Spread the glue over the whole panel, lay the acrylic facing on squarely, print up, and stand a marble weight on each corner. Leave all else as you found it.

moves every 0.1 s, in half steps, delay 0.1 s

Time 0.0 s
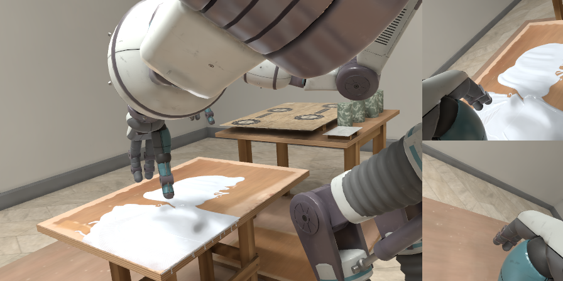C513 R485558594499600500453500588119t521486652i530630654m506630655e605527531 L465562439500600500547500411119t521513652i530370654m506370654e512487308

hold
R524502497498496506500t500503501i500497501m500496500e538502507 Lt500497501i500503501m500504500
R560504490493490514500t500507501i500493501m500493500e588510505 Lt500496501i500505501m500505500
R596506486489486522500t500510501i500490501m500490500e634520491 Lt500496501m500505500
R617504479487484529500t500510500i500490500m500490500e657522476 Lt500496501i500503501m500502500
R627506477491482528500t500510500i500491500m500489500e671514465 Lt500490502i500507501m500504500
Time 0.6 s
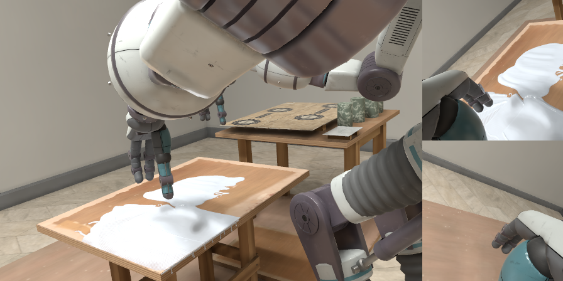C513 R498558592488599494447499585105t522496653i530620655m506621654e620529531 L465562439501600500547500411114t522509653i530376655m506375654e512487308

R631506477495482528500t500510500i500490500m500489500 Lt500499500i500501500m500501500
R629506475499486526500t500511500i500490500m500489500
R629506475505490522500t500511500i500490500m500490500
R629506473511492520500t500511500i500490500m500490500
R629506471517494517500t500510500i500490500m500490500
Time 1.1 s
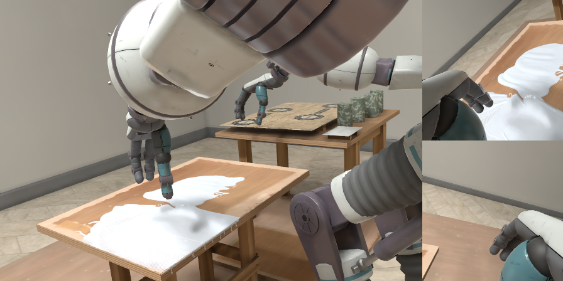C513 R534560585466594493438483577068t522514653i530602655m506603655e671527517 L465562439501600501547500411111t521507653i530377655m506376654e512487308

R627506469521498515500t500507500i500496500m500497500
R623506469523502515500t500498500m500499500
R619508471525504513500t500499500i500498500m500498500
R613508472524506511500t500501500m500499500
R609506472524506509500t501514499i500491499m500496499
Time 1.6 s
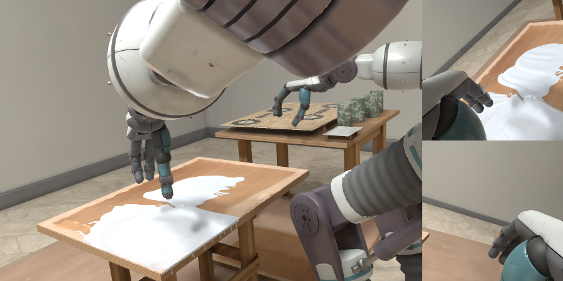C513 R562561580456589511442462572059t521517653i530597655m506597655e698519499 L465562439501600501547500411111t521508653i530377655m506376654e512487308

R609508472524508507500t500501500i500499500m500499500
R609508472524510505500t500499500
R613508472522514503500
R619508471522516501500
R623508469522520499500
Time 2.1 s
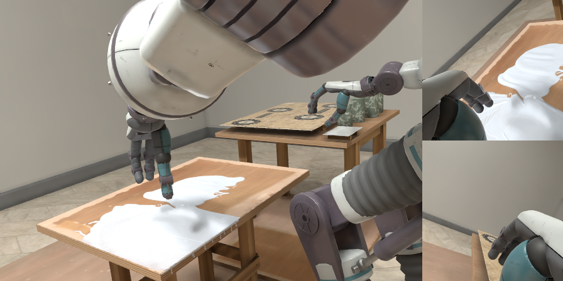C513 R594562574453581535452444567054t522521653i530595655m506596654e715511462 L465562439501600501547500411111t521508653i530377655m506376654e512487308

R623508469520524495500
R619506469516528491500
R611506474514528491500
R593506478512524492500
R569506483508520494500
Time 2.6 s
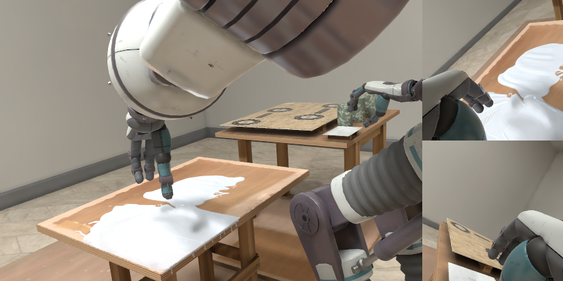C513 R622563568465577553463437568054t522521653i530595655m506596654e710510432 L465562439501600501547500411111t521508653i530377655m506376654e512487308

R540504490504512496500
R516502495502506498500
R504500500
hold
hold
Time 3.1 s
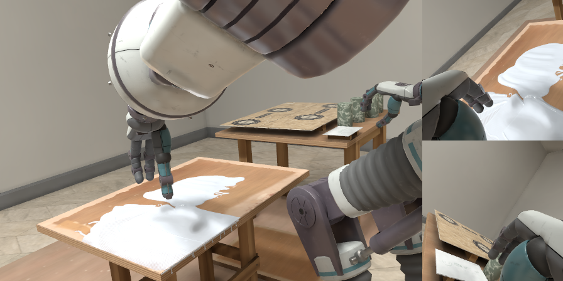C513 R629564567471576558466436569054t522521653i530595655m506596654e705511420 L465562439500600500547500411111t521508653i530377655m506376654e512487308

hold
B499499501
B498496505
R500500500 B495490512
B492484519
B490479525
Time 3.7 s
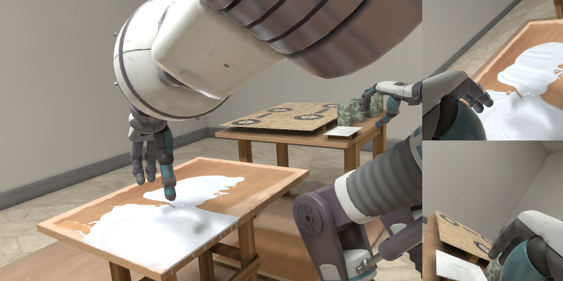C513 R628564568470577557464436568054t522521653i530595655m506596654e708512424 L468562435501600500549500413111t521508653i530377655m506376654e520487306

B488474530
B486470535
B484467540
B483465543
B482463545
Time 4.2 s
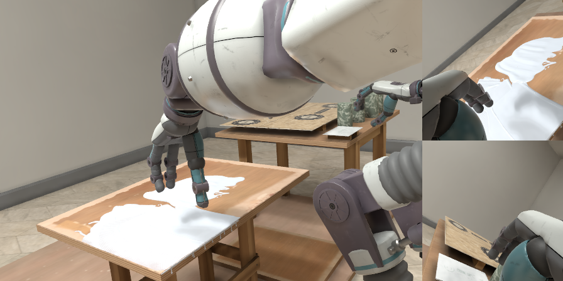C513 R625564573463577552456436562054t522521653i530595655m506596654e723512440 L484562420500600501560500420111t521508653i530377655m506376654e552487299

B482461546
B482461546
B482462545
B483464543
B484467540
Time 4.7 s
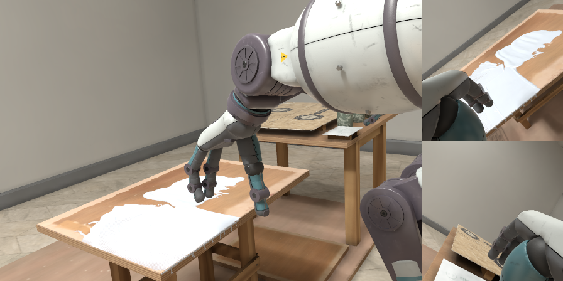C513 R622564578455577546447436555054t522521653i530595655m506596654e737512459 L505562406500600501571500430111t521508653i530377655m506376654e586487296

B486470536
B487474531
B489478526
B492484520
B495489513
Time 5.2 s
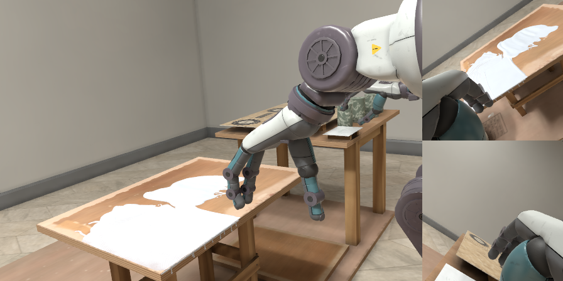C513 R618564581450576541441436549054t522521653i530595655m506596654e747512478 L522561397500600501579500439111t521508653i530377655m506376654e618487297

B497495506
hold
hold
hold
hold
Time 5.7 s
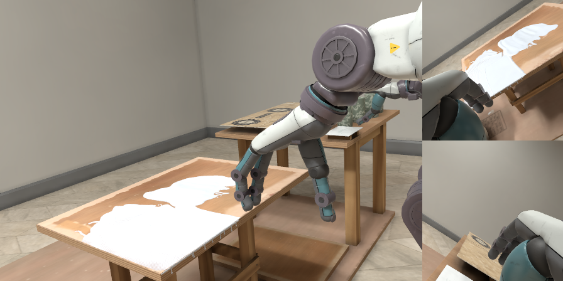C513 R617564581449577540440436548054t522521653i530595655m506596654e748511482 L524562396500600501580500440111t521508653i530377655m506376654e624487298

hold
hold
R500524496 L505504520500496500500
R500548494500502500500 L512508542500490500500
R500562494 L514510553500488500500
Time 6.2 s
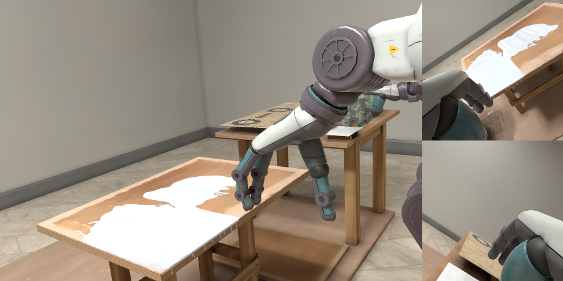C513 R617567581450577540440436548054t522521653i530595655m506596654e748512482 L525562398500600501581500442111t521508653i530377655m506376654e624489299

R500558494500502500500 L514510553500488500500
R500550494500502500500 L512510552500488500500
R500538496 L512510552500488500500
R500530498 L514510553500488500500
R502524498 L514510553500488500500
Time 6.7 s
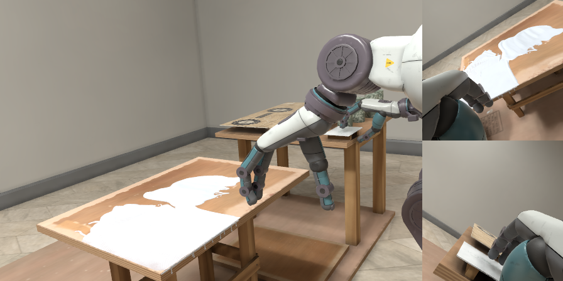C513 R617580580450576541441435548054t522521653i530595655m506596654e742518477 L528565412500600501587500451111t521508653i530377655m506376654e631507315

R502514498 L514508553500488500500
R504504498 L512508552500488500500
R508504494m500499500 L514510551500488500500e521544565
R514502489 L514510551500488500500e506536550
R516502487i500499499 L514510553500488500500e489530534
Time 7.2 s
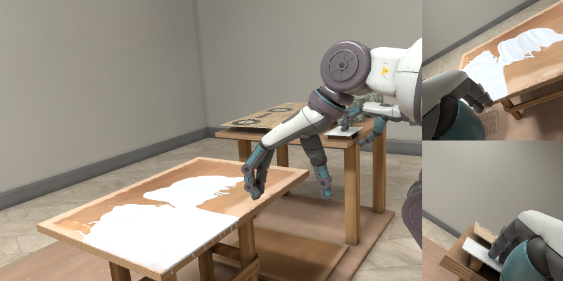C513 R618582579450576541441435548056t522521653i530596655m506598655e742518477 L532568426500600500592500462111t521508653i530377655m506376654e638521333

R517502485m500497499 L514510553500490500500e479526527
R517502485m500496499 L512510552500490500500e477526525
R517502485 L512510552500488500500e475526525
R512502490m500496500 L514510551500488500500e471526527
R504500496 L514510553500488500500e469526527
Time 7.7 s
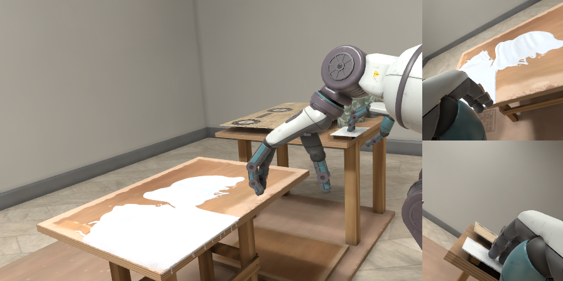C513 R623582575450576541441435548055t522521653i530595654m506597654e744515473 L535570440500600500596500472111t521508653i530377655m506376654e633528341

R500492500m500496500 L514510553500488500500e467526529
R500486500m500496499 L514510549500490500500e469524527
R500488500m500499500 L507506530500494500500e479516517
Rm500502500 L502502510
hold
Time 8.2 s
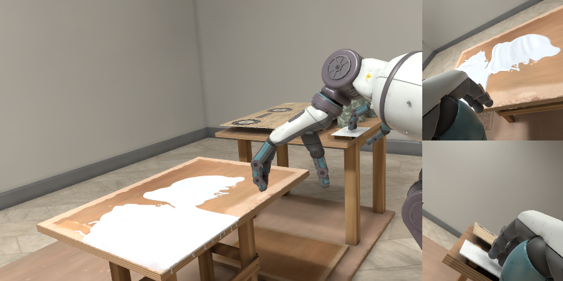C513 R623580575450576541441436549053t522521653i530595654m506593654e745514472 L538572450500600500598500480111t521508653i530377655m506376654e626535348

L500500500
R500500502502500502500t500502500m500498500
R502500500510500512500t500505500i500496500m500495500
R504500498519500523500
R506502496523500529500t500504500i500496500m500495500
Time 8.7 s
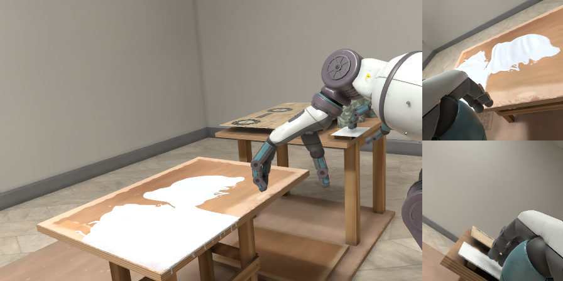C513 R623580575446572544445430545048t522524653i530593654m506592654e744515471 L538572451500600500598500480111t521508653i530377655m506376654e626535348

R504502498525500529500t500504500i500497500m500495500
R504504500525500529500i500497500m500495500
R502504500523500529500t500504500i500497501m500495500
R502502498523500531500t499504500i500497501m500495500
R502502498525500531500t499504500i500496500m500495500e458534514
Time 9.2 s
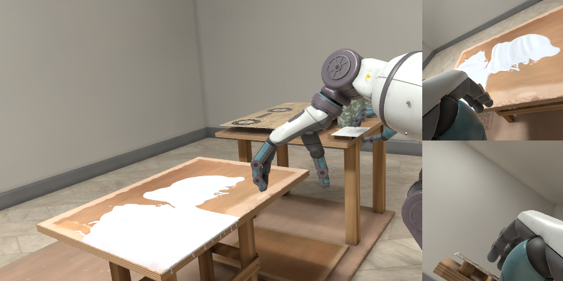C513 R624578575430544557466410528037t522529653i530588655m506584654e734523464 L538572450500600500598500480111t521508653i530377655m506376654e626535348

R502504500525500529500t500504500i500494500m500495500e467530531
R500504502523500527500t500504500i500494500m500495500
R498502504515500517500t500505500i500495500m500495500
Rt500504500i500494500m500495500
Rt500505500i500494500m500495500
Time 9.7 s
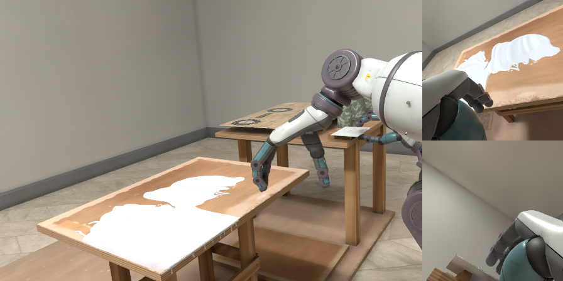C513 R624578576424517563487401511021t521536653i530579655m506575654e724531469 L538572451500600500598500480111t521508653i530377655m506376654e626535348

R498500500t500505500i500494500m500495500
Rt500505500i500494500m500495500
Rt500505500i500494500m500495500
Rt500505500i500494500m500495500
Rt500505500i500493500m500495500
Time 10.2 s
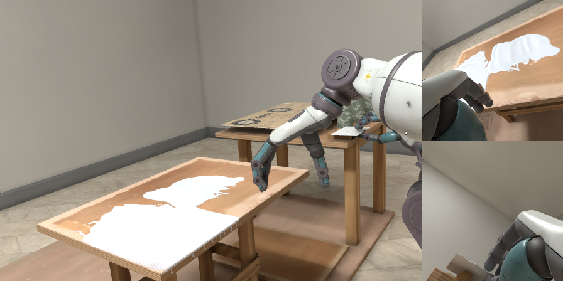C513 R623578576424517563487401511006t522543653i530570655m506568655e724531469 L538572450500600500598500480111t521508653i530377655m506376654e626535348

Rt500505500m500497500
Rt500501499i500497499m500499499
Rt501510497i500493497m500497498
R500496500t502519493i499488495m500494497
R502476498498500498500t503526490i499485493m501492496
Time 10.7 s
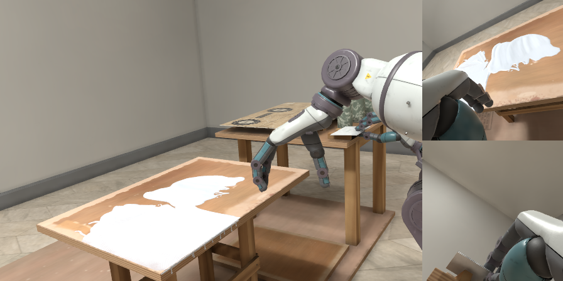C513 R623578576424517563487402511000t522546653i530565655m506565654e724531469 L538572450500600500598500480111t521508653i530377655m506376654e626535348

R504454498m501492496
R504446496498500496500i500484493m501491495
R504450498498500496500m500491496
R504470498
R502488500
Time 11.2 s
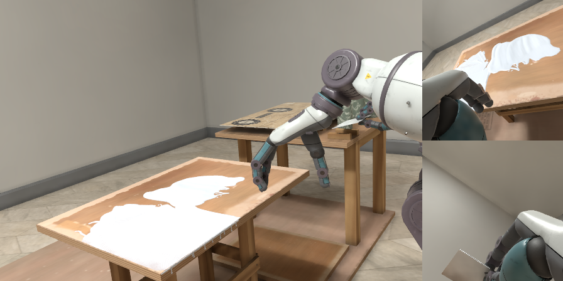C513 R624567575425521562484402513000t522548653i531564654m506565654e731525465 L538572450500600500598500480111t521508653i530377655m506376654e626535348

hold
hold
R468484493484490489500
R435466487465482477500
R413452479451480470500
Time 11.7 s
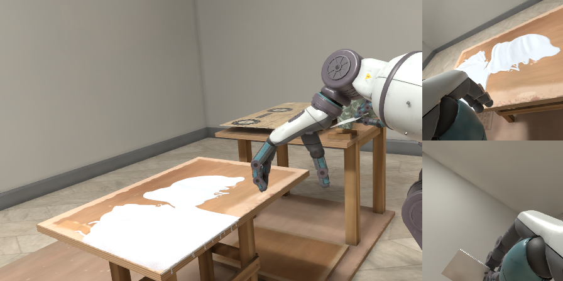C513 R620565574423529557478404520000t522548653i531564654m505564654e733524466 L538572450500600500598500480111t521508653i530377655m506376654e626535348

R405450476443480468500
R399454474439486472500
R399464474437494474500
R401472474439500476500
R401478474439506478500e429562535
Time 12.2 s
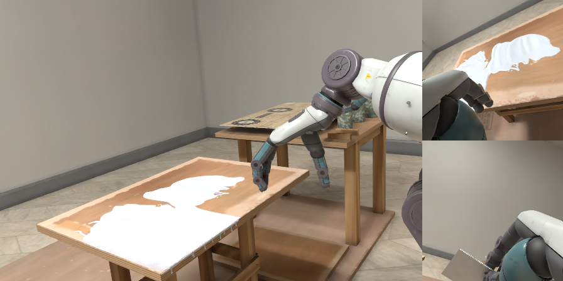C513 R595556566431569521453435559000t522548653i531564654m505564654e742518481 L538572451500600500598500480111t521508653i530377655m506376654e626535348

R401486476441512478500e412570545
R397490476441518478500e394574562
R393496476441522478500e362582549 L500500500
R387500472443528478500e321590517
R381502467447532478500e300580508
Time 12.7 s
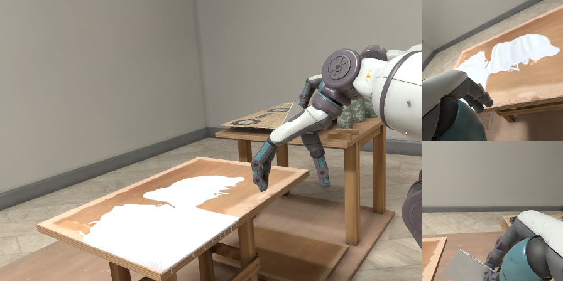C513 R568555558446583487455484588000t522548653i531564654m505564654e716536492 L538572451500600500598500480111t521508653i530377655m506376654e626535348

R379504465453538474500m501491495e305558534
R385506468463540467500e303538538
R391504470470542461500e293522518
R397502470476540457500
R403502470480536451500
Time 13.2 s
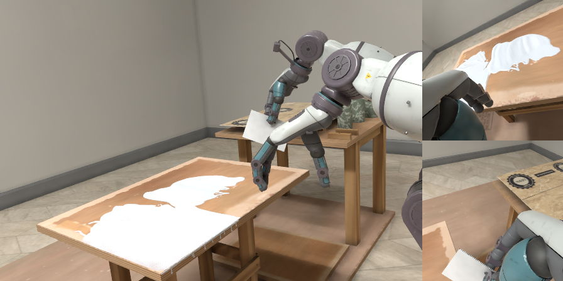C513 R536556548464589473495528596000t522548653i531564654m505564654e654550496 L538572451500600500598500480111t521508653i530377655m506376654e626535348

R415502475484530451500e321472531
R435502483488522460500e371470533
R458502492493514472500e402474496
R468502491493510478500e399472434
R476502491495506484500e417476423
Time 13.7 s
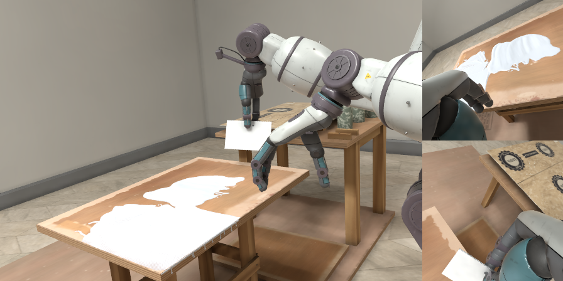C513 R522556543487594468524534591000t522548653i531564654m505564654e618543494 L538572451500600500598500480111t521508653i530377655m506376654e626535348

R488504492498502490500e458486454
R500504500
hold
hold
hold
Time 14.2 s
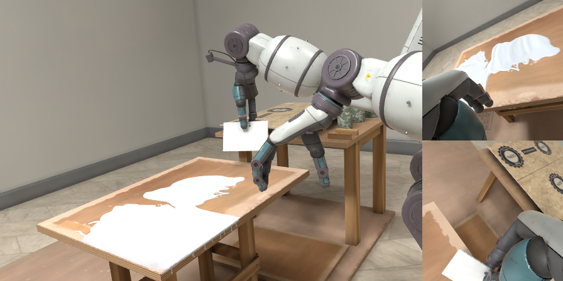C513 R520557542491594467526534590000t522548653i531564654m505564654e613541488 L538572450500600500598500480111t521508653i530377655m506376654e626535348

B501501501
B505504510
B511510525
B518518542
B524524556
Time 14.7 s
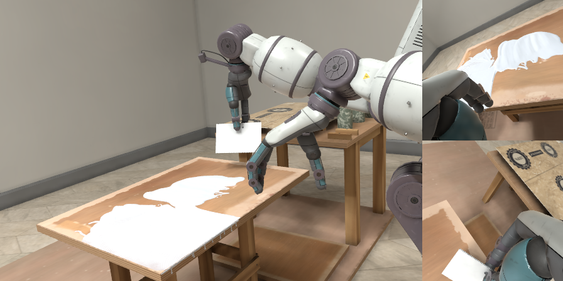C513 R512556536492594466521534591000t522548653i531564654m505564654e608541487 L533572445499600500599501485111t521508653i530377655m506376654e626535347

B529528566
B531530571
B530530571
Rt502523491m501490495 B528528566
B524524557
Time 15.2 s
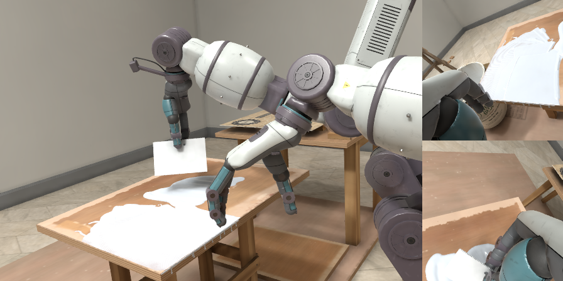C513 R468557495501594466499534594000t522548653i531564654m505564654e576541472 L511573413500600500600500509111t521508653i530377655m506376654e625535340

B519519544
B512512528
hold
hold
hold
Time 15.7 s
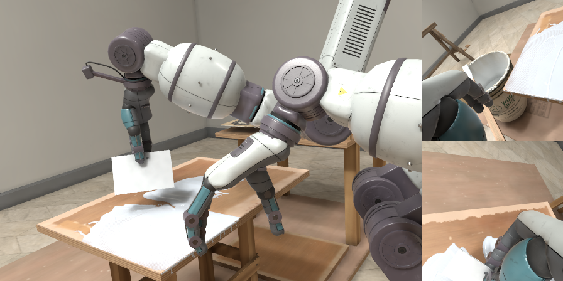C513 R452557473505594467488534593000t522548653i531564654m505564654e558541459 L504573395500600500598500520111t521508653i530377655m506376654e626535336

hold
hold
hold
hold
R500504500
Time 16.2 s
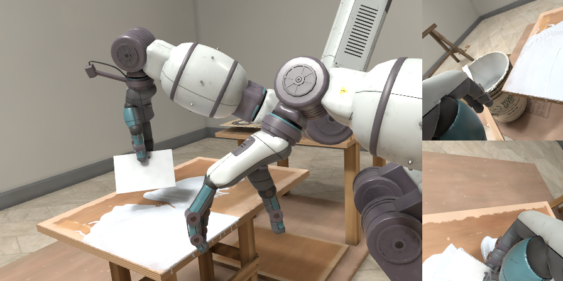C513 R453557473505594466488534593000t522548653i531564654m505564654e559541460 L504572396500600500598500520111t521508653i530377655m506376654e626535336

R494532496e509506526
R490562492500498502500e516512553
R492572502e520514563
R497560516e516510561
R497542530e511506566
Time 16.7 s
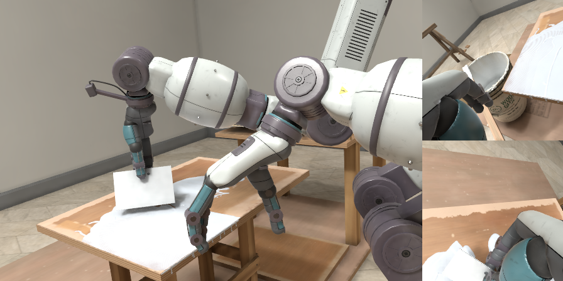C513 R451568473505594467487534593000t522548653i531564654m505564654e561543468 L504572396500600500598500520111t521508653i530377655m506376654e626535336

R500530544498502500500e509502574
R522516561498510500500e523506571
R549508576500520500500e542510550
R561502574500520500500m502489494e553514530
R557500564500516500500e547512522
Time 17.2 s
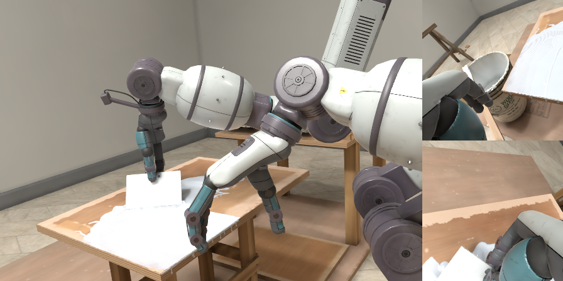C513 R457574488501594466496534594000t522548653i531565655m505564655e567545485 L504572396500600500598500520111t521508653i530377655m506376654e626535336

R543502568500516500500e535508523
R531502583502518500500e521502527
R530500601502526500500e515498529
R538500611502532498500e515500527
R554500606500538498500e525504519
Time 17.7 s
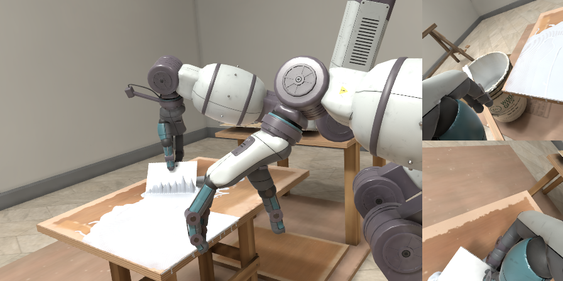C513 R468574513493594466517535592000t522548653i531565655m508564655e576547493 L504572396500600500598500520111t521508653i530377655m506376654e626535336

R572500589500542500500e536508499
R595500568502540500500e546514452
R610500550502528498500e553516424
R602502548502498498500e567512467
R578502561504468498500e579506537
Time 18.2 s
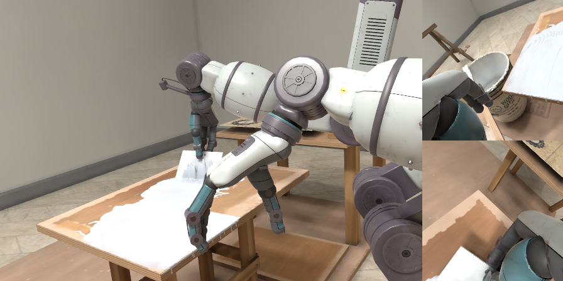C513 R488573530484593468541536584000t522548653i531565655m508564654e585549485 L504572396500600500598500520111t521508653i530377655m506376654e626534336

R551502578502440498500e580496593
R525500583500424498500e569484615
R497498578500416500500e549474622
R477500567500414500500
R458500554500414500500
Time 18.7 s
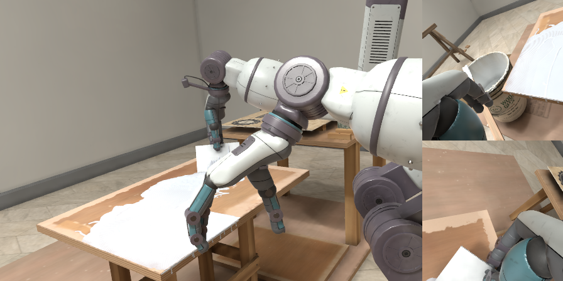C513 R496574551508594466479535591000t522548653i531565655m508564655e603545513 L504572396500600500598500520111t521508653i530377655m506376654e626535336

R448500542500414502500
R441500530498414502500
R441500520498414502500
R441500514498414502500
R440500510498414504500
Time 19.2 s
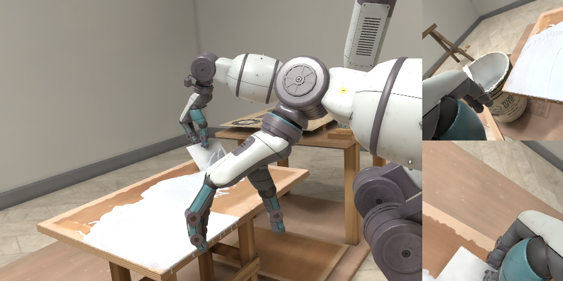C513 R484574558529594479425535556000t522548653i531565655m508564655e599537532 L504572396500600500598500520111t521508653i530377655m506376654e626535336

R438500506498416504500
R436500500498418502500
R437500484498426502500
R443500464498432502500
R459500432498428502500
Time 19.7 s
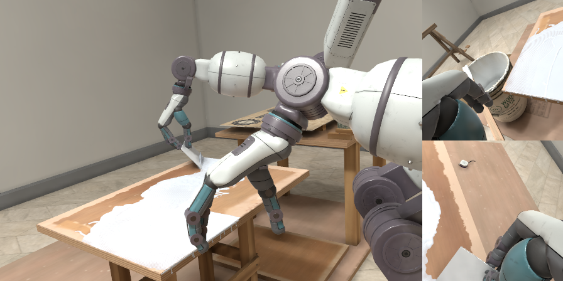C513 R469574559535594502407535493000t522548653i531565655m508564655e586526547 L504572396500600500598500520111t521508653i530377655m506376654e626535336

R474500407500422502500
R482502393498422502500
R480502391498426500500
R460500393498444500500
R438502394498462500500
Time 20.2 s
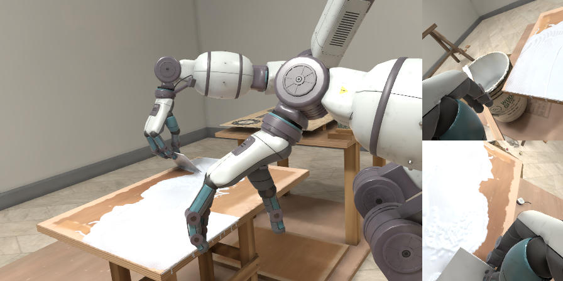C513 R462574535525594524431535436000t522548653i531565655m508564655e576524547 L504572396500600500598500520111t521508653i530377655m506376654e626535336

R424500395498476500500e412508443
R418500399498482500500
R412500401498488500500t503523491m499489493
R408500406498490502500
R408500406498490502500
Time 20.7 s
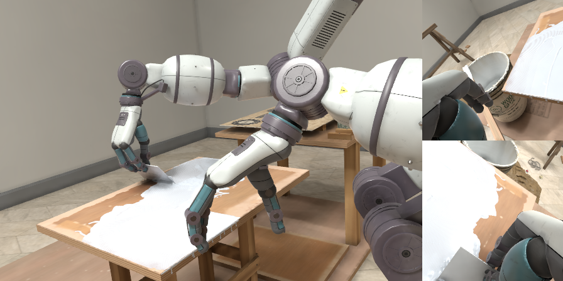C513 R439574506521594528446535423000t522548653i531565655m506564654e549523530 L504572396500600500598500520111t521508653i530377655m506376654e626535336

R410500407500488502500
R412500403500486502500
R416500401498484502500
R418500401498482502500
R420500401500478504500
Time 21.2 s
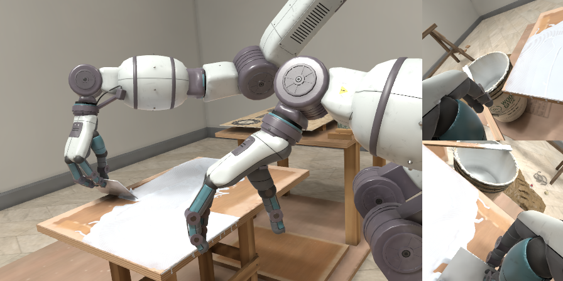C513 R419574483518594529455534418000t522548653i531565655m505564654e529517514 L504572396500600500598500520111t521508653i530377655m506376654e626535336

R422500399500472504500
R426500401498466502500
R436500406498458502500
R449500412498452502500e421406417
R473500425498450502500e442420440
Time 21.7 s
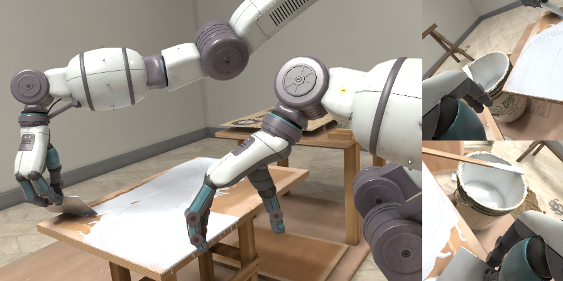C513 R400574457508594533482534408000t522548653i531565655m505564654e506500490 L504572396500600500598500520111t521508653i530377655m506376654e626535336

R498498442500450502500e469454469
R538502454498448502500e505510524
R572500459498446500500e532542561
R601502466498436500500m502488493e547560576
R615504470498426498500e551558570
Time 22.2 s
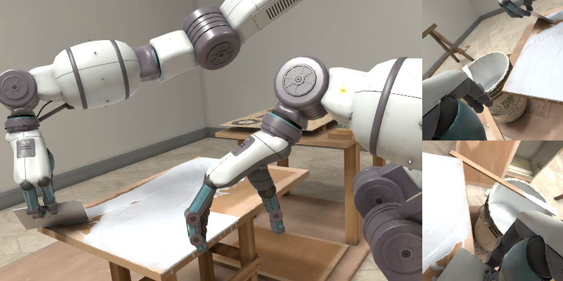C513 R410573442487594533533535412000t522548653i531565655m506564654e504496492 L504572396500600500598500520111t521508653i530377655m506376654e626534336

R617504475498420498500e545548564
R611502482500416496500
R602502488500416496500
R592500492500416496500
R566500497500438496500
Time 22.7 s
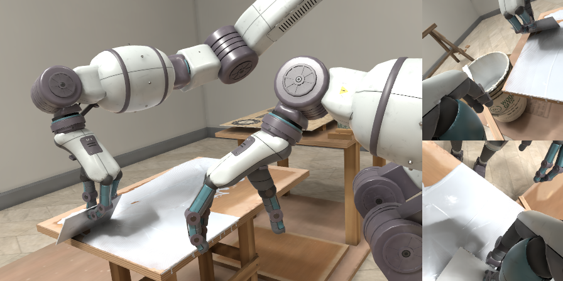C513 R437574437468593515584536459000t523548653i531565655m508564654e513504507 L504572396500600500598500520111t521508653i530377655m506376654e626535336

R532500501500470496500
hold
hold
R504500504500496498500
R527502517500468500500
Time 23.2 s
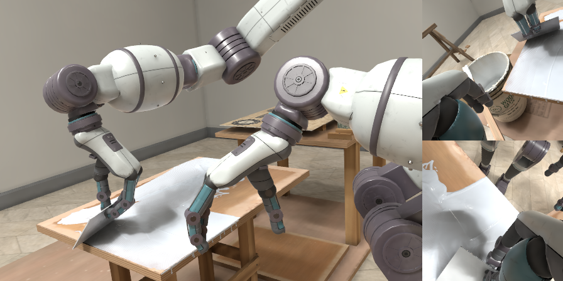C513 R441574437467594511589535471000t523548653i531565655m508564654e514504508 L504572396500600500598500520111t521508653i530377655m506376654e626535336

R551502536500438500500
R559500570500422498500
R552500598500424498500
R545500618500434498500
R545502624500444498500e534444615
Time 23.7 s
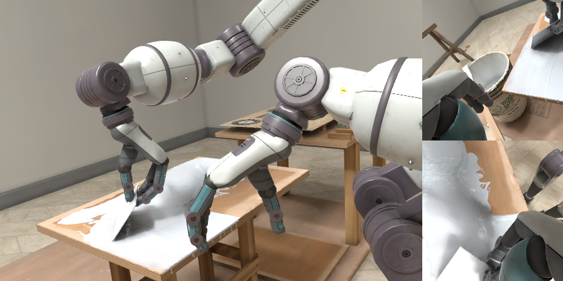C513 R453574452466593491591536523000t523548653i531565655m508564654e519501525 L504572396500600500598500520111t521508653i530377655m506376654e626535336

R549500624502458498500e536432615
R557498620502472498500e552446606
R574500605e572470593
R590500593500502498500
R605502576500506498500
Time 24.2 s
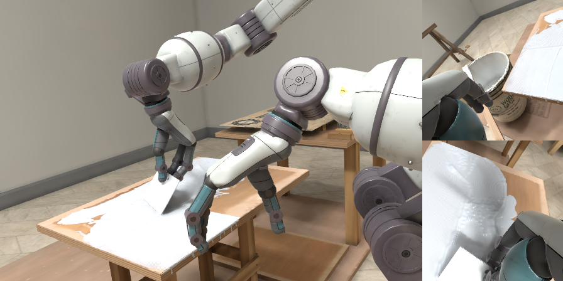C513 R468573482469594483581535547000t523548653i531565655m508564654e533489554 L504572396500600500598500520111t521508653i530377655m506376654e626535336

R613502566
R614500560500498498500
R611500564500492498500
R599500578
R586502597
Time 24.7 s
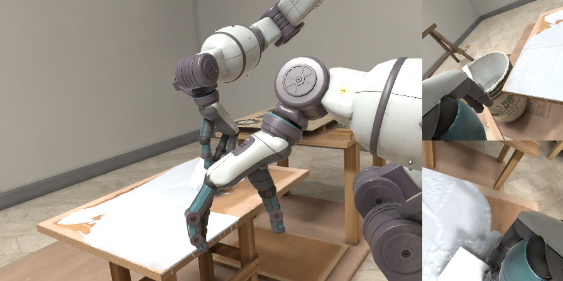C513 R497574500469594482580535548000t523548653i531565655m508564654e558484574 L504572396500600500598500520111t521508653i530377655m506376654e626535336

R572502609e594442554
R566500611
R574498599500504498500
R585500581502514498500
R592500544502534498500
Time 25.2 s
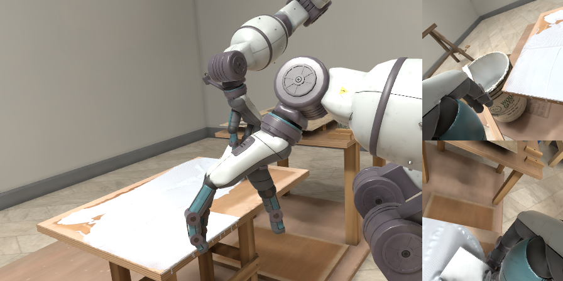C513 R516574527470594483581535546000t523548653i531565655m508564654e584469588 L504572396500600500598500520111t521508653i530377655m506376654e626535336

R592500510502554498500
R583502479500570498500
R569502461500580498500
R552502448500584500500
R540502442500584500500
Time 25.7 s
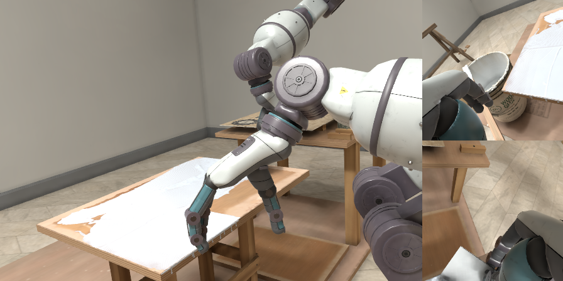C513 R537574527466594503594534495000t523548653i531565655m508564654e600463591 L504572396500600500598500520111t521508653i530377655m506376654e626535336

R532502437498584498500
R523500433498584500500
R517502429498584500500
R509502426498584500500
R497502424498586500500
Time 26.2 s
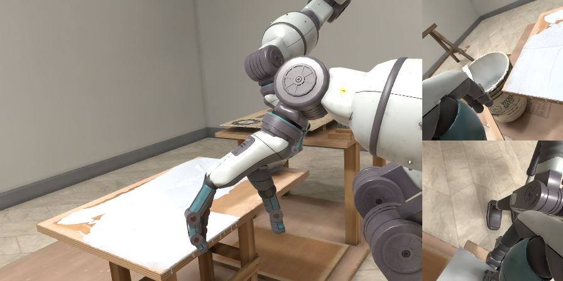C513 R546574509479594528559535427000t523548653i531565655m508564654e603469589 L504572396500600500598500520111t521508653i530377655m506376654e626535336

R481500425498586502500e487534486
R455502428498584502500e475542485
R425502433498582502500
R399502436498580502500
R385500436498578504500
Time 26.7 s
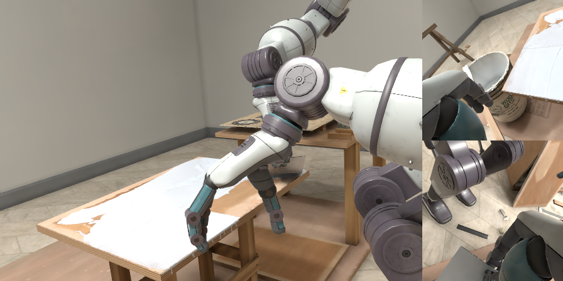C513 R534574491505594535493535407000t523548653i531565655m508564654e595483583 L504572396500600500598500520111t521508653i530377655m506376654e626535336

R381500435498568504500
R383500430500556504500
R389500420500540502500
R398500410500524502500t504523491e407566430
R414500397500508504500e405558424
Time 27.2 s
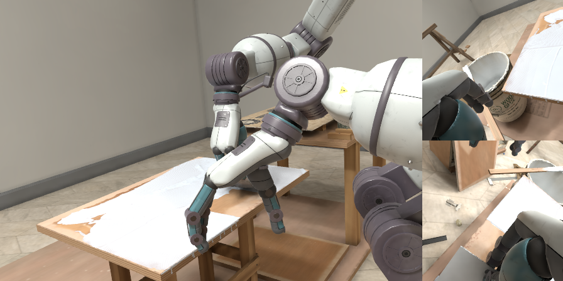C513 R508574474519593530453535419000t523548653i531565655m508564654e579500571 L504572396500600500598500520111t521508653i530377655m506376654e626535336

R428500391500496504500e407552420
R444500392498490504500e417546421
R458498406498488502500e429534431
R480488445e461514464
R495472486
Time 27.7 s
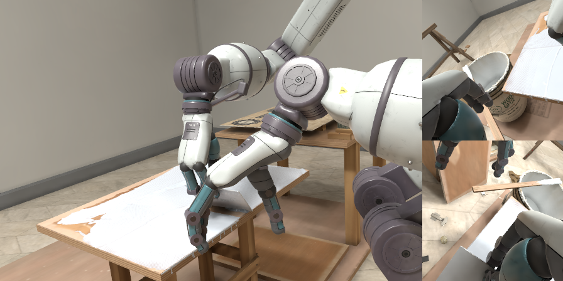C513 R493573448518594531457535417000t523548653i531565655m508564654e556512550 L504572396500600500598500520111t521508653i530377655m506376654e626535336

R498456498
R496448494496502504500
R500456510480512509500
R515472537464524513500
R527480565451534520500
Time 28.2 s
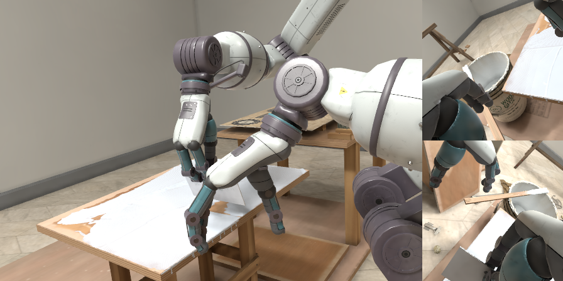C513 R493563448515597521451526417000t523548653i531565655m508564653e556510552 L504573396500600500598500520111t521508653i530377655m506376654e626535336

R533478573445538526500
R533478575449538530500
R533482569457534530500
R533486567463530527500
R530490561471524523500
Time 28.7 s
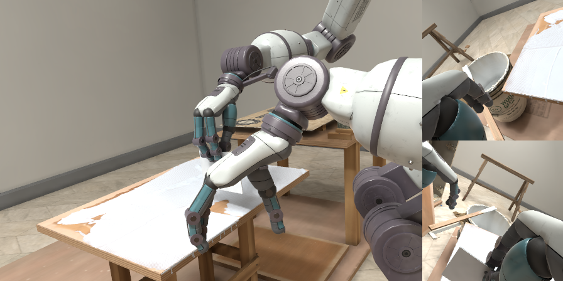C513 R499557464492597477426479436000t523548653i531565655m508563653e598500574 L504572396500600500598500520111t521508653i530377655m506376654e626534336

R526494557479520519500
R524498551485518517500
R526498551487518515500m499490494
R526498551487516515500
R526500553492516512500
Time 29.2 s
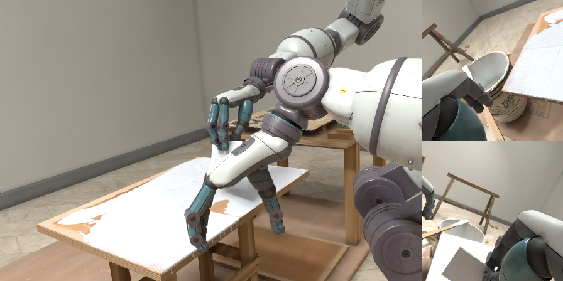C513 R506555479471588463421456457000t523548653i531565655m506563653e627487579 L504572396500600500598500520111t521508653i530377655m506376654e626535336

R526502555496516508500
R526502555498516506500
R526502557498518508500
R528504561500520506500
R531504567504520502500
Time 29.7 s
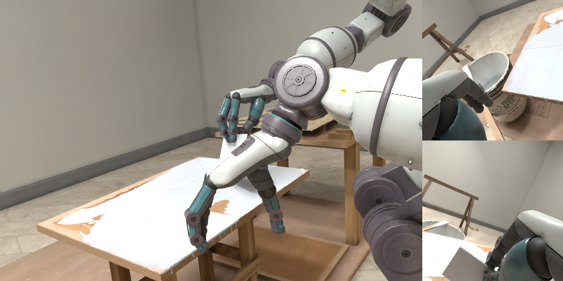C513 R511555492461585465419450469000t523548653i531565655m506563653e643484576 L504572396500600500598500520111t521508653i530377655m506376654e626535336

R531502569506522502500
R535504577508526502500
R541506588508534504500
R546506596510540506500
R548506598510546510500e618548353
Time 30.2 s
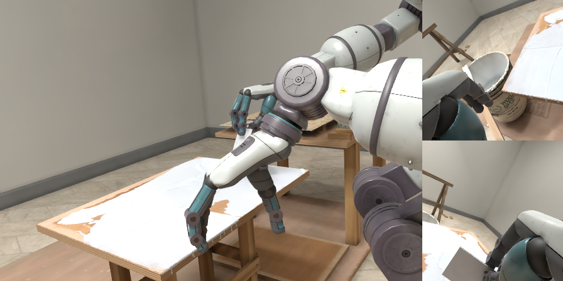C513 R520555514452585480415449486000t523548653i531565655m506563653e667484562 L504572396500600500598500520111t521508653i530377655m506376654e626535336

R546506596512548512500e602558336
R543506588511546514500e579568323
R539506581511544516500e555576318
R533506567509540516500e530572333
R524506551508532512500e510564357
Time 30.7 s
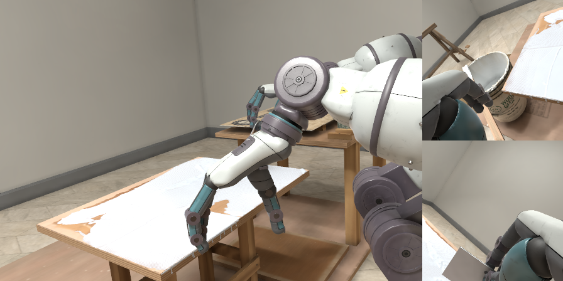C513 R530556538440580508422440514000t523548653i531565655m506563653e691497523 L505572396500600500598500520111t521508653i530377655m506376654e626535336

R511504530504520508500e498542408
R502504510
hold
hold
R483494473496504492500
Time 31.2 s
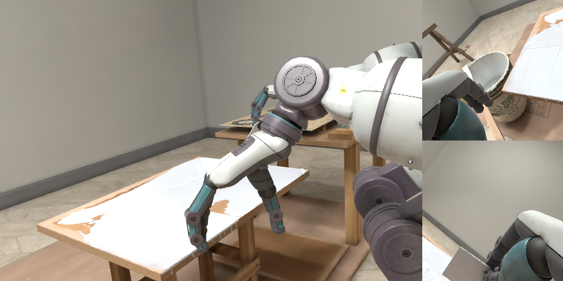C513 R532557544438577517427436521000t523548653i531565655m506563653e692506504 L504572396500600500598500520111t521508653i530377655m506376654e626534336

R466490441487506486500t503523491m501490495
R449484416481506481500
R440484404477508477500
R436486396475510475500
R436490392473510475500e415582485
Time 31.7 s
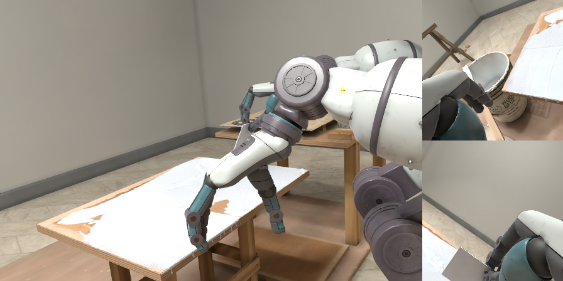C513 R522555525451587509419451534000t523548653i531565655m507563654e685513504 L504572396500600500598500520111t521508653i530377655m506376654e626534336

R436492392471510477500
R436496394471510477500
R436500394471512475500
R436502392471512475500e370574455
R436502392473514477500e368558505
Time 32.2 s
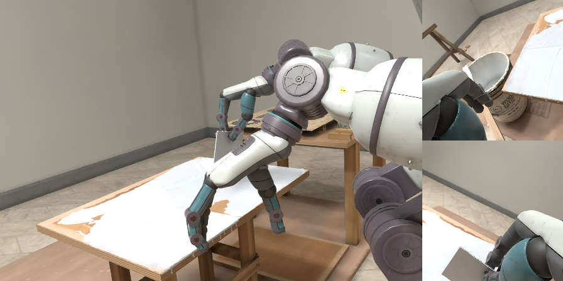C513 R506554496471595489417480551000t523548653i531565655m507563654e659536491 L504572396500600500598500520111t521508653i530377655m506376654e626535336

R436504394475516475500e363548525
R436506396477518473500e347540534
R434506392481520473500e337532526
R434508394487524468500e333528472
R434506394491526464500e334520408
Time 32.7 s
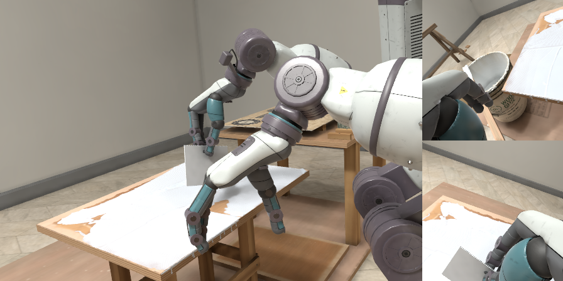C513 R490555467490596474425509566000t523548653i531565655m507563654e622548494 L504572396500600500598500520111t521508653i530377655m506376654e626535336

R436504396494524460500e341508382
R442504404496522460500e350494404
R455502428499518468500e387486426
R468500451501512478500e436484400
R483516469501506486500e480488399
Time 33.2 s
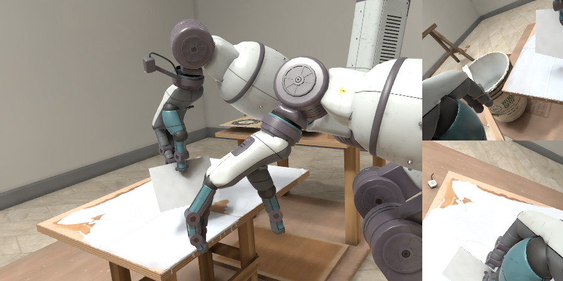C513 R477556444514595471446532578000t523548653i531565655m507563654e584549470 L504572396500600500598500520111t521508653i530377655m506376654e626535336

R493550482e505498472
R498572500e514508547
R495568516500500500500e509508572
R489554522e499504570
R483538531e492500562
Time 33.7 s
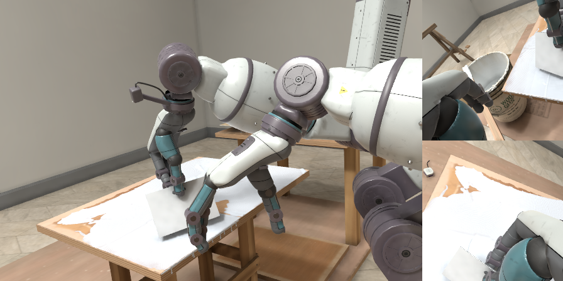C513 R475570442519594472449534579000t523548653i531565655m507563654e582549470 L504572396500600500598500520111t521508653i530377655m506376654e626535336

R492524546498506502500e504502546
R513512572500516502500e525504533
R534504593500524500500t502523491m500490494e543508530
R544500608500528500500e551506530
R547502616502530500500e553506534
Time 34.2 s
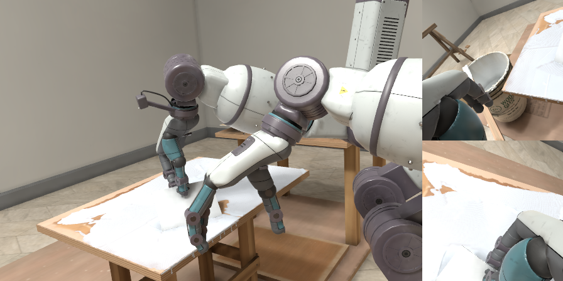C513 R477573459515594468459535584000t523548653i531565655m506564654e585550478 L504572396500600500598500520111t521508653i530377655m506376654e626535336

R547500616502528500500e549502534
R545502616502524500500e546502538
R541500619502520500500e542498546
R535500617e533490587
R524500611502498498500e528484605
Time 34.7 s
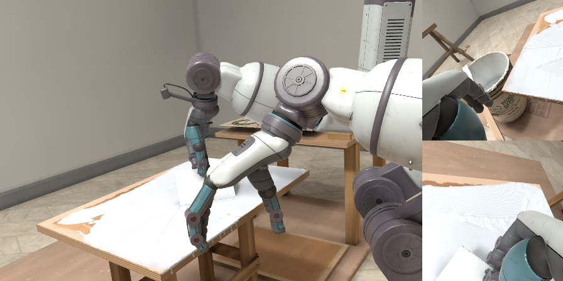C513 R488573490507594466479535591000t523548653i531565655m506564654e598550488 L504572396500600500598500520111t521508653i530377655m506376654e626535336

R514502610502486498500e524480599
R502500610500472500500e518476593
R490500610500458500500
R474500609502448500500
R458500604502442500500
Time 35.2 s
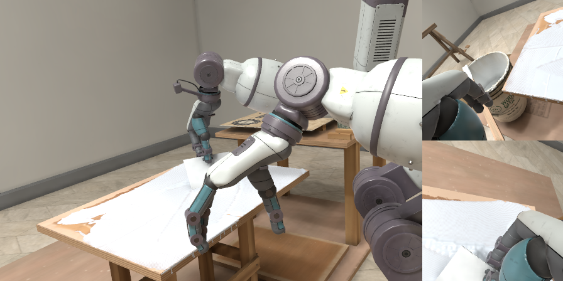C513 R488574521517594470454535582000t522548653i531565655m506564654e603543520 L504572396500600500598500520111t521508653i530377655m506376654e626535336

R440498594500436502500
R427500583500432502500
R418500561500426502500
R415500539500422502500t502523491m501489493
R418500513500420502500
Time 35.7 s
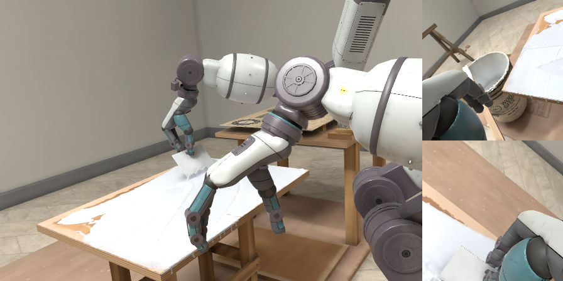C513 R472574540531594483418535545000t522548653i531565655m506564654e592533538 L504572396500600500598500520111t521508653i530377655m506376654e626535336

R426500489498420502500
R430500461498418502500
R432502441500418502500
R433502423500418502500
R435502412498420500500
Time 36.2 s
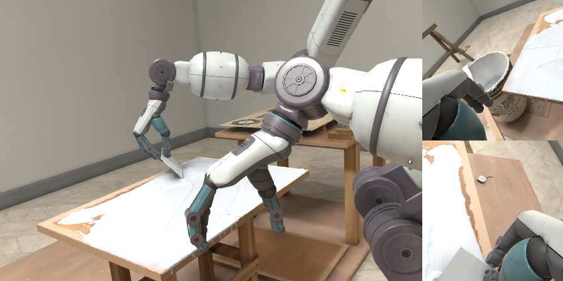C513 R452574531533594511411535472000t522548653i531565655m505565654e568522545 L504572396500600500598500520111t521508653i530377655m506376654e626535336

R434500406498420500500
R436500402498422502500
R440500402498424502500
R444500406498426500500
R451500416498432500500
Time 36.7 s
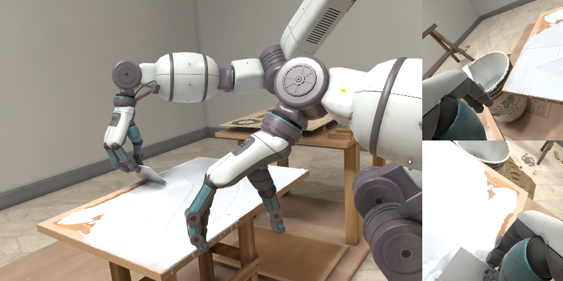C513 R436574507519594529451535420000t522548653i531565655m505564654e545517536 L504572396500600500598500520111t521508653i530377655m506376654e626535336

R459498432498444500500
R479486467500468502500
R494470494
R500456500
R504446488498506500500
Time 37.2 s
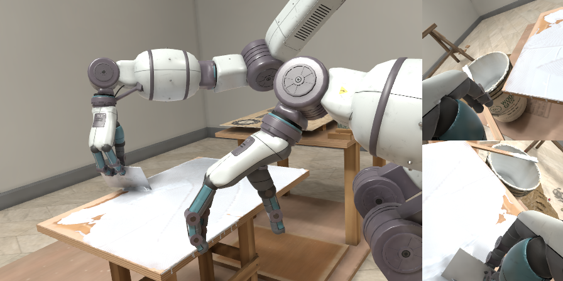C513 R431568499510594533473535410000t522548653i531565655m505564653e536513532 L504572396500600500598500520111t521508653i530377655m506376654e626535336

R536450489498524500500
R574464497500546500500
R600482508500560500500
R610494508500564500500
R614502510500566498500
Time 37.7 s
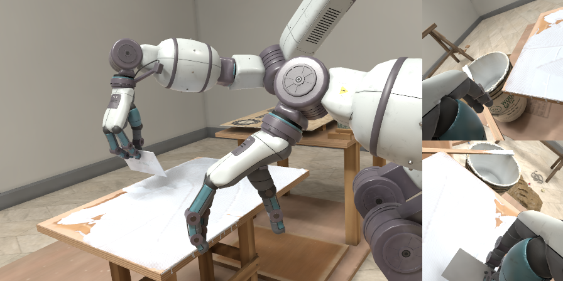C513 R447560498519594528445534424000t522548653i531565655m505564653e549518538 L504572396500600500598500520111t521508653i530377655m506376654e626535336

R604502508500560498500
R564500507500536500500
R524500503
R500502500500502498500
hold
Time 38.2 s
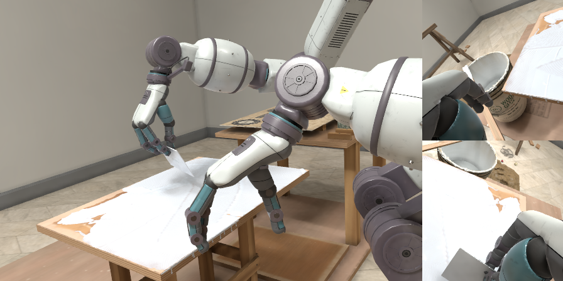C513 R464560499527594519423533446000t522548653i531565655m505564653e570525543 L505572396500600500598500520111t521508653i530377655m506376654e626535336

R508500500500504498500
R540504500500518500500
R570510503500532500500
R582522503500536500500
R568534503502532500500
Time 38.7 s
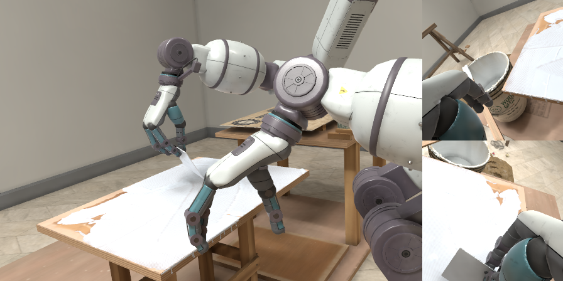C513 R474562499531594514415534459000t522548653i531565655m505564653e578527543 L504572396500600500598500520111t521508653i530377655m506376654e626535336

R534548499502520500500
R496550496
R472542491
R455530488500498498500t501523491i498483492
R433514487500494500500
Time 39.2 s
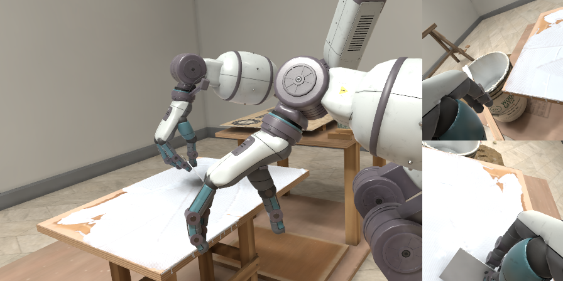C513 R477573498533594511411534470000t522548653i531564654m505564654e587531540 L504572396500600500598500520111t521508653i530377655m506376654e626535336

R409504488500490502500
R389500486500488502500i500484493
R379502483500486502500
R375500479500484502500
R375500473500484502500
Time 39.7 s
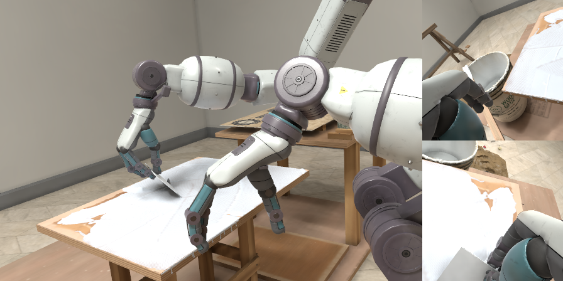C513 R451574494532594514415535461000t521548653i529565654m505565654e564529532 L504572396500600500598500520111t521508653i530377655m506376654e626535336

R378498463500482504500
R384500452500480504500
R392500438500474504500
R401500426500468504500
R411500413500460504500
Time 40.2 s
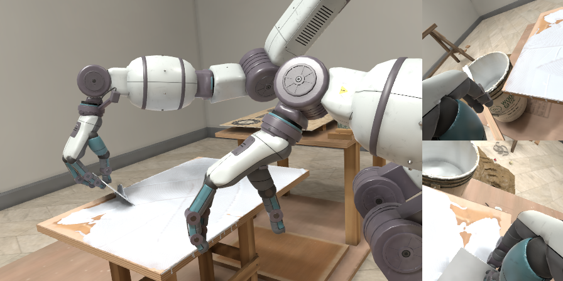C513 R420574481529594520424535445000t521548653i529565654m505565654e533519518 L504572396500600500598500520111t521508653i530377655m506376654e626535336

R418500409498452502500
R428500407498440502500
R440500410498430502500
R461500419498422502500
R483500433498418502500e444430448
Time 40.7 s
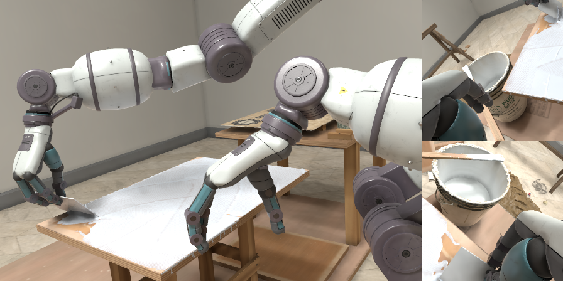C513 R400574456513594532469535412000t521548653i529565654m505564654e505498490 L504572396500600500598500520111t521508653i530377655m506376654e626535336

R512500445498424502500e468452489
R534498451500434502500e489476518
R562502440498446500500e511512536
R581504427498458500500e525536537
R587506425498474498500
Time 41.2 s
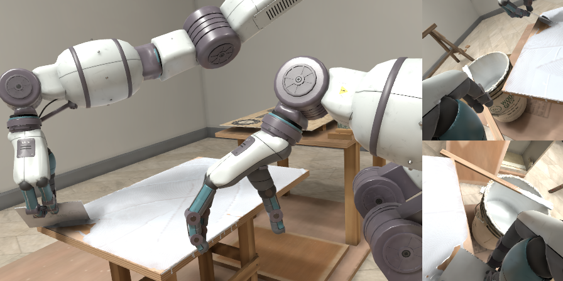C513 R408573442493594534517535408000t521548653i529565654m505565654e501492491 L504572396500600500598500520111t521508653i530377655m506376654e626534336

R576498435498488498500
R545488468
R516472495
R502456498
R508450492496504500500
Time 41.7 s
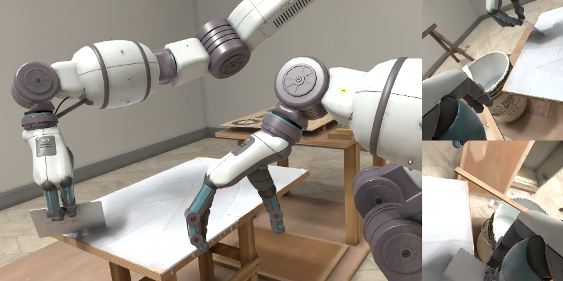C513 R420570432490594533525535410000t521548653i529565654m505564653e507499497 L504572396500600500598500520111t521508653i530377655m506376654e626535336

R522460507488520504500
R537476535480540509500
R552484560470556513500e606576610
R561480568467564515500e635584615
R567478573465570515500e652580608
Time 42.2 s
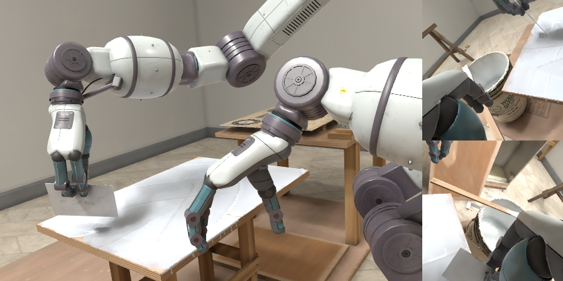C513 R429561439492598520494520402000t521548653i529565654m505564653e518507513 L504572396500600500598500520111t521508653i530377655m506376654e626535336

R571478573465570517500
R575480577467568517500
R579484579471564517500
R581488581475558517500
R583492581479552517500
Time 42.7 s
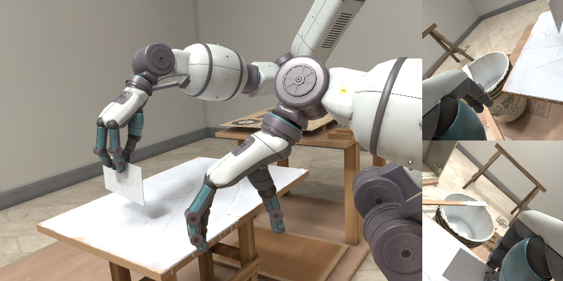C513 R447555457483599498439488422000t521548653i529565654m505564653e559524537 L504572396500600500598500520111t521508653i530377655m506376654e626535336

R585494581483546517500
R589498583489542516500
R589502585493538516500e668506503
R589504583495534516500e664500494
R587506581497530516500e658492486
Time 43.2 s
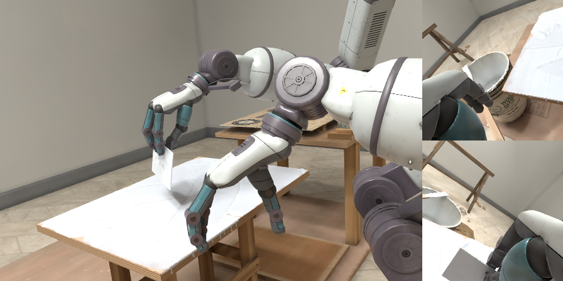C513 R468554479468594494418469453000t521548653i529565654m505564653e603529544 L504572396500600500598500520111t521508653i530377655m506376654e626535336

R587506581499530516500
R585506581499530516500
R587506581499532514500
R589506583499532514500
R593508586499534516500
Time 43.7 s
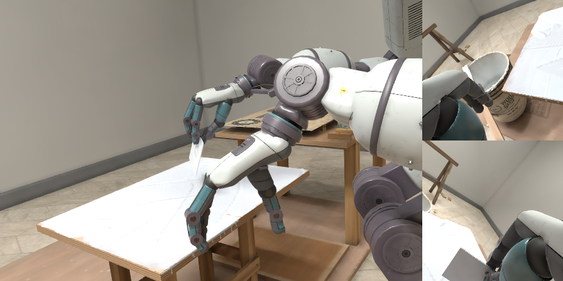C513 R489555500455589501413456477000t521548653i529565654m505564653e642526538 L504572396500600500598500520111t521508653i530377655m506376654e626535336

R598508590499534516500
R602508594499534516500
R602506596497532516500
R602508596495532516500t501522491m501490495
R598506594493528516500
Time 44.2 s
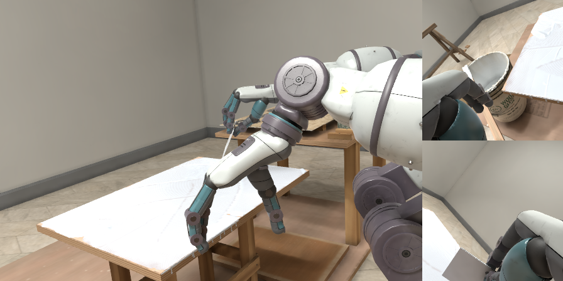C513 R516556528444582512418443507000t521548653i529565654m505564653e681515512 L504572396500600500598500520111t521508653i530377655m506376654e626535336

R591506587493524516500
R573506569496518512500
R552506548498514508500
R527504525498508504500
hold
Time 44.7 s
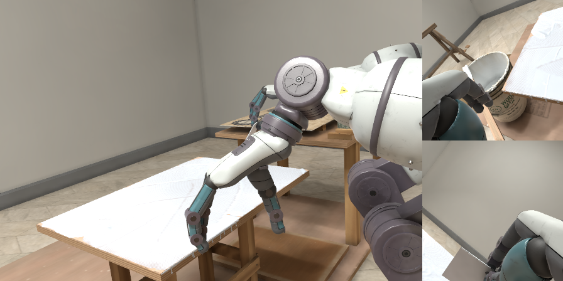C513 R531557543438577517426436520000t521548653i529565654m505564653e691507503 L504572396500600500598500520111t521508653i530377655m506376654e626535336

R500500502
hold
B499499498
B496496490
B489491476
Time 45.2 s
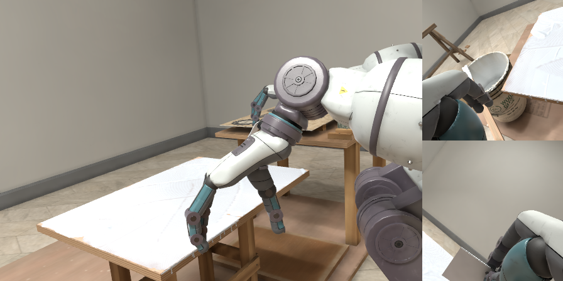C513 R532557544438577517426436521000t521548653i529565654m505564653e692507502 L505572396500600500598500519111t521508653i530377655m506376654e626535336

B481484459
B475479445
B470476435
B468474429
B467473427
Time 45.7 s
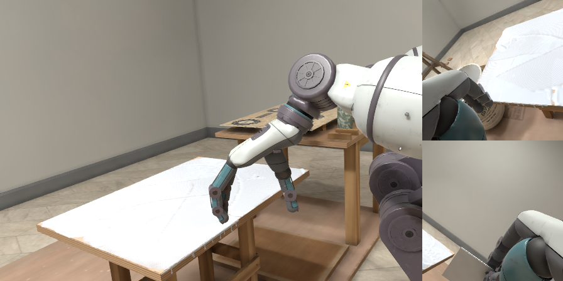C513 R576557565443577529432436536000t521548653i529565654m505564653e724507491 L518572426500600500600500499111t521508653i530377655m506376654e625535342

B469475431
B472478439
B478482450
B484487464
B492493481
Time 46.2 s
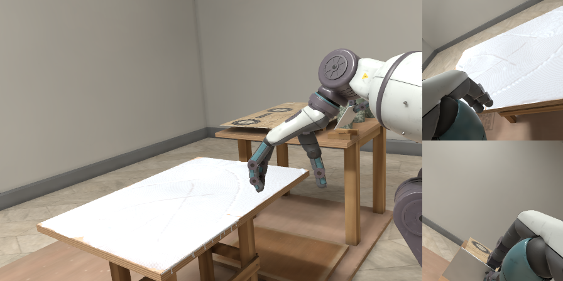C513 R623557577450576540441436549000t521548653i529565654m505564653e753507474 L538572452499600500598500479111t521508653i530377655m506376654e625535349

hold
hold
Rt500523491i500483493
hold
R502500500
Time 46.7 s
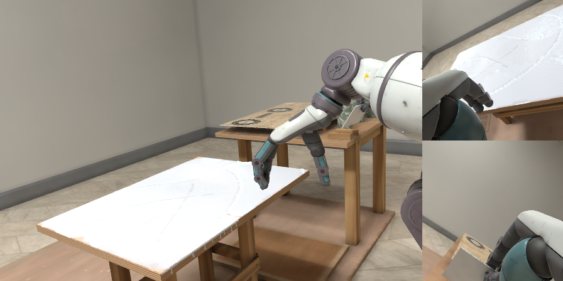C513 R624557577451577541441436550000t521548653i529565655m505564653e753507473 L539572453500600500597500478111t521508653i530377655m506376654e625535349

hold
hold
R500510498512498512500
R500520496523498525500
R500528494531496533500
R498528494533496535500
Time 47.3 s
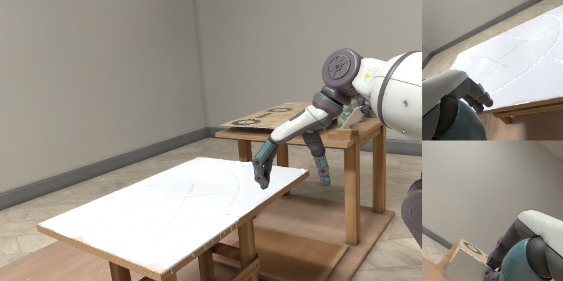C513 R625558577444569546447427544000t521548653i529565655m505564653e752509470 L539572454500600500597500478111t521508653i530377655m506376654e625535349

R498530496533496535500
R498532496533496535500
R498532498533496535500
R496534498533496535500
R496540500533496535500
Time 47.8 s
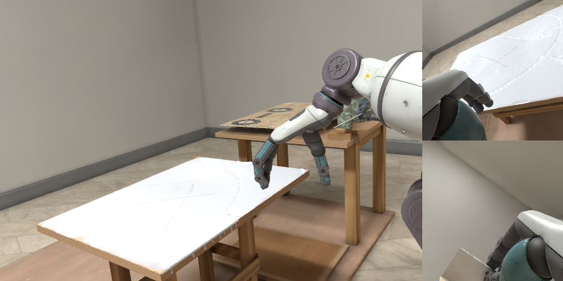C513 R624564576426532560473405517000t521548653i529564655m505564653e740521470 L539572454500600500597500478111t521508653i530377655m506376654e625535349

R496550500531496533500
R498552500525498529500
R498550502519500521500
R498540502510500512500
R498528502
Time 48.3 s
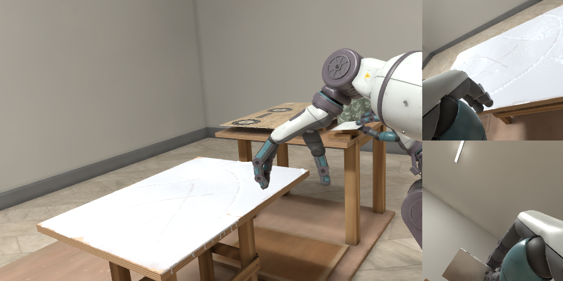C513 R623575575422493562501400491000t521548653i529564655m505564653e718537480 L539572454500600500597500478111t521508653i530377655m506376654e625535349

hold
hold
R500500502
hold
Rt500517494i500487495m501493497
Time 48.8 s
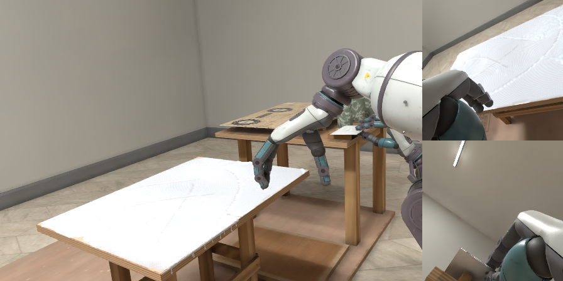C513 R623578576422493562502400490000t521548653i529564655m505564653e717537481 L539572454500600500597500478111t521508653i530377655m506376654e625535349

R500500500t500506498i500496498m501498499
R500502500t500499500i500501500m500500499
Rm500501500
R500502500
Rt500500499i500501500m500501500
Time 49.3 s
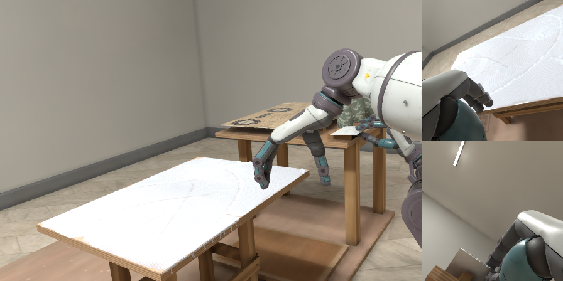C513 R623578576422493562502400490000t521546653i529566655m505565654e717537481 L539572454500600500597500478111t521508653i530377655m506376654e625535349

Rt500498500i500503500m500503500
Rt500493500i500511500m500509500
Rt500489500i500512499m500512500
Rt500488501i500512500m500513501
Rt500489500i501510500m501512501
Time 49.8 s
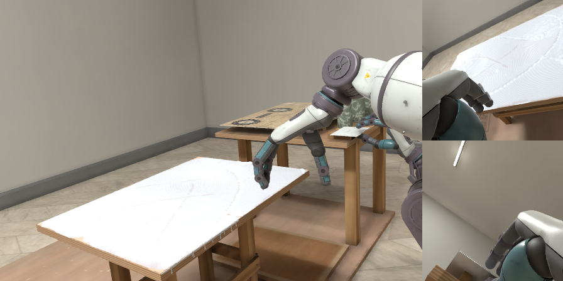C513 R623578576422493562502400490023t521535653i529579654m505578654e717537481 L539572454500600500597500478111t521508653i530377655m506376654e625535349

Rt500489500i501510500m501511500
Rt500484500i500510500m501511500
R500502500t500479500i500511500m500511500
R504500496t501479499i500511500m500511500
R514498487t501479499i500511500m500511500
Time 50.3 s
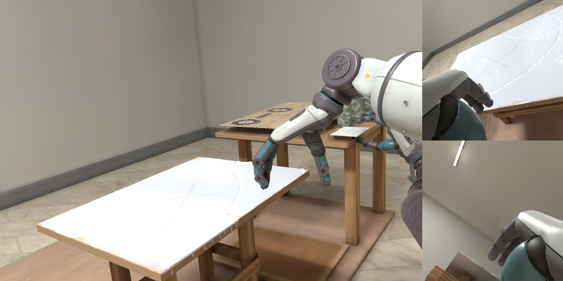C513 R623578575422493562502400490056t521517653i530594655m506594654e717537481 L539572454500600500597500478111t521508653i530377655m506376654e625535349

R525496479t500488500i500511500m500511500
R533490473t499495501i500511500m500511500
R527482477494500494500t499497501i500511500m500510500
R512468490481502483500t500495501i500510500m500510500
R502454502471502471500t500492500i500510500m500511500 L500500504
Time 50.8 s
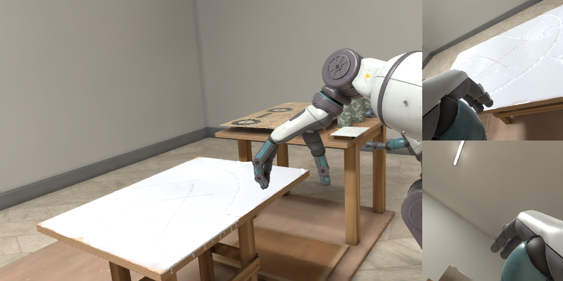C513 R629575571422501562496400496094t521499653i530614655m506613655e727531473 L539572454500600500597500478111t521508653i530377655m506376654e625535349

R496444504460504462500t500491500i500510500m500511500 L498498510
R494438508456504456500e603408470 L495498520502502500500
R490438512456504456500t500499500e600406502 L493498530504504498500
R475446525460504460500e567438517 L492496542504506498500
R450458548471508467500 L488496557506506498500e453524530
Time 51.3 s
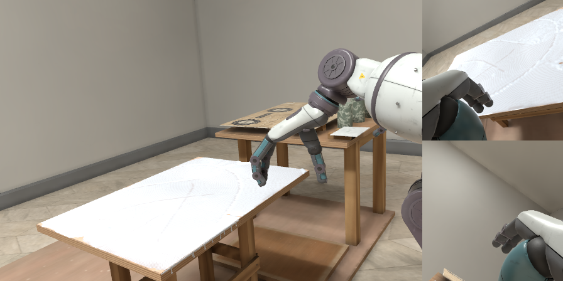C513 R628563573432547556464412529112t521491653i530624655m506624655e747513468 L538572458501600502597500476111t521508653i530377655m506376654e623537352

R427468571479512473500 L485494569506508498500e429526531
R413476585485512479500 L483494575508508496500e425526539
R408482594487508480500 L483494585510510496500e440528554
R408486598485506479500 L482494593510510496500e451530568
R408484602481502475500 L480490599510512496500e437526569
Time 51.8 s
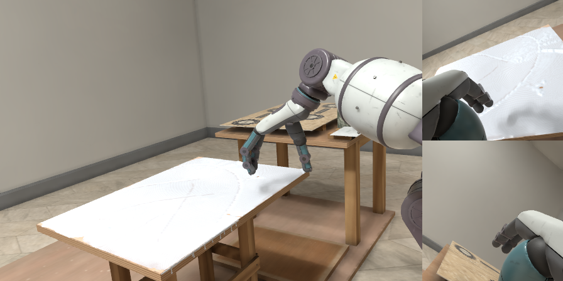C513 R608558592449570550448428546112t521492653i530624655m506624655e735525475 L534571478503600507595499468111t521508653i530377655m506376654e608543362

R410482606475500473500 L478490603510512496500e410518560
R418482613471498471500 L476492605510512496500e416514563
R435488621465498469500 L478492607512512494500e421512569
R459492628461498470500 L480492609512512494500e412506563
R489496633461498474500 L476492607512512496500e420502565
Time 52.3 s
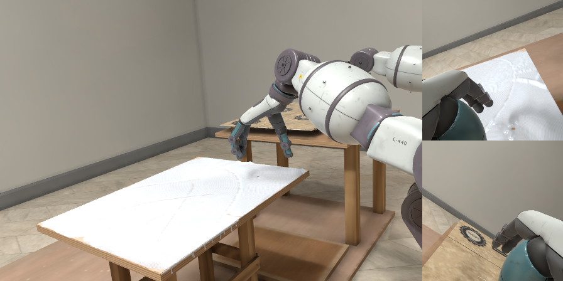C513 R588556620470591529432458560112t521492653i530624655m506624655e713536513 L528568505509599515591498458111t521508653i530377655m506376654e588549380

R519500631465500479500 L476492605512512496500e429496567
R547506622469502485500 L480492603512512496500e422490559
R567510615474502491500 L480490599512512496500e432488559
R578514607476502495500 L482492591512510496500e434486555
R582516605476502499500 L483494585510510496500e432482547
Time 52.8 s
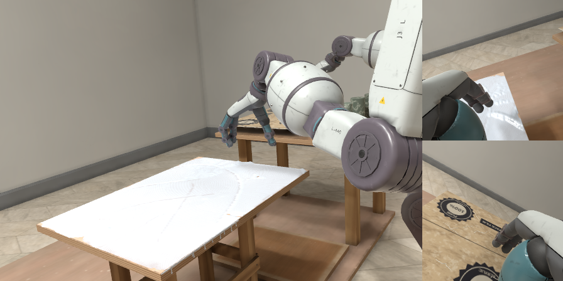C513 R600559653485599499428490568112t521492653i530624655m506624655e706517556 L522566535515596523586499448111t521508653i530377655m506376654e564546401

R584516603478502503500e482462555 L483496575510508496500e446484544
R582516601480500507500 L487494567510506496500e464486541
R578518595480498511500 L490496554508506498500e459484532
R571514587482498511500 L492496544506506498500e455480522
R555512566486498509500 L493500528e470486513
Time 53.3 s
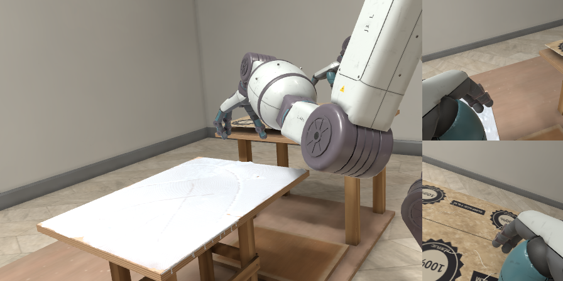C513 R618563676480596481427498569112t521492653i530624655m506624655e700509568 L518564550518595527582500443111t521508653i530377655m506376654e553543409

R536508543492500506500 L497500516
R519504519496500502500 L498500504502500500500
hold
hold
R500502500 L500500500
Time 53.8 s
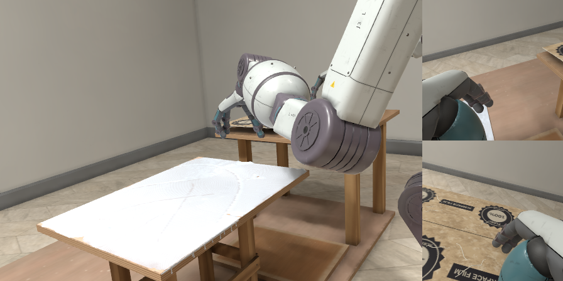C513 R624564684476594475427500568112t521492653i530624655m506624655e692503576 L518564553519594528582500443111t521508653i530377655m506376654e549541411

hold
B501497500
B503492500
B505486501
B506481501
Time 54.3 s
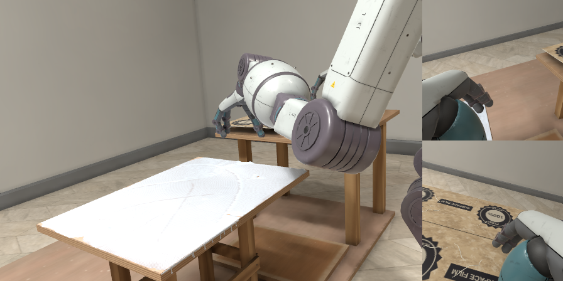C513 R625564686476594475427500568112t521492653i530624655m506624655e693503577 L518564555519594528582500443111t521508653i530377655m506376654e550541413

B507477501
B508474501
B510470501
B511467501
B511465501
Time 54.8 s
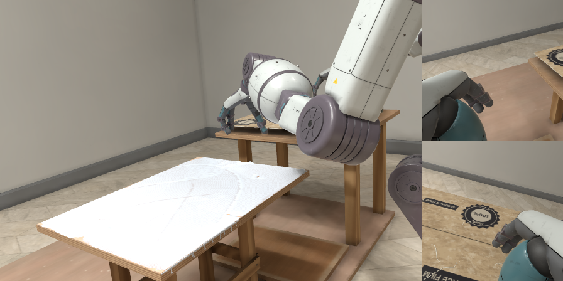C513 R629564701477594475427500568112t521492653i530624655m506624655e698503593 L523564570519594528582500443111t521508653i530377655m506376654e556541428

B512463501
B512462501
B513461501
B512461501
B512462501
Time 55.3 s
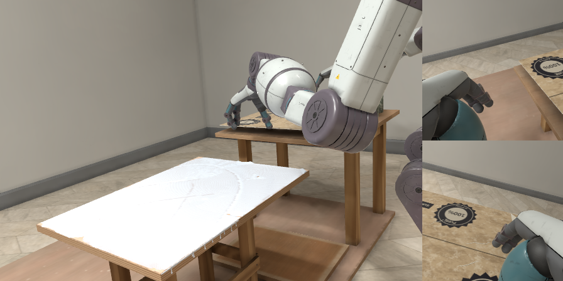C513 R635564719477594475426500568112t521492653i530624655m506624655e703503609 L529564587519594528582500443111t521508653i530377655m506376654e562541443

B512464502
B511466502
B510469501
B509472500
B508476501
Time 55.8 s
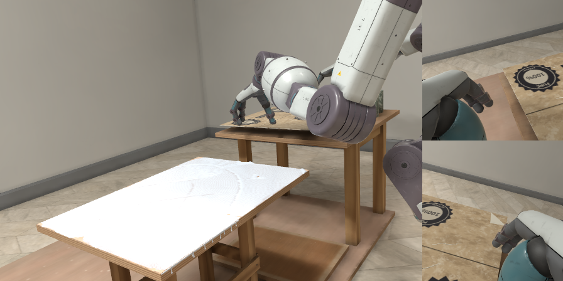C513 R640564738477594475426500567112t521492653i530624655m506624655e710503630 L536564606519594528583500444111t521508653i530377655m506376654e569541464

B506480501
B505485501
B504489500
B502494500
hold
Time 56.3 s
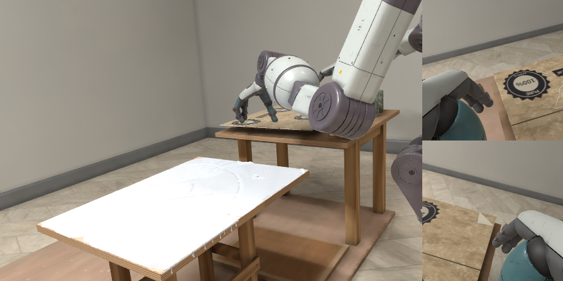C513 R642564745477594475426500567112t521492653i530624655m506624655e712503637 L538564613519594528583500444111t521508653i530377655m506376654e572541471

hold
hold
hold
hold
hold
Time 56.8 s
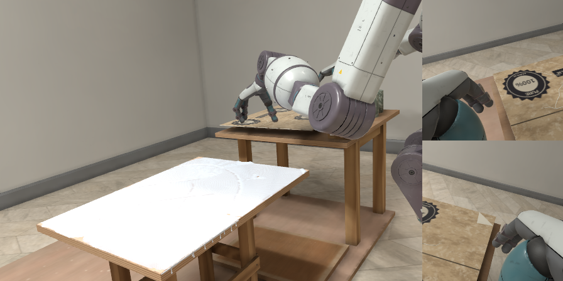C513 R642564745477594475426500567112t521492653i530624655m506624655e712503638 L538564613519594528583500444111t521508653i530377655m506376654e572541471

hold
R496520504 L499520516
R490542506 L497542532500498500500e491494520
R490560504 L501558530e478490511
R494556498 L503556514e484494499
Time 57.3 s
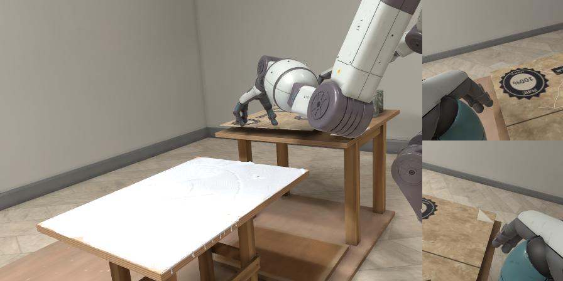C513 R641570746477594475426500567112t521492653i530624655m506624655e709504638 L538570617519594528583500444111t521508653i530377655m506376654e572541474

R496548492 L504548504
R496534494 L506536504
R494520494 L508520508
R492508490 L508508510
R490500488 L508498512
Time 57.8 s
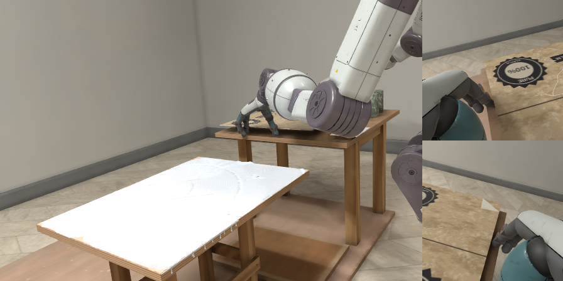C513 R640579744477594475426500567112t521492653i530624655m506624655e705507637 L539579619519594528583500445111t521508653i530377655m506376654e571541475

R492498488 L508498512
R494496492t501500500 L506496508
R496494496t503500500 L504492506
R496482498t504500500i502500500 L504480504t504501500m501499500
R498468498t505500500 L504466504t505501500
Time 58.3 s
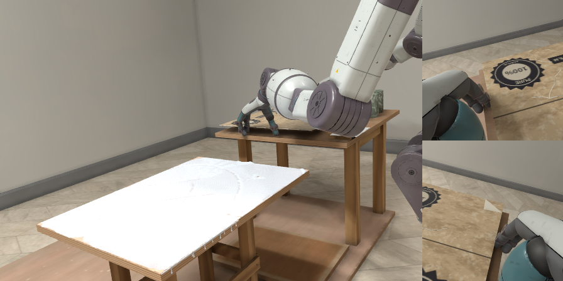C513 R639579743477594475426500567111t518492653i528624655m506624655e706508636 L539579620518594528583500445111t518508653i529377655m505376654e572541476

R498452496i503500500 L504452504t506501500i502499499
R498450496t506499500 L504448504
R496466496 L504464504t507501501e488492504
R496486496t507498501i503500500 L502484504t508501501e490494502
Le498498502
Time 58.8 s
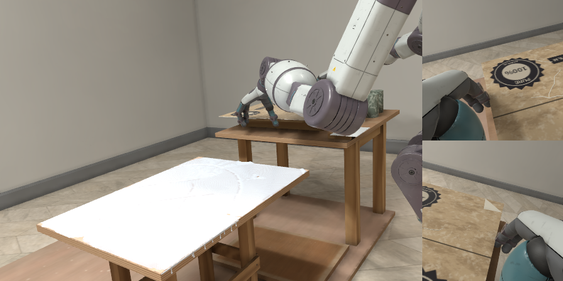C513 R639569743477594475426500567111t519493653i529624654m506624655e710506636 L540570620518594528583500444112t518508653i529377654m506376654e570540477

Rt507499501 L504496504t509500500i502499500
Rt507500501
R494496494t508500501i503500501 L504494500t510501500i502499501
R481498479 L491494486
R466498459t508500500 L477496469i502500500
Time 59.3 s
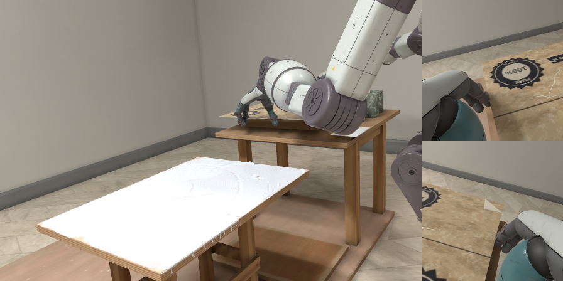C513 R639569743477594475426500567112t520492653i530625655m506624655e710506636 L539570620519594528583500444112t520508653i530375655m506376654e569539476

R450498440t503501500i501498500m500499500 L460496450t509501500
R439498424t502505501i500495501m500498500 L449496434e474492437
R428500411t502508502i500494501m500497500 L439496420i502499500e467486425
R422500405t503505502i501496501m500498500 L433498413i502499500e467482417
R420498401t504501501i502498500m500500501 L428496409t508500501e469478415
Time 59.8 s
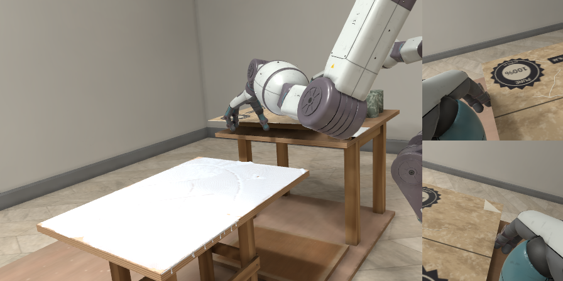C513 R625570725477594475426500567105t517497654i528621655m506622654e716513628 L526570603519594528583501444112t522508653i530376655m506376654e564537462

R420498401t504499500i502500500m500501500 L428498407e469476415
R420498401t505498500i502501500 L428496407e471472417
R418498401t505499500i502500500 L428496409t507499500e473468419
R420500399t505498500i502500500 L428496409t503500500i500501500m500501500e473464421
R420498401m500501500 L430498407t500496501i499503501m500502500e475462423
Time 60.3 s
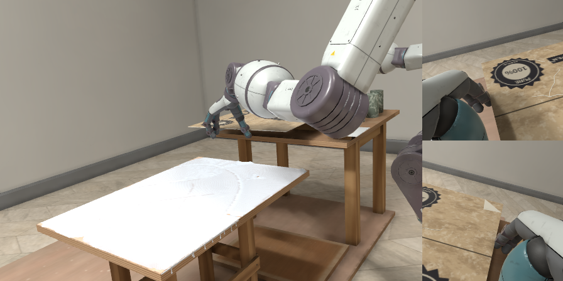C513 R606569701477594475426500567106t517496654i528622655m506622655e718521618 L507569578519594529583501444112t523508654i531376655m506376654e556530439

R420498401t505498500i502501500 L428498407500498500500t499494501i499504501e477460425
R420498401 L426496407t500496501i500503501e477454427
R420498401500498500500t504498500 L428498407t502499500i501501500e479452429
R420498403 L428496407t502502500e479450433
R420498403t504498500 L428496407i502500500m500499500e479448435
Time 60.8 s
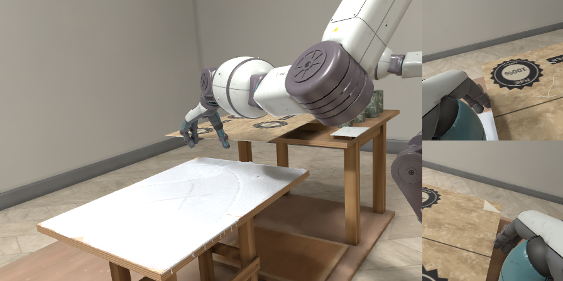C513 R587570676477594475426500567108t518495654i528622655m506623655e713529608 L489570553518594529583501445107t519505654i528378655m506377654e550519419

R422498401 L428498405i502499500e480446439
R424498401t504499500 L428498405t503501500e482444443
R424500399t504501500i502500500 L430498403500498500500t503500500i502500500e484444447
R428500397 L434498400t503499500i502502500m500501500
R430502395 L436502398
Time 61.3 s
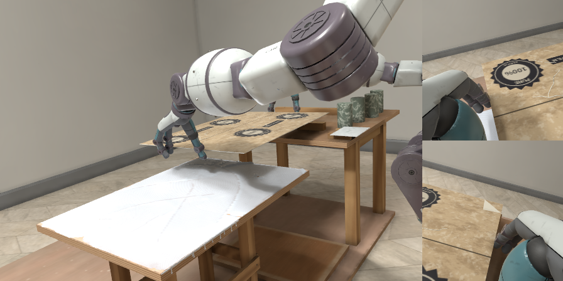C513 R566570649478594475425500567106t518496654i529622655m506623655e700539596 L469570525518594529584500446108t518505654i528378655m506377654e545502400

R434504392t503499500 L438502398i501500500
R436504392t503498500i501501500 L442504396t503501500m500499500
R440506390 L446506394i501499500
R444506388500498502500 L450506392t503502500
R448510388i501501500 L452506392
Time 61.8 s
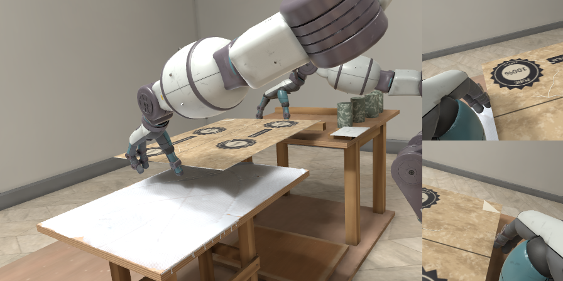C513 R553572624477594475425500567107t518495654i529622655m506623655e692545584 L456572501518594529584501446107t519505654i528378655m506377654e544492391

R450510388t503498500e472514453 L454508390498500500500
R450510386e477508471 L454510390i502499500
R450510388i501501500e479504487 L456510390
R452510388e476502493 L456508390
R452510386e474500503 L456510390
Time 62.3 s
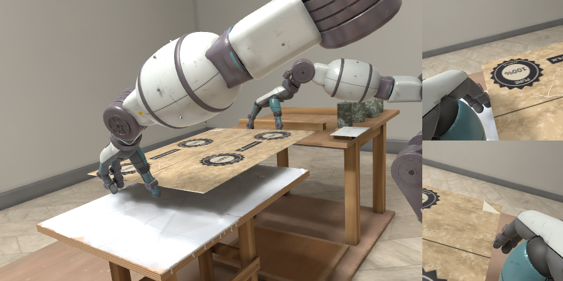C513 R539575593477594475425499566109t518494653i528622655m506623655e684548573 L443575469518594529584500446109t519506654i529377655m506377654e546485384

R452510386e468498509 L456510390500498500500
R452508390e463494525 L458510392
R456508398t503500500e459492526 L460508399498500500500
R460508409e457490528 L465508413t502501500
R469506425e462494511 L471506431
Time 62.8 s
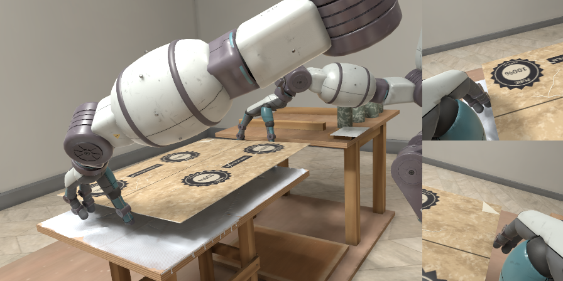C513 R530578568477594475425499566108t518494653i528622655m506623655e677547577 L433578444518594529584500446109t519506654i529377655m506376654e547488385

R476502445e470496509 L480502449
R487500468e482496507 L491500472
Rt504499500
L500496504
hold
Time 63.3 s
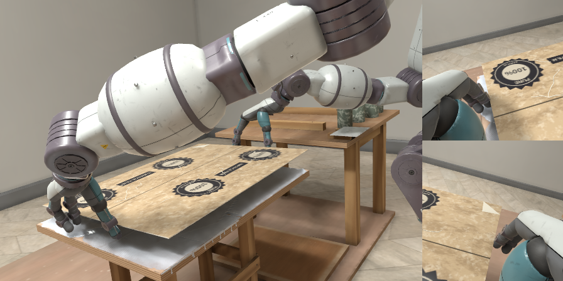C513 R526579559477594475425500566108t518494653i528623655m506623655e671546579 L430579435518594529584500446109t519506654i529377655m506376654e545490388

R498498494 L498496500
R495500478 L493500486
R493504462500502500500 L487504474500502500500
R492508456 L485508471
R492510460500502500500 L485510475500504500500
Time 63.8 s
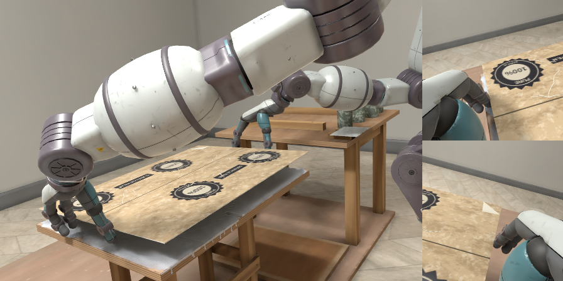C513 R525580554477594475425500567108t518494653i528623655m506623655e670546577 L428580431518594529584500446109t519506654i529377655m506376654e544490390

R495514474 L491514484
R498518488 L496516496
R500514498 L500514500500500500500
R500508502 L498508500
R502506504 L498504498
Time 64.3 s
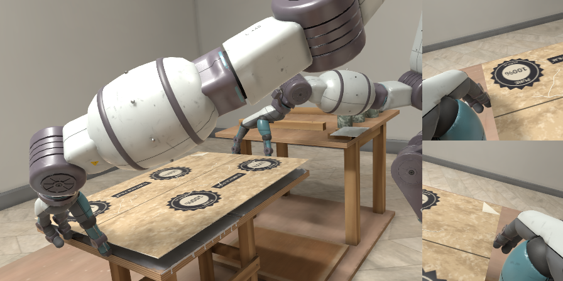C513 R525584550477594475426500567109t519494653i528623655m506623655e670548572 L426584427519594529583500445109t519506654i529377655m506376654e540493397

R504506504 L496504498
R504506504 L498506498t503501500
R504506506t501498500i501501500m500501500 L496506496
R504508506 L496508494
R502506504t500499500 L496506496t501501500i500499500
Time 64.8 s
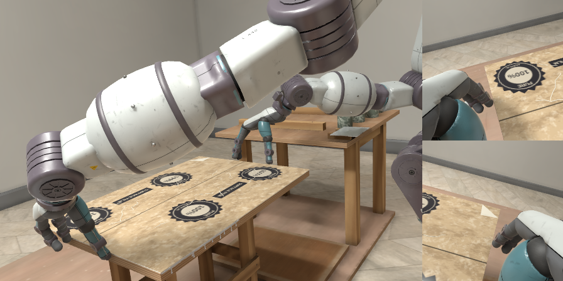C513 R525585551477594475426500567111t521492653i530624655m506624655e671548572 L425586427519594529583500445110t521507654i530377655m506376654e539494399

R502504504
R500502502e500498508
hold
R500500500
Rt500502500m500499500 Lt500499500i500502500m500502500
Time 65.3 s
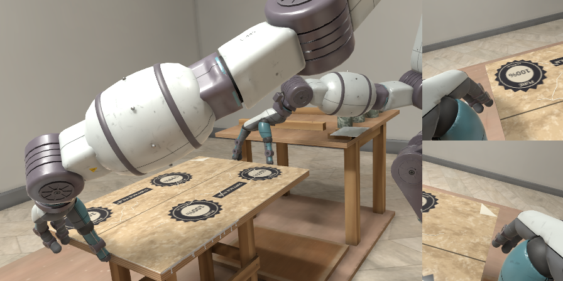C513 R526586552477594475426500567112t521492653i530624655m506624655e671547573 L425586426519594529583500445112t521508653i530376655m506377654e538494401

R502500502t500501500m500500499 Li500501500m500501500
Rt500507502i500496501m500498500 L498500498t500494501i500504501m500503500
R504498506t500501500i500500499 L496500494t500500499i500501500m500501500
R506492508502500498500i500499500 L492494490498500502500t500499500
R504472506510498492500t500506501i500497501m500497500 L494472492488502508500t500493501i500505500m500503500
R498448500519494483500t500498499i500499500m500499500 L498446498479504515500t500499500i500501500m500501500
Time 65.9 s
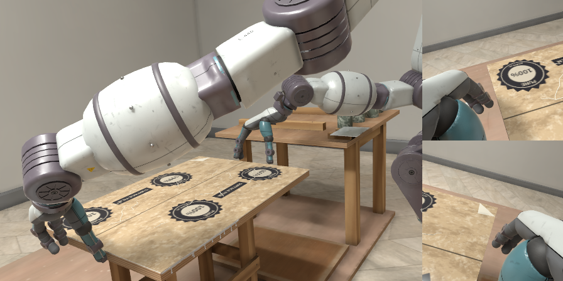C513 R527584553479595477425500567105t521496654i530622655m506621655e671547574 L423584425517595525583500444103t522504654i530380655m506379654e539493398

R496432496525492479500t500501500m500499500e437488516 L506430506473508519500t500501499i500499500m500499500
R502428502529492475500t500508501i500496500m500497500e431484521 L519426519471508523500t500504499m500499500
R508426512529492473500t500499499i500501499m500501500e433482523 L529428535473508523500m500499500
R525442527519496481500i500501499m500501500e467486525 L556444562483510517500
R540466544510502490500e511494530 L579466585494510506500
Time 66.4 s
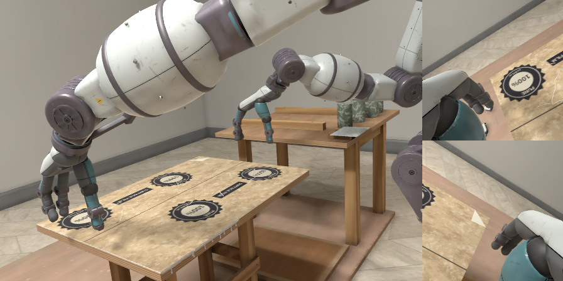C513 R528568555497600498421499562100t521499654i530619655m506620655e658544578 L427568428501600501580500440105t521505653i530379655m506379654e545475379

R550484556504506496500e539498532 L596482598500508500500
R550488558500506498500t500499500e545498534 L596486600502506498500
R552490558500506498500e549496534 L596488600502506498500
R552490558500506498500e551496532 L596488598502508498500
R552488558500506500500e551494530 L596488598502508498500
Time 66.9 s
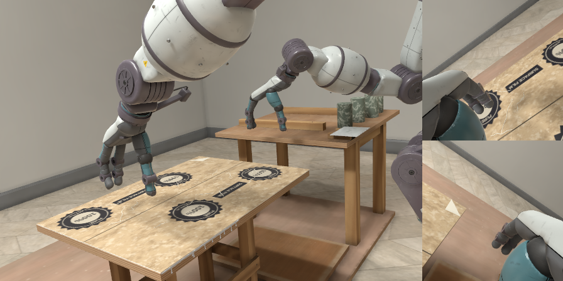C513 R543564572499600500425500566105t521495653i530621654m506621654e669543588 L454564457499600499575500434106t521505653i530379655m506379654e545453371

R552488558500506500500e551492530 L598490598502506498500
R552488558500506498500e551490530 L596488600502506500500
R552490558500506498500e551490530 L596488598502506500500e518550501
R550490558500506500500e551488530 L594488598502506498500
R550490558500508500500e551486530 L594488598502506498500
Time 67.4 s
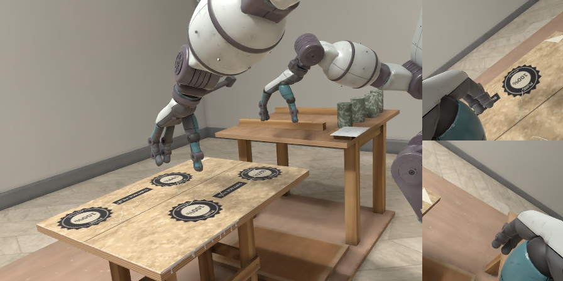C513 R555561586500600500428500569105t521495653i530621654m506621654e681541594 L476561480499600500572500431106t521505653i530379655m506379654e549461370

R550488558500506500500 L594488598500506500500
R552488558502506500500 L596488598500506500500
R552488558502506498500 L596488598500506500500
R552490558500506498500e551478528 L596488598502508500500
R550488558500506500500e553476530 L596488600502508498500
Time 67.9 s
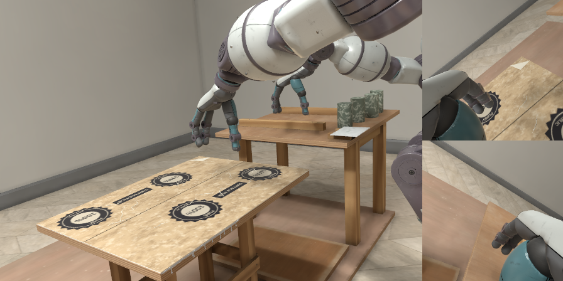C513 R568558601500600500432500573105t521495653i530621654m506621654e695537602 L501558506499600500568500427106t521505653i530379655m506379654e554483377

R552490558500508500500e555474528 L594488600500506498500
R552488558500506500500 L596488598500506500500
R552490558500506500500 L596488598500506500500e513590582
R552488558500506500500 L596488598500506500500e511586590
R550488558500506500500 L594488598500506500500
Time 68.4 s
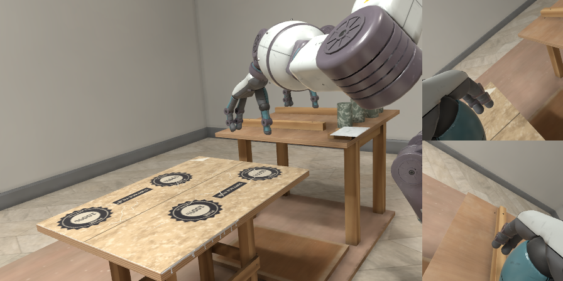C513 R582555617499600500436500577105t521495653i530621654m506621654e709530609 L526555532500600500564500423106t521505653i530379655m506379654e558508395

R550488558500506500500 L596488598500508500500
R552490558500506498500 L596488598500508498500
R552488558500508500500e553460524 L596486598500506498500e524568613
R552488558500508500500 L596488598500506500500e527560615
R552488558500506500500 L598488598500506500500e531554617
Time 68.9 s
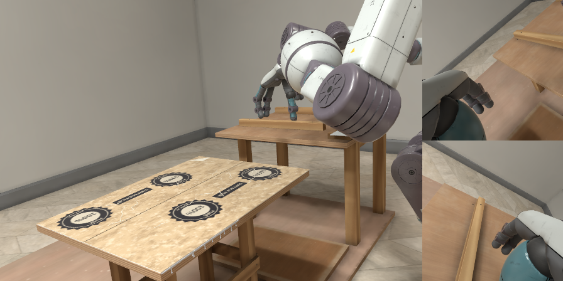C513 R595552632500600500441500581105t521495653i530621654m506621654e724521615 L550552558500600500559500419106t521505653i530379655m506379654e563529423

R552490558500506500500 L598488596500506500500e535548619
R552488558502506500500 L596488598502506500500e537540619
R552488556502506500500 L596488598502508500500e539532619
R556490554500506500500 L598488596500508500500e543526616
R564492552500508500500 L598490594500508500500e544518614
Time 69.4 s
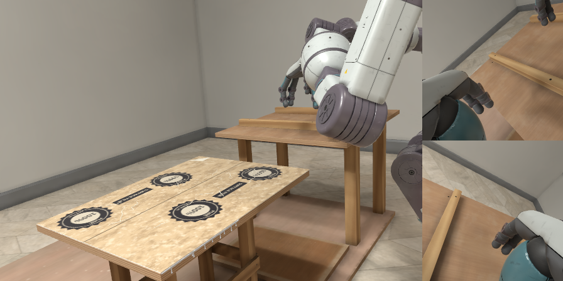C513 R609549647500600500446499584105t521495653i530621654m506621654e737509620 L575549584500600500554500416106t521505653i530379655m506379654e571541454

R570492547500508500500 L600492592500508500500e546512608
R576494541500510500500 L602492592502510500500e548508604
R583494537500510500500 L606494590502510500500e552504598
R589496533500510500500e571452471 L606496588502510500500e552498596
R595496530500512500500e570458457 L605496586502512500500e550492592
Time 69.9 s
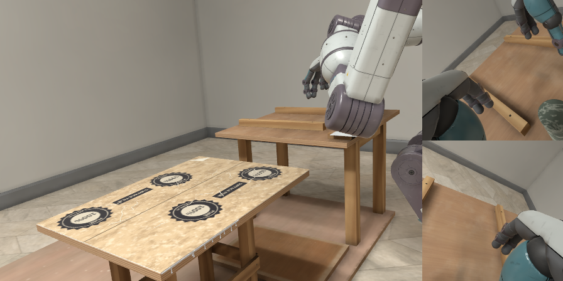C513 R628548659499600500453500588105t521495653i530621654m506621654e754495619 L602548609499600500547500412106t521505653i530379655m506379654e583544483

R601500526500512498500 L607498586502514498500e514476598
R605500524502512498500 L609496586502514498500e466450611
R605502522500514498500 L607498582502514498500e441428622
R603502522500514500500 L605500580502512498500e441414628
R599502520500512500500 L601502576500512498500e453406628
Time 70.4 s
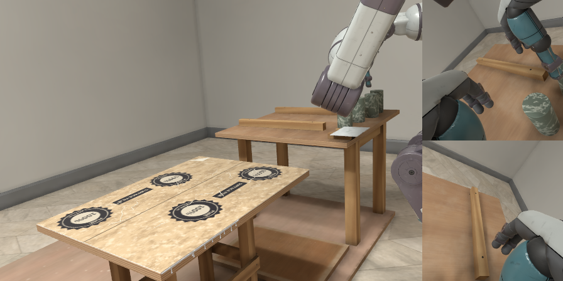C513 R655547666499600499463500593105t521495653i530621654m506621654e773486604 L630547631499600500537500407106t521505653i530379655m506379654e583534512

R583500517502510498500 L583500563500510498500e466412609
R560500512502508498500 L560500546500508498500e477426581
R532500507 L531500525e486458543
L510500510502502496500e490484512
Le494500496
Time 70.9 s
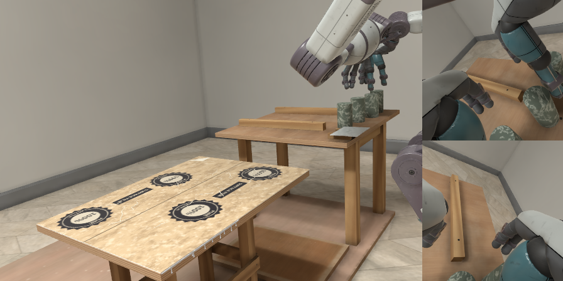C513 R671548670499600500469500595105t521495653i530621654m506621654e782483590 L646547644499600500531500405106t521505653i530379655m506379654e575514537

hold
R500500500
hold
R506500510 L498500500
R517502529 L496502502
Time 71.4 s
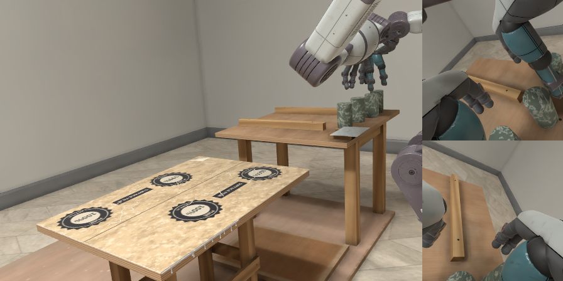C513 R671548670500600500469500595105t521495653i530621654m506621654e782483590 L646548644500600500531500405106t521505653i530379655m506379654e575514537

R530502547498500500500 L496502504
R536502555 L496504506
R536500555 L496504506
R528502545 L496502504
R519500529
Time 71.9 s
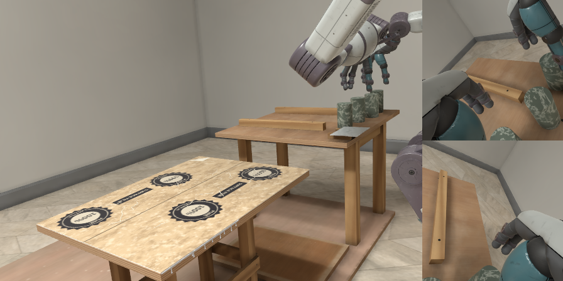C513 R679548682500600499469501595105t521495653i530621654m506621654e782480592 L645548645500600500531500405106t521505653i530379655m506379654e575514537

R509500514 L498500500
hold
R500500500
L500500500498500500500
hold
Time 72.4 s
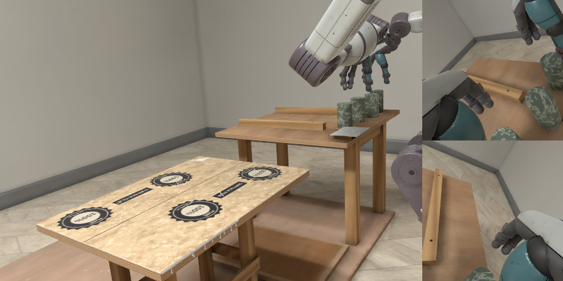C513 R681548685500600500469500595105t521495653i530621654m506621654e782480593 L644548645500600500531500405106t521505653i530379655m506379654e574514537

hold
R500520504t500504500i500495500m500497500 L502518500t500497500i500502500m500503500
R502540506t500507500i500492500m500493500e494510502 L502538502t500493500i500506500m500507500
R502562506t500510500i500490500m500490500e492516500 L502560500t500491500i500508500m500510500
R500570502t500506500m500490500e490522498 L500568500502502500500t500490500i500510500m500511500
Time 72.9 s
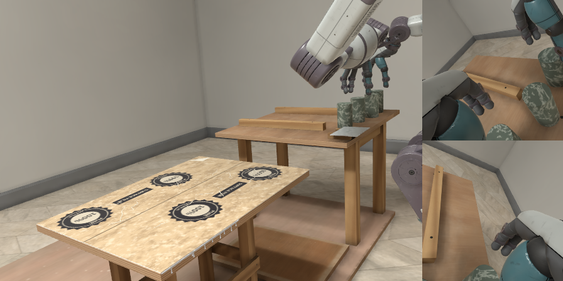C513 R681553686500600500469500595094t521500653i530614654m506616654e782481593 L644553646500600499531499405096t522500653i530384655m506384654e575515536

R500566500t500505500i500494500m500495500e490526494 L500566500t500496500i500503500m500505500
R500552500t500501500i500498500m499500500e492522494 L500554500t500496500i500503500m500504500
R500530500t500507501i500495501m500499500e494514496 L502530500t500499500i500500499m500501500
R500512498t500501500i500499500e498506496 Lt500490500i500506500m500504500
Rt500501500i500498500m500499500e500500498 L500500500t500499500i500501500m500501500
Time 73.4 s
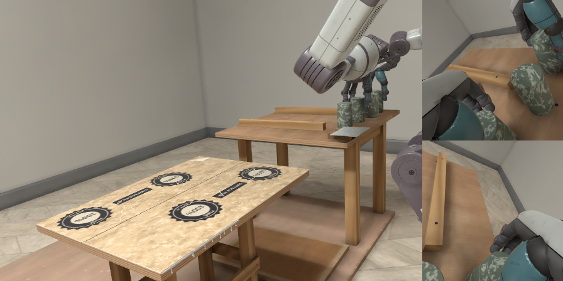C513 R681567686500600500469500595079t521508654i530606655m506609654e779486593 L645566646500600500530500405080t522492653i530391654m506393654e577519532

Rt500507500i500495500m500497500 Lt500498500i500503500m500501500
Rt500501500i500501500m500499500 Lt500503500i500500499m500499500
Rm500499500 Li500501500
Rt500500499i500497500m500497500 Lt500498500i500503500m500504500
Rt500505500i500492500m500494500 Lt500493500i500506500m500507500
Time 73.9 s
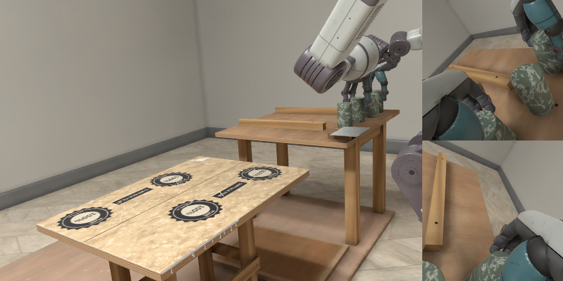C513 R681567686500600500469500595076t521510653i530606655m506607655e779486593 L645567646500600500530500405076t522490653i530394654m506394654e577519532

Rt500509500i500489500m500491500 Lt500490500i500509500m500510500
Rt500510500i500489500m500490500 Lt500489500i500510500m500511500
Rt500511500i500489500m500489500 Lt500490500i500511500m500511500
Rt500510500i500490500m500489500 Lt500491500i500511500m500511500
Rt500498500i500499500m500494500 Lt500502500i500499500m500501500
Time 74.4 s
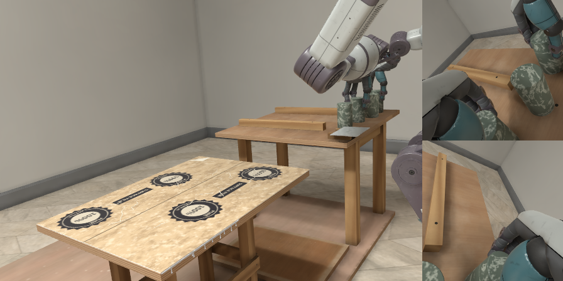C513 R681567686500600500469500595050t521522653i530592655m506593655e779486593 L645566646500600500530500405050t522478654i530408655m506407655e577519532

Rt501508498i500493498m500499498 Lt500491498i500504499m500503498
Rt501521496i499486497m500496498 Lt501479495i500511497m500506497
Rt502529493i499481495m500493497 Lt502471493i500517496m500509497
R500496500t502528494 L500496500
R500494500t502529494i500478495m501490498 L500492500t502471493i499518496m501512497
R500482502 L500482500
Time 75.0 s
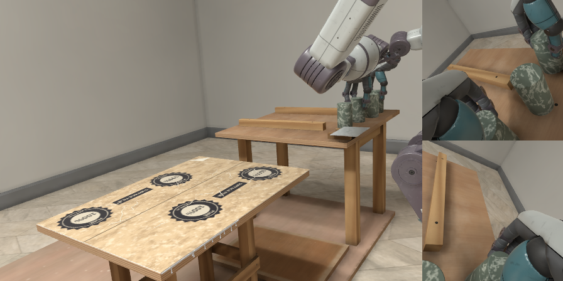C513 R681567686500600500470500595047t521523653i530591655m505591654e779486593 L645567645500600500530500405047t522476653i531409654m506408654e577519532

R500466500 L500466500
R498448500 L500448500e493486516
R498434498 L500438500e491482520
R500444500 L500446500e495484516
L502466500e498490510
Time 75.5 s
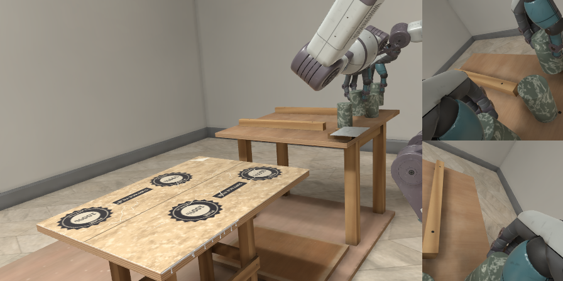C513 R681556686500600500469500595047t521523653i531590655m506591655e781483593 L644557646500600500530500405046t522476653i530412654m506408655e575517534

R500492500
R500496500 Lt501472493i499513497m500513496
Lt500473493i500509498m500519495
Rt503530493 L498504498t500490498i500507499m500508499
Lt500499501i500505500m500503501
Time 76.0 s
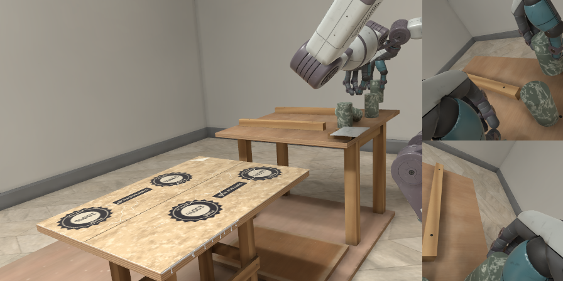C513 R681555686500600500469500595047t521523653i531590655m506591655e781481593 L645554646500600500530500405002t524447646i530427650m506423651e575516535

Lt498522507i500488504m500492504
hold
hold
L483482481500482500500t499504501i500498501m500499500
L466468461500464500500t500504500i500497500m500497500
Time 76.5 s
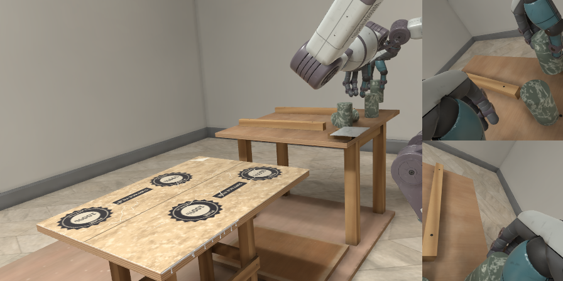C513 R681555686500600500469500595047t521523653i531590655m506591655e781481593 L644554645500600500531500405030t522467653i530417654m506417654e575516535

L456466448500454500500t500506500i500494500m500494500e501518478
L454476444498450500500t500510500i500491500m500491500e490504488
L452488444498448502500t500511500i500490500m500490500e482496493
L452494446498448502500t500511500i500490500m500489500e492506488
L452498444498448500500t500511500i500489500m500489500e497512484
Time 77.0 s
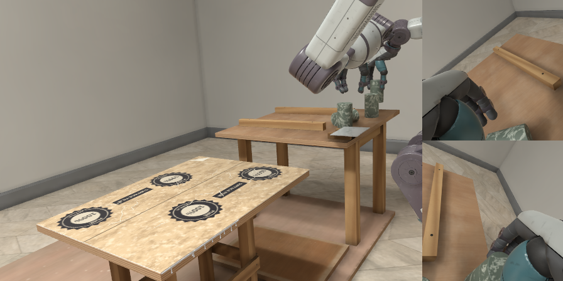C513 R681555686500600500469500595047t521523653i531590655m506591655e781481593 L633548632500600501567500426052t521478653i530406654m506406654e573519531

Rt504530493i498480495 L456500446498452500500t500511500i500489500m500489500e482494495
L466498459498464502500t500510500i500490500m500490500e445442530
L475498473498474502500m500494500e422402557
L477500479498480500500e428396559
L483500483496486500500e456428540
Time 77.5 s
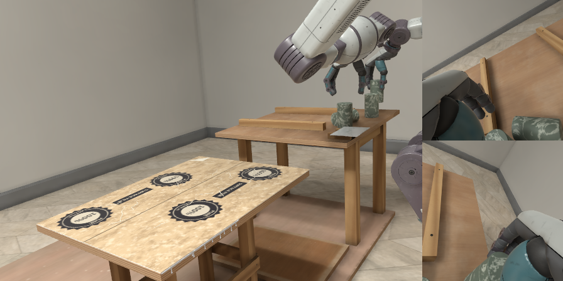C513 R681555686500600500469500595047t522523653i530590655m506591655e781481593 L624548621500600501588501453081t521492653i530391655m506391654e563510533

L492498490496492500500e483466521
L498498498
hold
Lt500498500i500501500
L498512498t500497500m500501500e504514490
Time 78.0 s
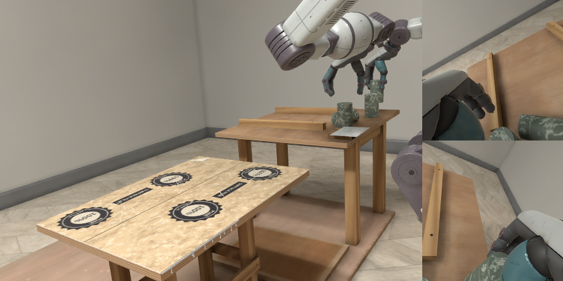C513 R681555686500600500469500595047t522523653i530590655m506591655e781481593 L623548619500600500590500457081t521493653i530391655m506391654e557501538

L494532496t500493500i500504500m500502500e511536474
L494554494t500499500i500502500e522558457
L496568496t500501500e532572449
L500570498e538570448
L502562500e530552461
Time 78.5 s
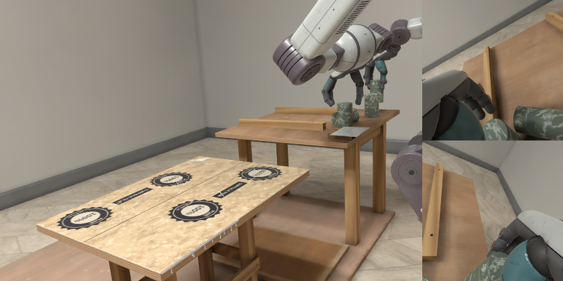C513 R681555686500600500469500595047t522523653i530590655m506591655e781481593 L622560619500600499590500457076t521490653i530394655m506393654e562511531

L502540500
hold
hold
hold
L500500500
Lt500498500i500502500m500502500
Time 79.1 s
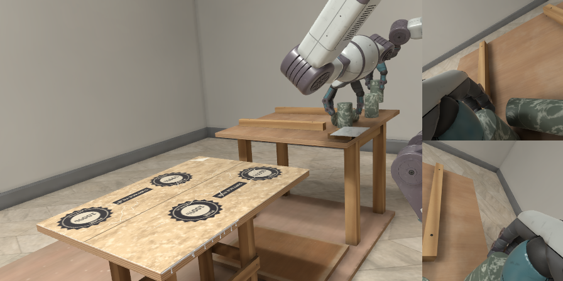C513 R681555686500600500469500595047t522523653i530590655m506591655e781481593 L622567619500600499590500457077t521490653i530394655m506393654e566518526

Lt500494500i500506500m500506500
Lt500491500i500509500m500509500
Lt500489500i500510500m500510500
Lt500489500i500511500m500510500
Lt500490500i500511500m500511500
Lt500501500i500503500m500511500
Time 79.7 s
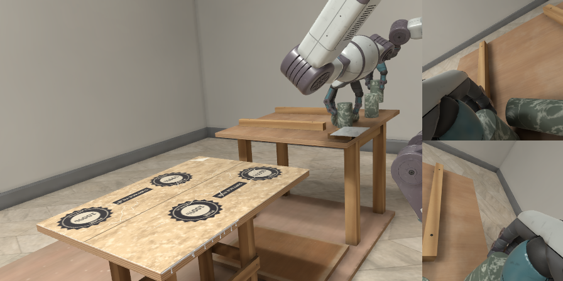C513 R681555686500600500469500595047t522523653i530590655m506591655e781481593 L622567619500600500590500457051t521478653i530407655m506406655e566518526

L500500498t501496499i500504499m500501499
Lt501483497i500510498m500503498
Lt502471494i500516496m500506497
Rt502530493 Lt502471493i500517496m500508497
L500494500t502470493i499520496m500511497
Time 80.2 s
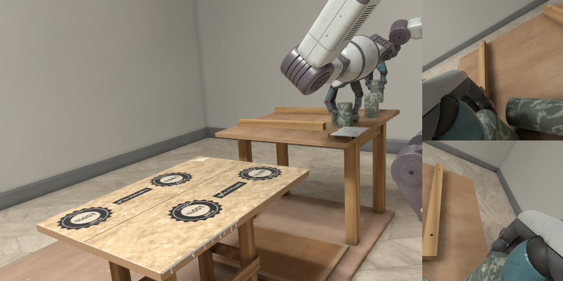C513 R681555686500600500469500595047t522523653i530590655m506591655e781481593 L622567619500600500590500457048t522476653i530409654m506408654e566518526

L498488500i499520496
L500472500
L500456500
L500444500e493482514
L498440500e491480516
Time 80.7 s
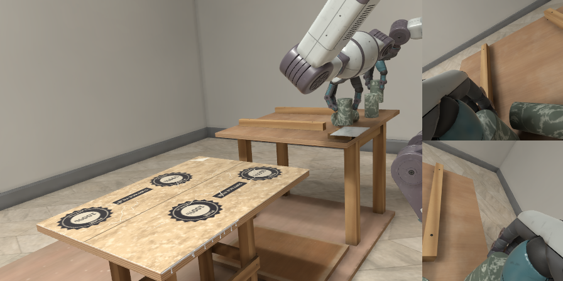C513 R681555686500600500469500595047t522523653i530590655m506591655e781481593 L622561619500600500590500457047t522477653i530409655m505409654e566518527

L500456500
hold
hold
hold
R472494509500498500500 L471494479
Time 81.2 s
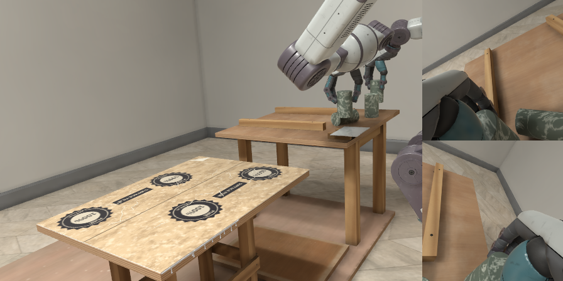C513 R681555686500600500469500595047t522523653i530590655m506591655e781481593 L622555619500600500590500457047t522477653i530409655m505409654e565515529

R443492522500494500500 L438494456500502500500e440498450
R417488533502490500500 L407494436e413492425
R405490538502488500500 L395494428500504500500e404486412
R401490534500488500500 L391492424e404482402
R401490524500488500500 L391492422e410478397
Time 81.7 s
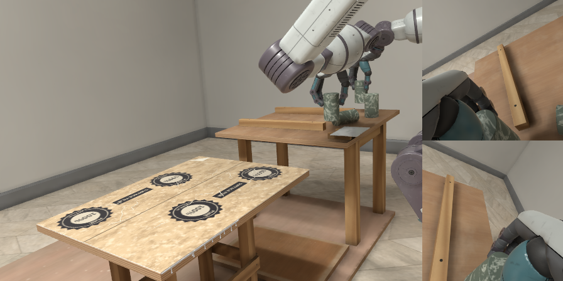C513 R663555693500600500463500593047t522523653i530590655m506591655e773481608 L603554605500600500589500455047t522477653i530409655m505409654e550514514

R400490498500488500500 L389494422e416472391
R399492472502488502500 L387496422e421468385
R398494444502486502500 L385496420e427464381
R397496428500486502500 L385498420498498500500e433460379
R397498420500486500500 L383498421t501470493m501510498e441454376
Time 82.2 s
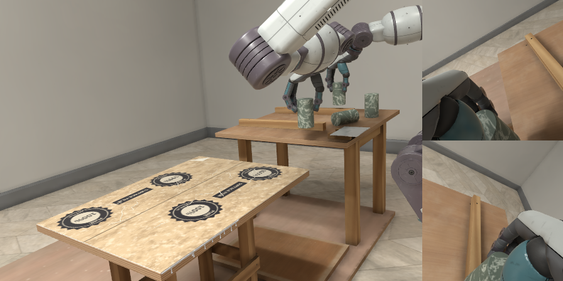C513 R637554687500600500452500588047t522523653i530590655m506591655e759481625 L574554584500600500589500455047t522477653i530409655m505409654e529507485

R397498420500486500500 L383498423500496500500e451448376
R395498420498486502500 L385500420500496500500e459444375
R397496420498486502500 L385498420500496500500e467442377
R397498420500486502500 L383498421e477440379
R397498420500486500500 L383496421500496500500e483436383
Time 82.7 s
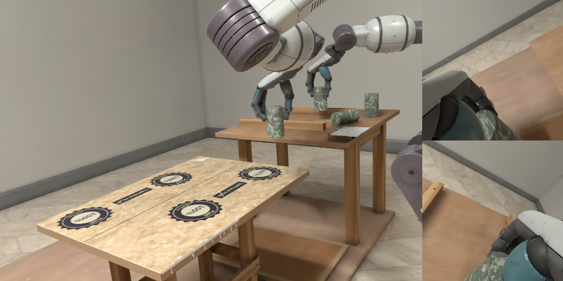C513 R610555665500600500441500581047t522523653i530590655m506591655e742497628 L544555563500600500591500458047t521477653i530409655m505408655e517494452

R397498420500486500500 L385498420e492436388
R397498420500484500500 L385500420500496502500e498438396
R397498420500484502500 L383500421500496502500e502438404
R397498420498484502500 L383498421500494500500e507440412
R397500420498484500500 L385498420500492500500e511444420
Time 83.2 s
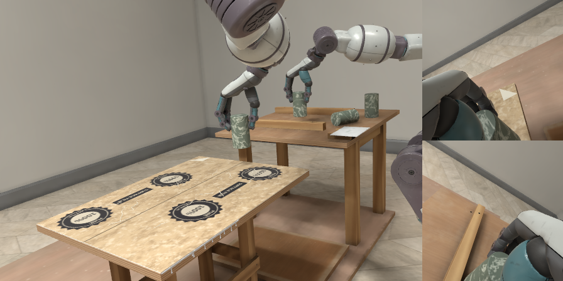C513 R580556642499600500430500571047t522523653i530590655m506591655e714517624 L510556540500600500592500461047t521477653i530409655m505408655e516474418

R397500422500484500500 L385498420500492502500e513448429
R397500420500484500500 L385500422500492502500e514452437
R397500420500482502500 L383500423500490500500e514458445
R395500418500482502500 L383500421500488500500e514464453
R397502420500482502500 L385500420500488502500e513468461
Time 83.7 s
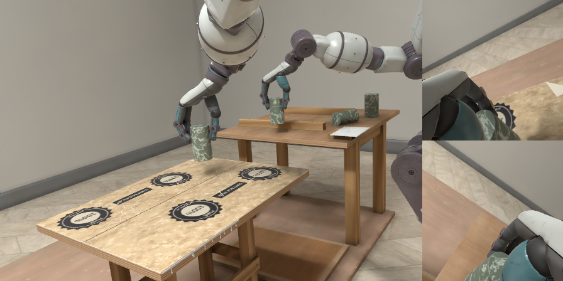C513 R555557623500600500421500561047t522523653i530590655m506591655e692526620 L483557521500600500595499468047t521477653i530409655m505408655e519465405

R397502420500480500500 L387500420500486502500e511472470
R397502420500480500500 L385500420500484502500e509480478
R397502420500480502500 L383500421500484502500e505482484
R397502418500480502500 L385502422500484502500e502488492
R397502420500480502500 L385500422500484502500e500490496
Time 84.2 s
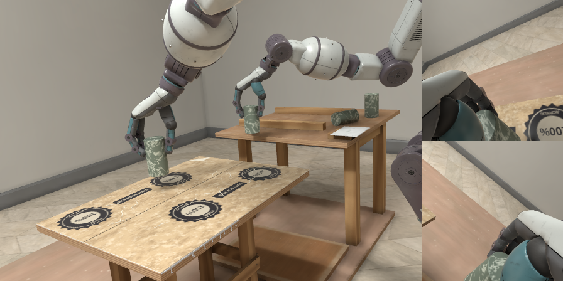C513 R528559601500600500411500546047t522523653i530590655m506591655e665530613 L453558500500600500598500481047t521477653i530409655m505408655e522458398

R397500420498480502500 L385500422500486502500e498496502
R397502420498480502500 L385500420498486502500e494498508
R397502420500478502500 L385502422498484502500e491504516
R397502420500480502500 L385502422500484502500e487508523
R401502422500480502500 L389500424500484502500e485512529
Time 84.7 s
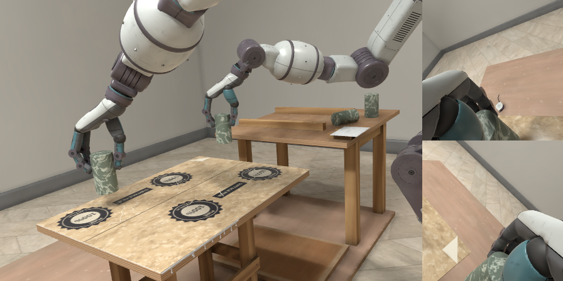C513 R501561580500600500404500528047t522523653i530590655m506591655e639528603 L423560479501600500600499495047t521477653i530409655m505408655e520457399

R411502429498482502500 L401500434498486502500e485512533
R428504445498486502500 L420504445498488502500e485514535
R455518466498492502500 L451516468e487518531
R479528485500496502500 L477526483e493520522
R496530496 L496528498e497518516
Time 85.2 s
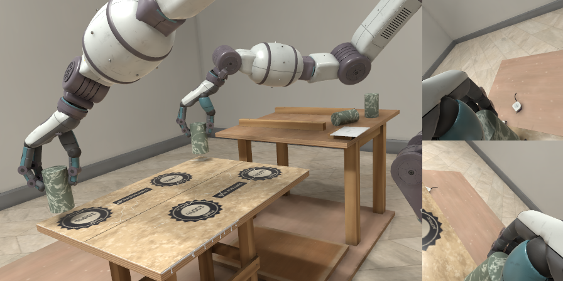C513 R482564565501600499401501516047t522523653i530590655m506591655e619522592 L402564465501600500600499504047t520477653i530409655m505408655e517461408

R502522500 L502520500e498512510
R504516500 L504516502500498502500e498510508
R504512502t501530493 L502512500e498508506
R502504500 Lt504470493m501511496
L502496500
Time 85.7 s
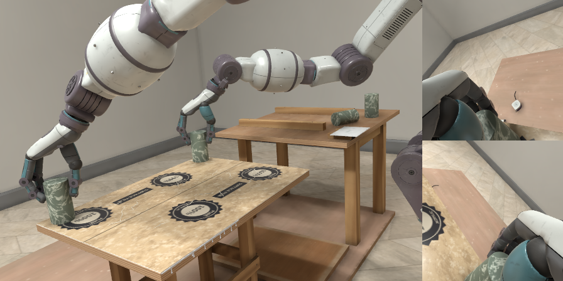C513 R482571565500600500401500516047t521523653i530590655m506591655e620523591 L402570465500600500600500505047t520477653i530409655m505408655e516465411

hold
hold
R500498500t502523496i500485497m501493498 L500498500t502477495i499515497m501508498
Rt500508499i500495499m500497499 Lt500492499i500505499m500503499
Rt500499500i499500500m500501500 Lt500501500i500499500m500499500
R502496502i499501500
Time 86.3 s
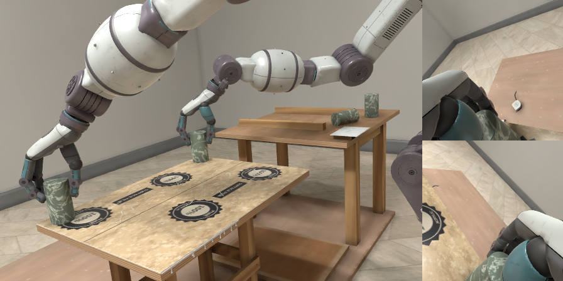C513 R482571565500600500401500516048t521522653i530590655m506591655e620523590 L402570465500600500600500505048t521478653i530409655m506409654e516465411

Rm500501500 Li500499500m500499500
Rt500500499i500501500m500501500 L502496502t501500500m500499500
R500496500t500498500i500502500m500503500 L502494502t500502500i500497500m500497500
R500486500500502500500t500494500i500508500m500506500 L500486500500504500500t500506500i500493500m500493500
R500458500500512500500t500492500i500511499m500509499 L500460498500514500500t500508500i500491500m500490500
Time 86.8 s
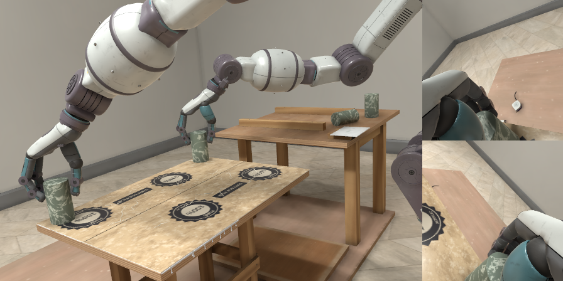C513 R482570565500600500401500516053t521520653i530593655m505594655e620523591 L402569465500600500600500505053t522479653i530406655m505405655e516465411

R502428500500522500500t500491500i500511500m500510500 L502430500500526500500t500509500i500490500m500490500
R508408506500530500500t500491500i500509500m500510500 L512412508502534500500t500510500i500490500m500491500
R519412515502532500500t500490500i500509500m500510500 L529416519504536498500t500510500i500490500m500491500
R539442534502526500500t501490500i500510500m500511500 L562442542506530496500t500509500i500491500m500492500e518460453
R560474552500520498500t501489500i500511500m500511500 L593474564508522494500e518470459
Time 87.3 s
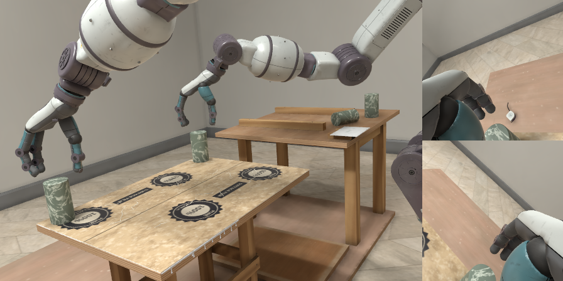C513 R484553566499600499406499535082t521507653i530609655m505609655e618523589 L405553467499600500598501482082t521493653i530391655m505391655e519456401

R573494563500516498500t500492500i500508500m500509500 L611494578508518492500e519482465
R575496563500512498500 L615498580510516492500e515490473
R575500563502512498500i500502500 L617500577510514492500e513490477
R573500563502512500500 L617500577510514492500
R575502563500512498500e567512535 L617502579510514492500
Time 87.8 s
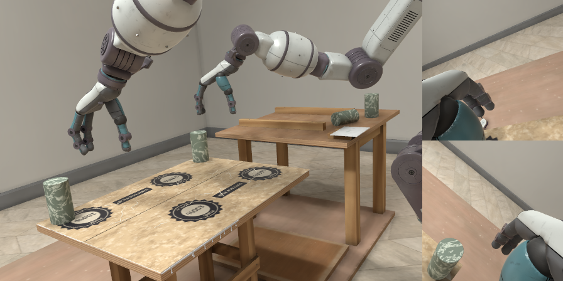C513 R501549581499600500412499548105t521495653i530621655m505621655e632527597 L431549486504600507594498466093t521499653i530385655m505386655e523451393

R574498561500512498500e565506535 L615502580510514492500
R572498561500512498500 L615502580510514492500
R572500561500512498500 L615502578510514490500
R573500563500512498500 L615502578510516490500
R573498563500512500500e567502529 L613500580510516492500e494512512
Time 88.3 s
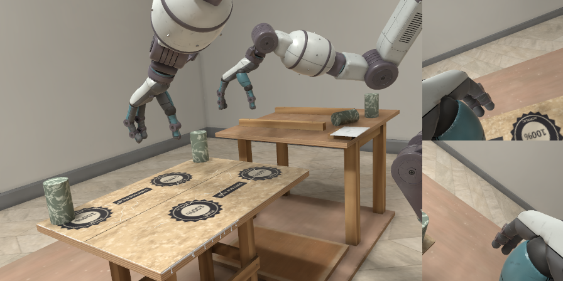C513 R520549598499600499418500557106t521495653i530621655m505621655e650530606 L461549507512598513589496454093t521499653i530385655m505386655e525452391

R572500561500512500500e569498531 L615500580510514494500e491514516
R572500561500512498500 L613498578510514494500
R572498561500512498500 L615500576510514492500
R572498561500512498500 L613500578510514492500
R572500561502512500500 L613500578508514492500e485534537
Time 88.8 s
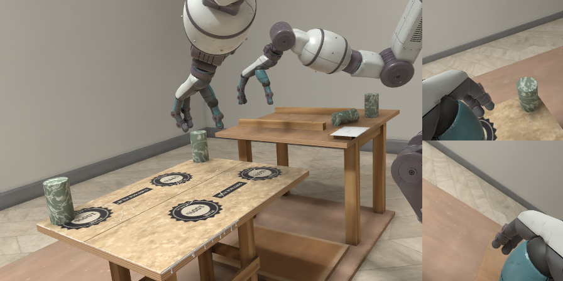C513 R539548614499600499425500566106t521495653i530621655m505621655e668530613 L491549528519596519582495443093t521499653i530385655m505386655e523457395

R572500561502512500500 L613500580508514492500e484536543
R572498561500512500500 L613500578510514494500e486540547
R572498561500512498500 L613500576510514494500
R572500561500512498500e569480521 L613500578510514494500
R572500561500512498500e569476521 L613500578508514492500
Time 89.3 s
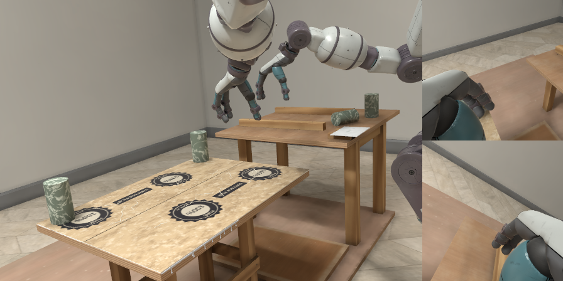C513 R558548631499600500432500573106t521495653i530621655m505621655e687528618 L521549549527593524574496433093t521499653i530385655m505386655e519468406

R573498563500512500500e571476517 L613500578508516494500
R572498561500512500500e569478513 L613500578510516494500
R572500559500512500500e569476513 L613500578510514494500
R574500559500512500500 L611500578510512494500
R580498555500512498500 L611502580510512492500e509562586
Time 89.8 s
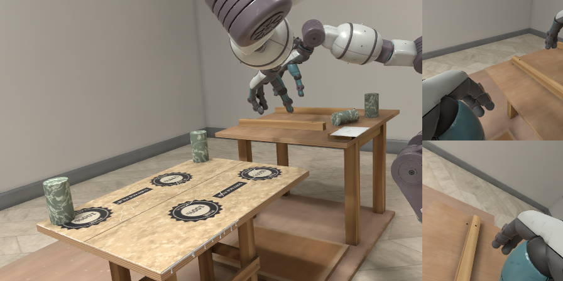C513 R579548649499600500442500581106t521495653i530621655m505621655e709520623 L553549572536589527563498422093t521499653i530385655m505386655e518487429

R586498549500512498500 L611502582510514492500e512560592
R596498542500512500500 L607502584508512492500e518560595
R603500534500512500500 L607506584508510492500e526564597
R613498526502512500500 L605506586510510492500e532562597
R619500517500512498500 L603510586508510490500e538560597
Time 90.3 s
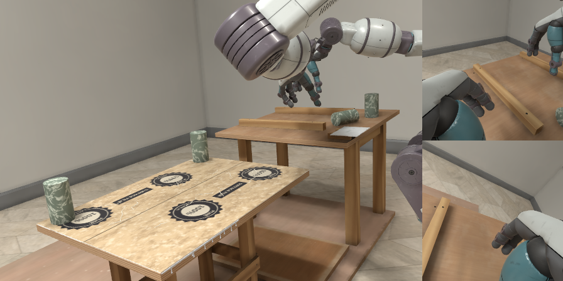C513 R600547660499600500450500587106t521495653i530621655m505621655e728512623 L579550592545585528555499416093t521499653i530385655m505386655e521499449

R616500509500512498500 L593510582508508490500e542552590
R610500504500512500500e592470446 L583510577508506490500e541544582
R612500500500510500500e576522397 L581510575506504490500e545542580
R622502497500512498500e567548363 L585510581506506490500e551542584
R632504497500512498500e571520371 L589512585508506490500e557538586
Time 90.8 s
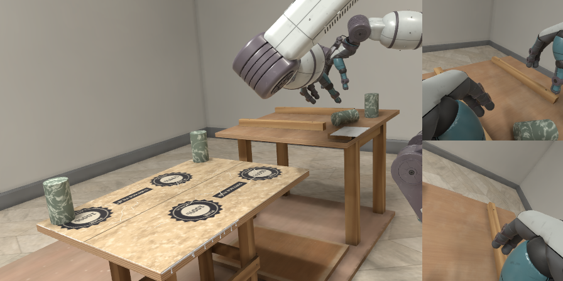C513 R630547663499600500459500591106t521495653i530621655m505621655e754504610 L603552614554579529548499412093t521499653i530385655m505386655e531512473

R634504497500512498500 L587512587508506490500e559534586
R620502497500512498500 L579510579508504490500e557528576
R592502498500510498500 L564510562506504492500
R560500500500506498500 L542508538504502496500
R528500499 L517504517
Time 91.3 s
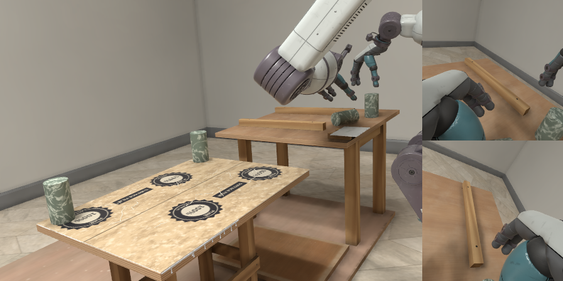C513 R663548663499600500469500595106t521495653i530621655m505621655e774501581 L626555636563571530543500410093t521499653i530385655m505386655e546520496

hold
hold
hold
hold
R502522498t500502500m500499500 L502526500t500499500m500501500
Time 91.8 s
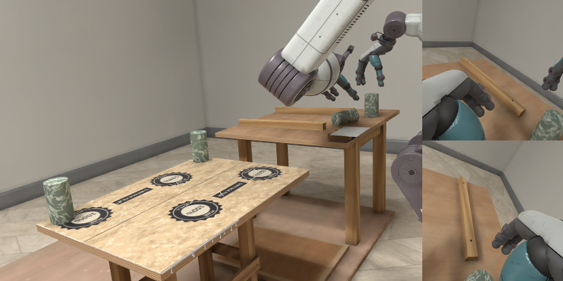C513 R665548662500600500469500595106t521495653i530621655m505621655e774501581 L627555637563571531543500410093t521499653i530385655m505386655e547521497

R504544496t500505500i500496500m500495500 L504552502500502500500t500495500i500504500m500505500
R504564498t500508500i500493500m500492500 L504574500e516514495
R500570500t500510500i500490500m500490500 L500578500t500495500i500504500m500505500
R500568500t500505500i500490500m500495500 L500574498t500496500i500504500m500504500
R500554500t500505500i500496500m500495500 L500560498i500504500
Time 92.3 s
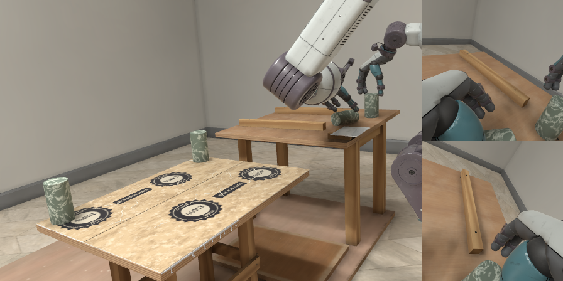C513 R665559662500600499470500595090t521503653i530614655m505613654e773505577 L627568638564571530542500409084t522494653i530389655m505391655e550523496

R500530500t500504500i500497500m500496500 L500534500500500500500t500498500i500501500m500501500
Rt500507500i500498500m500498500 L500512500t500491500i500504500m500503499
Rt500501500i500500499m500499500 Lt499500500i500499500m501500500
Rt500502500i500499500m500499500 Lt500501500i500501500m500499500
Ri500499500m500498500 Lt500499500i500501500m500502500
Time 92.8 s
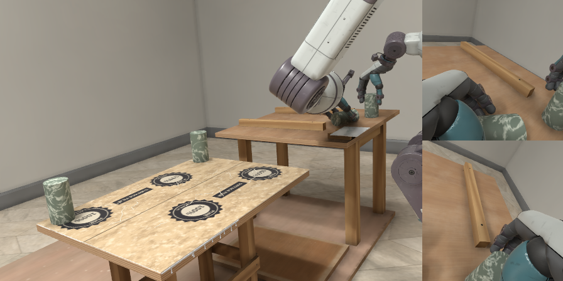C513 R665567662500600500470500595077t521510653i530607654m505608655e771507575 L627577637564571530542500409075t521489653i530393655m506394654e553526495

Rt500505500i500495500m500495500 Lt500494500i500505500m500506500
Rt500508500i500492500m500492500 Lt500491500i500508500m500509500
Rt500510500i500490500m500490500 Lt500489500i500510500m500510500
Rt500510500i500490500m500489500 Lt500490500i500511500m500511500
Rt500510500i500490500m500489500 Lt500491500i500511500m500511500
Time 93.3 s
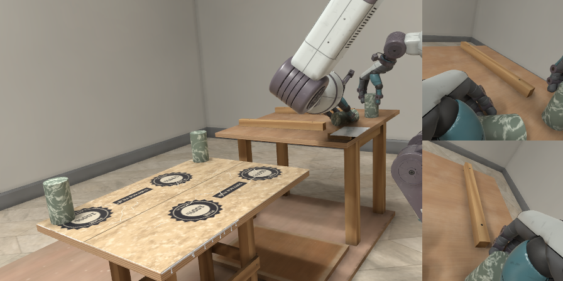C513 R665567662500600500470500595058t521520653i530597655m506598655e771507575 L627577637564571530542500409055t521479653i530403655m506404654e553526495

Rt500497500i500489500m500489500 Lt500502500i500501500m500499500
R500500500t500502499i500498499m500499499 Lt501491498i500506498m500501498
Rt501515497i500493498m501497498 Lt502478496i499512497m500505498
Rt502528495i500488497m501495498 Lt503471493i499518496m500509497
Rt502529494i500483497m500491498 Lm500508498
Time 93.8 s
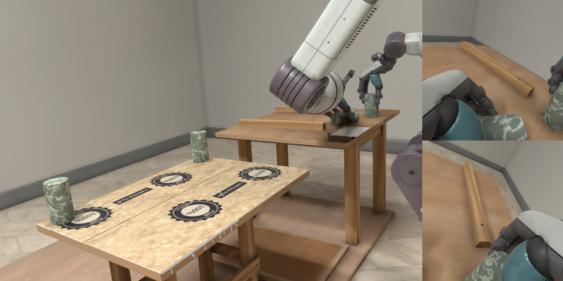C513 R665567662500600500470500595049t522523653i530592654m506592654e771507575 L627577637564571530542500409049t521477653i530406654m506407654e553526495

R500496500t502529493i499481496m500489497 L500496500t503471493i500521496m501511498
R500490500t502529493i499480496m500488497 L500490500
R500474500 L500474500
R500456500e511484514 L498456500e482486507
R500442500e511480518 L498444500e476482509
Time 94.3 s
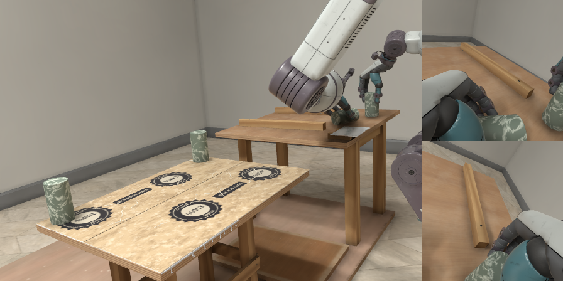C513 R665564662500600499470500595047t522523653i530591655m505591655e772507575 L627574638564571530542500409048t520476653i530407655m506408655e553526495

R500438500e511482518 L498440500e480482507
R498456500e507488514 L500458500e488488504
Re502494508 L498480500e494494502
Le498498500
hold
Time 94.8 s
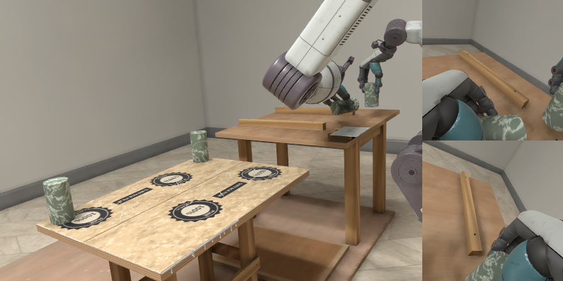C513 R665555662500600500469500595047t522523653i530591655m505591655e773503578 L627565638564571530542500409048t520476653i530407655m506408655e549523496

R496494496 L496494494
R479494483500498500500 L475488471498498502500
R457494468502494500500 L450482446494496506500e458484454
R436492452502490500500 L429476423490494508500e441472436
R424490445500488500500 L420472409488494508500t505471493i499520496m500511497e435464424
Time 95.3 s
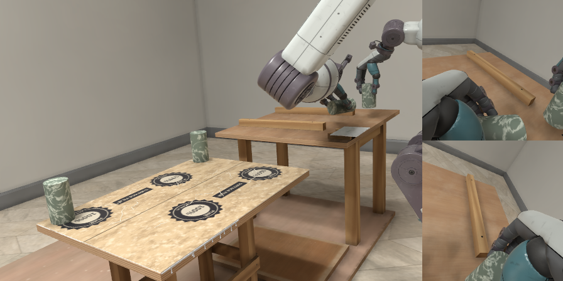C513 R660555658500600500467500594047t521523653i530591655m505591655e772505578 L621563630561574529544499410048t520476653i530407655m506408655e545522490

R422492441500488500500 L414472403486492509500e435458418
R422494441500488500500 L414476401484492509500e437454418
R424496439498488500500 L414480399482492511500e441450418
R426496439498486500500 L414486395481490515500e447448418
R430496439500486500500 L412490393479488515500e453446420
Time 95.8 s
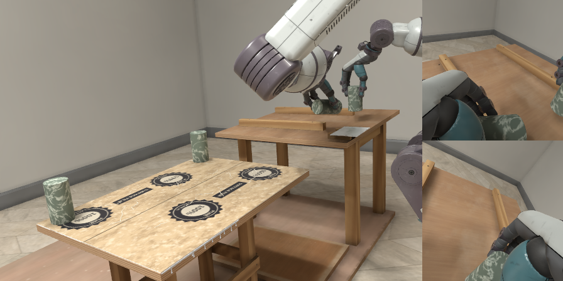C513 R637554640500600500455500590047t522523653i530591655m505591655e760514585 L596558601550583523553491416048t521476653i530407655m505408655e528509464

R431496437500486500500 L414494391477488515500e459446422
R431498437498488500500 L414496391477488517500e463444423
R429498437498488500500 L414494393477488517500e469442423
R429498437500486502500 L414496393477488517500e473442425
R431498437500486502500 L414496393477488517500e477442425
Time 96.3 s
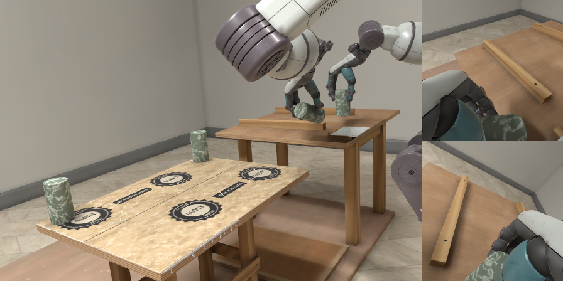C513 R619555624500600500445500584047t522523653i530591655m505591655e747524587 L574557573536593511564484425048t521476653i530407655m505408655e520496443

R434498439498486500500 L414498391477488517500e483444425
R432496439498486500500 L412494393477488517500e487442426
R431498437500486500500 L412496393475488517500e491442428
R431498437500486500500 L412498393475488517500e495444430
R431500437498486500500 L414498391477488517500e499444430
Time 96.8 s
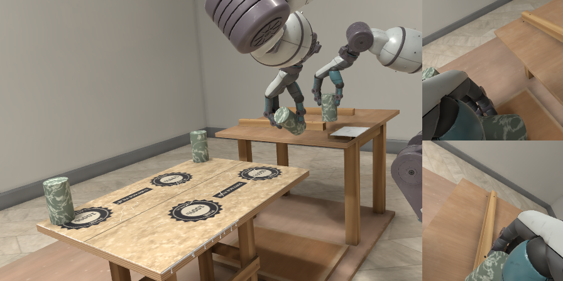C513 R603555609500600500436500577047t522523653i530591655m505591655e734532587 L554557547523597496574480435048t522476653i530407655m505408655e518484426

R433500435498484500500 L414500391477486517500e503446430
R437500430500482502500 L414500391477486517500e507446432
R439500428500482502500 L418502389477488517500e511448434
R443502426498480500500 L420504387479488517500e517452435
R443502424498478500500 L420506389479488515500e520454437
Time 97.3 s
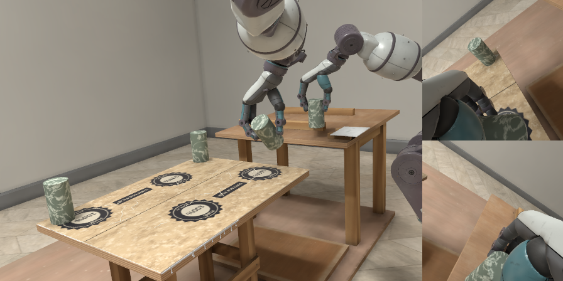C513 R587557591500600500425500566047t522523653i530591655m505591655e717540584 L532558517511597479583480449048t522476653i530407655m505408655e520470408

R447502422500474500500 L420508387479488515500e522456441
R451502420500474502500 L422508387479488515500e522458445
R455504418498472502500 L426508387481490515500e524458447
R455504414498470500500 L426510387481490515500e524460451
R457506414498468500500 L427512385481490515500e524464457
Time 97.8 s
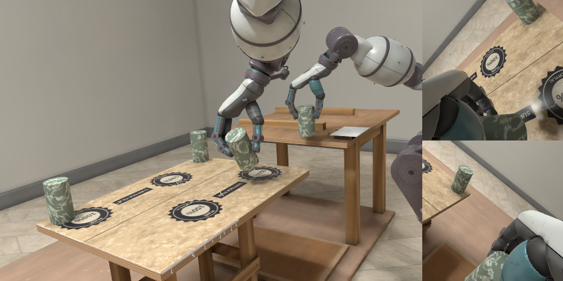C513 R574558569500600500412500547047t522523653i530591655m505591655e704544581 L512561486502593463590483461048t523476653i530407655m505408655e526459392

R457506412498468500500 L427514385481490515500e525468461
R461506411498468500500 L429514385481490515500t501471493e523472465
R459506412498468502500 L427512385483490515500e521474471
R459506412498468502500 L428512387483490515500e517478477
R459504412498468500500 L428512387483488515500
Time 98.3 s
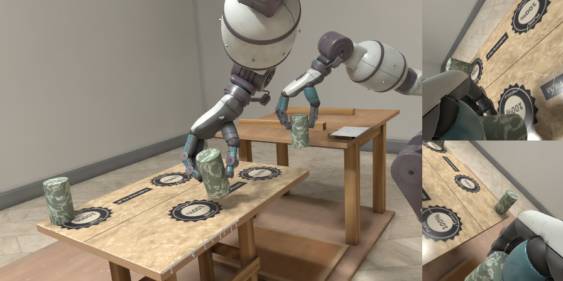C513 R563561546500600500402500519047t522523653i530591655m505591655e691547578 L493565455496585448596488473048t523476653i530407655m506408655e532450382

R459506412498468500500 L430514387481490515500
R459506412498468500500 L429514385481490515500
R461506415500470500500 L430512391483490515500
R465504423498472502500 L436510400484490513500t500471493
R470502439498478502500 L449506420486494511500
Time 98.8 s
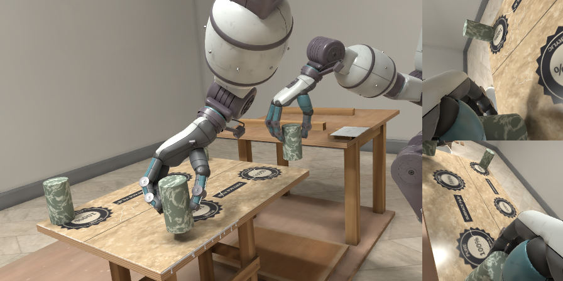C513 R552564523501600500400501491047t522523653i530591655m505591655e676548574 L474569424492575434599496484048t523476653i530407655m506409655e535447378

R480500457498484500500 L464504443490496508500
R489498476 L481500473
hold
L502494502
hold
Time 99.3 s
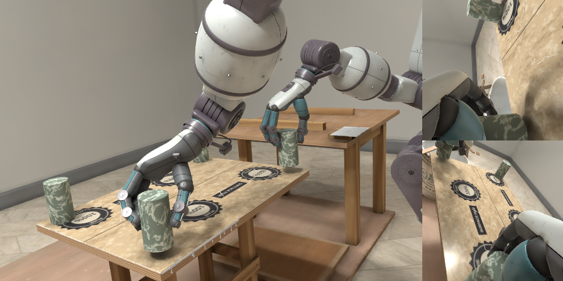C513 R548565515500600500402500482047t522523653i530591655m505591655e669548571 L468571414491571430599500487048t523476653i530407655m506409655e536448377

R502494500 Lt499471493m501510497
hold
hold
R502494500
hold
hold
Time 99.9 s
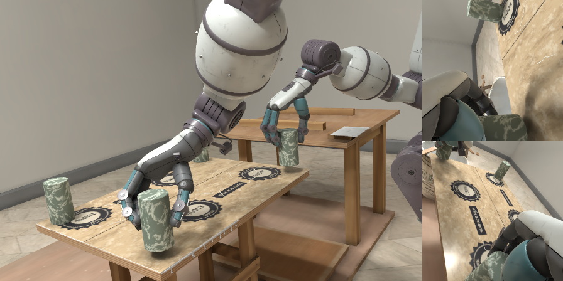C513 R549564515500600499402500482047t522523653i530591655m505591655e670548571 L468571414491571430599500487048t522476653i530407655m506408655e536448377

hold
R500512500e504498508 L500508500
R500526500 L500518500
R502526502 L502520500
R502514500 L502512502
R502506500 L502506502
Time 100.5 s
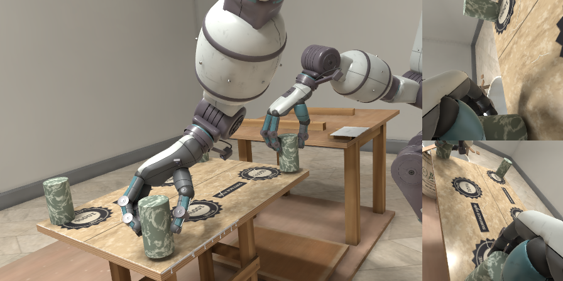C513 R549569515500600499402500482047t522523653i530591655m505591655e671548572 L468575414491571430599499487048t522476653i530407655m506408655e535450379

R500504500 L500502502
hold
hold
hold
Rt500515497i499490498m501494498 L500498500t499485497i499510498m500505498
Rt500501500i500499500m500499500 Lt501500500i500501500m500501500
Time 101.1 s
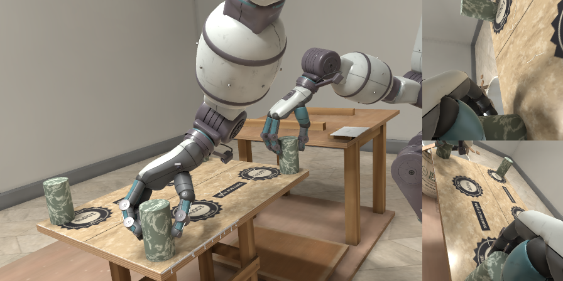C513 R549571515500600499402500482047t522523653i530590655m505591655e672548572 L468576414491571430599500487048t522476653i530407655m506408655e535451379

Rt500499500i500501500m500501500 L502496500t500501500i500499500m500499500
R500496500
Ri500501500m500501500 Lt499500500i500499500m500499500
Rt500500499i500501500m500501500 L500498502i500499500m500499500
R500496500t500496500i500506500m500505500 L500496500t500505500i500496500m500495500
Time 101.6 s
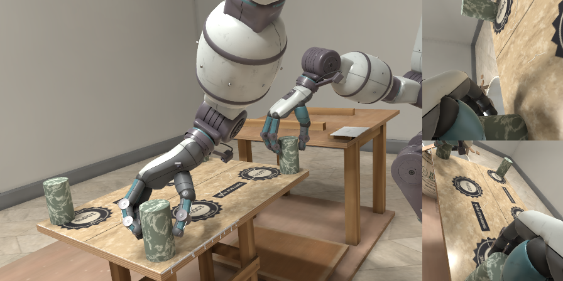C513 R549570515500600499402500482052t521520653i530592655m505593655e672548572 L468575414491571430599500487053t522479653i530404655m506406655e535450379

R500486500t500493500i500508500m500508500 L500490504t500508500i500492500m500491500
R500460500t500491500i500510500m500510500 L503474520t500510500i500490500m500490500
R502434500t500491500i500510500m500510500 L506456540t500510500i499490500m500490500
R506416502t500490500i500511500m501510500 L510442550t500510500i499490500m500491500
R518414503m501508500 L518438545i500494500
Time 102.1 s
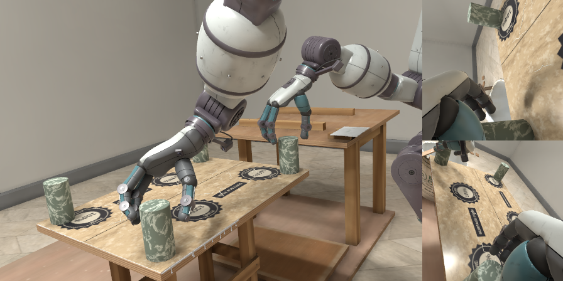C513 R549560515500600499402500482076t521510653i530606655m505606655e669547572 L469568419491571430599500487078t522491653i530392655m506393655e535449379

R548434508t500496500e507498516 L533438521t500503500i500498500
R577460513 L548436492
R593478514 L557438476
R595484514 L555440472
R581488513 L545452476
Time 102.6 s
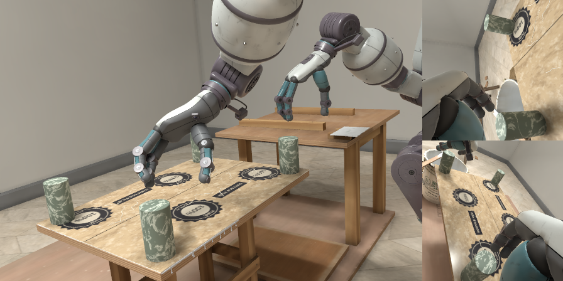C513 R565547518499600499402499482087t521504653i530611655m506612655e675547575 L480552421490571430599500486087t522496653i530388655m506389655e540440373

R560492512 L533464483498498500500
R532496507 L520480491
R512500502 L506494496
hold
hold
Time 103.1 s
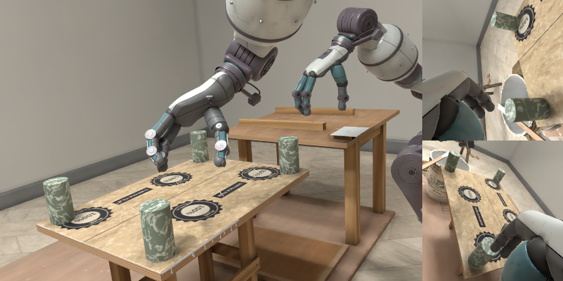C513 R576545520500600499402500482087t521504653i530611655m506612655e686547578 L486545417491570430599500487087t522496653i530388655m506389655e545432368

hold
hold
R498500500
R498502500
hold
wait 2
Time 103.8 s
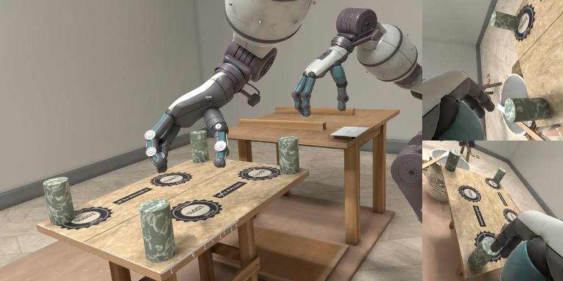C513 R576546520500600499402500482087t521504653i530611655m506612655e686547578 L486546418491570429599500487087t522496653i530388655m506389655e545432368

hold
hold
hold
hold
hold
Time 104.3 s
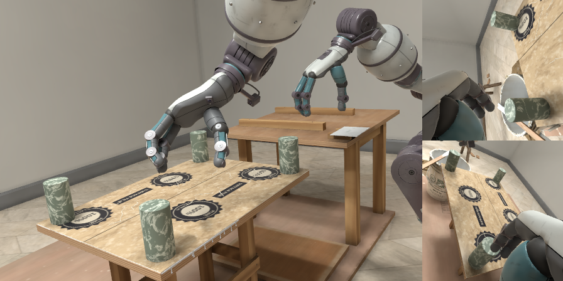C513 R576546520500600499402500482087t521504653i530611655m506612655e686547578 L486546418491570429599500487087t522496653i530388655m506389655e545432368

hold
hold
hold
hold
hold
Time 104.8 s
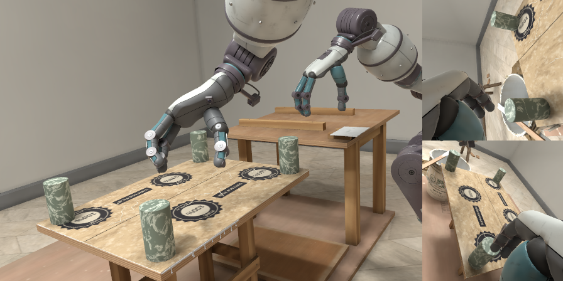C513 R576546520500600499402500482087t521504653i530611655m506612655e686547578 L486546418491570429599500487087t522496653i530388655m506389655e545432368

done
